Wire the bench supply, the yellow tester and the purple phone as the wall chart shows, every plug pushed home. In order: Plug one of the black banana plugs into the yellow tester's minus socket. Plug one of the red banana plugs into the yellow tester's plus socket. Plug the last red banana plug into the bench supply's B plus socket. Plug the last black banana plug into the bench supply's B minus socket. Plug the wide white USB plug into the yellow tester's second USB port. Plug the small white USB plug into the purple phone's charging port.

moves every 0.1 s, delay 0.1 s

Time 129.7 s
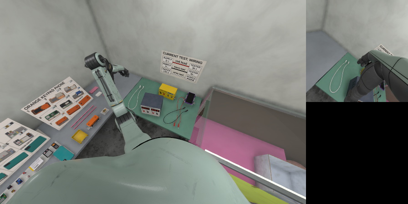C555 R435631393500600500537500593115t519487648i527625649m505626650r484626645e462631309

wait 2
B501500500
B503500500
B504500500
B505500500
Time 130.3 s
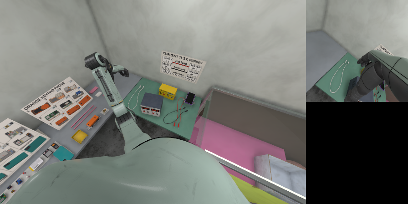C555 R435631393500600500537500593115t519487648i527625649m505626650r484626645e462631309

B506500500
B507500500
B507500500
B508500500
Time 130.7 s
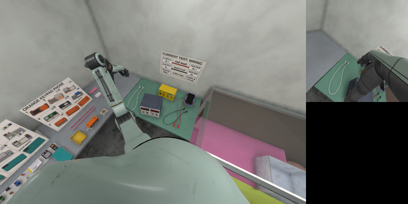C555 R435631393500600500537500593115t519487648i527625649m505626650r484626645e462631309

B509500500
B510500500
B510500500
B510500500
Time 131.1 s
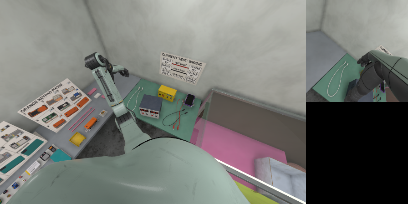C555 R435631393500600500538500593115t519487648i527625649m505626650r484626645e462631309

B511500500
B511500500
B510500500
B509500500
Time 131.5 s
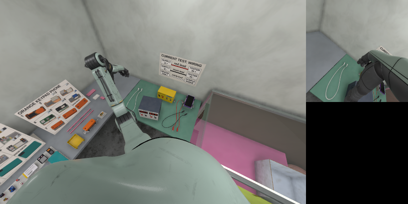C555 R435631393500600500537500593115t519487648i527625649m505626650r484626645e462631309

B509500500
B509500500
B508500501
B506500501
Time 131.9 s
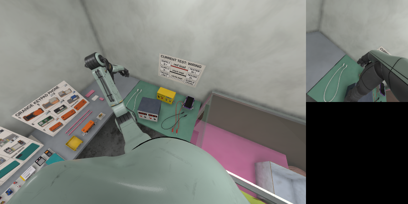C555 R435631393500600500537500593115t519487648i527625649m505626650r484626645e462631309

B505500500
B505500500
B504500500
hold
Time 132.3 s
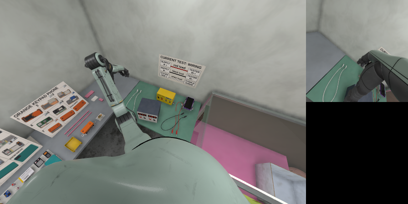C555 R435631393500600500537500593115t519487648i527625649m505626650r484626645e462631309

B501500500
hold
hold
hold
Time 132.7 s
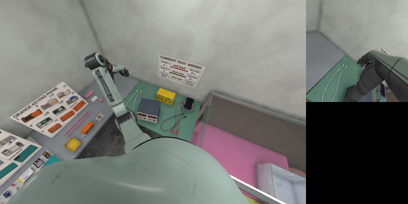C555 R435631393500600500537500593115t519487648i527625649m505626650r484626645e462631309

hold
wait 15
R500503500
R500510500e500509500
R500518500e500518500
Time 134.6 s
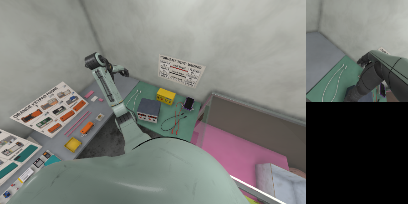C555 R435631393500600500538500593115t519487648i527625649m505626650r484626645e462631309

R500523500e501523499
R500523500e501522499
R501522500e501521499
R501519499e500520500
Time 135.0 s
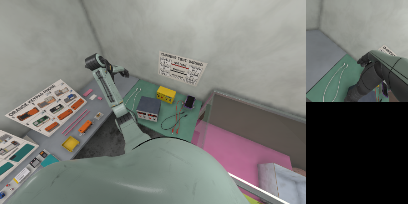C555 R434632393500600500537500593115t519487648i527625649m505626650r484626645e462631308

R500519499e500520500
R500519500e499519500
R500514500e499516502
Re499509503
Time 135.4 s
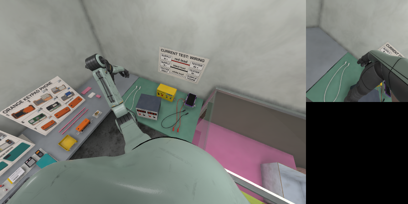C555 R435632393500600500537500593115t519487648i527625649m505626650r484626645e462631308

R500500500
hold
hold
hold
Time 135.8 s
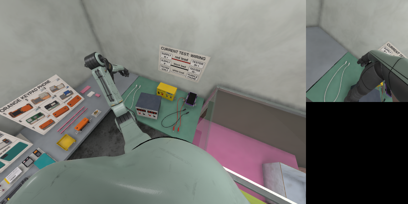C555 R434631393500600500538500593115t519487648i527625649m505626650r484626645e462630309

hold
Ri499500500m500492500r500498500
Ri496500500m500469494r500477500
Ri494500499m501440472r501439484
Ri494500499m502438447r502427449
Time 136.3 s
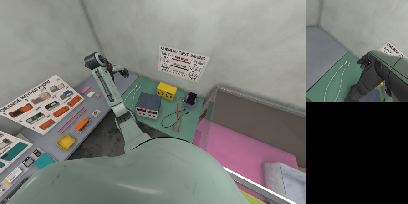C555 R434631393500600500538500593108t519487648i525625649m505605647r484612646e462630309

Rm503461452r502450438
Rr502482452
Rm501497492r501498484
Rm500499494r501500494
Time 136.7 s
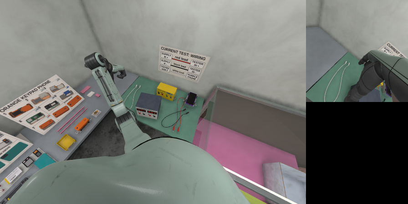C555 R435631393500600500538500593083t519487647i520625648m508553595r486548582e462630309

hold
hold
hold
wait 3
R506503498503496499500t500503501i499491502
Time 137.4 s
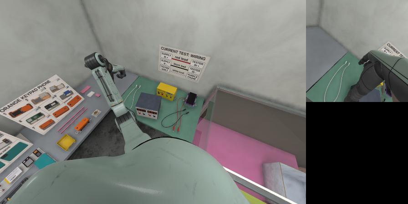C555 R434631393500600500537500593083t519487647i520625648m508552590r487548580e462630309

R513506496506492499500t500506501i499487502
R519510495508490499500t500509501i500485501
R521511495510488499500t500510500i500488500
R522512494510486499500t500510500i500489500
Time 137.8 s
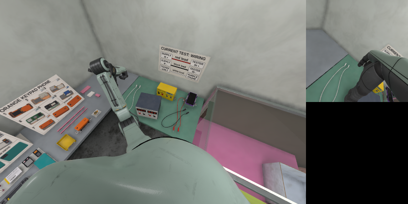C555 R440633392501600508528492596070t520493649i519612650m508552590r487548580e467638304

R523513495510486498500t500511500i500490494
R523513496509485498500t500511500i501489488
R523513496508485498500t500510497i502490484
R523513497508485498500t500510490i502491486
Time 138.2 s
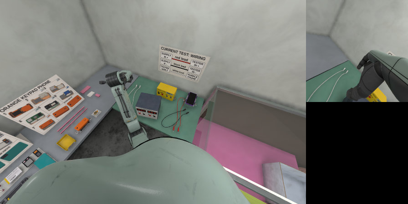C555 R449638390500597523505477597049t520506649i520597644m508552590r487548580e480650293

R522514498507484498500t501511484i502491492
R521514500506484497500t502510483i502491497
R521514501505485496500t502509489i501490500
R521514502504485495500t501509495i501490500
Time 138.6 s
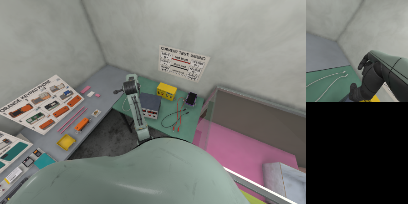C555 R459644390497594533481467592029t521520634i523585631m508552590r487548580e491657283

R521514503504484495500t500510499i500495500
R520514503503484495500i500496500
R520515504502484494500t500506500i500498500
R520515505501484493500t500506500
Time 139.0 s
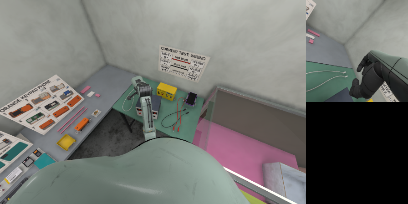C555 R468650391496592538456464583014t522531629i523576631m508552590r487548580e498660279

R520516506501485493500t501499499i501497499m500500499
R520515507500485493500t501506497i502491496m500500497r500500497
R520514507499484492500t500500499i500500499m500501500r499500500
R520512508497484492500t499503501i499502501m500500501
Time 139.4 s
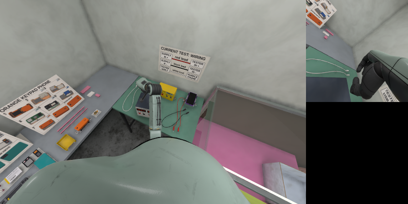C555 R477657394497592539434469569008t523535628i524572630m508552589r487548579e504659282

R519510510496485493500i499505502r500500502
R519508511495485494500t500501501
R518506511494485494500
R517503512494485493500
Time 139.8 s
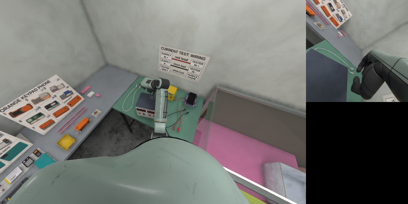C555 R486662398498594533416480551006t522538629i524574630m508552590r486548580e508654292

R517503513493486493500
R516506512493487493500
R514511511494488494500
R510518507496491495500
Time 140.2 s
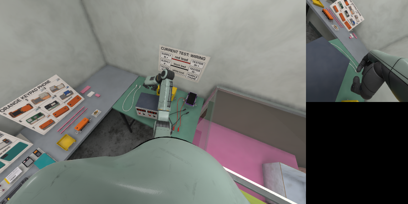C555 R493665403502597524406494532006t522538629i524574630m508552590r487548580e512644306

R506521504498495497500
R502513501499498498500
R500504500
hold
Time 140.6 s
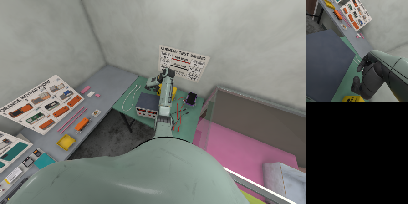C555 R496672405505598520403500523006t522538629i524574630m508552590r487548580e513641311

hold
R500505498t500498500i499502500
R499512496t500495500i499505500
R498517495t500491501i499508500
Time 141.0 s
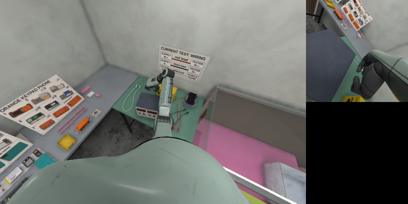C555 R496673405505598520403500523007t522538629i524575630m508552590r487548580e513641310

R497518494501500501500t500490501i499510500
R496516488t500492501i499508500
R496511483t500496499
R495505481t500498499
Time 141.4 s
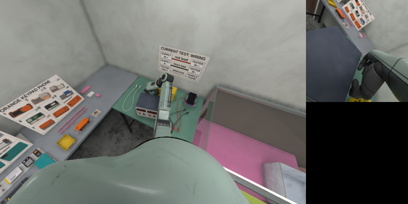C555 R495681401504598520403500523022t522527630i522585630m508552590r487548580e512645305

R494503478499499500500
R493503475
R494503476t505498500
R496503481t506497500
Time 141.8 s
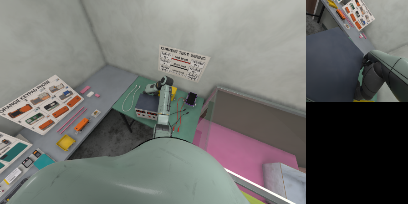C555 R493681395504598520403499525023t518527628i522588631m508552590r487548580e511649298

Rt507497500
Rt508497500
Rt508498501
Rt508498501
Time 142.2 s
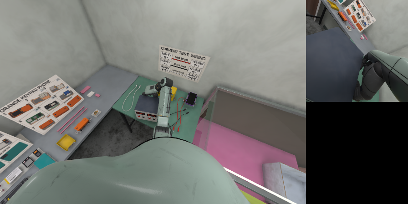C555 R493681392504598520403499524025t519526628i522587630m508552590r487548580e511650297

R499501495
R500494500t508498500
R501485504
R501473504t506499500
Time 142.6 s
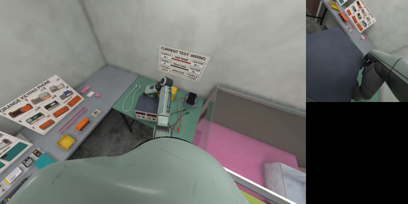C555 R493680393504598519403499522026t524524629i522587630m508552590r487548580e511649300

R501471502t503500500
R501483501t498501500
Rt495501500
Rt494501500
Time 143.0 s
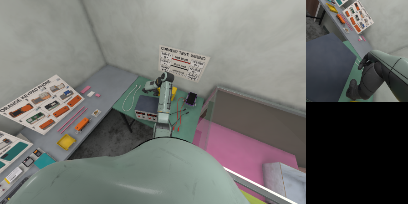C555 R493670395504598521403499523026t528524629i522587630m508552590r487548580e512647303

hold
R501499499501501501500t498503500i500497500
R505497497502505503500t500506500i501494500
R509496494503509506500t500509500
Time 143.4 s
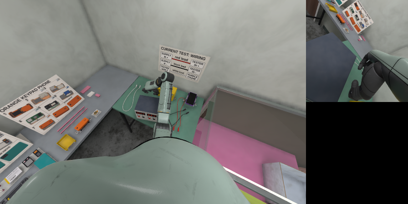C555 R494670395504598521403499524025t522526629i522586630m508552590r487548580e512647302

R512494492504512508500t500503500i501495500
R514494491505514509500t500501500i501495500
R514494490506515509500i500496500
R514495490507515508500t500502500
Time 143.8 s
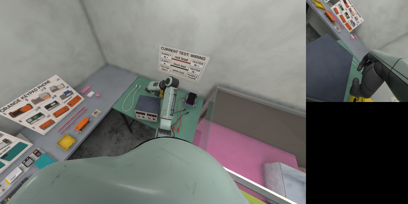C555 R498668392497596526409486540015t522532629i523579630m508552590r487548580e514653293

R514495490507516508500t500504500
R514496490507516507500t500500499i500499500
R515496490506516506500t500504498i501494498m500500498r500500498
R515497490506516506500t500501500i500499500m500501500r500500499
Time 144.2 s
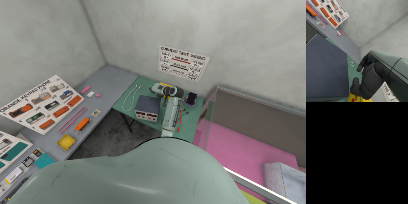C555 R504665388493592538424471558011t522534629i523577631m508552590r487548580e514659279

R515498490507516506500t500502500i500498499m500501500
R514499490506517506500t500500501i500503501m500500501r500500501
R514499491506517505500
R514499492506517505500i500502501
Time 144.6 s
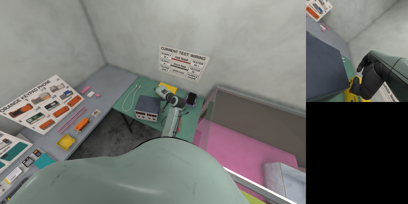C555 R512664384496587548447457573009t522536628i524576630m508553589r487548579e510664262

R515501492505517505500
R515502492504517504500
R515502492504518504500
R515502492504518505500
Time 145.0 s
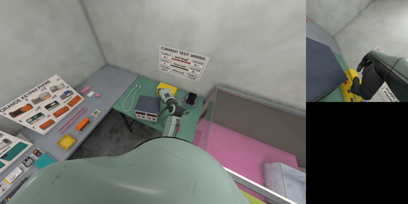C555 R518664381502584554468449580010t522536629i524577631m508552590r487548580e507666253

R515504493504518505500
R515505494503518505500
R515506494502517506500
R515507494502517506500
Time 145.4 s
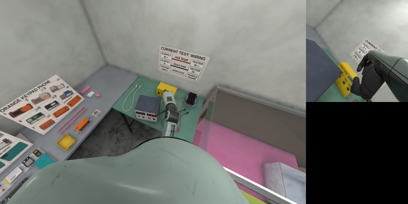C555 R526665378510582557496443582010t522536629i524577631m508552590r487548580e504666243

R515508495502517507500
R515509495502517507500
R516509495502517507500
R515509496502517508500
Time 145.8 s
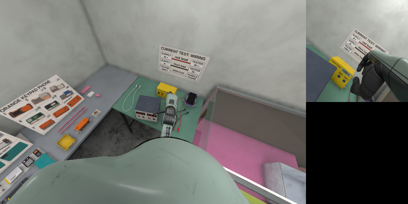C555 R533668375515581556523442578010t522536629i524577631m508552590r487548580e503666239

R515509497501517507500
R516510496501518507500
R515510497502518507500
R515509497501518506500
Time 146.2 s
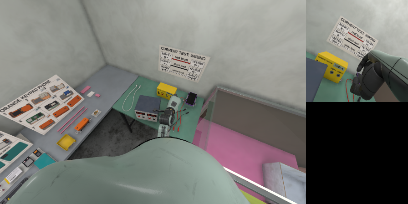C555 R541673373520582553553445565010t522536629i524577631m508552590r487548580e503666239

R515509498501518505500
R515509498501518505500
R514510499500518505500
R514509499500518505500
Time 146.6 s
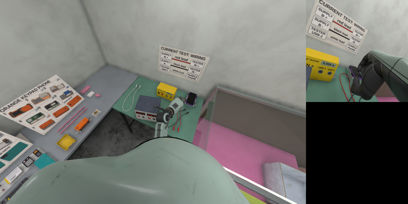C555 R547677372526583550570448549010t522536629i524577631m508552590r487548580e504666242

R513509500499518505500
R513508501498518504500
R512508501497518504500
R511508502497518505500
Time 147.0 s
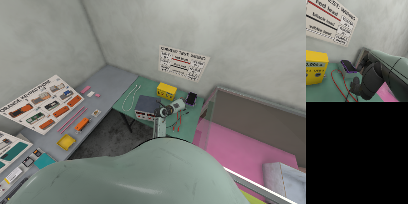C555 R553680371532585542585454528010t522536629i524577631m508552590r487548580e505666252

R511507503496518506500
R511507503495518506500
R511506504494517506500
R511506505494517506500
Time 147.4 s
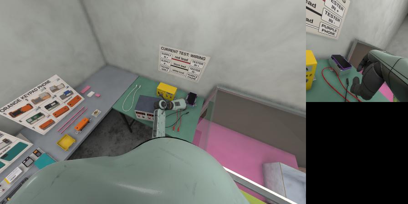C555 R558684372535590528593463505010t522536629i524577631m508552590r487548580e505664266

R510507505495517507500
R510508504495516508500
R510509504495516508500
R511512504496517508500
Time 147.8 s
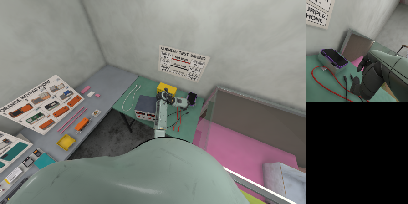C555 R563688373530595512594472483010t522536629i524577631m508552590r487548580e508658283

R511515504497516507500
R510518503498514507500
R508521502499511505500
R506520501499507503500
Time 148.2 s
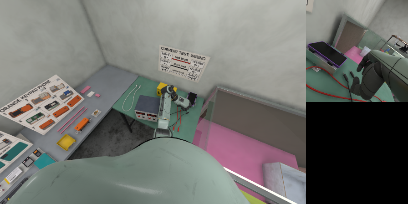C555 R567695374521598502590481461010t522536629i524577631m508552590r487548580e512651296

R502512500
R500503500500500501500
hold
hold
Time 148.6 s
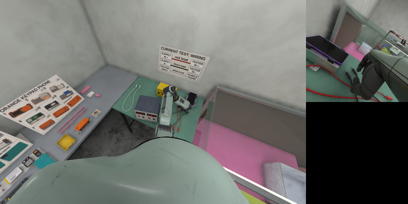C555 R568700374518598499588483456010t522536629i524577631m508552590r487548580e514649300

R505508502t500498500i499502500
R509517505
R510520504
R508518503
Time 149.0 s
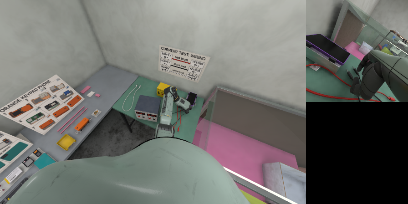C555 R570704375518598499588484456012t522534629i523578631m508552590r487548580e515648301

R505514501
R502510500
R501505500
R500502500
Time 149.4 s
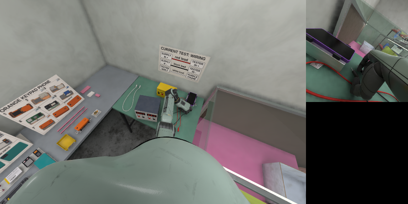C555 R573711376518598499588484456013t522534628i523579631m508552590r487548580e516646303

hold
hold
Rt500501501i500498500
Rt500505501i501495500
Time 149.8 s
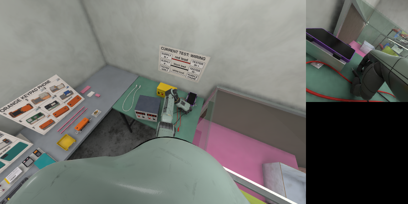C555 R573711376518598500588484456012t522534628i523579631m508552590r487548580e516646303

Ri501495500
Rt500504500i501495500
Ri500495500
Rt500502500i500495500
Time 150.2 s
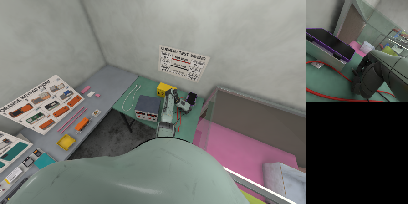C555 R573711376518598500588484456006t522538629i524573631m508552589r487548580e516646303

Rt500502500i500495500
Rt500503500i501494500
Rt500504500i500499500
Rt500501500i500498499
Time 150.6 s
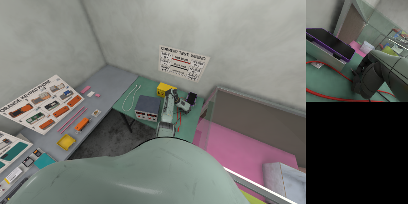C555 R573711376518598500588484456001t522540629i525567631m508552589r487548580e516646303

Rt501504498i501496497m500500498r500500498
Ri501495498m500500496r500500496
hold
Rt500504498i500495498m500500496r500500496
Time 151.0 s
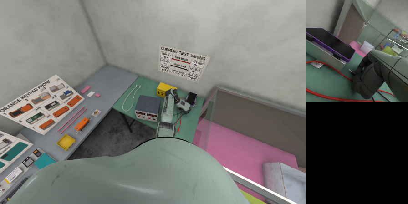C555 R573711376518598500588484456000t522541628i525566630m508552587r487548577e516646303

Rt501506498i501495498m500500496r500500497
Ri501494497m500500496r500500497
Rt500507497i501494497m500500496r500501497
hold
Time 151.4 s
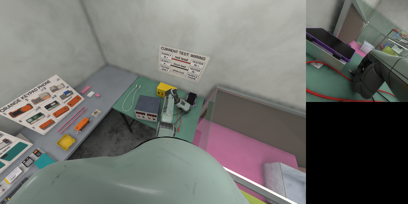C555 R573711376518598500588484456000t522541629i525565630m508553582r487549573e516646303

Ri501493497m500500496r500501497
Rt501508497r500501497
R499494500501500500500t501510496i502491496m500501499r500501498
R496486501t501511495i502491495m500501501r500501501
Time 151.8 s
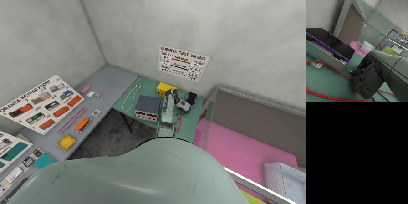C555 R573711376518598500588484456000t522541629i525565631m508553578r487550569e516646303

R488478503504499501500t501512495i502490494m500500503r500500502
R479474506507498502500i502489494
R469474508509498502500t502513494i502488493r500499501
R462477511512497503500
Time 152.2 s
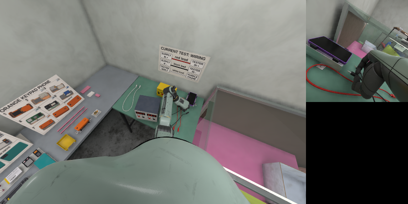C555 R566701378516598508589489456000t522542629i526565631m508553580r487550571e514649299

R459480513512496504500
R459481515511496505500t502514493i501487491
R460479517510495506500
R461478519508495506500i501485491m500500499
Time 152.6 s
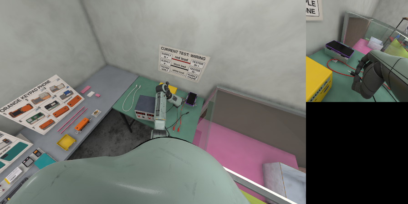C555 R545690386507596528592504462000t522542629i527565632m508553581r487550571e506653294

R463477521506495506500t502515492i501485490r500501499
R465475523504495507500
R465475524502494508500t502517491i501484489
R466477525501494508500
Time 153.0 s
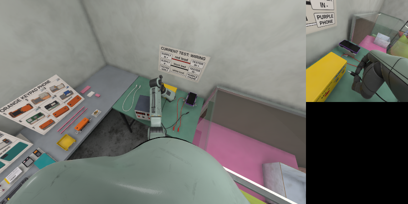C555 R530681395497594534594514469000t521542629i525565632m508553580r487551571e503651298

R465484526500496510500
R464494527498498512500t504518490i503483488m500501499r500500499
R469512523497501513500
R477531516496504514500t504519489i503482487m500501498
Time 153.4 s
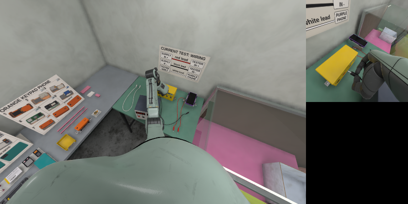C555 R514676406481593532592528473000t521541629i525565632m508553579r487551570e500643309

R485542509496505513500
R491544505498505510500t503520489i504481487r500500499
R495539502499503506500
R498531501499502503500t503521488i504480485m500500499r500501499
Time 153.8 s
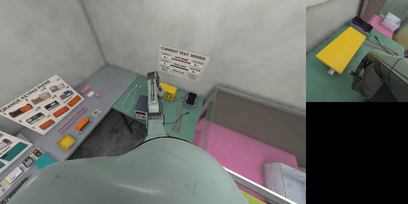C555 R506696410468590529584541464000t522542629i525565632m508554578r487551569e501638314

R500519500
R501508499
Rt503522487i504478484m500500499r500500499
hold
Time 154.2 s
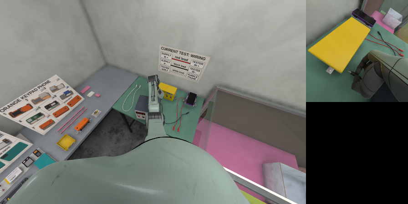C555 R506701410467590529583542463000t522542629i525565632m508554577r487552568e501637315

hold
hold
R500500500501500500500
R502500501502502499500t503523486i504478484
R504500502503504499500
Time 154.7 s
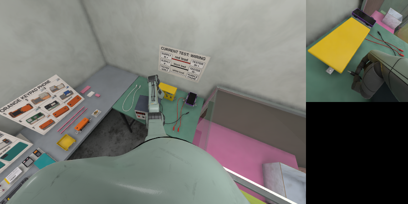C555 R506701410467590530583542464000t522542629i525565632m508554576r487551568e501638314

R503500503503504499500
R503500504502502499500
R503500505501501499500
R503500505
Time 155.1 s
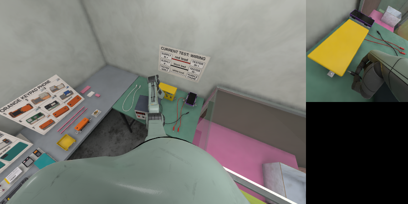C555 R508701411470589534582542461000t522542629i525565632m508554576r487551568e501638314

R503499504
R502499503
hold
hold
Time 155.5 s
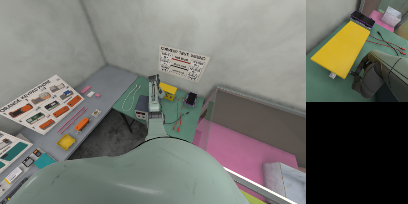C555 R509701413471589535582542461000t522543628i525565632m508554576r487551568e501637316

hold
R501500501
R502499503
R503498505t504522488i505477483
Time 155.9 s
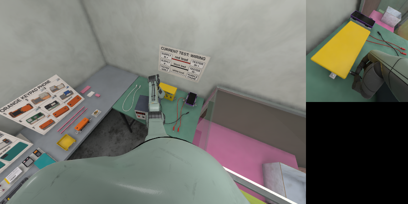C555 R509701413471589535582542461000t522543628i525566632m508554576r487551568e501637316

R503498507501501500500
R504498507
R504497508
R505498510
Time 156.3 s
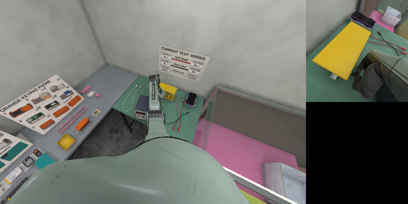C555 R510700415471589535582542460000t520543628i524566632m508554576r487551568e502635317

R505498511
hold
hold
hold
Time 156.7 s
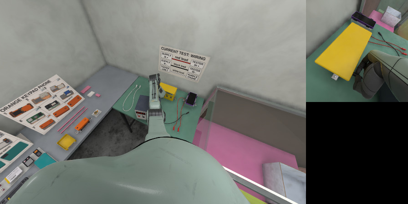C555 R510700416471589535582542460000t519544628i524566633m508554576r487551568e502634319

hold
R503498508
hold
R503497508
hold
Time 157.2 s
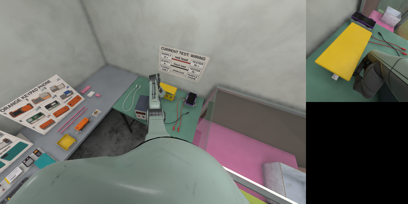C554 R510700416471589535581542460000t519544628i524566633m508554576r487551568e502634319

hold
R502499504t505517492i504482488
R501500501501500500500t502506497i502493496
Rt500500499i500501500
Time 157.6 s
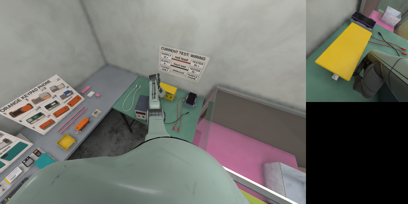C555 R510700416472589536581542460000t519543628i524566633m508554576r487551568e502634319

R501500500t500499500
R499501498499500500500
R496502495t500499500i499501500
R495502493t500497500i500504500
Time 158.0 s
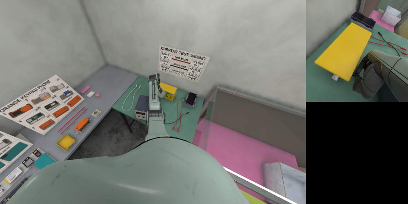C555 R510700415472589536581542460000t519542628i524567633m508554576r487551568e501635317

R496502493500500501500t501493501i499509499m500499504r500499503
R497501496t502492500i499510498m500500507r500498507
Rt502496500i499505498m500500507r500497508
Rt502500500m500500507r500498508
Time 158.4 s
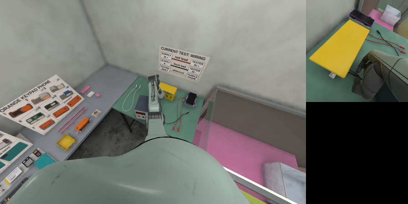C555 R508701413471589536581543460009t520536629i524575632m508553580r487550571e501637315

R500500500t501503500m500499506
Rt501501500i500498500m500499506r500500504
Rt501503500i501495500
Rt501504500
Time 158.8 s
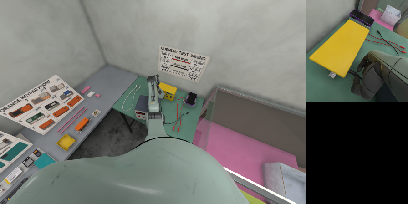C555 R508701413471589536581543460009t521536628i523576631m508552588r487548579e501637315

Ri501495500
Ri500495500
Rt500502500i500495500
Rt500502500i501495500
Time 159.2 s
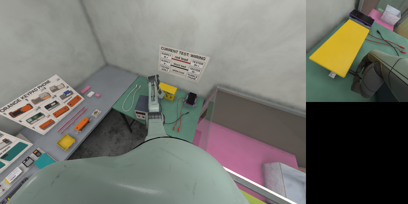C555 R508701413471589536581543460002t522540629i524570631m508552590r487548580e501637315

Rt500503500i501495500
Rt500504500i500500499
Rt500503499i500497498
Rt502509495i502490494m500500497r500500497
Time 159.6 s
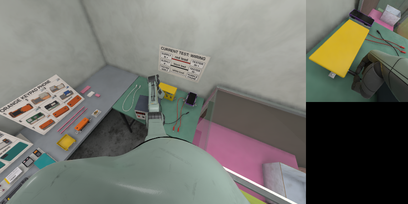C555 R508701413471589536581543460000t522542629i525566631m508552590r487548580e501637315

Rt502515491i503484490m500499496r500500496
Rt503518490i504482489
Rt503520488i504481487m500500496r500500496
Rt503522487i504479486m500500496
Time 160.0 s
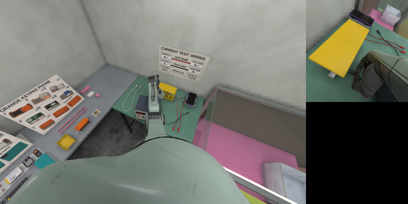C555 R508701412471589536581543460000t522543629i526565630m508552586r487548576e501637315

Rt503519490i504483490m500500496r500500497
Rt503518490m500500496r500501497
Rt503522487i504480487m500500496r500501497
R501499502499500500500t504523486i505479486m500500496r500501497
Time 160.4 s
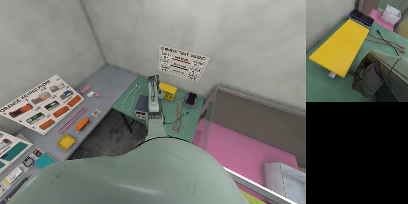C555 R508701413471589536581543460000t522543629i525564631m508552581r487549573e501637315

R502498505m500500497r500501497
R503498506m500501498
R504498508
R504498508t504523486i505478485m500502499r500502499
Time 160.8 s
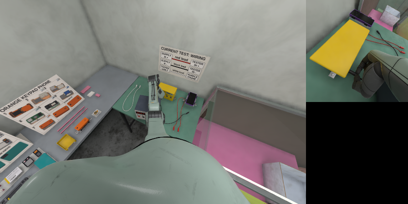C555 R509701414471589535581542459000t521544629i525564631m508552577r487550569e501635317

R504497508
R504497508
hold
hold
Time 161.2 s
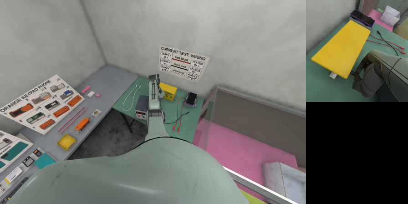C554 R509701414471589534581542459000t521544630i525564631m508554576r487552568e502635318

R502499504500500500500t505521487i505480486r500499500
R501500501t503510494i502493493m500499505r500498505
R500500501t502496499i499507498m500496508r500497509
R501498501t501492499i498513499m500499507r500500508
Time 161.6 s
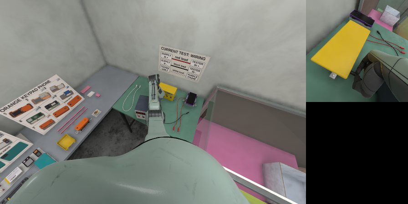C555 R509701414471589535581542459000t521544630i525564631m508554577r487551569e501635317

R504489496t501490500i498513501r500499507
R506480491m500500503r500499504
R507472489t500498500i499502500m499500506
R507469490i500499500
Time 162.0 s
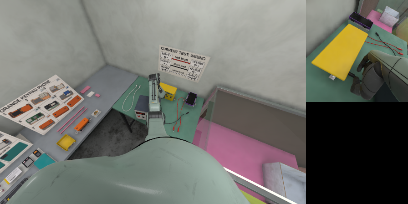C555 R510696412471589535581542459011t522535629i523578630m508552584r487549579e502637315

R505479494
R501494498499500500500m500501501
hold
hold
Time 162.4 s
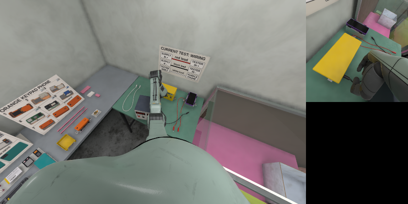C555 R512687409471589535581542459010t522535628i523577630m508552590r487548579e503638314

R503495497500496496500
R507489495501492492500
R509486493502490490500
R510484491503488489500
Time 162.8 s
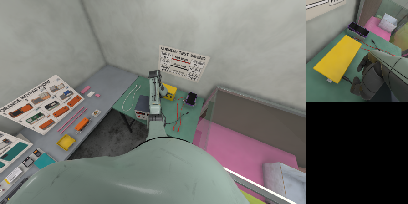C555 R514684408475591533587536466010t522535628i523577630m508552590r487548579e502641311

R510484489503487488500
R511484488504487487500
R511485487505487488500
R511486486505487488500
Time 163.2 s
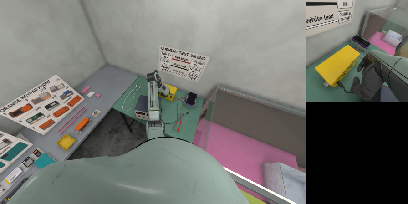C555 R519678404484593534596522484010t522535628i523577630m508553590r487548579e501647304

R511487486505486488500
R511488485505485489500
R511490483505485490500
R511492481505485490500
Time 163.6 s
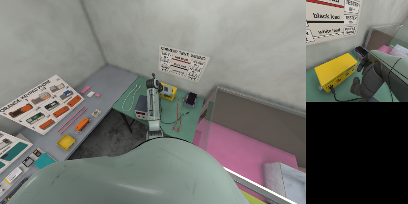C555 R524672398493592538600505506010t522535628i523577630m508553590r487548579e502654291

R511493480505485490500
R510495479504485491500
R508499478503484492500
R508501477502484492500
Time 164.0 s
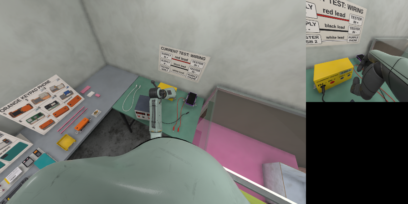C555 R529668389496590543595490529010t522535628i523577630m508553590r487548579e504661275

R507504476501484491500
R506507476501484491500
R504510476499484492500
R503513475498484491500
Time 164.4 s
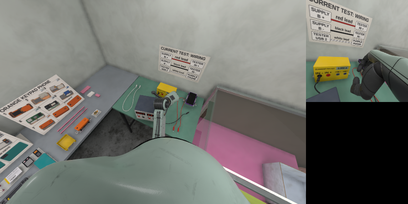C555 R532670379497590544583477552010t522535628i523577630m508553590r487548579e505665258

R502514476498484491500
R502513476498484492500
R504513477498484492500
R505513477497484493500
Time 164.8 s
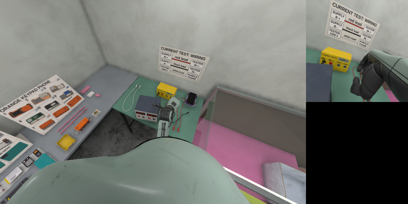C555 R533676368499592540563469571010t522535628i523577630m508553590r487548579e504666242

R506512478497483494500
R506511479497482495500
R507511480496483496500
R508510481495483496500
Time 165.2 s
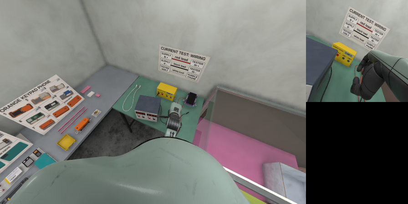C555 R536681358498593536539467586010t522535628i523577630m508553590r487548579e500666233

R509508483495482497500
R510507484494482498500
R511507485493483498500
R511507486492483498500
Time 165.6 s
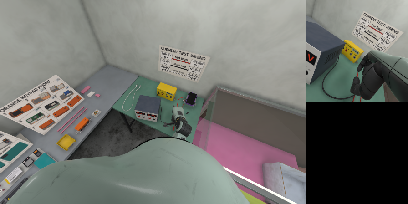C555 R540685348494596527510474596010t522535628i523577630m508553590r487548579e500666237

R512505488490484498500
R513504490489484499500
R513505490489484499500
R512506490489484498500
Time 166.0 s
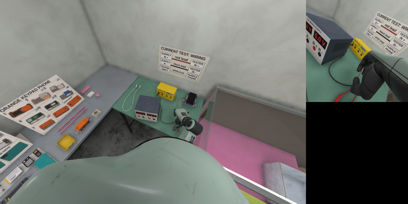C555 R545687343492599514487485598010t522535628i523577630m508553590r487548579e505666245

R512507491489485497500
R512508491489485496500
R511512490490485496500
R510516491491486496500
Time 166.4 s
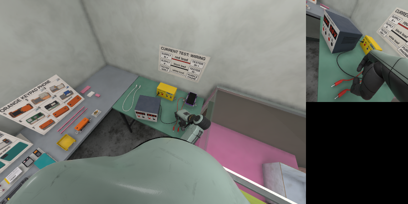C555 R550691338495600497464501593010t522535628i523577630m508553590r487548579e514665255

R508520492493490497500
R505522494496493498500
R502514497498496498500
R500504499
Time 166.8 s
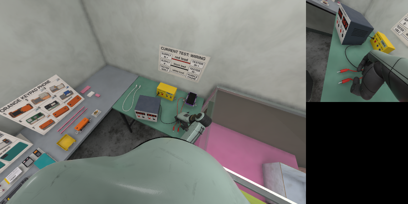C555 R554699334501599487449511585010t522535628i523577630m508553590r487548579e517664258

hold
R500500500
R500501500t500498500i500502500
R498508495t500495500i499505500
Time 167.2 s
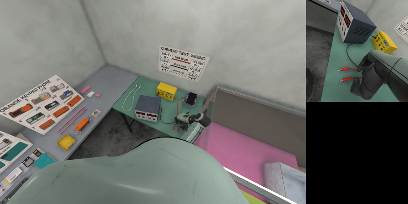C555 R554701334502599487448512585010t522535628i523577630m508553590r487548579e517664258

R496516491499499500500
R496520490
R498519492500499500500i500501500
R499515495
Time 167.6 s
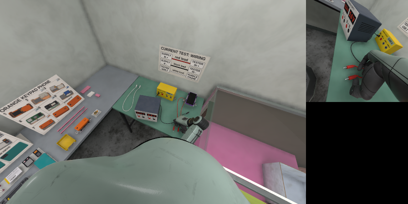C555 R553708330502599486447513584017t522531628i523582631m508553590r487548579e515665255

R500511498
R500506499
hold
hold
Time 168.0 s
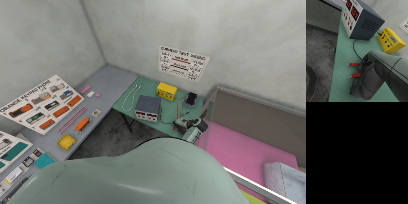C555 R553711329502599486447513584017t522531628i523582630m508553590r487548579e513665253

Rt500501500i500499500
Rt500505500i500495500
hold
hold
Ri500495500
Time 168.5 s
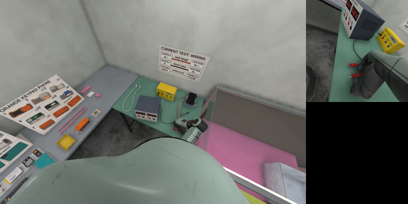C555 R553711329502599487447512584012t522535628i523579630m508553590r487548579e513665253

hold
Rt500501500i500495500
Rt500502500i500495500
Rt500503500i500495500
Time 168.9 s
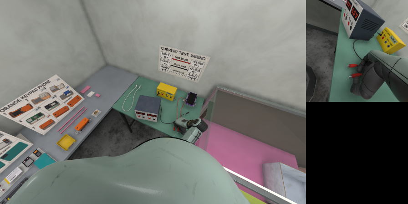C555 R553711329502599487447512584009t522536628i523576631m508553590r487548579e513665253

Rt500503500i500495500
Rt500503500i501495500
Ri501495500
Rt500502500i501494500
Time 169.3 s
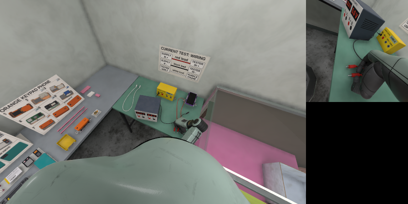C555 R553711329502599486447512584003t522539629i524571631m508553590r487548579e513665253

Rt500503500i500494500
Rt500504500i500497500
Rt500502499i500497498m500500499
Rt501505498i501494497m500500497r500500498
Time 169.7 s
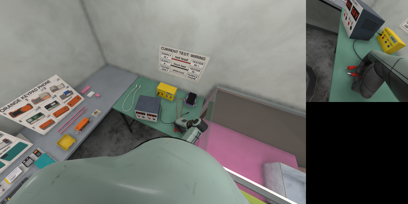C555 R553711329502599486447513584000t522541629i524568632m508553590r487548579e513665253

Rt501507497i502492496m500500496r500500496
Rt501507497m500500496
Rm500500496r500500496
Rm500500496r500500497
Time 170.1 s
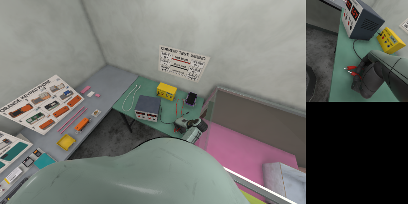C555 R553711329502599486447513584000t523542629i525567631m508553585r487548576e513665253

Ri501492496m500500496r500500497
Rm500500496r500501497
R499497500t501511494i502488493m500500496r500501497
R499487501501501501500t502519490i504482489
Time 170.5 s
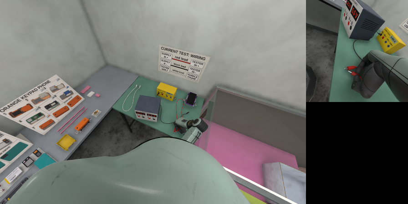C555 R553711329502599486447513584000t523542629i525567631m508553580r487549572e513665253

R498476503504504501500t502522487i504479485m500501497r500501498
R497467506507508501500r500501498
R495464508510511502500t502522487i505478485
R494464510512512502500m500500499r500501498
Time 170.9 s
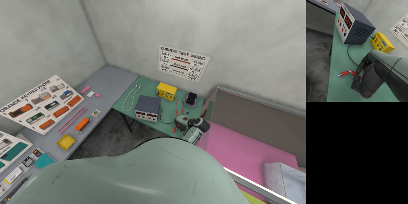C555 R551699332500600494454505589000t523543629i525566631m508554577r487550569e512666252

R493466510512513502500
R493469510513513501500
R493470511513513500500
R492471512513514500500
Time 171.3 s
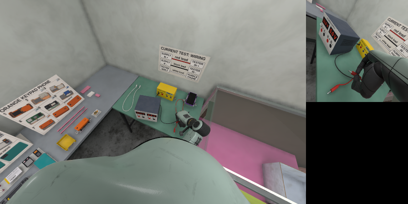C555 R548685337499599514473487595000t523543629i525566631m508554576r487551568e507666247

R492473514512515500500
R493475516511515500500
R493477518509516500500
R493480519507517501500
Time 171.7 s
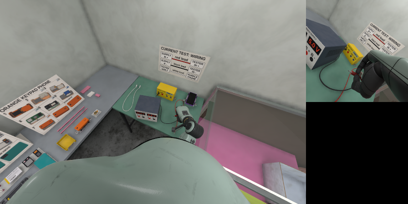C555 R545673344503595530495471595000t523543629i525566631m508554576r487551568e501666241

R493482520506518501500
R493484521505518502500
R494486522503517503500
R495488523503517504500
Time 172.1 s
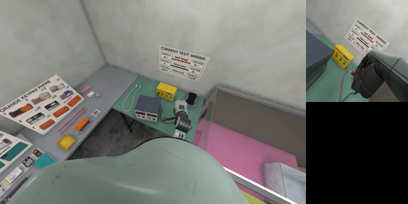C555 R542665353509593534522464591000t523543629i525566631m508554576r487551568e501666239

R495490524503518505500
R495492523502518506500
R496494522501517506500
R496495523502516507500
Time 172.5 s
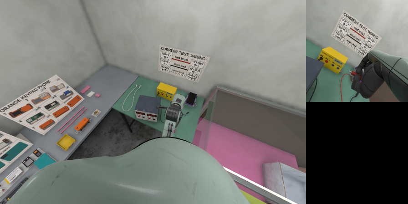C555 R540661364511593534548465580000t523543629i525566631m508554576r487551568e505666247

R497496523502516508500
R497497523502516508500
R497498523502516508500
R496499522502517508500
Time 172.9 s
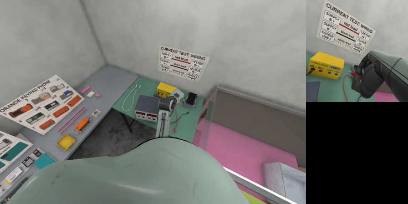C555 R539659374508593535571470564000t523543629i525566631m508554576r487551568e506665260

R495500522502517507500
R494501522501516507500
R494502522501516508500
R493504521501516508500
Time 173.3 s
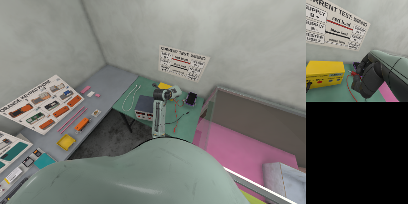C555 R536660384506593535588478543000t523543629i525566631m508554576r487551568e506662274

R492507520501516507500
R491509520500517507500
R489511519499517508500
R488514517497516508500
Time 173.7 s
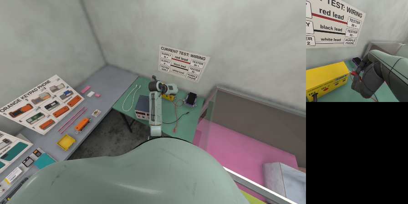C555 R532663393504594535598489518000t523543629i525566631m508554576r487551567e503657287

R487517515496515509500
R486520512495514510500
R486522510494513511500
R486524508493512511500
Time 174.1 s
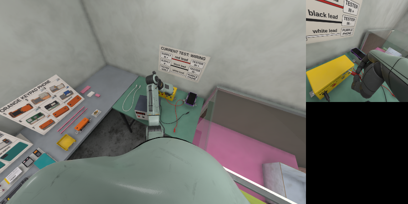C555 R526672399498596528600504495000t523543629i525566631m508554576r487551568e501650299

R486526507493512512500
R486529506494512513500
R487531507495512512500
R488534508496512512500
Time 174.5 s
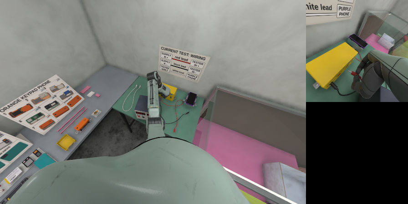C555 R519685402485597520595520474000t523543629i525566631m508554576r487551567e501643309

R492534509497510510500
R497531508499506507500
R499523505500503504500
R500510502
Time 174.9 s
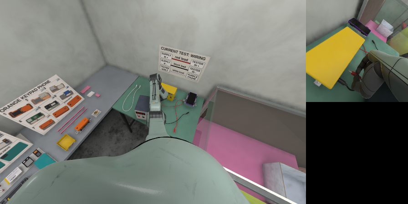C555 R515700405475595519587531461000t523543629i525566631m508554576r487551567e503636316

hold
R500499500
hold
R501500501501501499500
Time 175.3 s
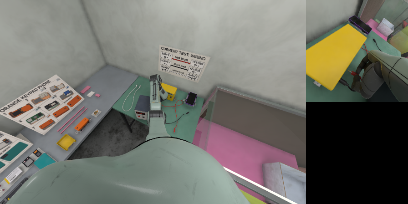C555 R516700406475595519587531461000t523543629i525566631m508554576r487551567e503635317

R502500502504503498500
R503500502506504498500
R503500503505504498500
R503500504503503498500
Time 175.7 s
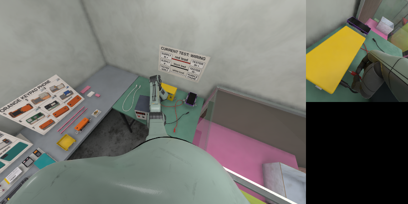C555 R517700407478594526586531459000t523543629i525566631m508554576r487551567e503637315

R502500505
R502500505
R503500504
hold
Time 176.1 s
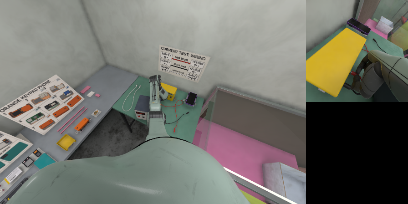C555 R518700409480594528585531458000t523543629i525566631m508554576r487551567e502636316

hold
hold
R501499501
R501499503
R502498505
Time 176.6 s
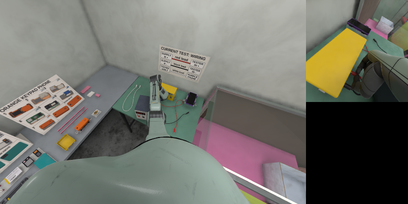C555 R518700409480594528585531458000t523543629i525566632m508554576r487551567e503636316

R503497506
R503498507501500500500
R503498507
R504497508
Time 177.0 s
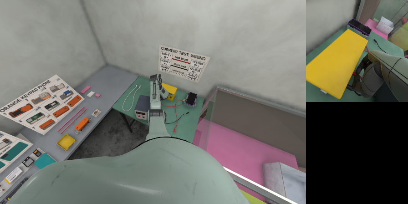C555 R519700411480594528585531458000t522543629i525566632m508554576r487551567e503634318

R505497510
R504497510
hold
hold
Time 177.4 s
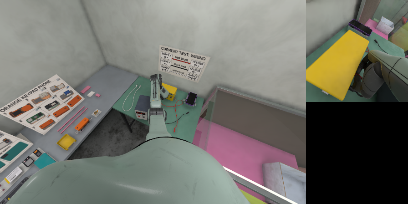C555 R519700412480594528585531458000t520543629i525566632m508554576r487551567e503632320

R502498504t505520488i504480486r500501500
R501499502500500500500t502509496i502490495
R501500502t499500500i499500500r500499500
R501498501t499499500i499501500r500499500
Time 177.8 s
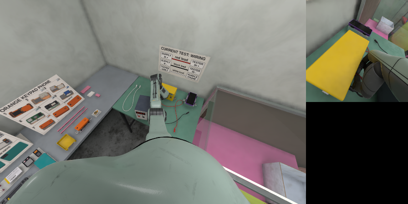C555 R519700412480594528585531458000t521543629i525566632m508554576r487552567e503633319

R501491498t500499500i500501500
R502483494t501499500i500501500
R502475491t501498500i500503500m500500501r500500501
R502474489t501495500i499507499m500499506r500498506
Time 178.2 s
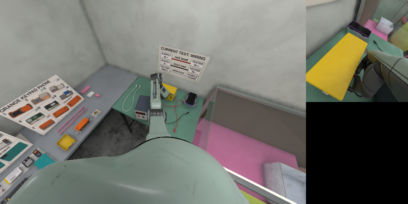C555 R520696411480594528585531458000t520542629i524567632m508554576r487551567e503634317

R501484493t501492501i499509499m500498509r500497508
R500496498t501494500i499507499m500498509r500498508
Rt501498499m500500507r500500506
Rt501501499m500501505r500500504
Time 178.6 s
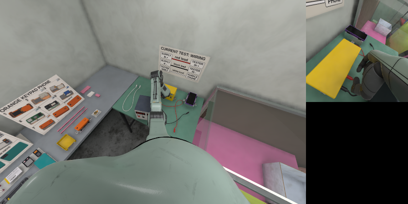C555 R520689408480594528585531458010t521535630i523576631m508552584r487548575e504637316

R500498499m500501502r500500503
R502493497501497497500m500500502
R503488494503493493500m500500501
R503484492504490491500
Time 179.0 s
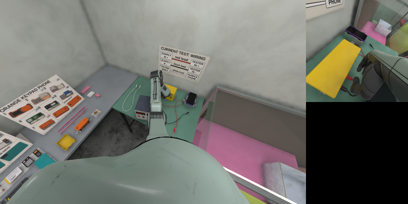C555 R521688407481594528587529460010t522536629i523577631m508552589r487548579e503637315

R503482490504489489500
R504481489505488488500
R505481488505487489500
R505482487505487489500
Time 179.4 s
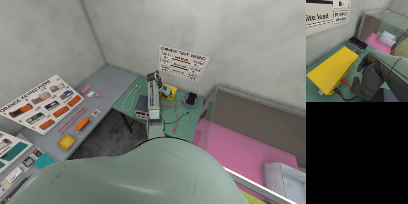C555 R523680403491594532596517477010t522536629i523577631m508552590r487548580e501645305

R504484486505487489500
R504486485505487490500
R504487485505486491500
R504489485505486491500
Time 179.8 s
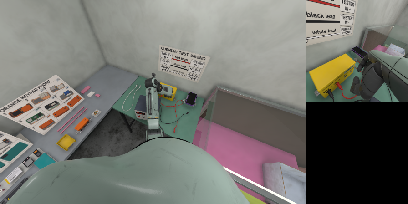C555 R525672397498592538600503498010t522536629i523577631m508552590r487548580e501653293

R504491485505486491500
R504494484505485491500
R504495484504485491500
R503497484503485491500
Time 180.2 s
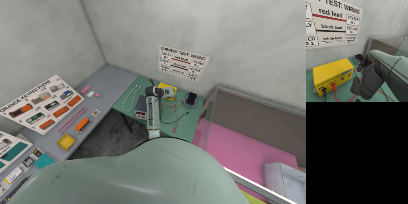C555 R527668391501589545597489520010t522536629i523577631m508552590r487548580e502660278

R502499484503485491500
R502502484503485492500
R502504484503485492500
R501505484503485491500
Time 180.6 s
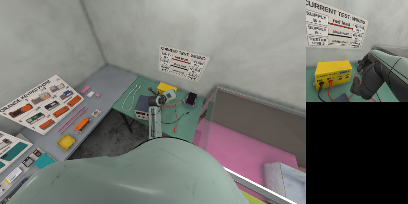C555 R528667384502587549588475541010t522536629i523577631m508552590r487548580e504664263

R501507484502485491500
R500508485502485491500
R500509485503486492500
R500509486503487492500
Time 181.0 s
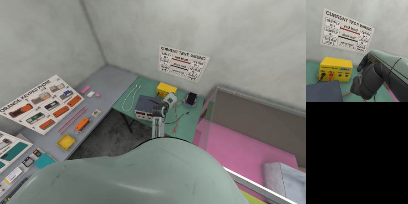C555 R528670377503585552571462559010t522536629i523577631m508552590r487548580e504666247

R500509488502489493500
R500505493501493496500
hold
hold
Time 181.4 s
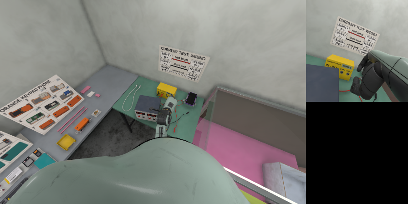C555 R528673373502584555557454568010t522536629i523577631m508552590r487548580e503666237

R500501501
R500500500
R500495500e500495500
R500487500e500487500
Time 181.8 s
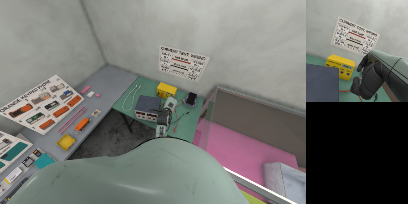C555 R528673373502584555557454568010t522536629i523577631m508552590r487548580e503666237

R500480500e500481500
R500476500e500479501
R500474500e500479501
R500477500e500479501
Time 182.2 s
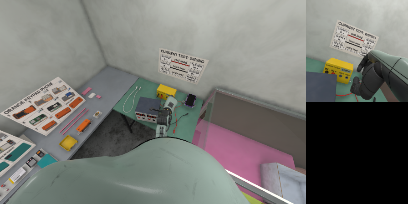C555 R528672373502584555557454568010t522536629i523577631m508552590r487548580e503666237

R500480500e500480500
R500483500e500480499
R500489500e500481497
hold
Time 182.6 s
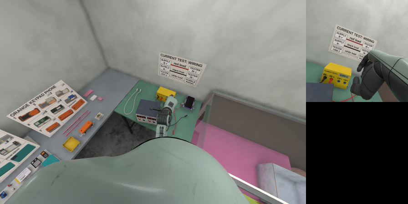C555 R528672373502584555557454568010t522536629i523577631m508552590r487548580e503666237

hold
hold
hold
hold
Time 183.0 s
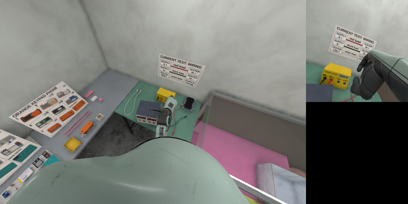C555 R528674373502584555557454568010t522536629i523577631m508552590r487548580e503666237

B497500500
B488500500
B474500500
B464500500
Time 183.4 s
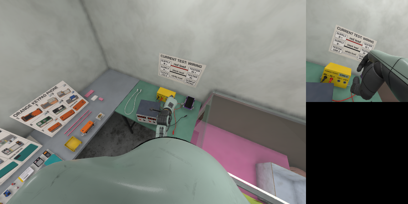C555 R528674372502584554557454569010t522536629i523577631m508552590r487548580e503666236

B461500500
B467500500
B479500500
hold
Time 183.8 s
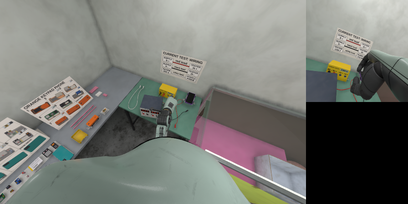C554 R529673373502583555557453568010t522536629i523577631m508552590r487548580e504666240

hold
hold
R500499499
hold
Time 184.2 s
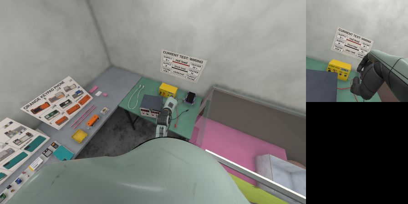C555 R528674372502584555557454568010t522536629i523577631m508552590r487548580e503666236

hold
hold
hold
hold
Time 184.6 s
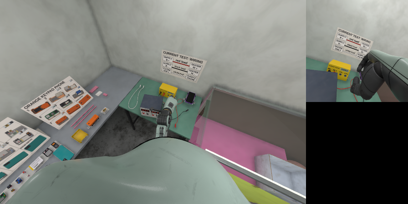C555 R529674372502584555557454568010t522536629i523577631m508552590r487548580e503666237

hold
R500504496499496498500
R501510494497491497500
R503513493495487496500
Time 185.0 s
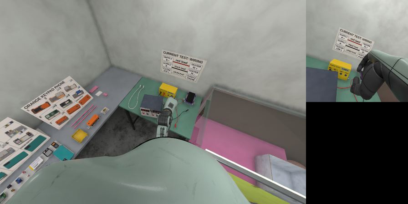C555 R529675372501584554553454571010t522536629i523577631m508552590r487548580e503666236

R503514492495485495500
R503515490496484495500
R503516490496484495500
R503516490496484495500
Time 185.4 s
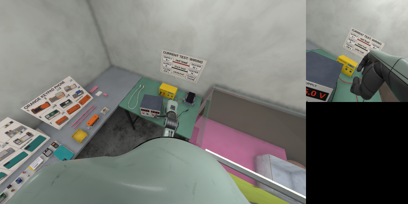C555 R530682367496588547531456584010t522536629i523577631m508552590r487548580e501666234

R503515491496484495500
R504516491496483495500
R505516491497483495500
R505515491497483495500
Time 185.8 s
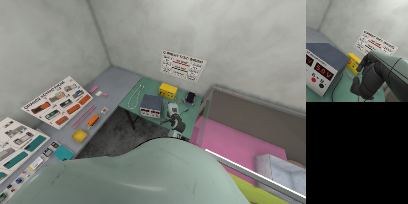C555 R531689363492591541505459591010t522536629i523577631m508552590r487548580e500666236

R506514491496483495500
R507515492496483496500
R507515493496483497500
R507514493495483498500
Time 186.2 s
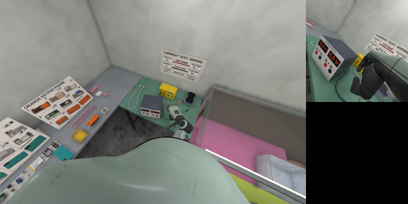C555 R533696359489593534478464591010t522536629i523577631m508552590r487548580e503666242

R509513493495483498500
R510513494494483498500
R511512495493483499500
R512510496492484500500
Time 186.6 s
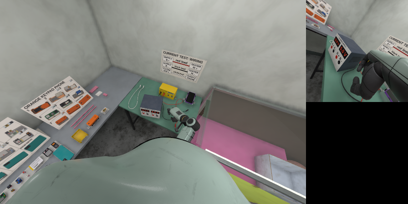C555 R537702356484596524454472584010t522536629i523577631m508552590r487548580e510666251

R513509497491485501500
R514508499490485501500
R515506500490485501500
R514506501489486501500
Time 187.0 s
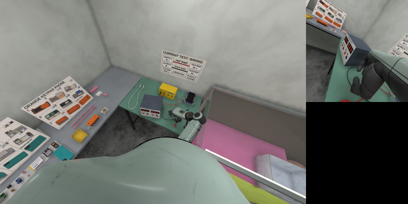C555 R543706354479598507435481573010t522536629i523577631m508552590r487548580e521663264

R514507501488486501500
R514509500489486500500
R513511500490486500500
R512514500490487499500
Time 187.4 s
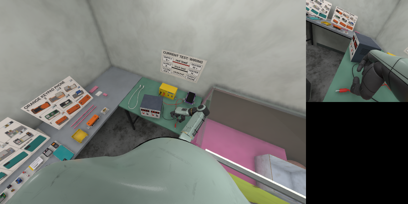C555 R549710353479597486420491560010t522536629i523577631m508552590r487548580e533656278

R511516500490488498500
R507520499493490499500
R504521498496493499500
R502513498
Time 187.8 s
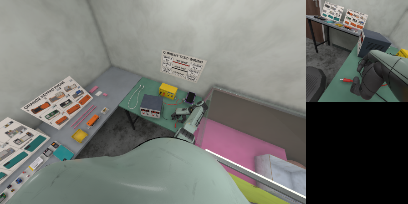C555 R553718351483594470411498546010t522536629i523577631m508552590r487548580e541646292

R500503499
hold
hold
R497509497t500499500
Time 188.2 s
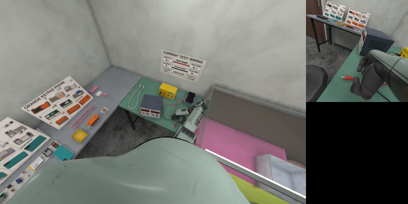C555 R554720351484594470410500545010t522536629i523577631m508552590r487548580e542645294

R495518493499501500500
R495520491
R496518493500501499500
R497515494
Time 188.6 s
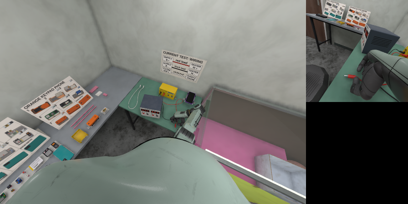C555 R552727348484594469411500546010t522535629i523577631m508552590r487548580e541646293

R498510496
R499505498
hold
hold
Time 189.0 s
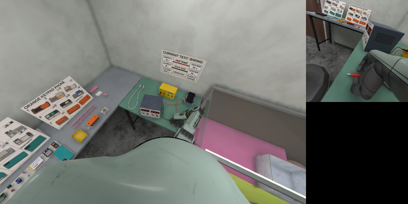C555 R551731347485594469411501546010t522535629i523577631m508552590r487548580e541646292

Rt500502500i500498500
Rt500505500i501495500
hold
Ri501495500
Ri500495500
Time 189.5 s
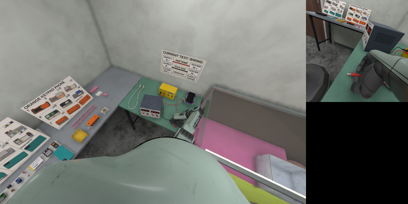C555 R551731347485594469411501546004t522539629i524573631m508552590r487548580e541646292

Rt500501500i500495500
Rt500501500i500495500
Rt500503500i501495500
Rt500500499i500499499
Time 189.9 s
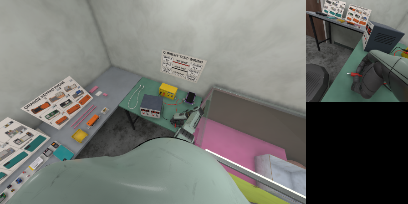C555 R551731347485594469411501546001t522540629i524568631m508552590r487548580e541646292

Rt500503498i501497497m500500498r500501498
Rt501506497i501495496m500499496r500500496
hold
Rt501507498i501495498m500500496r500500496
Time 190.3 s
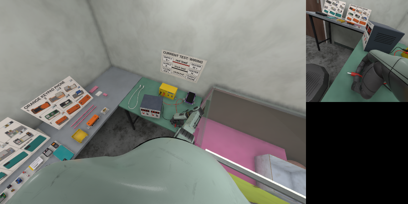C555 R551731347485594469411501546000t523541628i525567630m508552587r487549577e541646292

Rm500500496r500500497
Ri501494498m500500496r500500497
Rt500506497m500500496r500501497
Rm500500496r500501497
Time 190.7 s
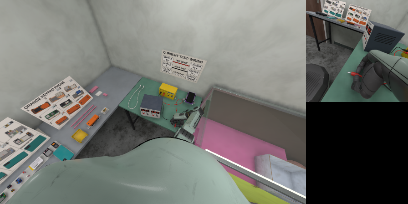C555 R551731347485594469411501546000t523542629i525567630m508552582r487548573e541646292

R500498500t500509496i501492496r500501497
R499490501501502500500t502515492i503485492m500501498r500501498
R498482502503505501500t502521487i504480487m500501498r500501498
R495477502504508501500t503521488r500501498
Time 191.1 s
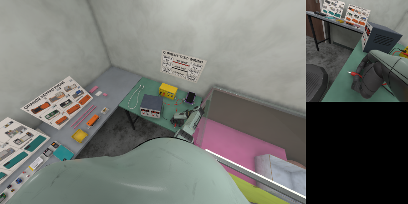C555 R550728347484594471412500548000t523543628i525566631m508552578r487550570e540648290

R493475503505510501500t502522487i504479486m500501498r500501498
R491475504506513501500
R490476505507515501500i504479486m500501499
R490477505508516500500
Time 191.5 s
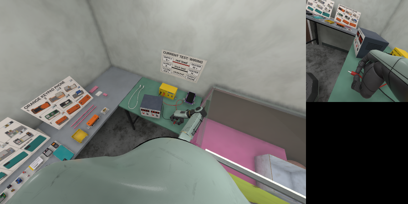C555 R547717350479596482422494562000t523543628i526566631m508553576r487551568e533655280

R489477505508517500500
R488478505508517500500
R488479505508516499500
R488481506508516498500
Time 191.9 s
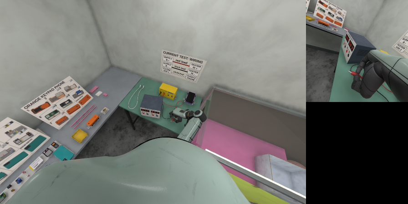C555 R543707353478598500440487579000t523543628i525566631m508554576r487551568e524661268

R488482506508517498500
R486482505507517499500
R485482505507517499500
R485483504506517498500
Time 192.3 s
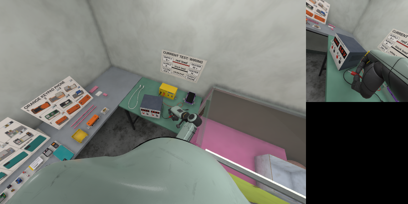C555 R537699356483597515461479590000t523543628i525566631m508554576r487551568e514665256

R485484503504518499500
R484485503503518500500
R483487502503518500500
R483488501503518501500
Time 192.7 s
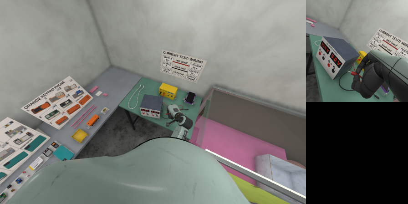C555 R531692358490597524486475596000t523543628i525566631m508554576r487551568e505666245

R483488501502518502500
R483489500501517502500
R483491500501517503500
R483492499501517505500
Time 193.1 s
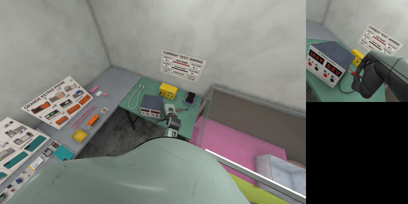C555 R523686358495596528514473595000t523543628i525566631m508554576r487551568e501666235

R483493498501517506500
R483494498501517506500
R483496497500517507500
R483497497501517507500
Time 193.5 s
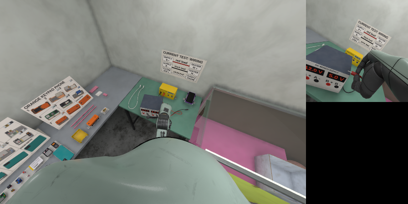C555 R516684357494595531541474588000t523543628i525566631m508554576r487551568e502665230

R484498497501517507500
R485501497500517507500
R485502497500517506500
R485504497500517506500
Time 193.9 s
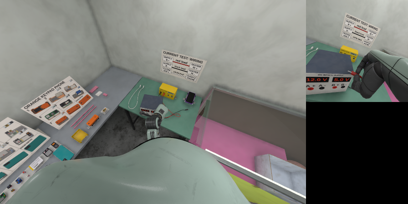C555 R509683356493594534565479573000t523543629i525566631m508554576r487551568e505665230

R486505497500517506500
R487507497500517505500
R488509497499517505500
R489511497499517505500
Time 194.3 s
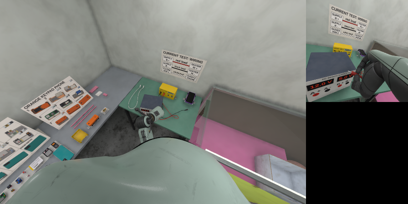C555 R503686354495593536583484553000t523543629i525566631m508554576r487551568e506666235

R490513498499517505500
R491516497498517506500
R492518497497516506500
R494521498497516506500
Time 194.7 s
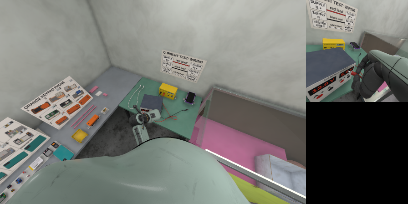C555 R499692353497593536595492529000t523543629i525566631m508554576r487551568e505666242

R494522498497517506500
R495523499497517506500
R495526500498517506500
R496529503499516506500
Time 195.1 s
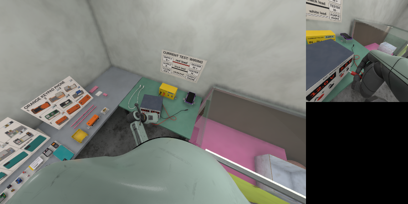C555 R496702352497594534600502503000t523543629i525566631m508554576r487551568e501666249

R497533505499515506500
R499532508499512505500
R501527511500507503500
R501517508
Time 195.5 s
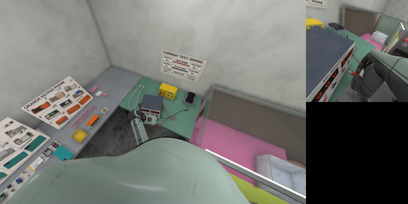C555 R495717355497594534598509482000t523543629i525566631m508554576r487551568e499665257

hold
R500500500
Rt501518490i503483489m500501499r499501499
Rt500513493i502487492m500501498r499501498
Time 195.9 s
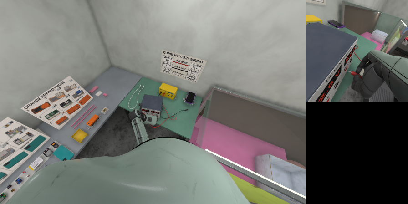C555 R495720356497594534598510481000t523543629i525566631m508554576r487551568e498665259

R502501500t500510495i502490494
R504501501502499500500
R504501502t502511494m500499501r500500501
R504501503
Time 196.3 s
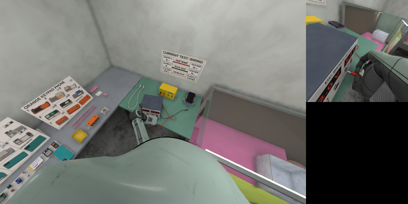C555 R496720357497593535598510483000t521543629i527566631m508555574r486552566e498665258

R503500505501500500500
R501500506
R501500505
Rt504512494i501487492
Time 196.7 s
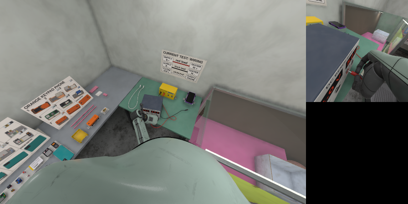C555 R497720358497593536598510483000t521543628i526566631m508554575r486552567e498665259

R500499504t505515493i502485491
Rt505517491i502483489
Rt506519490i504481488
R500499504t506522488i505479485
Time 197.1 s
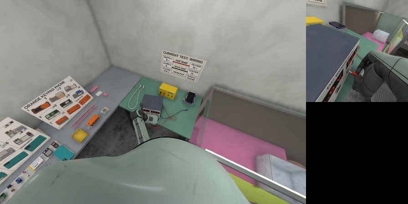C555 R497720359497593536598510483000t520543628i525566632m508554575r486552567e498665259

R500498506
R501498508
R501497511
R501497512
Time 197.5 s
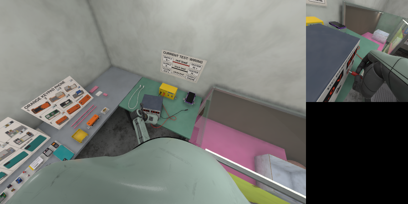C554 R498720360497593536598510483000t520544628i524567632m508554575r486552567e498665260

R501497513
R501497513
R500497513t506521488
hold
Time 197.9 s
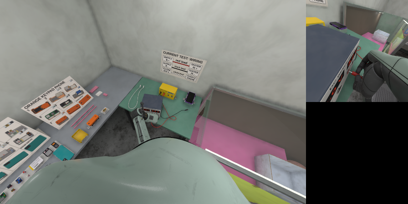C555 R498720362497593536598510482000t519544628i524567632m508554575r486552567e498665262

hold
hold
hold
R499498499
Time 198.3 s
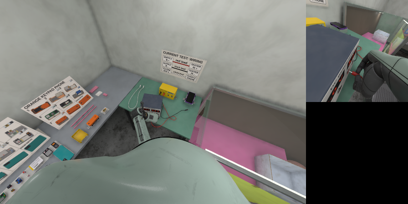C555 R498720363497593536598510482000t519544628i524567632m508554575r486552567e497664263

R499499493500500501500
R499501487497499505500t505519489i505480486
R499501486496498510500t504515492i503483489m500501499r500500499
R500500487495498513500t504511494i503487492m500501498
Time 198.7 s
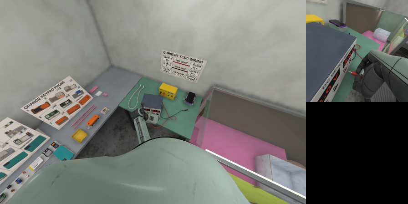C555 R497720358491594534597515483000t520544628i524566632m508554575r486552567e499665259

R500501489494498514500t503509495i502489493m500501499
R500500492495497514500t502511494i500488492
R499500493495498513500t502510495i499490494m500499501r500500501
R499500494496499510500
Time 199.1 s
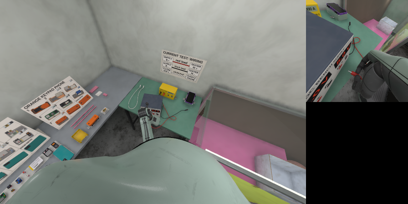C555 R496720353468591525592536484000t521543628i525566632m508555574r486552566e502666255

R500500495497499508500
hold
hold
R500500500
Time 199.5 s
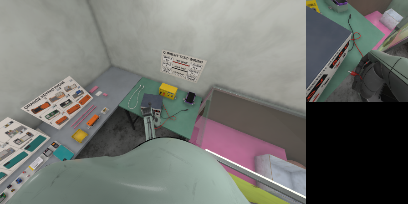C555 R496720352462590522589542484000t522543628i527566632m508554575r486552567e502666255

hold
R500500501
R501499507498502501500
R502499514496504501500
R503499517495505501500t502512494i501488493m500500501
R503499516496504501500t501510495i500490494
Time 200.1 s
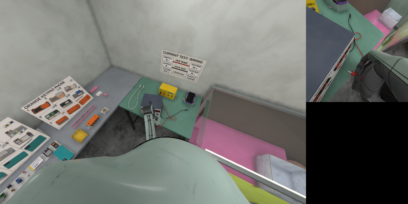C555 R496720355461590521588543480000t522543628i527566632m508554575r486552567e502665260

R502499509
R501499503499501500500
hold
hold
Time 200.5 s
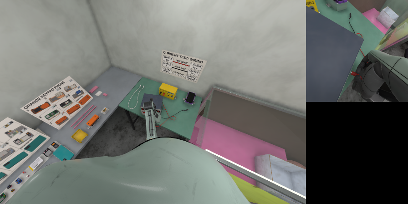C555 R497720359461590519587542475000t520543628i524566632m508554576r486552567e501663267

hold
R500500502
R500501504
R500500505
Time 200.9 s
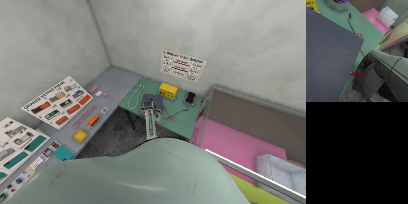C555 R497720359462590519587542475000t520543628i524566632m508554576r486552567e501663267

R501500506
R501500505
R501500503
R500499503501500500500t503512494i503487492
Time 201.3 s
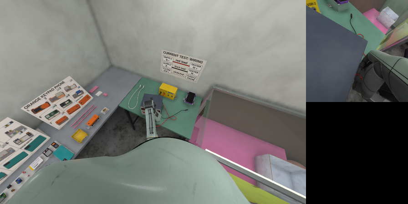C555 R497720362462590518587542474000t520543628i524567632m508554576r486552567e501663270

Rt503515492i503485490
Rt504517491i503483489
R500499503t504518489i501481487
R500500502t505521488i502479486
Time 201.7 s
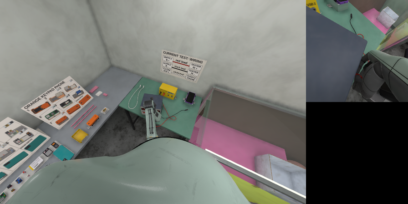C555 R497720362462590519587542475000t519544628i527566632m508554576r486552567e501663270

Rt506521487i505478484
hold
hold
Rt505519489i505480486
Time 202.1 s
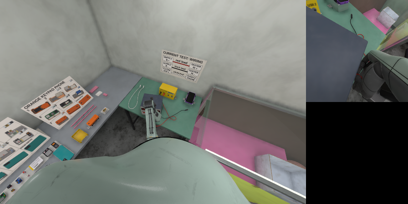C555 R497720362462590519587542475000t520544628i524567632m508554576r486552567e501663270

R500500499t505521487i505478484
R499500495
R498502490502500500500t504519490i504481487m500500499
R498504489508500499500t504514493i503484490m500501498r500500499
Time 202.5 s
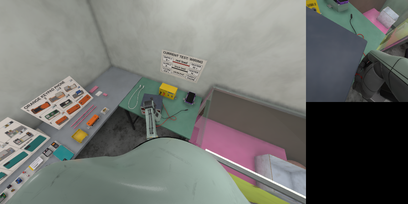C555 R497720361462590519587542475000t520544628i525567632m508554576r486552567e501663269

R499504490512500499500t503510495i502488493
R499504491513500500500
R499503493513500500500i501489493m500500501
R499503495510500499500t503512494i503487492r500500501
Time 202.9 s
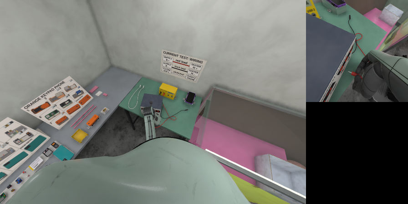C555 R496721358462587533587545482000t520543628i524566632m508555574r486552566e502666256

R499502496507500499500t502510495i502489493
R500501498
hold
hold
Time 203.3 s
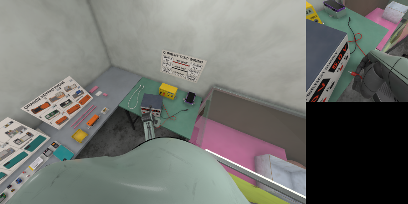C555 R496722356463583542588546487000t520543628i524566632m508555575r486552567e503666248

R501500503
R502500506t502509496i502491495
R503500508t502508496i502492495
R503500508t502507497
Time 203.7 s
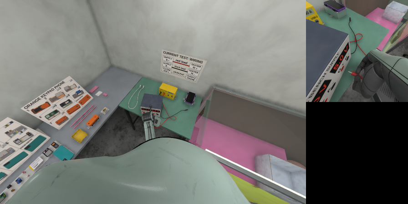C555 R497722358463583542588546487000t520543628i524566632m508555575r486552567e503666249

R503500507i501493496m500499501
R502500506t501506497i501494496
hold
hold
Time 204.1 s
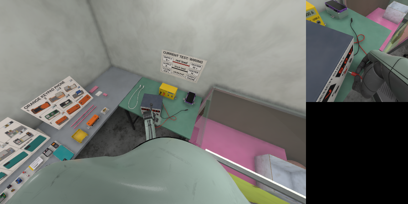C555 R498722361463583542588546487000t521543629i525566632m508554576r486552567e503666252

Rt501505498i501494497
hold
hold
hold
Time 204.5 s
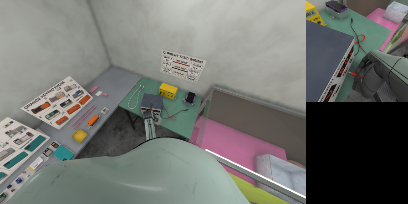C555 R498722361463583542588546487000t520543628i525566632m508554576r486552567e503666252

Ri501495497
hold
hold
hold
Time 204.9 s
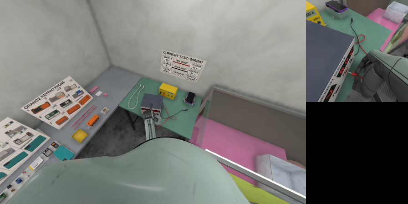C555 R498722361463583542588546487000t520543628i525566632m508554576r486552567e503666252

R500499500t501506497i501494497
R500497500t501509495i501491495m500500501r501499501
R500497500t502511495i502490494
R500497500i502489494
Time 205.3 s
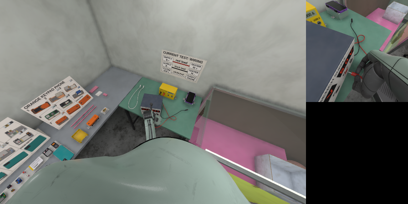C555 R498721361463583542588546487000t520543628i525566632m508554576r486552567e503666252

Rm500500499
Rt501511494
hold
hold
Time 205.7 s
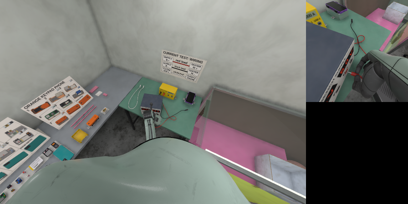C555 R498721361463583542588546487000t521543629i527566632m508554576r487551568e503666252

hold
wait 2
R501500501
R501500503
R501500504
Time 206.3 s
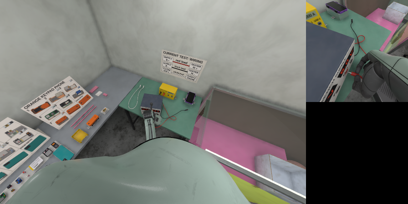C555 R498721361463583542588546487000t521543629i527566632m508554576r487551568e503666252

R501500505
R501500504
Rt502512494i500488493
Rt503514492i501486491
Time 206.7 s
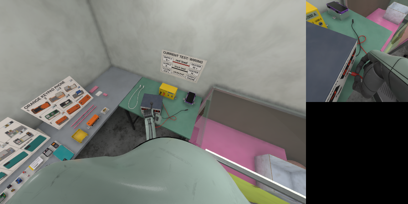C555 R498721363463583542588546487000t520543628i527567632m508554576r487551568e503666254

Rt504517491i502483490
Rt505519489i504481487
Rt505521488i504479486
Rt505523486i504478484
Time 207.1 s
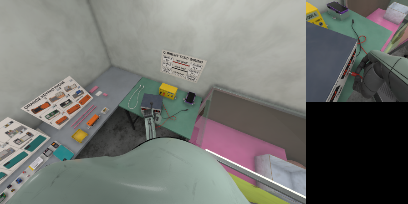C555 R498721363463583542588546487000t519543628i525566633m508554576r487551568e503666254

R500499501498501501500i504478484
R500498502494502501500
R500497503492503502500
R500497503491504502500
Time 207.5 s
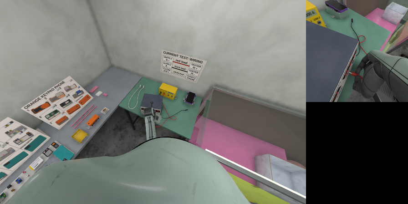C555 R498720363463585538587546483000t519543628i525567633m508554576r487551568e502665257

R500497503491503502500
R500497504493502501500
R501498505495502501500
R501498506
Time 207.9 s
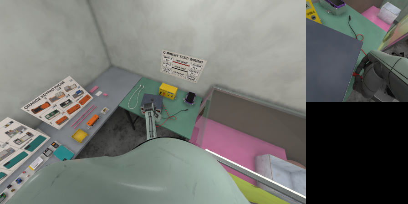C555 R498719364462588530585545474000t519543628i525567633m508554576r487551568e502664265

R501499506
R502499508
R502499509
R502499510
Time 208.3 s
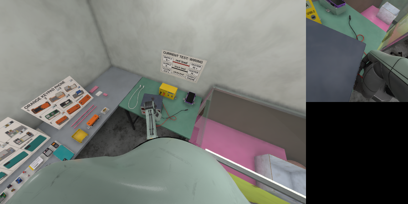C555 R498719365462588529585545473000t518544628i525567633m508554576r487551568e501663268

R501499510
R501498507
R501498506
Rt507522487
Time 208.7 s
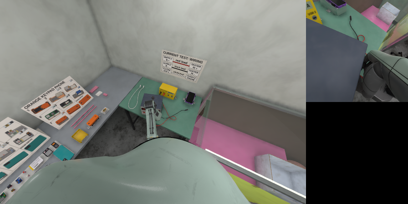C555 R498719367462588529585545473000t518544628i525567633m508554576r487551568e501663270

hold
R501499504t504511495i502488493
R501499502t500500499i500499500
R501500501t500499500i500501500
hold
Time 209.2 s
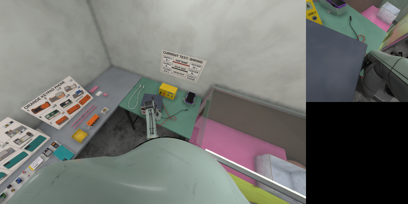C555 R498719366462588529585546473000t517543628i524567633m508554576r487551568e501663269

R501497499t500499500i500501500
R503491496t500499500i500502500
R505486493t501495500i500505500m500500501r500500501
R507481491t502492501i499509499m500499506r500498505
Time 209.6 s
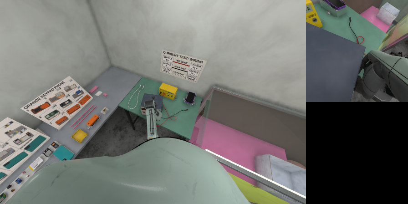C555 R500716365462588529585546473000t517542628i524569633m508554576r487551568e502663268

R507478491t503492501i499508498m500498509r500497508
R506477490t503496500m500498509r500497508
R503483492t503500500m500500507r500499506
R501492496m500501505r500500504
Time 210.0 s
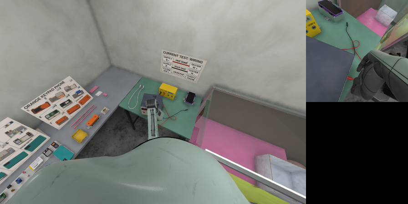C555 R502707361462588530585546473011t521534629i523577631m508551585r487548576e502664266

hold
Ri500499500
Rm500500501
R505498498501502499500
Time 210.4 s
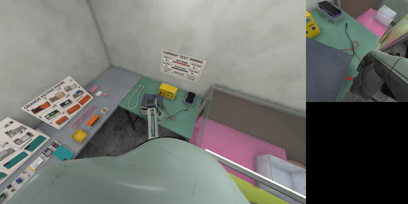C555 R502706361462588529585546473010t522536629i523577631m508553589r487548579e502664265

R515493493503504497500
R524489490504507494500
R530487490505510492500
R534486493505511491500
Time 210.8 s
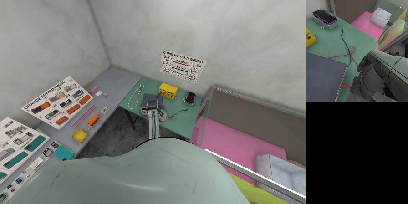C555 R511702358470588536585542468010t522536629i523577631m508552589r487548579e503665262

R537486498505512490500
R538488503504512490500
R539489507503513490500
R538490511503513490500
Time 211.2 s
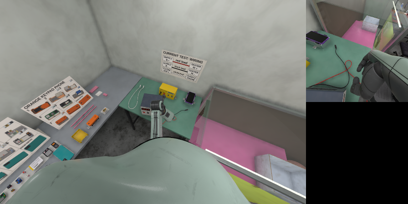C555 R528696358490588546583532455010t522536629i523577631m508552589r487548579e504665260

R533492514502511491500
R523494512501508494500
R511497506
hold
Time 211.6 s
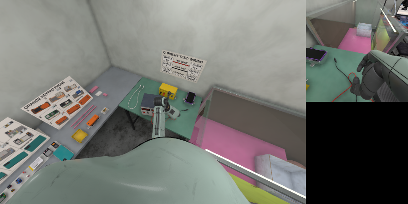C555 R541693363506587549579525444010t522536629i523577631m508552589r487548579e505663267

hold
R499500500
hold
R500500501
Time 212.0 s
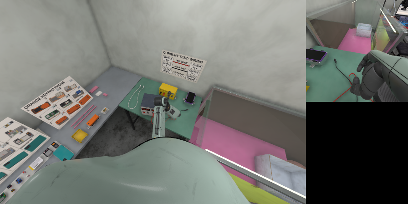C555 R541693363506587549579525444010t522536629i523577631m508552589r487548579e505663268

R500500501
hold
hold
R500502500
R500507500e500507500
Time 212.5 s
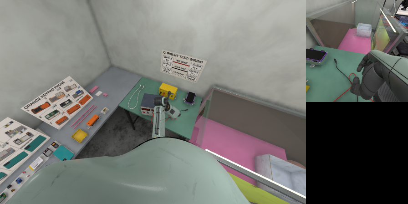C555 R541693363507587549579525444010t522536629i523577631m508552589r487548579e505663268

R500514500e500515500
R500520500e500520500
R500525500e500521499
R500525500e500521499
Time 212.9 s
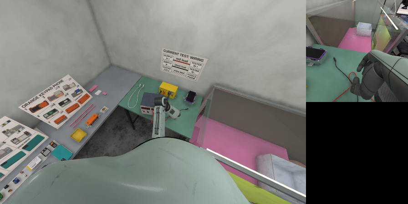C555 R541694363507587549579525444010t522536629i523577631m508552589r487548579e505663268

R500522500e500520500
R500519500e500520500
R500519500e500520500
R500519500e500520500
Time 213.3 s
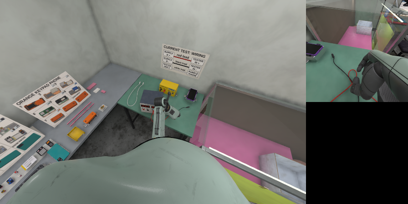C555 R541695363507587549579525444010t522536629i523577631m508552589r487548579e505665267

R500520500e500520500
R500519500e500520500
R500519500e500520501
R500516500e500520502
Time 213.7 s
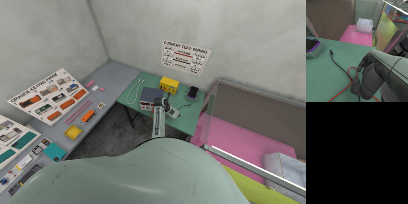C555 R541695363507587549579525444010t522536629i523577631m508552589r487548579e505665267

R500510500e500516502
hold
hold
hold
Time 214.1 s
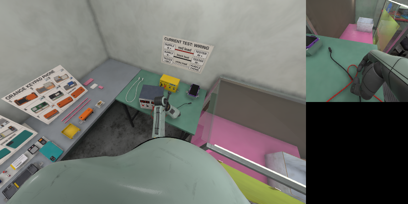C555 R541693363506587549579525444010t522536629i523577631m508552589r487548579e505663268

hold
R513500506499504497500
R526498513499508495500
R535496519498511494500
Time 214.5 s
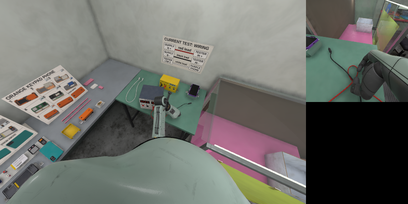C555 R544693365509587548578523442010t522536629i523577631m508552589r487548579e506663270

R540493522497514492500
R541488524496515491500
R540485525495514492500
R534488523495513494500
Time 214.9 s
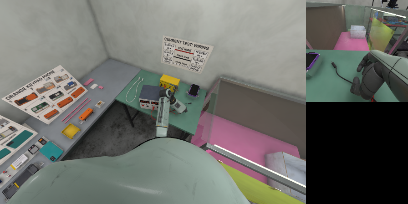C555 R561690374528587541567513427010t522536629i523577631m508552589r487548579e510656287

R529494520496511495500
R525499517496509496500
R518509513497506497500
R512516508498503498500
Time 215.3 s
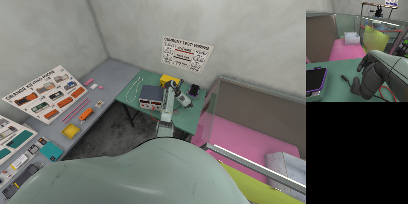C555 R576687382541587528554502416010t522536629i523577631m508552589r487548579e516644306

R506512504
hold
hold
R499500499
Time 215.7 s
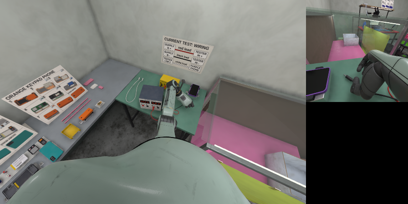C555 R579691385543587525552499414010t522536629i523577631m508552589r487548579e518640310

R500502500i500501500
R504509503
R508515506501499500500
R509517506
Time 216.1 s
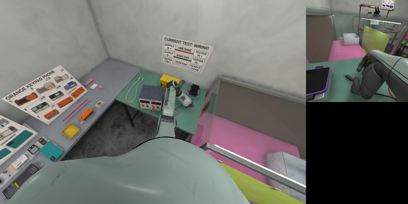C555 R580693385543587526552500415010t522536629i523577631m508552589r487548579e518640311

R509516505500499500500
R507512504
R504508503
hold
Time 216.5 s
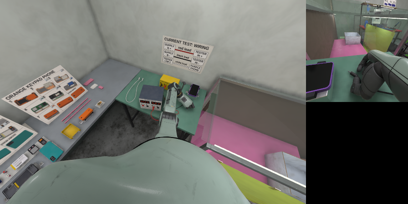C555 R583700388543586526553500415010t522536629i523578631m508552589r487548579e520636315

R500501500t500499500
hold
hold
Rt500501501i500498500
Rt500504501i501495500
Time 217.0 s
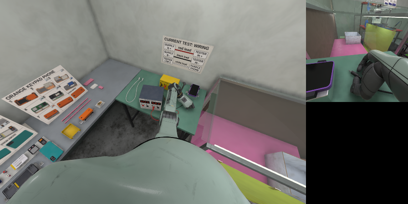C555 R584701388543586527553500415010t523536628i524577631m508552589r487548579e521635315

hold
Ri500495500
Rt499502500i500495500
Ri500495500
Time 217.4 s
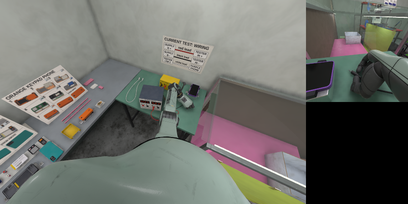C555 R584701388542586527553500415004t523539629i524572631m508552589r487548579e521635315

Rt499502500i501495500
Rt499503500i501495500
Rt499501499i500499499
Rt500503498i500497498m500500498r500500498
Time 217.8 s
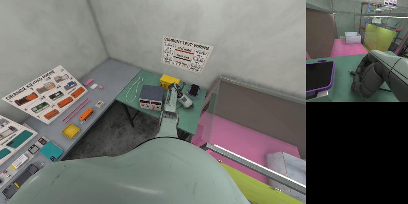C555 R584701388543586527553500415000t523540629i525567632m508552589r487548579e521635315

Rt500505497i501495496m500500496r500500496
hold
Rt500505499i501495498m500500496r500500496
Rt500503500i500497499m500500496r500500497
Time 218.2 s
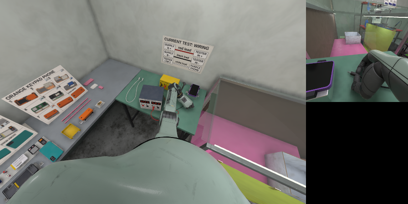C555 R584701388542587527553500415000t523541628i525566630m508553586r487548575e521635315

Rt500502500i500498499m500500496r500500497
Ri500497499m500500496r500501497
Rm500500497
Rt501503499i501496498m500501497r500501498
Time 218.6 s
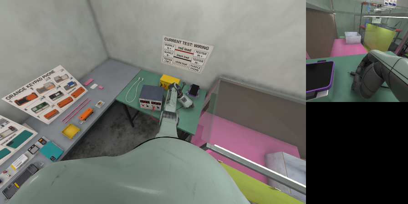C555 R584701388543586527553500415000t522541628i525567631m508553581r487549572e521635315

Rt501504499m500501497r500501498
R499496500t502509496i502492495m500500499r500501499
R497487498501499501500t502514493i503487492
R492483495502497501500t502511495i502490494m500500499r500501499
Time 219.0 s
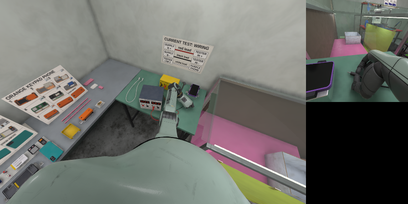C555 R583699388542587527553500416000t523542628i525566630m508553578r487550570e520636315

R486486491503495501500t502510496m500501498r500501498
R482489489503495501500t502512495i502488493
R480491487503494502500t502515493i502485491
R476495485504492503500t503517491i503483489
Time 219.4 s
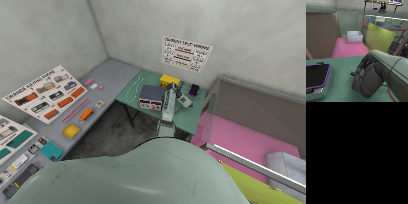C555 R577693384538586534559505420000t522543628i525566630m508554576r487551568e517645305

R471497482505491503500t503519490i504481488
R468498480505490503500t504520488i504480486
R464499478505489504500t504522488i504479486m500500499
R461500477505487505500
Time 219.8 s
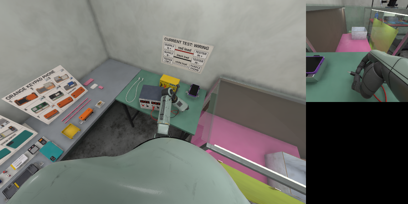C555 R563692376527585545570514430000t523543628i525566631m508554576r487551568e511656289

R459500476505486505500
R458499475504486506500
R458498475503485506500
R458496477502484506500
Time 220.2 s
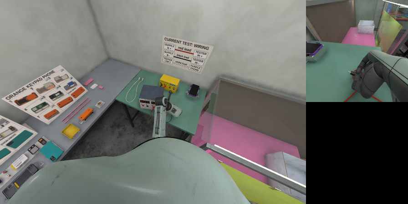C555 R544691366510583555581525447000t522543628i525566631m508554575r487551568e506663268

R458493480501484507500
R457490482501484508500
R457487485500484508500
R459488489499484507500
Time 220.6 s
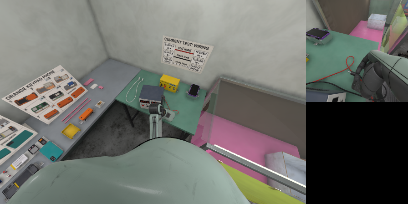C555 R522686356486582556589535471000t522543628i525566631m508554575r487551568e504666251

R462495497499484507500
R470505503498487506500
R483514509499492504500
R493517511500496502500t504520489r499501499
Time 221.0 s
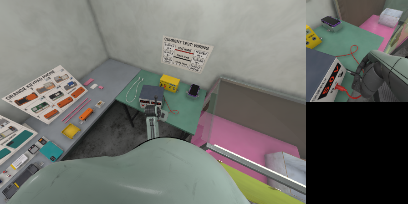C555 R509686355471581550590541486000t523543628i525566631m508554575r487551568e504666250

R499510506
R500502502500500501500t504521488
R500500500t504520489
Rt503516492i504483489m500500499
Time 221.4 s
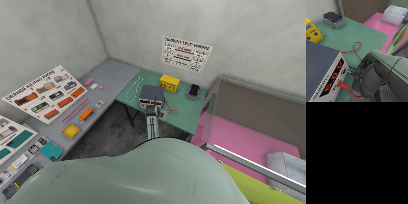C555 R508690358468581550590543488000t523543628i525566631m508554575r486552567e503666250

Rt503512494i503487492m500501498r500501499
Rt502509496i502489494m500501499
hold
Rm500499501r500499501
hold
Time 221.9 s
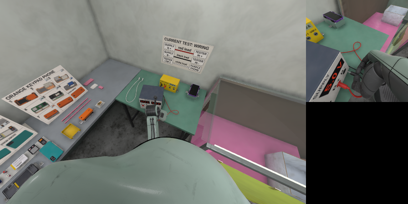C555 R508690358468581550590543488000t523543629i525566631m508555574r486553566e503666250

R500499499
hold
hold
hold
R500500501498500500500
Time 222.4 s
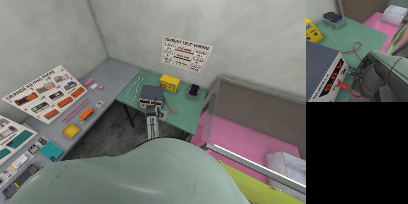C555 R508690357468581550590543488000t523542629i525566631m508554575r486552567e503666250

R500500504495500500500
R499500507493501501500
R499500507494501501500
R500500506
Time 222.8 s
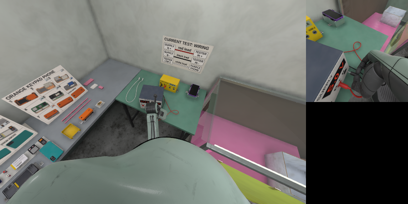C555 R508690359468584545589542485000t523542629i525566631m508554575r486552567e503666256

R501500505t502510495m500500501
R501499504
Rt503511495i503489493
Rt503510496i502490494
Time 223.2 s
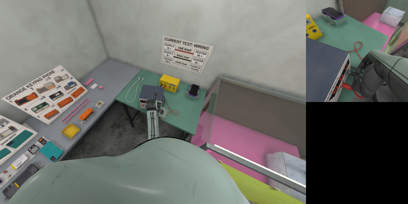C555 R508690361468585543589542484000t523542629i525566631m508554575r486552567e503665260

Rt503512494i502487492
Rt503515492i501484489
R500500501t503513494i502486491
Rt502514493
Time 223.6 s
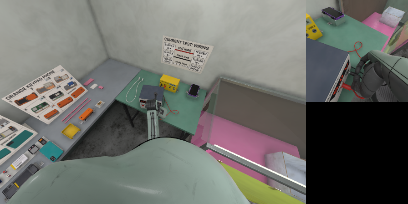C555 R508690361468585543589542483000t524542629i527566631m508554576r486552567e503665259

Rt503513494i502488492m500500499
Rt503514493i503487491
Rt504517491i504484489
R500500502t504519490i504482488m500500501
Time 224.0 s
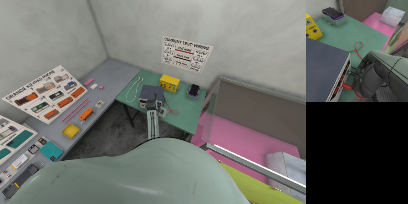C555 R508690361468585543589542484000t523542629i525566631m508554575r486552567e503665259

R500499505t504521488i504480486
R501498506t505522487i505479485
R501498507t504522488
R501498508
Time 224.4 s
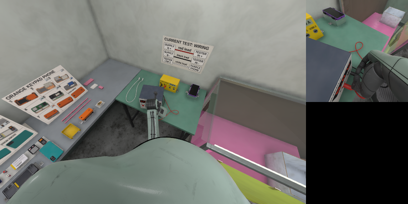C555 R508690362468585543589542484000t523543629i525566631m508554576r486552567e503665261

R501498509
R501498510
R501498508
hold
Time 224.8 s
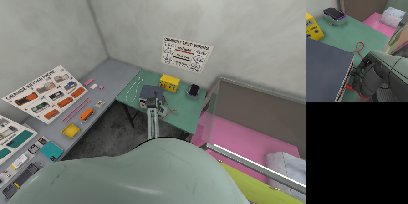C555 R508689364468585542589542483000t522543629i525566632m508554576r486552567e503664263

R500498505
R500498505
Rt505520489i505479485
R500498504t502510495i502489493
R500499502500500500500t500499500i500499500
R500500502i500501500
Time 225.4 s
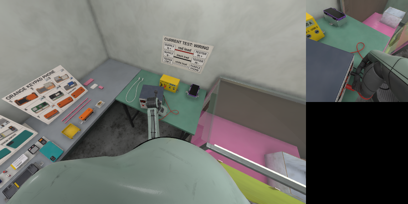C555 R508689364468585542589542483000t522543629i524567632m508554576r486552567e503664263

Rt500499500
R501497499t500499500i500501500
R503491495t501498500i500502500
R504485491501500500500t500495500i499506499m500500501r500499501
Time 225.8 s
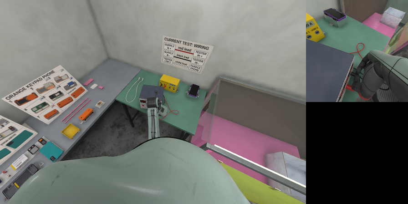C555 R509688364468585542589542483000t522542629i524568632m508554576r486552567e503664263

R505481487503500499500t500492500i499510499m500499506r500498506
R505479486505500498500t500494500i499508499m500500507r501497508
R504478486506500497500t500498500m500500507r501497508
R502484490505500498500i500501500m500500507r501499506
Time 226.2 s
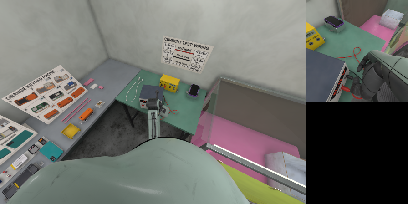C555 R511679359470583547590541486011t522535629i523577631m508553582r486549574e503665259

R501493496i500499500m499499506r500500504
hold
R500501501500500500500m500500502r500500502
hold
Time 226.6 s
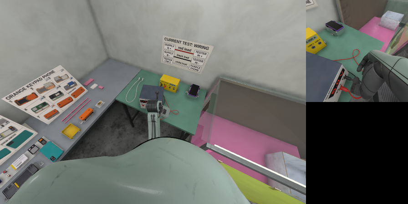C555 R512676357471581550591541487010t522536629i523577631m508552588r487548579e503665256

Rm500500501
R501492499503500498500t500501500
R502480498506500496500t501504498i501495498m500500499r500500499
R501469499510499494500t500501500i500498500m500500501r499500500
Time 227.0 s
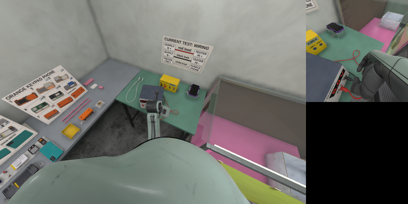C555 R512674357472580553591539488009t522536629i523577631m508552589r487548580e503666256

R500462502512499492500t500502499i500497499m500500501r500500499
R497461511512500491500t501507498i501494498m500500498r500501497
R493464523510500490500t500499500i500500501m500501500r500500501
R488474535506500491500t500502499i500497499m500500498r500500499
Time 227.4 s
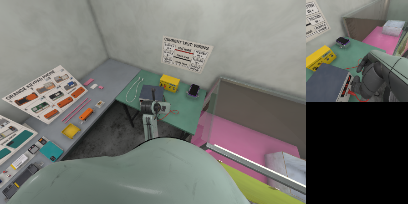C555 R512657361481573565596529495001t523541627i524571629m508552588r487549578e502666256

R484485543502501492500t499497502i499504502m500500502r500500502
R483492546500501493500r500500501
R482496546499500494500
R482497546498500494500i500501500
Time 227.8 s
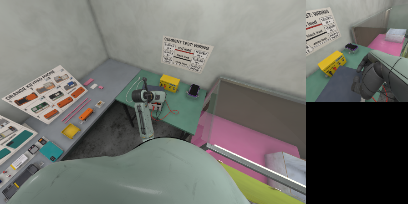C555 R505651379491574567598517495005t522539628i524574631m508552590r487548579e497662273

R483497545498501494500t500499500
R484497541499501495500
R487498535499500496500
R491498523
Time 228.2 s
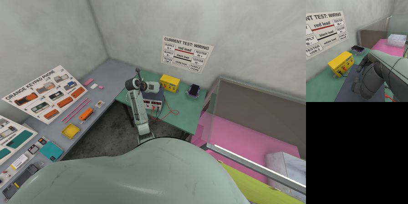C555 R498650398498576565599508493006t522538629i524574631m508552590r486548580e490654289

R497499509500500499500
hold
hold
hold
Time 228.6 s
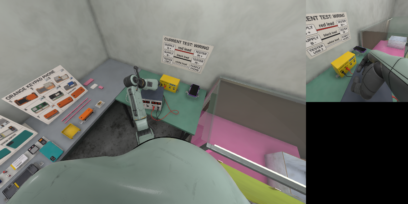C555 R496650403500576564600506493006t522538629i524574631m508552590r486548580e488651294

hold
R502500500 B500500501
B500500502
R501500500 B500500503
R502500500 B500500504
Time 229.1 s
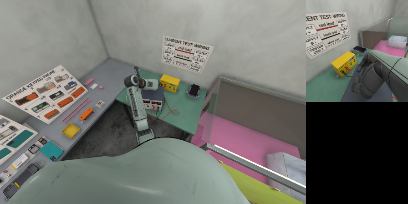C555 R497650403499576565600506493006t522538629i524574631m508552590r486548580e488651294

R503500500500501500500 B500500505
R504500500 B500500506
R506500500 B500500507
R507500500500501500500 B500500508
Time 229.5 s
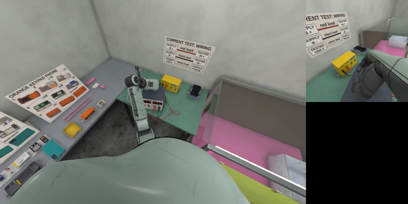C555 R498650403500576565600506492006t522538629i524574631m508552590r486548580e489651294

R508500499500502500500 B500500509
R510500499500502500500 B500500510
R511500500500502500500 B500500510
R512500500500502500500 B500500511
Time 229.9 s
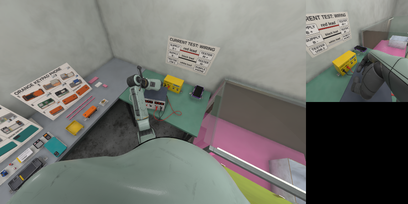C555 R503650402501576565599507490006t522538629i524574631m508552590r486548580e490652294

R513500499500502500500 B500500512
R513500499500502500500 B500500513
R514499499500502500500 B500500514
R516499498500503500500 B500500514
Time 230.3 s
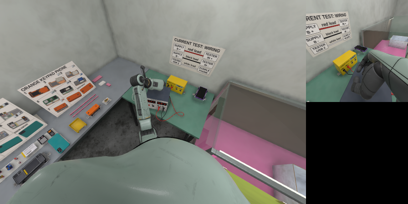C555 R508650402503576564599507487006t522538629i524574631m508552590r486548580e492652295

R517500498500503500500 B500500515
R517500498500503500500 B500500516
R518500498500503499500 B500500517
R519500497500503499500 B500500517
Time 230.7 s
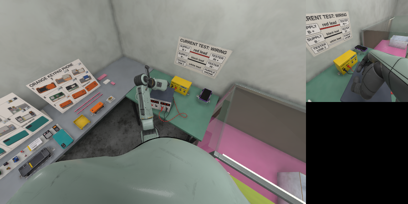C555 R516650401506576564598507483006t522538629i524574631m508552590r486548580e495652295

R520500497500504500500 B500500518
R521500497500504500500 B500500519
R521500497500504500500 B500500519
R522500496500504500500 B500500520
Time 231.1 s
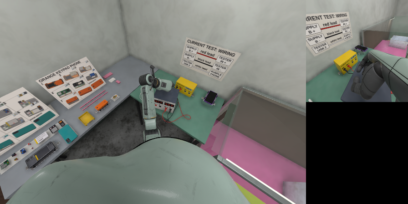C555 R525650400510576564597507477006t522538629i524574631m508552590r486548580e498652295

R523500495500504500500 B500500520
R524500494500504500500 B500500521
R524500494500504500500 B500500522
R524500494500504499500 B500500522
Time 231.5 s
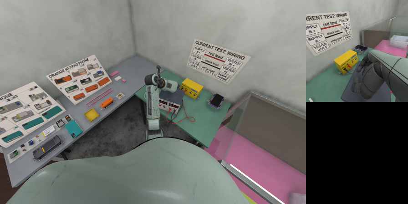C555 R536650398513576563596507472006t522538629i524574631m508552590r486548580e501652295

R525500494500504499500 B500500522
R526500493500505500500 B500500523
R526499492500505500500 B500500523
R526499492500505500500 B500500523
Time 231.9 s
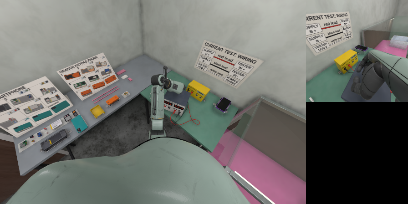C555 R547650395518576562594507465006t522538629i524574631m508552590r486548580e505653294

R527500491500505500500 B500500523
R527500490500505500500 B500500524
R527500489500505500500 B500500524
R526500489500505499500 B500500525
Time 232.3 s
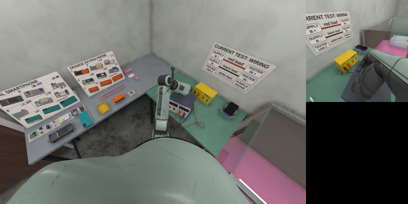C555 R560650391522576561591507459006t522538629i524574631m508552590r486548580e510653294

R526500489500505499500 B500500525
R527499488500505500500 B500500524
R528499487500505500500 B500500524
R527500486500505500500 B500500525
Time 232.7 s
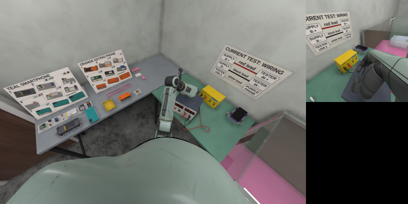C555 R572650386526576559587507452006t522538629i524574631m508552590r486548580e514653293

R526500486500505500500 B500500525
R526500486500505499500 B500500525
R526500485500506499500 B500500524
R526500484500506500500 B500500524
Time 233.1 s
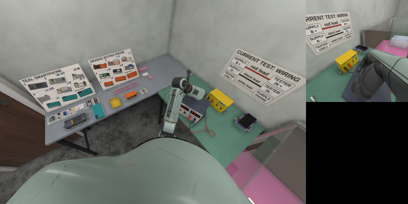C555 R584650379531576557584507446006t522538629i524574631m508552590r486548580e518653291

R526500484500505500500 B500500524
R525500484500505500500 B500500524
R524500484500505500500 B500500524
R523500484499505500500 B500500524
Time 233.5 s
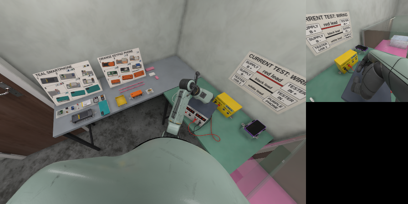C555 R596650372535576554579507439006t522538629i524574631m508552590r486548580e522653290

R523500483499505500500 B500500523
R523500482500505499500 B500500523
R522500482500505499500 B500500523
R521500482500505500500 B500500522
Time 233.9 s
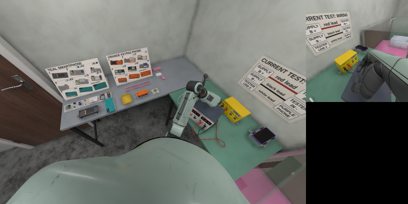C555 R606650364539576551574506433006t522538629i524574631m508552590r486548580e526653288

R521500482500505500500 B500500521
R520500482500505500500 B500500521
R520499482500504500500 B500500521
R519499483500504500500 B500500520
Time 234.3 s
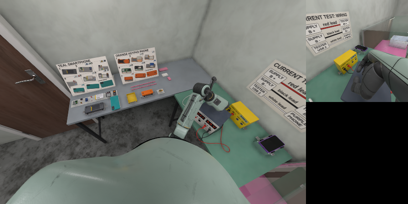C555 R616650356543576548569507428006t522538629i524574631m508552590r486548580e530653287

R518500483500505499500 B500500520
R517500482500505499500 B500500519
R516500482500504500500 B500500518
R516500483500504500500 B500500518
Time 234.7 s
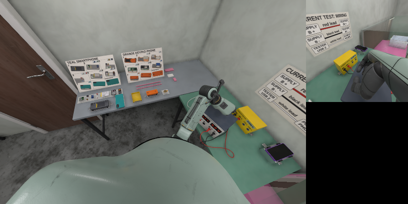C555 R624650348546576546564507424006t522538629i524574631m508552590r486548580e533653285

R515500483500504500500 B500500517
R514499484499504500500 B500500516
R514499484499503500500 B500500516
R512500485500503500500 B500500515
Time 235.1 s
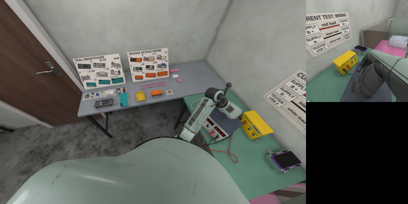C555 R631650341548576543560506420006t522538629i524574631m508552590r486548580e536653283

R511500485500504500500 B500500514
R511500486500503500500 B500500513
R511500486500503499500 B500500513
R510500487500503499500 B500500512
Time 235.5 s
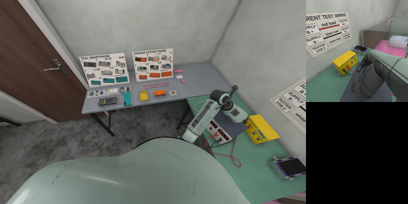C555 R636650334550576541556507418006t522538629i524574631m508552590r486548580e538653281

R509500488500503500500 B500500511
R508500488 B500500509
R508500489500502500500 B500500509
R507500490500503500500 B500500508
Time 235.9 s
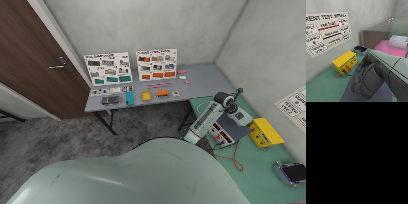C555 R640650329552576539553507416006t522538629i524574631m508552590r486548580e540653280

R506500491 B500500507
R505500492500501500500 B500500506
R504500493500502500500 B500500506
R504500494 B500500505
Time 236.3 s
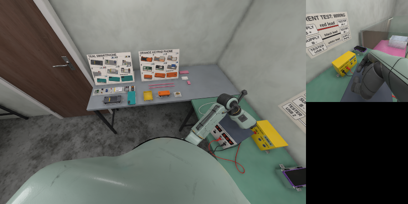C555 R643650325553576537551507414006t522538629i524574631m508552590r486548580e541653279

R504500494 B500500503
R503500495500501500500 B500500502
R502500496
R502499497
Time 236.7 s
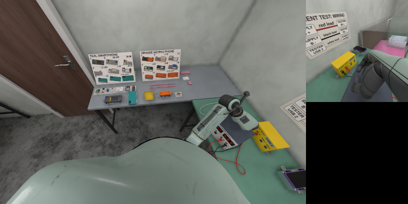C555 R645650323554576536549507413006t522538629i524574631m508552590r486548580e542653278

hold
R501500498500501500500
hold
hold
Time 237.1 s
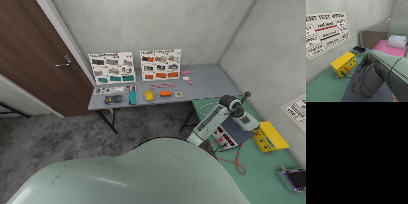C555 R645650321554576536548507413006t522538629i524574631m508552590r486548580e542652278

hold
B502500500
B509500500
B519500500
B528500500
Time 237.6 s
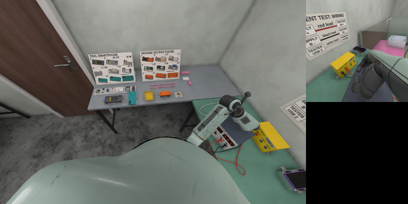C554 R646649322554576536548507413006t522538629i524574631m508552590r486548580e543653279

B537500500
B544500500
B550500500
B555500500
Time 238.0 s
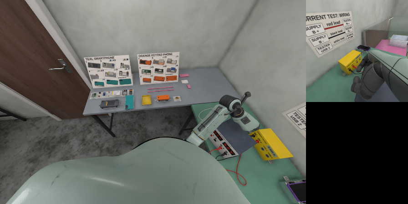C555 R645650322554576536548507413006t522538629i524574631m508552590r486548580e542652278

B558500500
B559500500
B558500500
B556500499
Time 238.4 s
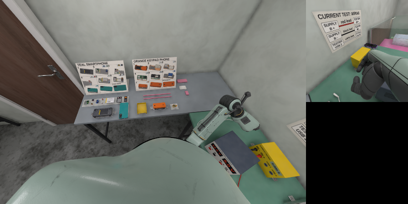C555 R645650321554576536548507413006t522538629i524574631m508552590r486548580e542652278

B552500499
B546500500
B539500500
B532500500
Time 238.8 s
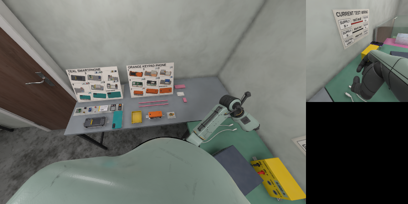C555 R645650321554576536548507413006t522538629i524574631m508552590r486548580e542652277

B523500500
B513500500
hold
hold
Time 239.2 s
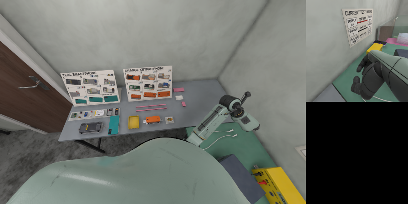C555 R645650321554576536548507413006t522538629i524574631m508552590r486548580e542652277

hold
hold
hold
R500510500497501503500
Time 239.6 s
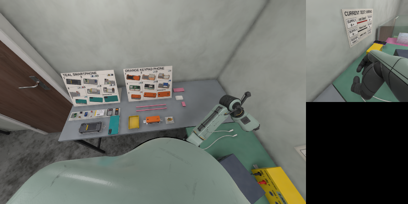C555 R645650322554576536548507413006t522538629i524574631m508552590r486548580e542652278

R500521499493503506500
R500530499491504508500
R501535500489504510500
R501534501488505511500
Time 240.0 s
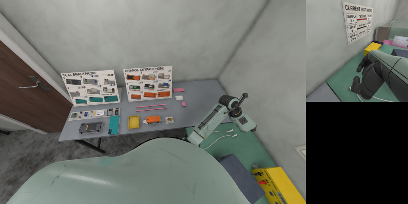C555 R645658321549583527545503411006t522538629i524574631m508552590r486548580e544651280

R501530501489505511500
R502525502489504512500
R502523502489504512500
R502527502490504511500
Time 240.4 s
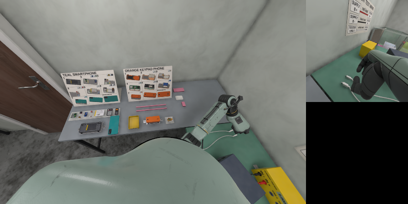C555 R645673320535593508539493408006t522538629i524574631m508552590r486548580e549645286

R503531501492503509500
R503529501495501506500
R502525500498501503500
R500515499499500501500
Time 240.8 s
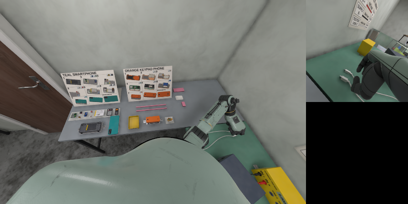C555 R646686320522597494536486408006t522538629i524574631m508552590r486548580e555638292

hold
R500500500
hold
R500500500
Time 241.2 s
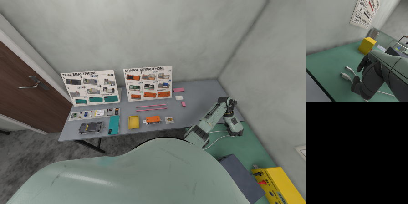C555 R646690320521598493536486408006t522538629i524574631m508552590r486548580e556637292

hold
R500501500
R502508501
R505515501
R506519501
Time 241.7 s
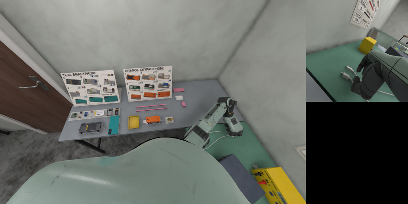C555 R647691320521598493536486408006t522538629i524574631m508552590r486548580e557637293

R505519500
R503514500
R502510500
hold
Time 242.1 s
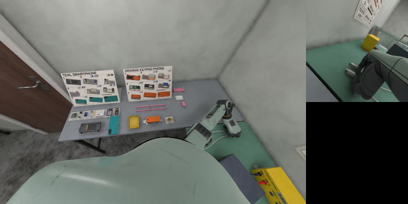C555 R649699320521598493536486408006t522538629i524574631m508552590r486548580e559634294

R500501500
hold
hold
Rt500503500i500497500
Rt500505500i500495500
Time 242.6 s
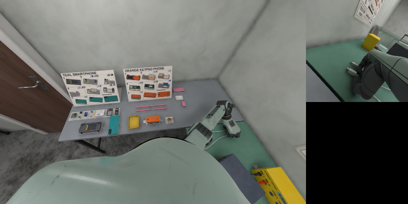C555 R649700321521598493536486408006t522538628i524574631m508552590r486548580e559633294

hold
Rt500503500i500495500
R500500500t500502500i500495500
Rt500502500i501495500
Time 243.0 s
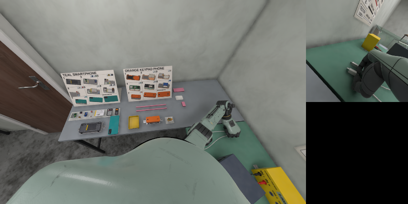C555 R649701320521598493536486408000t522543628i524569631m508552590r486548580e559633294

Rt500503500i501495500
Rt500504500i500500499
Rt500502499i500497498m500500499
Rt501504498i501494497m500500497r500500497
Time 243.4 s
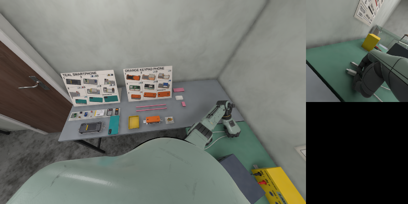C555 R649700321521597493536486408000t522545629i525567631m508552590r486548580e559633294

Rt501506496i501491496m500499496r500500496
Rm500500496
Rm500500496r500500496
R500496500t502512494i502489494m500500496
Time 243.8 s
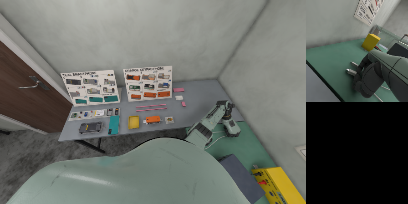C555 R649700320521598493536486408000t522544629i525565631m508552585r486548576e559633294

R500488500t503519490i504483489m500500496r500500497
R499479500501500499500t504522487i505480486m500500496r500501497
R497471500503499498500t504523486i505479485m500500496r500501497
R494468501504497498500m500500496r500501497
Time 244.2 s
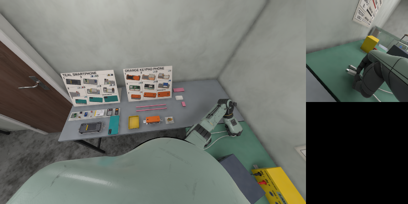C555 R649694321522597495536487408000t522545629i525565631m508552580r486549572e558635293

R492469502506496497500r500501497
R491471502507495496500m500501498
R491471502508494495500
R490469502509494494500m500501499r500502499
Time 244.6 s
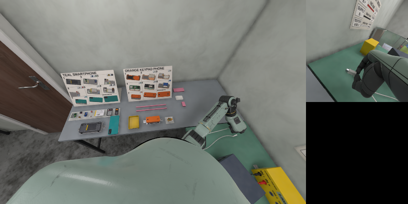C555 R645680322527596506542494409000t522545629i525565631m508553577r486550569e552643288

R488466502510493494500
R487464503511491495500
R488462503512491494500
R488462503512491494500
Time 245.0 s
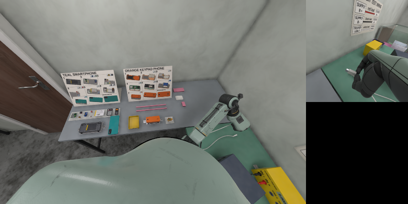C555 R640664324534591525553504415000t522545629i525565631m508554576r486552568e545649282

R488464503511491495500
R490468503510491496500
R492474502508493497500
R496485501505496498500
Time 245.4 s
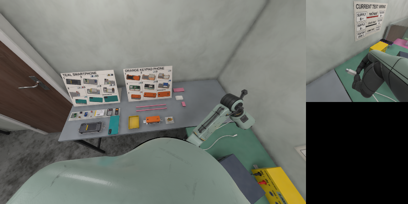C555 R636648326535582544564513424000t522545629i525565631m508554576r486552568e542653277

hold
hold
hold
hold
hold
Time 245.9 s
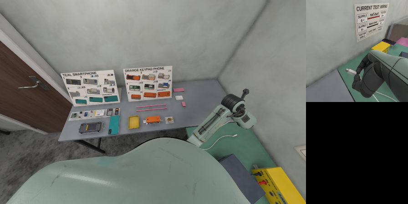C555 R635646326535581548566515426000t522545629i525565631m508554576r486552568e542653276

B495500500
B486500500
B477500500
B468500500
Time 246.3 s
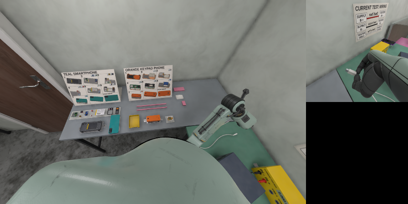C555 R635646326535581547566514426000t522545629i525565631m508554576r486552568e542653277

B459500500
B453500500
B448500500
B444500500
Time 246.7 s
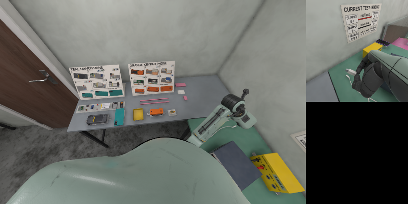C555 R635646326535581547566515426000t522545629i525565631m508554576r486552568e543653279

B442500501
B441500501
B442500500
B445500500
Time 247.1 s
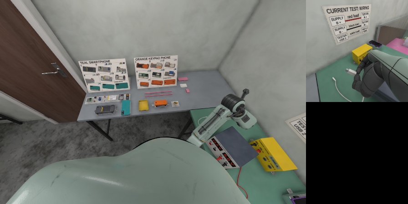C555 R635646326535581548566515426000t522545629i525565631m508554576r486552568e543653280

B449500500
B455500500
B463500500
B471500500
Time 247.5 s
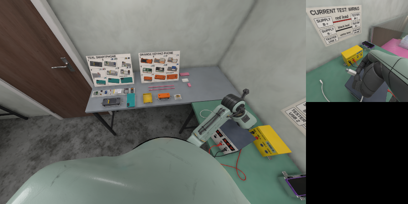C555 R635646326535580548566515426000t522545629i525565631m508554576r486552568e543653279

B479500500
B489500500
B497500498
B501500490
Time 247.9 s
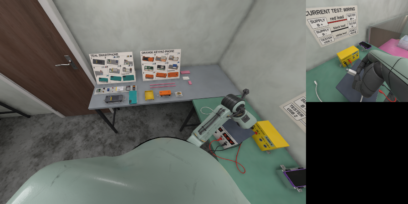C554 R635646327535580548566515426000t522545629i525565631m508554576r486552568e542653277

B501500479
B500500468
R500499497 B500500458
B500500450
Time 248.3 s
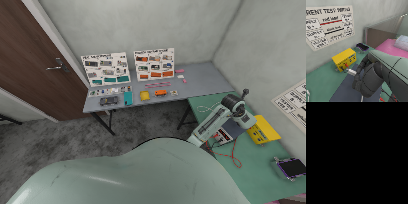C555 R635646326535581547566514426000t522545629i525565631m508554576r486552568e541653277

R501500500 B500500445
B500500441
R500500499 B500500439
B500500439
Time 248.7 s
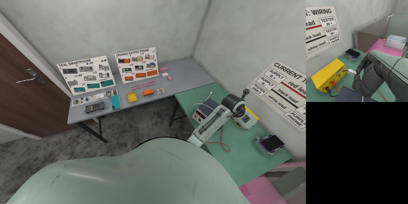C555 R635646326535581547566515426000t522545629i525565631m508554576r486552568e541653277

B500500441
B500500446
R500500501 B500500453
B500500460
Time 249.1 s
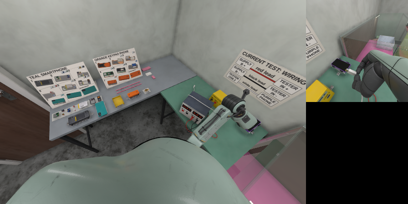C555 R635646326535581548566515426000t522545629i525565631m508554576r486552568e541653277

B500500469
B500500480
R499500501 B500500491
R498500502 B507500498
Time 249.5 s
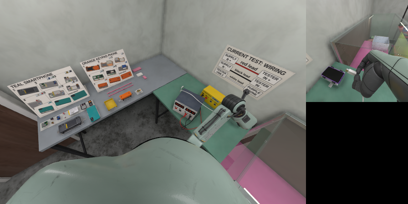C555 R635646326535581548566515426000t522545629i525565631m508554576r486552568e542653277

B520500501
B532500501
B539500501
B538500501
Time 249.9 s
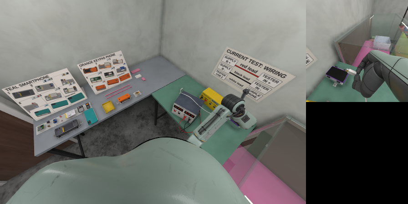C555 R635646326535580548566515426000t522545629i525565631m508554576r486552568e541653275

R500499499 B530500501
B516500500
hold
hold
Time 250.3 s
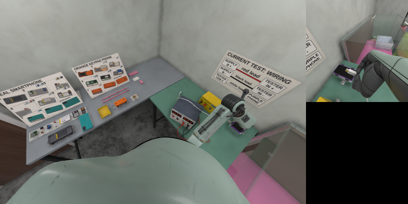C555 R635646326535581547566514426000t522545629i525565631m508554576r486552568e541653275

hold
hold
hold
hold
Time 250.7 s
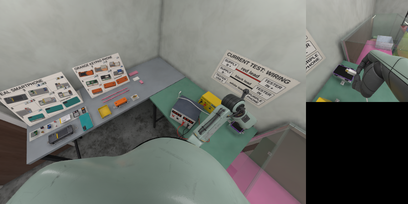C555 R635646326535581548566515426000t522545629i525565631m508554576r486552568e542653276

hold
hold
hold
hold
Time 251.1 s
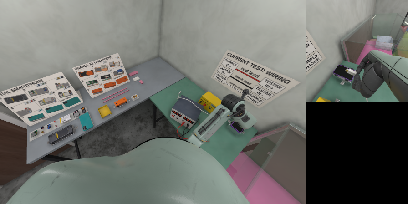C555 R635646326535581548566515426000t522545629i525565631m508554576r486552568e542653277

R499501501
R494506506503502504500
R489512513507503508500
R486517519509503510500
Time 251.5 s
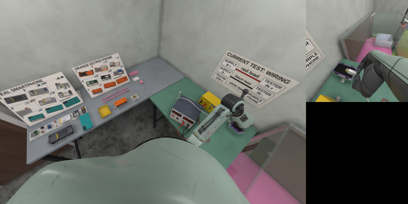C555 R633648328533580550564520426000t522545629i525565631m508554576r486552568e542653277

R484520522510504512500
R483521523511504513500
R482521522512503514500
R483522521511501515500
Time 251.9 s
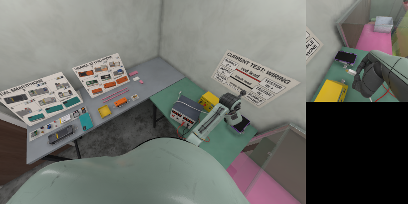C555 R625657339522576561554543427000t522545629i525565631m508554576r486552568e541653278

R484521520511501515500
R485520518511500516500
R486520516510499516500
R488518514510499515500t504519489i504483489
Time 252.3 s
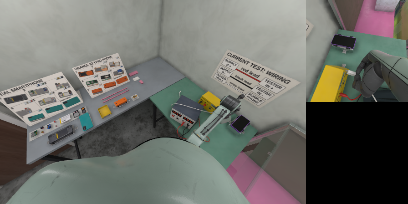C555 R617666348505569572540565435000t522546628i525562630m508554576r486552568e542653277

R489516512510498515500t503516491i503485491r500499500
R491514509511497515500t502514493i502488493m500500501r500499501
R493513506511496515500t502511494i502490495m500500503r500499502
R495511502511495515500t501508496i501492496m500499504r500499503
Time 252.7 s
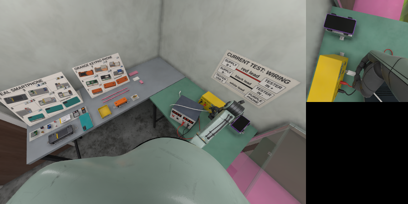C555 R612673353489556582524582448000t522546629i526563630m508554577r486551568e544653275

R496509500511494514500t501505497i499495498m500499504r500499504
R498508497511494514500t501504498i499496498m500499504r500499504
R499506495511494514500m500500504r500499504
R501506494511493514500
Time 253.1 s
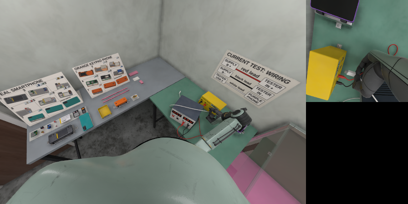C555 R609676354471537588508593463000t522545629i525563631m508552582r486550573e548652271

R502508494510493513500
R505512496509494513500t501507497i501494497
R507516499508495513500
R510520502505497509500t501508496i501493496
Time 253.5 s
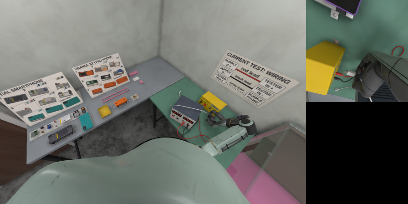C555 R610680352457516589491597478000t521545629i525563631m508553584r486549575e555649269

R511522505502498505500
R507515504501499502500t502509495i502492495m500500499r500500499
hold
hold
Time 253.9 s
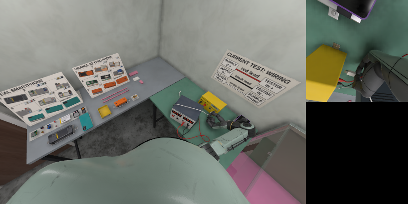C555 R613687353453509588484597482000t522545629i525563631m508553583r487549574e563642271

Rt502510495i501490495r500500499
hold
Rt502512494i502489494m500500499
hold
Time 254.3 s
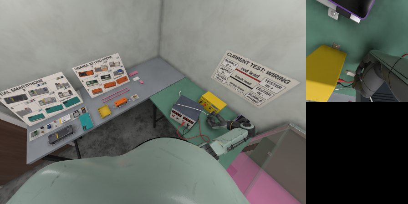C555 R613686353453509588484597481000t522545629i525563631m508553583r487549573e563643271

R502501500498500499500t502513493i502488493m500500499r500500499
R504501500495499498500
R505501501495499498500t502514492i502487491m500500499r500501499
R505501502496499499500
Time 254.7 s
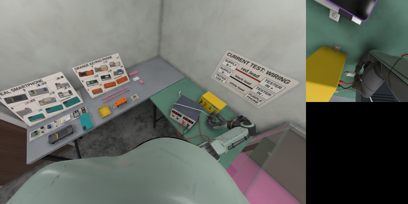C555 R614687354453514587486596477000t522546629i528562631m508553582r487549572e564642272

R505502502496499499500t502512494i499491494
R505501502t502508496i500493496
R505500503499500499500t502505498i500496498m500500501r500499501
R504500503m500500503r500499502
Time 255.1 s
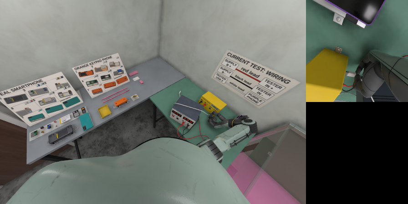C555 R616688354452518586488595473000t520546629i525562631m508553581r487550572e567639274

hold
Ri501495497m500500503r500500503
hold
hold
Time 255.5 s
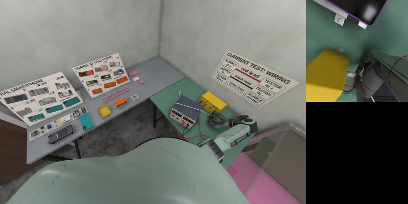C555 R617688355452519586488595472000t520546629i525563632m508552584r487549575e568638275

R499500499499500500500
R497500498498499500500
R497500498495498501500
R499500499493497502500t502507497i501494496r500500499
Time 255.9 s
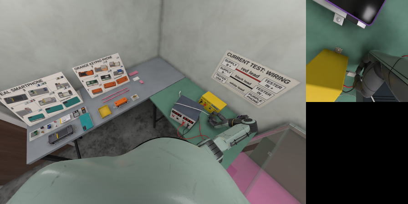C555 R616688354451522584488594468000t520545629i525563632m508552585r487549576e567638275

R500499500492496502500t503507497m500500499
R500499500492496502500i502493496m500500498r500500498
R501499500495498501500t503508496m500500497r500500498
Rt503509496i502492495m500500497r500500497
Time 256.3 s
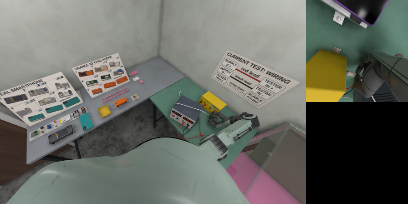C555 R616688354446528579487590459000t521546629i526563631m508552584r487549574e571633279

R499500500499500500500
R499500500t502510495i500491494m500501498r500501498
hold
Rt503511494i502490493m500501497r500501498
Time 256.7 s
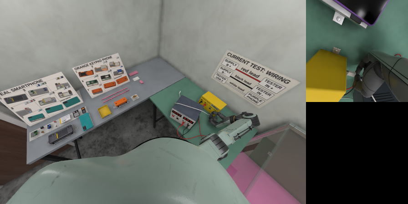C555 R616688354446529579487590458000t520546629i525563631m508553581r487550571e572632279

Ri502489493r500501498
Rt503512494i502489493m500500497r500501497
Rt502509495i496492495
hold
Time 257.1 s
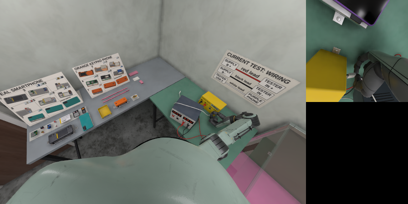C555 R616688354446529579487590458000t519547629i529562631m508554577r486551569e572632279

Rt505505498i500495497m500500501r500499501
Rt506505498m500499503r500499503
Rm500499505r500498504
R500500500500500501500
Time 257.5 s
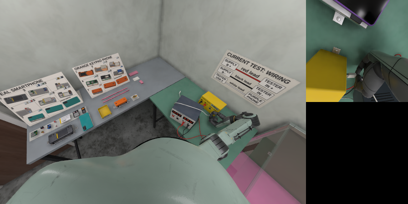C555 R616688354446529579487590458000t517546629i525562631m509553579r487550570e572632279

R501502500498500503500m500500503r500499503
R501503500497501505500
R501502501497501505500
R501502500497500504500
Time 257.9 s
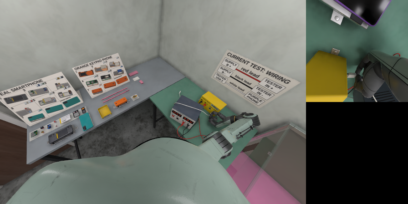C555 R616689354445528579481588455000t518546629i526562631m508553583r487549573e574628281

hold
hold
hold
hold
hold
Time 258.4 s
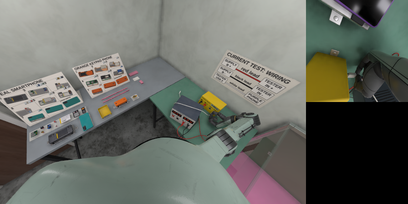C555 R616689354444529578480586454000t517546629i526562631m508553583r487549574e577624282

R500499501
R501499501
R501498502
R502499502
R502499502
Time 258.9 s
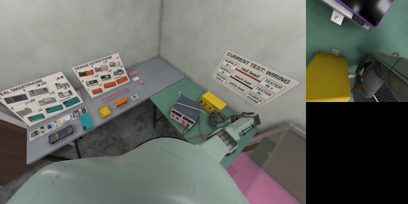C555 R617689354444529578480586454000t518546629i526562631m508553583r487549574e578623283

R503499502
hold
R502499501
hold
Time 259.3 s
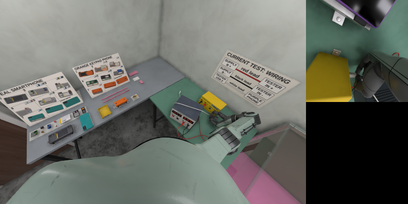C555 R617689355444529578479586454000t518546629i526563631m508553583r487549574e579621284

Rt505507497i501493496m500500499r500501499
hold
R502500501501501500500t505508496i501492495m500500498r500501498
R503498502502501501500
R505497502502500501500t506509496i502491495m500501498r500500498
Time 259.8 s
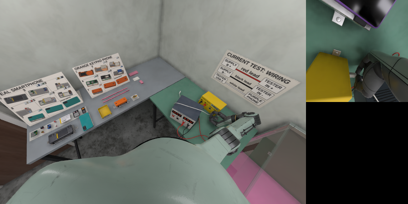C555 R618689355445528579479586454000t517546629i525563631m509553581r487550572e579621283

R506497503502500500500
R507498504t506510495i502490494m500501497r500501498
R508498504501501498500
R507498504t506511494i501489492m500500497r500501498
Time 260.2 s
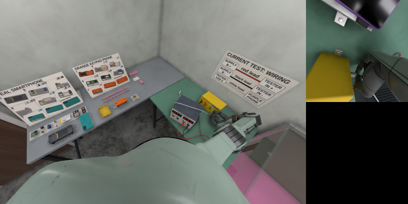C555 R619688356445525579478587457000t517547629i525563632m509554579r486551570e583616285

hold
hold
R506497503
Ri494490494r500500499
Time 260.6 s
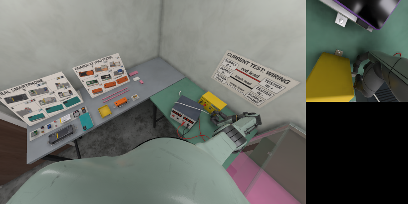C555 R620688356445526580478587457000t518548628i534563631m509554576r486551569e583616285

hold
R504498502500500498500t507509495
R503499502499500496500t506502498i495497496m500499504r500499504
R501499501498500494500t504492501i494507498m499500507r500499506
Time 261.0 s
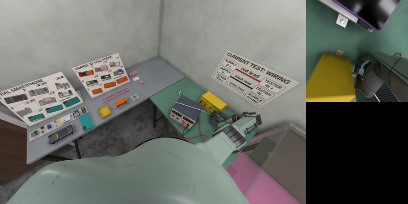C555 R620688356446527580479587456000t516548628i530564632m509554576r486551568e582616285

R500499501498500493500t506488501i495512499m499498510r500496509
R499500500498500494500t504488501i497512499m500499509r500498508
R500500500498500496500t506489501m500500506r500499506
R500500500499500498500t503496500i500502500m500500503
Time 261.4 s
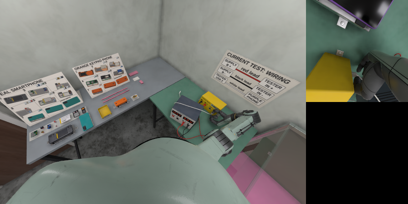C555 R619688356449535579487587453008t521536629i523576630m508552588r487548578e575626283

R502498495500500497500t501500500m500501501
R505493487500500494500
R507486479500500493500
R507480474t500501500
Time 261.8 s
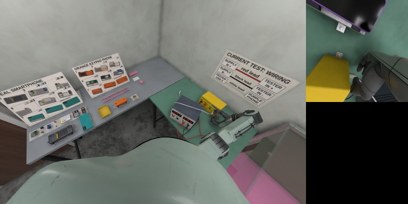C555 R621686352452539578493588452011t523535629i524577631m508553589r487549580e572631280

R504483479500499499500
R502492491
hold
hold
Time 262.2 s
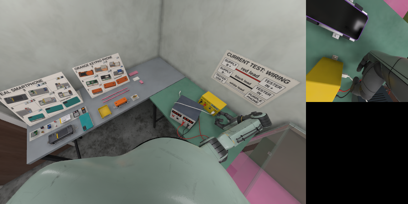C555 R623681345452540578496588452010t523536629i524577631m508553589r487549580e570635276

R499499500501500499500
R500494500501500495500t500501500
R501489501501500490500t500502499i500497499r500500499
R501484504502500486500t500501500i500499500r500499500
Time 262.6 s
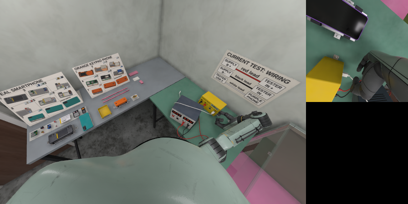C555 R623679346454542578500588453010t523536629i524577631m508553589r487549580e569636276

R500482505502501484500t500501499i500499499r500499500
R499480505502501483500t500504498i501496498m500500498r500500498
R499480505502500482500t500501500i500499500m500500501r500501500
R499479507502500482500t500502500i500497500m500500499r500501500
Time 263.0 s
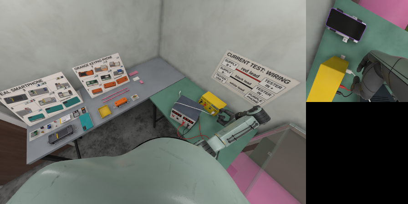C555 R624671347467550580523587455005t523539627i524574629m508553588r487548578e561643274

R498479508502501482500t499498501i499501501m500500501r500500502
R496479510501501482500t500501500i500499500r500500501
R495479511501501482500t500499501i500501501
R493478514500502482500i500501501
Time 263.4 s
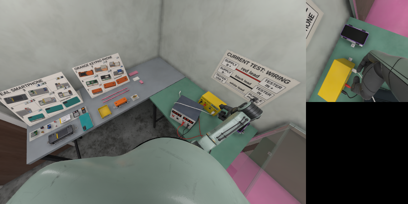C555 R623662351483556581546578457005t522539628i524573630m508553589r487548580e553648275

R491478516500502483500
R489478520499501483500
R486479523498501482500
R481480530497502482500
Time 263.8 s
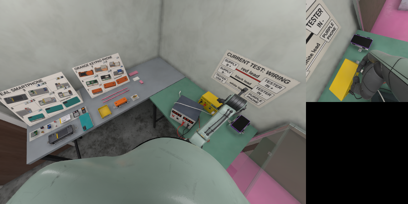C555 R620652359500559581564562455006t523538629i524574631m508553589r487549580e545651278

R476482535496501483500
R472487540494500485500
R469491542493500488500
R467495542492499490500
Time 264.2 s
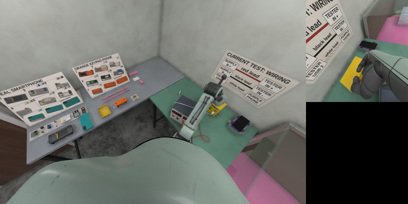C555 R609645375516563576577541450006t523538629i524574631m508553589r487549580e536651286

R466498541492498492500
R465500541492498494500
R464502540492498495500
R464504538492497495500
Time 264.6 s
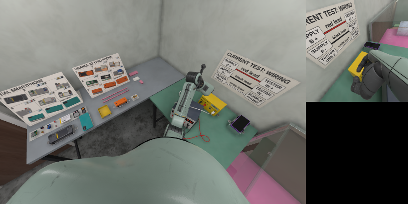C555 R594645392522570568582525448006t523538629i524574631m508553589r487549580e528647299

R463505538492496495500
R463505537492496496500
R463506536491497496500
R466506533492497497500
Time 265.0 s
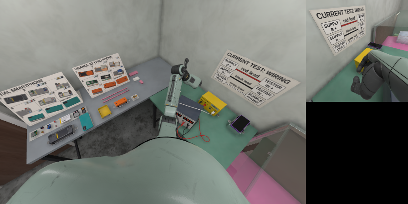C555 R578648409524577559586512450006t523538629i524574631m508553589r487549580e520640310

R470505528494496497500
R483503516496497498500
R495500504499499500500
hold
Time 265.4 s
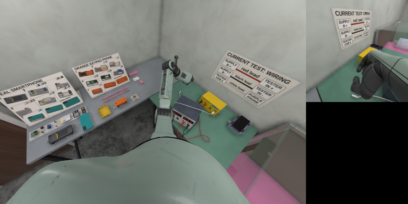C555 R567650418526581553588504452006t523538629i524574631m508553589r487549580e514633318

R501500499
hold
hold
R500502500
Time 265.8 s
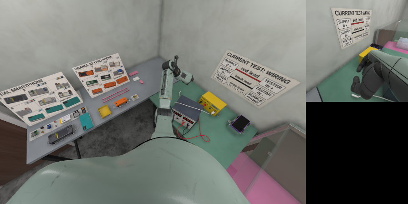C555 R567650418525581554588505452006t523538629i524574631m508553589r487549580e514633318

R501508500e500508500
R501516500e500517500
R500522500e500522500
R500526500e500522499
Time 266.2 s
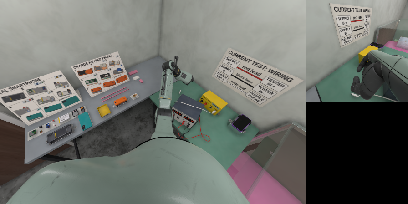C555 R567650418525581554588505453006t523538629i524574631m508553589r487549580e514632319

R500524500e500521499
R500519500e500520500
R500518500e500520501
R500518500e500520501
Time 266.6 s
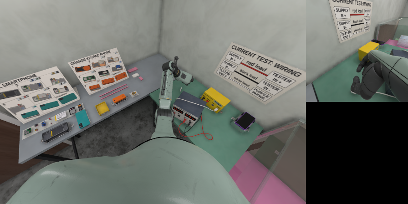C555 R568651418525581554588505452006t523538629i524574631m508553589r487549580e514632318

R500513500e500517501
R500505500e500509501
hold
hold
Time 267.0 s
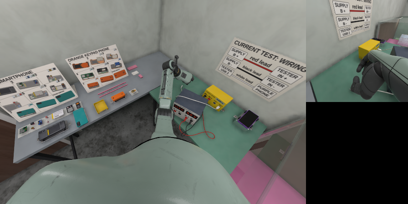C555 R567649418525581554588505453006t523538629i524574631m508553589r487549580e514633318

hold
hold
R496513499497499500500
R492526498494499501500
R491535499493499501500
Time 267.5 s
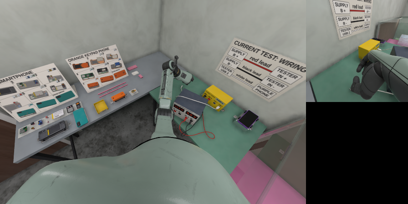C555 R567652418524582552588504453006t523538629i524574631m508553589r487549580e513633318

R493538499493498500500
R496534499495499500500
R498527499
R499514499
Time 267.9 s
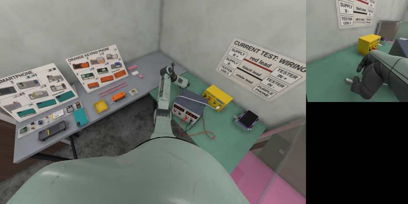C555 R564667417523586544589500454006t523538629i524574631m508553589r487549580e512634318

R499505499
hold
R500500500
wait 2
R503507505500499500500
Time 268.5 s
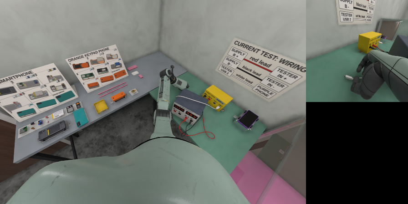C555 R564671417523587544589500454006t523538629i524574631m508553589r487549580e512634317

R506514510
R507517511
R506516509
R504513506
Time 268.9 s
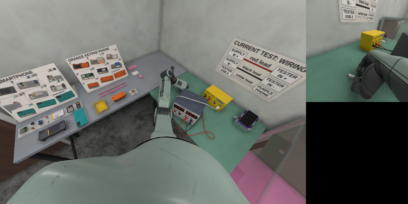C555 R565676420523587544589500455006t523538629i524574631m508553589r487549580e513631320

R503508505
hold
hold
hold
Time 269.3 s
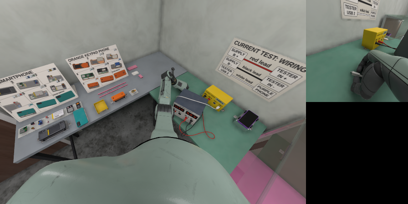C555 R567681423523587545589500455006t523538629i524574631m508553589r487549580e514628323

R500500500
Rt499503500i500497500
Rt499505500i500495500
Rt500505500i501495500
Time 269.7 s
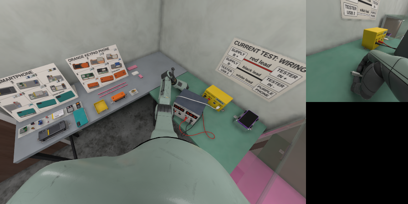C555 R567681423523587545589500455004t522539629i524573631m508553589r487549580e514628323

Rt500504500i501495500
Rt500503500i501495500
Rt500503500i500495500
Rt500501499i500497499r500500499
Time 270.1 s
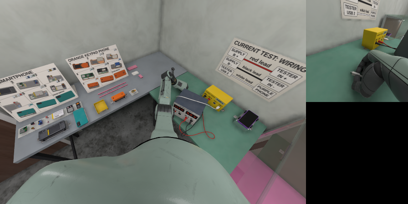C555 R567681423523587545589500455000t522543629i525568631m508553589r487549580e514628323

Rt501504497i501495497m500500497r500500497
Rt501507496i502493496m500500496r500500496
hold
Rt500505498i500496498m500500496r500500497
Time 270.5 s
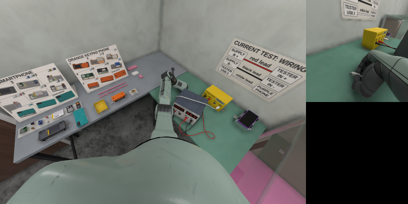C555 R567681423523587545589500455000t522544629i525566631m508553587r487549577e514628322

Rt501503499i500497499m500500496r500500497
Rm500500496r500500497
Rm500500496r500501497
hold
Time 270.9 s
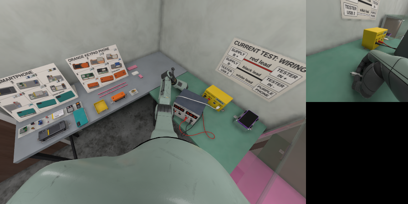C555 R567681423523587545589500455000t522543629i525566631m508553582r487549574e514628323

R500497500
R500488500
R500478500
R501467500500499500500
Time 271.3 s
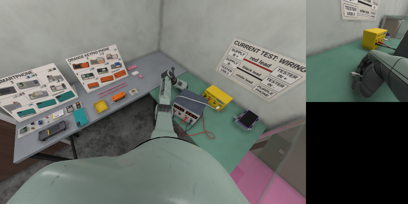C555 R567678423523587545589500455000t522543629i525566631m508553579r487550572e514628322

R502459500501499499500t500504498r500501499
R502454500501499498500t500505498i500496498
R502451501501498498500i500495498m500501499r500501498
R503450501502498498500t501506497i501494497m500501498r500501497
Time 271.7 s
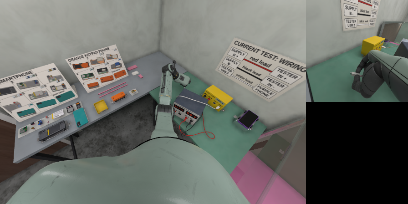C555 R567661423523586546590499456000t522544629i525566631m508553579r487551571e514628322

R505450501503498497500m500501497
R506450500503497496500t501507497
R508451496502496496500i501493496
R513454490501495497500r500500499
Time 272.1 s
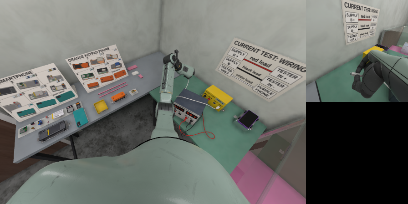C555 R569638423525583550592497460000t522544629i525566631m508554576r486551568e515626324

R519458483499494497500
R525464476497493497500t502507497
R529471471496492497500
R531478468494492498500
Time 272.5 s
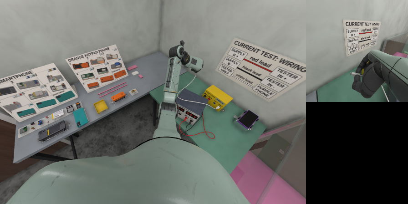C555 R577619416524582551595492469000t521544629i525566631m508554576r486551567e520626323

R532484465493491498500
R533489464493491497500
R534492463492491497500
R534494463491490497500
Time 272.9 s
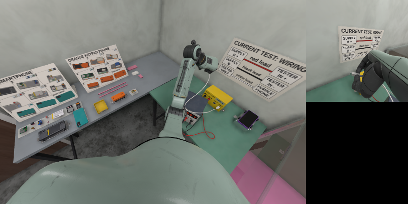C555 R592612401520586546598486483000t522544629i525566631m508554576r486551567e530629318

R534496463491489498500
R534498463490489498500
R534500463489489498500
R533502464488488498500
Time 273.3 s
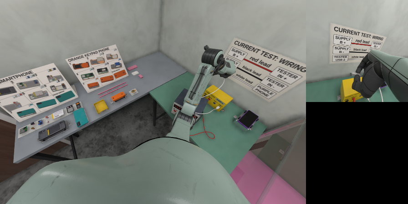C555 R607610384517592537598481502000t522544629i525566631m508554576r486551567e541632311

R532504466487488498500
R531506468487488498500
R530508470487488498500
R528510472487489498500
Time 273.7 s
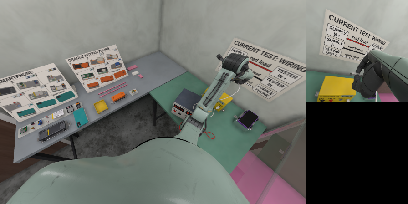C555 R621612368514597521595481524000t522544629i525566631m508554576r486551567e552631303

R527511473487489498500
R526513474486489498500
R525517475486490497500
R523521478486491496500
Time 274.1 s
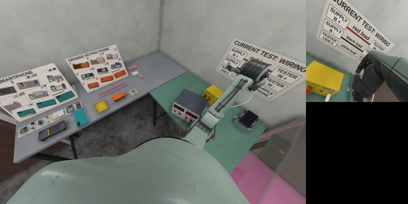C555 R634617355515599503588485545000t522544629i525566631m508554576r486551567e560630297

R520528482486492497500
R513538490486494498500
R506545498487496498500
R499545507489499499500
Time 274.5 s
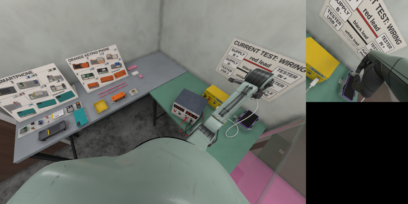C555 R643630346520597484581493558000t522544629i525566631m508554576r486551567e561633293

R494541512492500500500
R492531513496500499500
R492521511498501499500
R495509506t501507497i501494497
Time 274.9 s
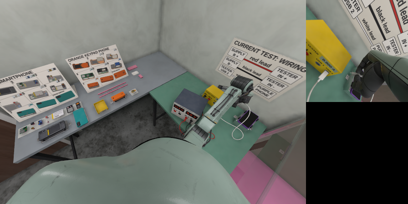C555 R641648350520594472581500559000t522544629i525566631m508554576r486551567e555637293

Rt501505498i501496498m500500499
Rt501504498i501497498m500500501r500500501
Rm500499502r500499502
R500500499500499500500m500499503r500499503
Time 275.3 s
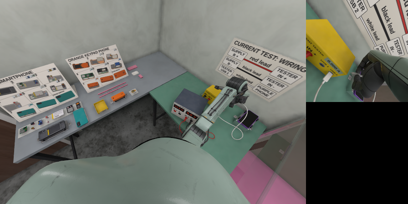C555 R640650351521593471581500558000t522544629i525566631m508554576r486551567e554638294

hold
R500500500
hold
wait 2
R497499502
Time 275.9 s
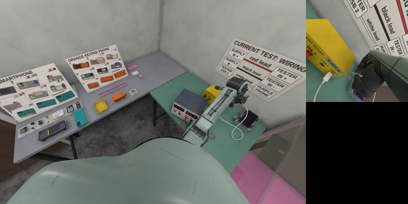C555 R640650351521593471581500559000t522544629i525566631m508553579r487550570e554638294

R495499504
R494499505
R495498506
R495497506
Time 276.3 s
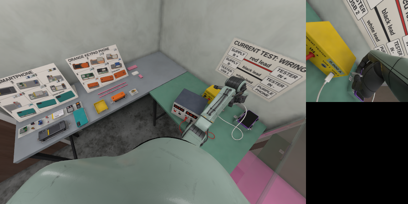C555 R638650352521593471581500559000t522544629i525566631m508553579r487550570e553638294

R495497507
R495497507
R495498506
R497498504
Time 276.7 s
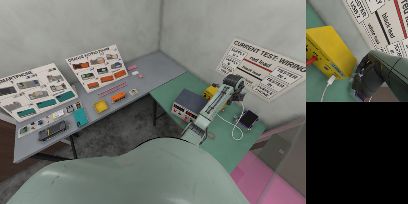C555 R636649355521593471581500559000t522544628i525566631m508553579r487550570e552637296

R500498501
R502498498
R504498495
R505498493
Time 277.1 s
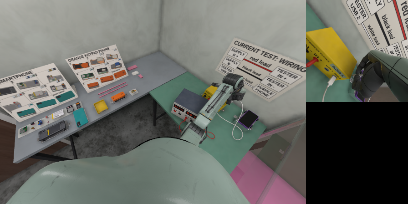C555 R636648356521593471581500559000t522544629i525566631m508553579r487550570e552637297

R504499493
R502499496
hold
R500500500
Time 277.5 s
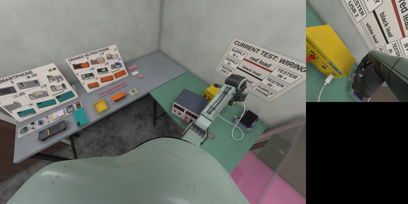C555 R638647353521593471581500559000t522544628i525566631m508553579r487550570e553637296

hold
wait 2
R499502501
R498504503
R497505504500501500500
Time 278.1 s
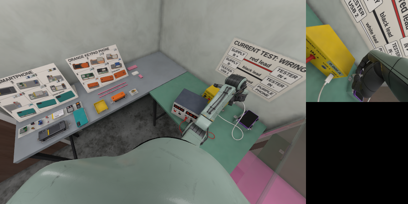C555 R638648353521593471581500559000t522544628i525566631m508553579r487550570e553637295

R497504504
R497502504
R496500505
R496499505
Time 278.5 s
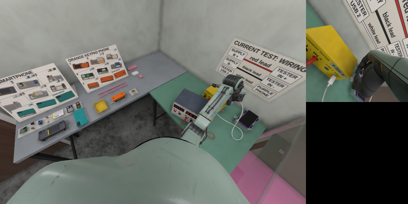C555 R636650355521593471581500558000t522544628i525566631m508553579r487550570e552637296

R496499506
R496499506
R496500505
R497500503
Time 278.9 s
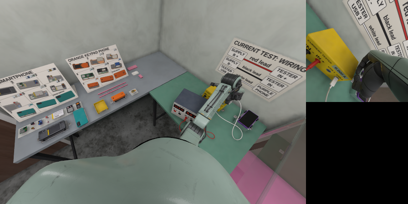C555 R635649358521593471581500558000t522544628i525566631m508553579r487550570e552637297

Rt500502499i500498499m500500499r500500499
Rt500503499i500497499m500501498r500501498
hold
Rr500501498
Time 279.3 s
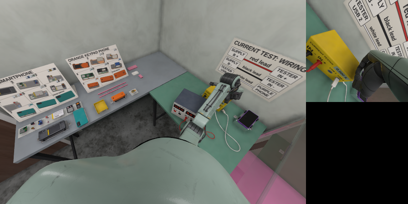C555 R634649358521593471581500558000t522547627i525563629m508553578r486551569e551637298

Rm500500499
Ri500497499
Rt501503499
Rt501504499i501496499
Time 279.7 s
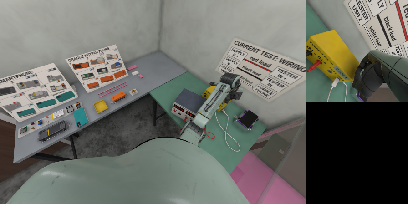C555 R634649358521593471581500558000t522547627i525563629m508554576r486552567e551637298

R501500499
R504499494503502502500t500500499i500501499m500500502r500499503
R508499489507504505500t500494500i499508500m500498509r500497508
R510501486510505507500t500491502i498512501m500499509r500499509
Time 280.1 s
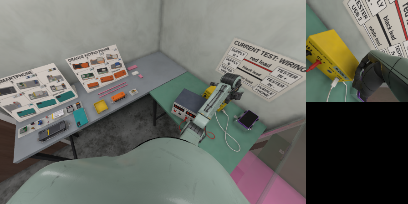C555 R635649357519594472582500557000t523547628i526562630m508554576r486551568e552637297

R511503485512506507500t500492501m500500507r500499507
R510506487514507508500t500495501m499500506r500499505
R508508490515508508500
R506510492515508508500m500500503r500499502
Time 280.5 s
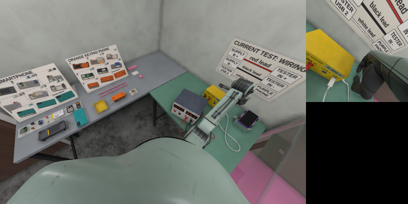C555 R639651352506599489587500550005t522539628i524574631m508553586r487549578e556638291

R504513494516507507500
R503517495516507507500
R502521497515508506500
R501523499515508505500
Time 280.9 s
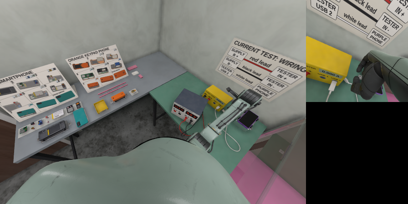C555 R640657350494599512592500539006t522538629i524574631m508552589r487548579e557642283

R499525500514508504500
R499524501511507503500
R499519501508506502500
R499510501
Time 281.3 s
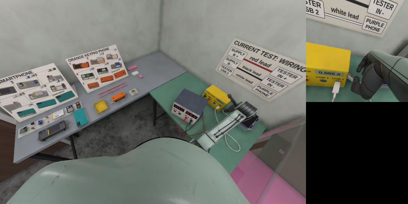C555 R640667351490594533596500528006t522538629i524574631m508552589r487548579e552648276

hold
R500500500500500500500
R500500500
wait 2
R502512504499503501500
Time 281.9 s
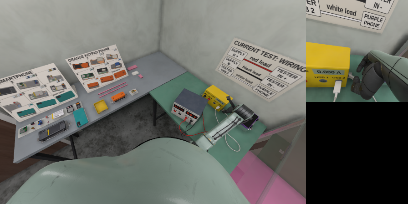C555 R640670352490593536597500525006t522538629i524574631m508552589r487548580e551650275

R504524507498505503500
R502525507
R500517505500502500500
R499509502
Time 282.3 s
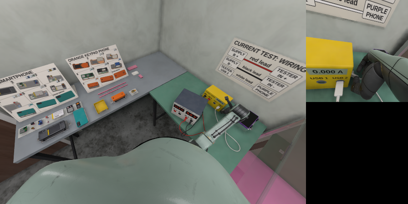C555 R641678354489593535598504521006t522538629i524574631m508552589r487548580e550649276

hold
hold
hold
Rt500504500i501496500
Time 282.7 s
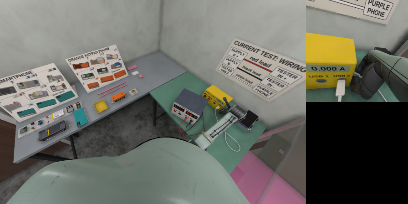C555 R641680354490593535598503520006t522538629i524574631m508552589r487548580e550649276

Rt500505500i501494500
Rt500505500
Rt500503500i500494500
Rt500503500i500494500
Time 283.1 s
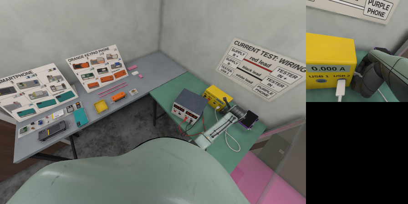C555 R641680354490593535598503520000t522542629i525569631m508553589r487548580e550649276

Rt500499499i500499499
Rt500501498i500498498m500500499r500500499
Rt501504496i501496496m500500496r500500496
Rt501506497i501495497
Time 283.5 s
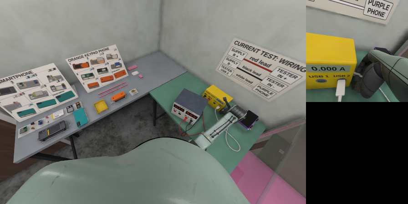C555 R641680354490593535598503520000t522542629i525567631m508553589r487548579e550649276

Rm500500496r500500496
Rt501506498i501495498m500500496r500500497
Rm500500496r500500497
Rm500500496r500501497
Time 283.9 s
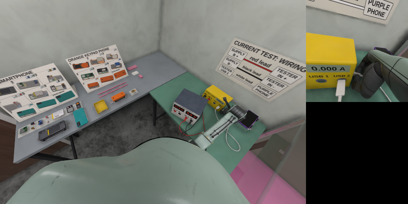C555 R641680354490593535598503520000t522543628i525566630m508553584r487548574e550649276

Rm500500496r500501497
hold
R501496499499499500500m500500497r500501497
R502488496498499500500
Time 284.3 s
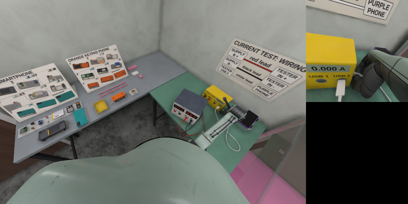C555 R641680354490593535598503520000t522544628i525566630m508553579r487549571e550649276

R503479493496497499500m500501497r500501498
R502474493492494498500
R502471494489492497500r500502499
R501472496488491495500
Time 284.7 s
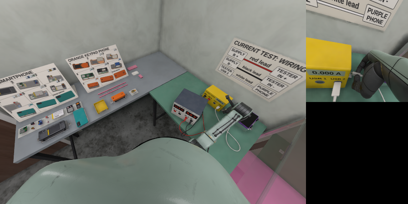C555 R642672352490595528597503525000t522544628i525566630m508554576r487550568e553647278

R500474498487490495500
R499477499486490495500
R499479500486490494500
R498482500486490493500
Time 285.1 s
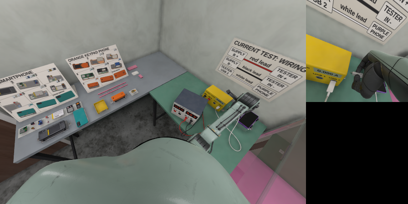C555 R642660350495600508592501538000t522544628i525566630m508554576r487552568e557642283

R498483501486491492500
R498486501486492492500
R497489503486493492500
R496492504487494493500
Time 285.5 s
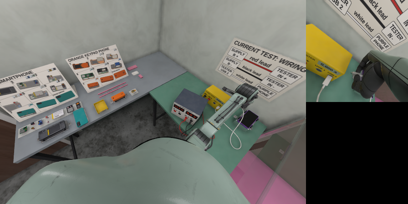C555 R642653349508599487586500551000t522544628i525566630m508554576r487552568e557639289

R495495506489494494500
R494497508492495495500
R494499507495497496500
hold
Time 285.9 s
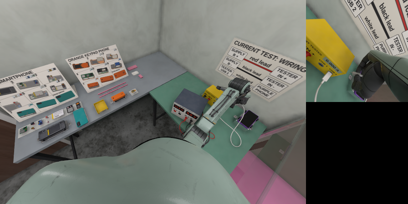C555 R640650351519594472581501558000t522544628i525566630m508554576r487552568e555638293

hold
hold
hold
R498500502
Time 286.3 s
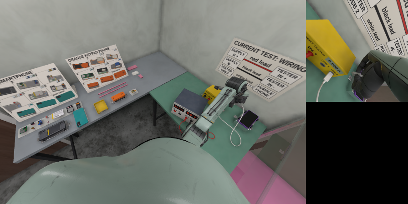C555 R640650351521593471581500559000t522544628i525566630m508554576r487552568e553638294

R496500505
R495499506
R495497507
R495497507
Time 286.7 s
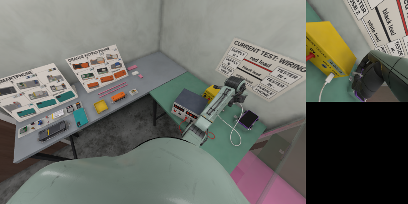C555 R638650353521593471581500559000t522544628i525566630m508554576r487552568e553638295

R495498507
R496498506
Rt501506498i501493497
R501499498
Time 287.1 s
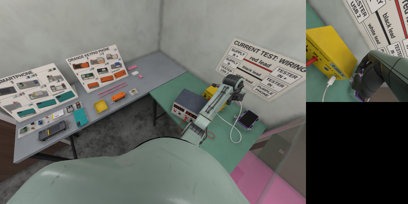C555 R637649356521593471581500559000t522544628i525566630m508554575r487552568e552637296

R503498495
R504498493
R505498493
R503499495
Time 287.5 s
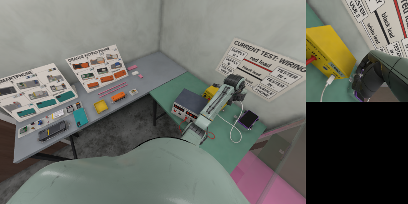C555 R638648354521593471581500559000t522543628i525566631m508554575r487552568e553637296

hold
R500500500
hold
hold
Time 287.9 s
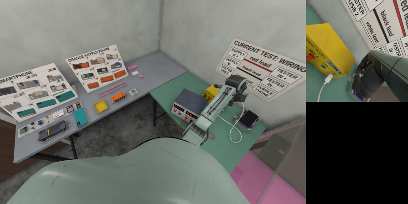C555 R638648353521593471581500559000t522543628i525566631m508554575r487552568e554637295

R499500502
R497500504
R496500505
R497501505
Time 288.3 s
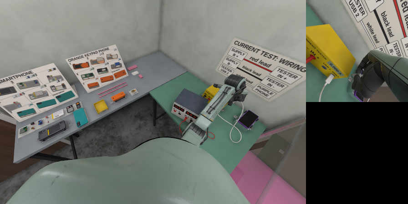C555 R638648354521593471581500559000t522543628i525566631m508554575r487552568e553637296

R497501504
R497500504
R497500504
R496500505
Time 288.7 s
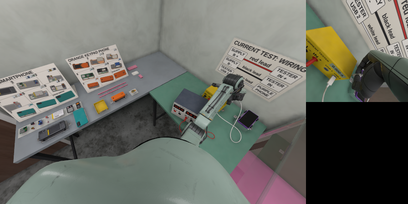C555 R636648356521593471581500559000t522543628i525566631m508554575r487552568e552637297

R496500506
R496501505t501506498
R497501503
hold
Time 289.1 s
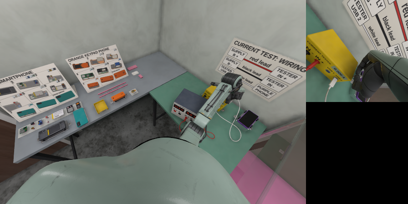C555 R635648358521593471581500559000t522544628i525566631m508554575r487552568e552636298

R500501500i501492496
hold
hold
R503499497502501501500
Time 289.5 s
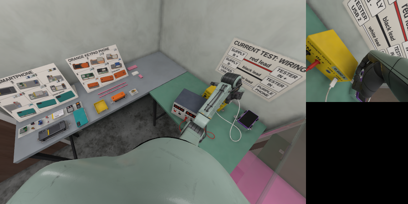C555 R635648358521593471581500559000t522544629i525566631m508554575r487552568e552636298

R505496494504502503500
R506494494507502505500
R505493495510503507500t501508497
R504493496513504508500
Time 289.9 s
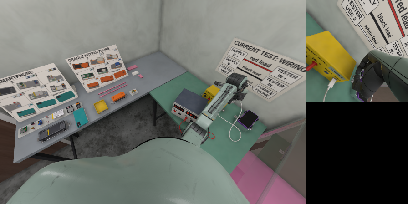C555 R637647356515596478582500557000t522544629i525565631m508554575r487552568e554636296

R504493498514504509500
R503494499514504509500
R502495499515504509500
R502496499515503509500
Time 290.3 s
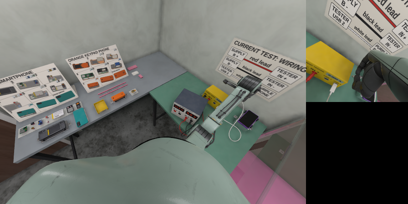C555 R637644356501600498586500551000t522544630i525565631m508554575r487552568e559635292

R502497500515502509500
R501498501516502508500
R501499501516502508500
R501500501515501509500
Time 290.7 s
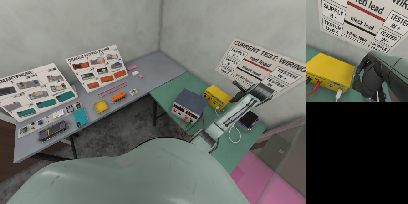C555 R637643358488597522588500548000t522544630i525565631m508554575r487552568e562637286

R501500501516501509500
R500501501516501508500
R500502502516500508500
R500502503516500508500
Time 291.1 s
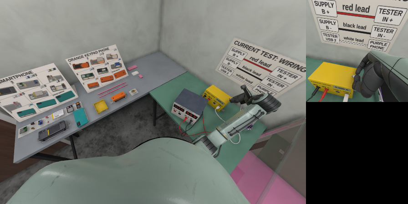C555 R637643359476587544588500547000t522544630i525565631m508554575r487552568e563639279

R500503502515500508500
R499504503515500509500
R499504503516500509500
R499504503516499509500
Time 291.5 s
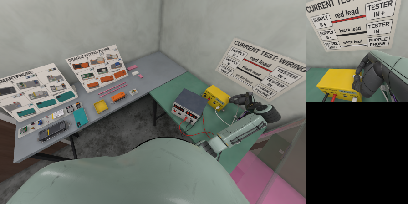C555 R636643362465570562588501548000t522544630i525565631m508554575r487552568e562642274

R499506503515499509500
R500507504514498509500
R500508503512498508500
R499510503510498506500
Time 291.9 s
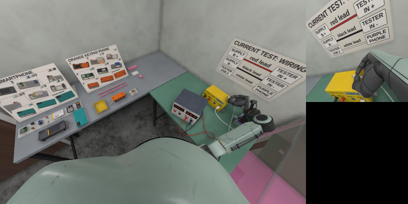C555 R636645364455549574586502551000t522544630i525565631m508554575r487552568e561644270

R499511502507498505500
R500507501504499503500
hold
hold
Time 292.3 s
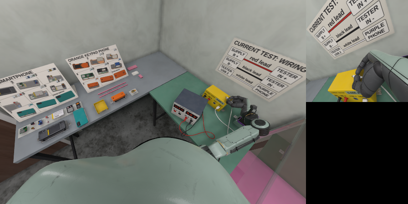C555 R635648365450539577585503553000t522544630i525565631m508554575r487552568e562645269

hold
R499501500
R499503500
R500504500
R500505500
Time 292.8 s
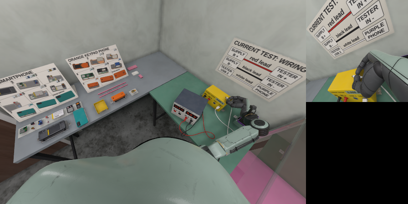C555 R635648365451539578585503553000t522544630i525565631m508554575r487552568e561645269

hold
hold
hold
R500504499t500507496
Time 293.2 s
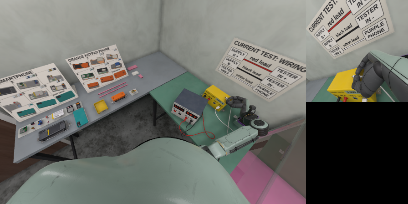C555 R635649365451539578585503553000t523544630i525565631m508554575r487552568e561645269

R500506500i501494497
R499507500t500506497
R499507501
R499508501t499505497m500500501
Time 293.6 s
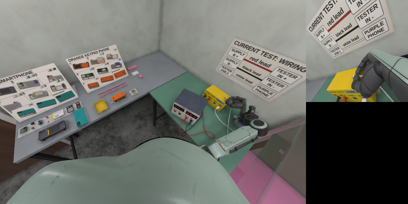C555 R635650365451539578585502553000t524544629i525565631m508554575r487552568e561645269

Ri501495497r500499500
Rm500500502r500499501
Rt499505498
hold
Ri501495498m500500501r500500501
hold
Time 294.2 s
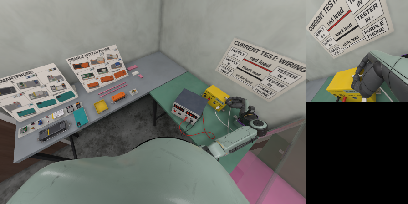C555 R635650365451540578585502553000t524543629i525565631m508554577r487551569e561645269

R499506501m500500502
Rt498504498i500496498r500499502
R498507502t498504499m500499503
R498507503m500499503r500499503
Rt498503499m500500503
Rm500500503r500499502
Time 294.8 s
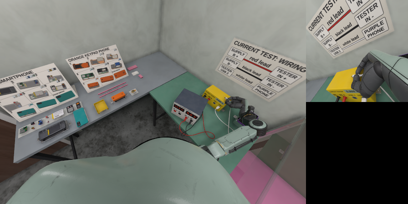C555 R635650366451540578585502552000t524543629i525565631m508552580r487550572e561645269

Ri501497499
R498506502m500500503r500500502
hold
Rr500500501
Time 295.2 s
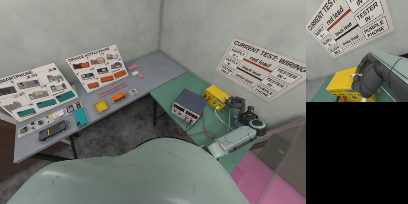C555 R635651366451540578585503552000t523543629i525566631m509552583r487549574e561645269

hold
hold
Rt500505498i500495497
R499502501m500501498r500501498
R500495500498500499500t500506498m500500497r500501497
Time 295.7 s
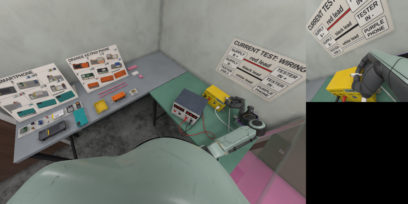C555 R635651366451540578585503553000t523543629i525565631m509552583r487549574e561645269

R500488499496500498500m500500497
R502483497493500496500i501495498m500500497r500501497
R503485495489500494500
R504488494487499492500
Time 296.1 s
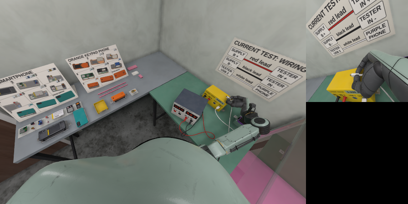C555 R635647364452546575585503552000t522543629i525566631m509553580r487550571e561644269

R504491493485499491500
R504494493485500490500
R504495493485500490500
R504496494485499491500
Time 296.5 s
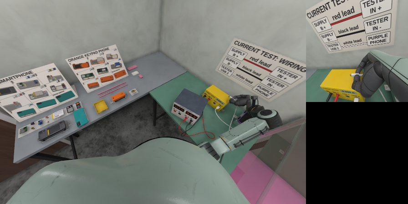C555 R637644361460567563586503552000t522544629i525566632m509553579r487551570e564641272

R503497495485499491500
R503498496484499490500
R503499496484499490500
R502500497485499490500
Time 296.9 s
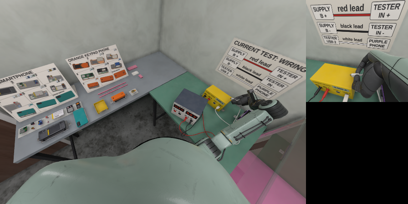C555 R640644358471585545586502552000t522544629i525566632m509553579r487551570e566638277

R501501497485499490500
R501502498485499490500
R501504499485500490500
R500505499485500491500
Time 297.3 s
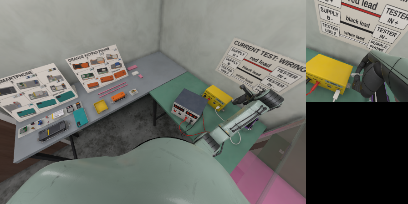C555 R641645355484596524585501552000t522544629i525566632m509553579r487551570e565636283

R500507500487499492500
R498513502491499495500
R497517504495500497500
R498512504
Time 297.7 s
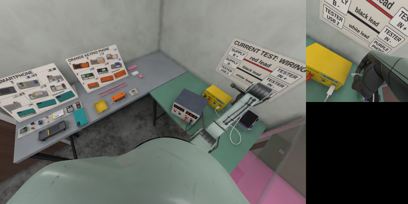C555 R641648355496600506585501553000t522544629i525566632m509553579r487551570e562636287

hold
hold
hold
R499499501
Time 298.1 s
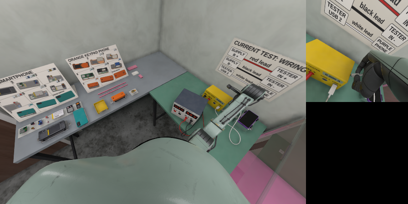C555 R641652355497600504585500553000t522544629i525566632m509553579r487551570e561637287

R498498502
R497498503
R497498503
R498498503
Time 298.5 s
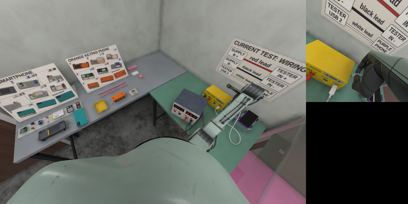C555 R640651356497600504585500553000t522544629i525566632m509553578r487551570e560637288

R498498503
R498498503
R498499503
R498499502
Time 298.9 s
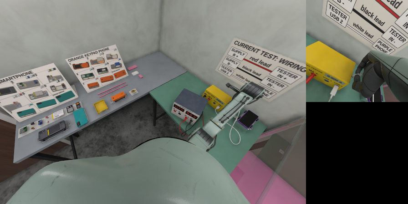C555 R640650357497600504585500553000t521544629i525566632m509553578r487551570e560637289

hold
hold
hold
hold
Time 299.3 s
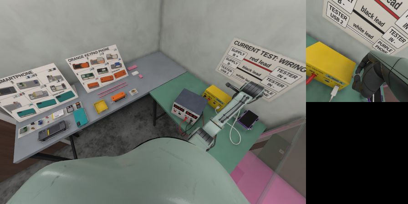C555 R639650357497600504585500553000t521544629i525566632m509553578r487551570e560637289

hold
hold
hold
hold
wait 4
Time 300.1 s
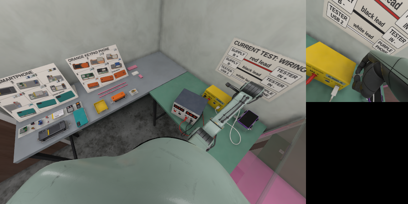C555 R639650358497600504585500553000t521544629i525566632m509553578r487551570e560637289

hold
hold
hold
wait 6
R500497497502503500500t501506497i501493496
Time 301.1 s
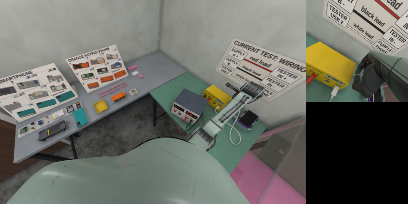C555 R639650358497600504585500553000t521544629i525566632m509553578r487551570e560637289

R501493494504506500500t502510495i502489494
R500493492506509500500t503515492i503486491r500500499
R498495492508512500500i503486491m500501499
R496497492509514499500m500501498r500500498
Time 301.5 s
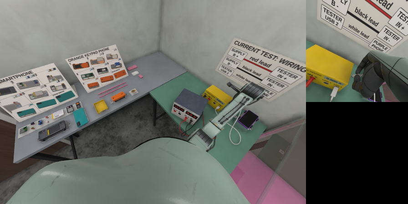C555 R639648356498599510589498545000t521544629i525565632m509553578r487551570e559638287

R495498493510515499500
R494499495510515499500r500501499
R493499495510515498500
R493500496509515497500
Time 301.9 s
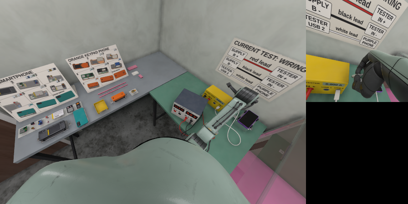C555 R637647353503597525597491523000t521544629i525565632m509554577r487551568e553645283

R494500496508516497500
R495501496508516498500
R495502496508516499500
R496502496508517500500
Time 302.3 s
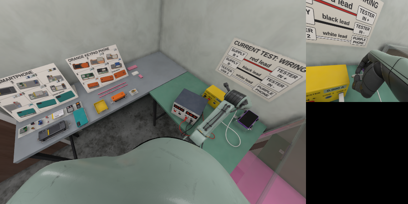C555 R635646352514592537599486498000t521544629i525565632m509554576r487552568e545650281

R497502497508517501500
R498502497507517501500
R499503497507516502500
R501505496507516503500
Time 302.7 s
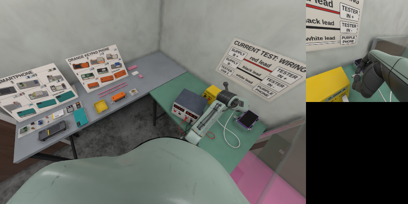C555 R634647350524587543595489470000t521544629i525565632m509554576r487552568e541652281

R502505496508516503500
R502505496508516504500
R503505496508516504500
R505506497509515504500
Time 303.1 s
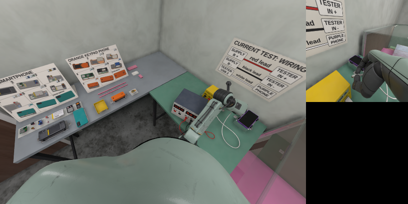C555 R635649349531583547585499447000t521544629i525565632m509554576r487552568e540651282

R506506496510514505500
R506507495511514505500
R506507494511514505500
R505507493511513506500
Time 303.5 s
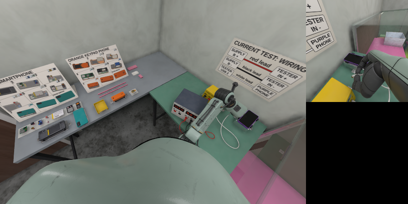C555 R638651347537577552570514430000t521544629i525565632m509554576r487552568e542650284

R505506493511513506500
R505506491511513506500
R504506489512512507500
R504505487512510508500
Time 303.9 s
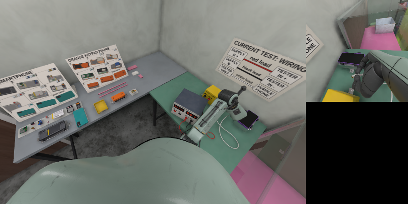C555 R641654344541571557552533421000t521544629i525565632m509554576r487552568e544649283

R503504485512510509500
R502503485513509510500
R501503485513508510500
R501503484513508510500
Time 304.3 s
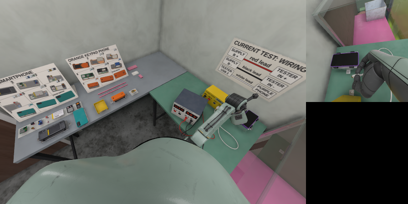C555 R642656338541565564534554423000t521544629i525565632m509554576r487552568e547650279

R501503483514508510500
R500502483514507509500
R499502483514506509500
R499502484515507509500
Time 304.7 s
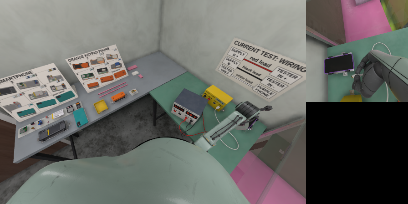C555 R642657331541556572515573434000t521544629i525565632m509554576r487552568e549651273

R499503485515507508500
R500504485515507507500
R500506486515508507500
R501507487515508506500
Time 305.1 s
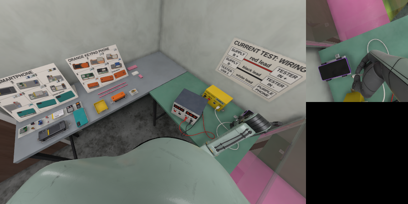C555 R642658325543544579499588452000t521544629i525565632m509554576r487552568e549653265

R502509488515508505500
R504511490515508504500
R506514493513508503500
R509517498510507502500
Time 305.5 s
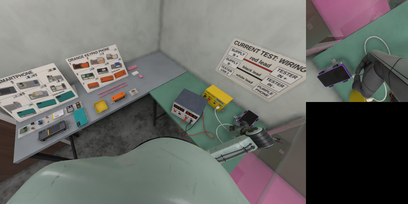C555 R644661320550529581486596474000t521544629i525565632m509554576r487552568e545657258

R510518503506504501500
R506512502503502500500
hold
hold
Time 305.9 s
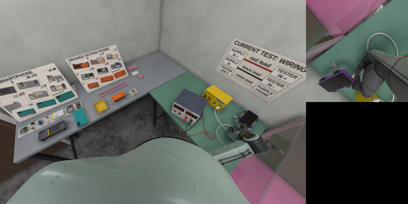C555 R647667320556522580482597486000t521544629i525565632m509554576r487552568e542658256

hold
R500500501
hold
hold
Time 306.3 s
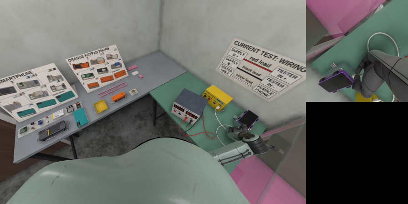C555 R647667320556521580483597486000t521544629i525565632m509554576r487552568e542658256

hold
R502500500501500501500
R503501501502500502500
R503501501503500502500
R503500501503500502500
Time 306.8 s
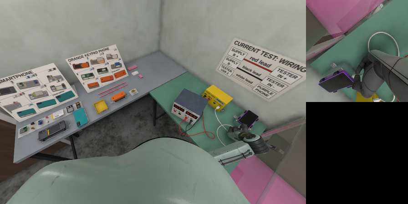C555 R648668320555521581481597488000t521544629i525565632m509554576r487552568e543658256

R501500501502500501500
R500500500
hold
hold
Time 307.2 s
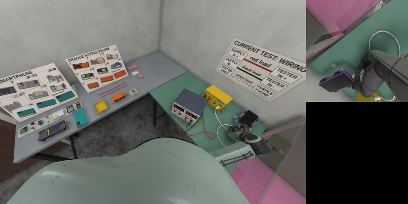C555 R649668320555520581479597491000t521544629i525565632m509554576r487552568e544657256

hold
R501500501
R502500501
R502500501
R503500502
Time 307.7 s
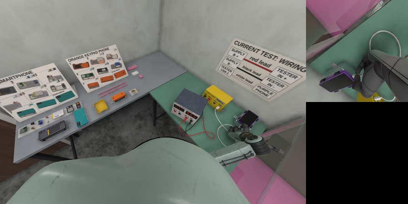C555 R649668321555520581479597490000t521544629i525565632m509554576r487552568e544657256

R503500502
hold
hold
R503500501
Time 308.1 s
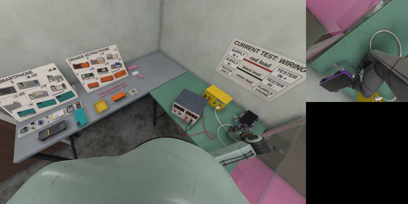C555 R650668321555520581479597490000t521544629i525565631m509554576r487552568e545657256

R504500502
R505500502
R506500503
R507500503
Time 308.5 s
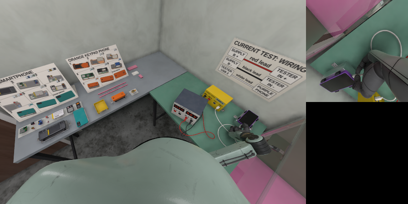C555 R651668321555520581479597490000t521544628i525566631m509554576r487552568e545657257

R507500504
R507500504
hold
hold
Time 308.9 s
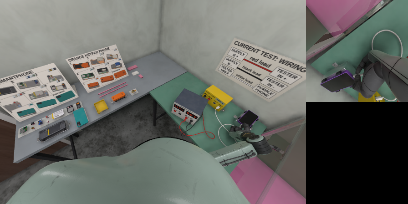C555 R652668321555520581479597490000t520544628i525566631m509554576r487552568e546656257

hold
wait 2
R503500503
R502500502
R501500501501500498500
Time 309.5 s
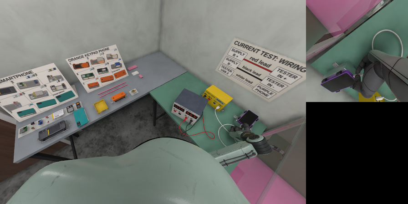C555 R651668321555520581479597491000t520544628i525566632m509554576r487552568e546656257

R501501501502500497500
R502501502502500497500
R502502502502500497500
hold
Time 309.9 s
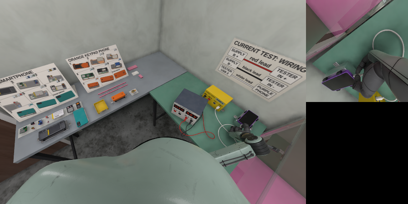C555 R652668321556516581483598492000t521544628i525566632m509554576r487552568e545657256

hold
R502502502502500499500
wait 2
R502502502501500500500
R502502502499500502500t504519490i504480487
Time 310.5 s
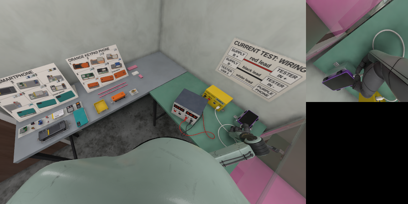C555 R651668321556516581483598493000t521544629i525566632m509554576r487552568e544657256

R502502501499500503500t504520489i504479486
R502502501499500503500t504521489
R502502501498500503500m500500499
R501502501497500503500
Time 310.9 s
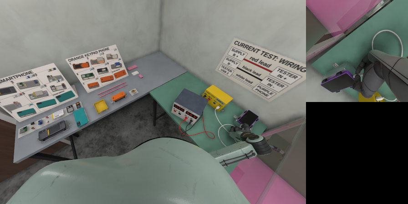C555 R651668321555520581479597490000t520544628i525565632m509554576r487552568e546656257

R501502502498500503500
hold
hold
Rt505522487i504478484
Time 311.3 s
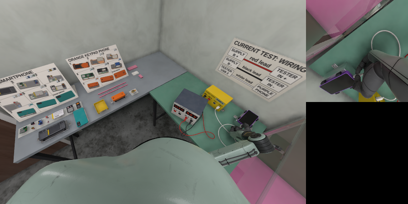C555 R651668321555524580476596488000t520544629i525565632m509555576r487552568e548656258

R503503502t505523487i505478484
R504503503
R506503504
R507503506
R507503506
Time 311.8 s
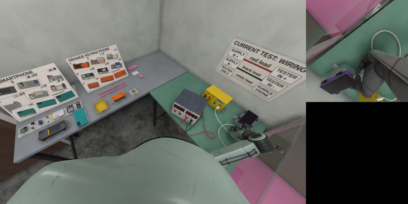C555 R652668321555524580476596488000t520544628i525566632m509554576r487552568e549655258

R506503506
hold
hold
R504501503498500501500t506520489i505480486m500499501r500499500
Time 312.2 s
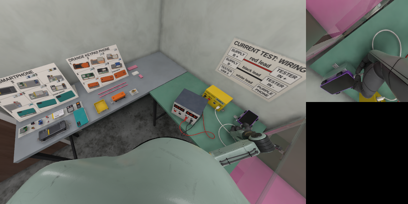C554 R653668322555524580476596488000t520544628i525566632m509554576r487552568e549655258

R501499500495500502500t504510495i502491492m500499506r500498505
R501498500494500502500t503498499i500505497m500497510r500499507
R500499500494500502500t502493500i499510498m499499509r500498510
R494499495494500501500t503492501i499510499m499500505r500498508
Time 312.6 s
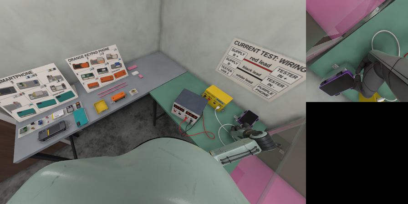C555 R652668321554529579474595483000t520545628i525567631m509553581r487550572e550654259

R488497491493500500500i499508500m499500505
R481496486492500499500t500498501i499502501m500501505
R477491483491500498500i500499500m500500503
R477482485491500495500i500498500
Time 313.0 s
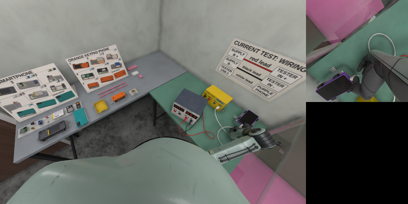C555 R647667317554537575474593473008t523537629i523577630m508552589r487548580e548655259

R480475490492499491500
R485475496491498488500i500499500
R490478501489499487500
R493480503488499487500
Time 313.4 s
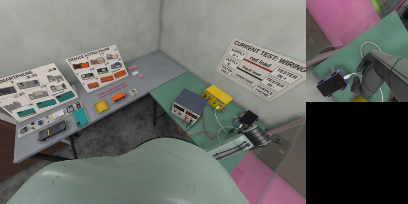C555 R638656312559540570489590458008t522537629i524576630m508552589r487548580e541658260

R493481503489499487500
R494483503491499488500
R495486502493499491500
R497493501496500495500
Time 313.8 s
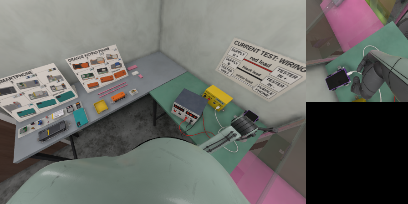C555 R636649312565539565505584445007t522537629i524576631m508552589r487548580e537659262

hold
hold
R500500500
R499498500t500497500i500502500
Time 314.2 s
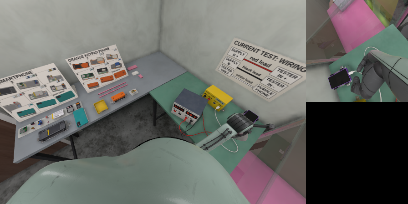C555 R635647313566539564508581442007t522537629i524576631m508552589r487548580e536659263

R494491498t500494500i499506500
R488484497t500491500i499509500
R485481497t500489500i499510500
R486482497t500490502i499509500
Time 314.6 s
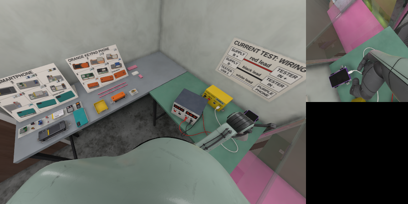C555 R631643312566539564508581443018t522530629i523583631m508552589r487548580e536659264

R492489499t499494500
R498496500
Rt500499499
hold
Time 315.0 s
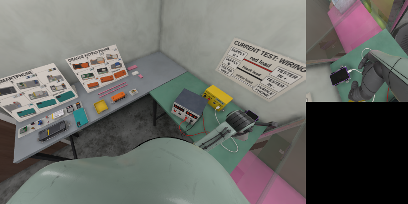C555 R628639311566539564508581442029t521523629i522590631m508552589r487548580e537658265

hold
hold
hold
hold
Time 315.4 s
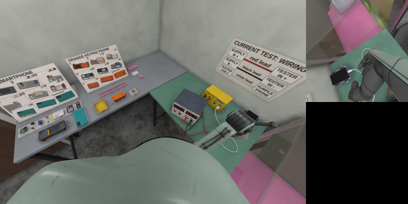C555 R628639311566539564508581442029t522523629i522590631m508552589r487548580e537658265

hold
hold
hold
hold
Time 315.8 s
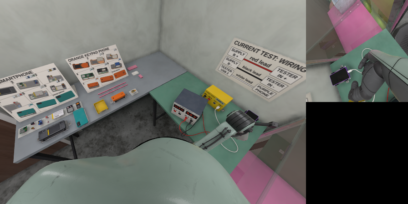C555 R628639311566539564508581443029t522522629i522590631m508552589r487548580e537658265

done
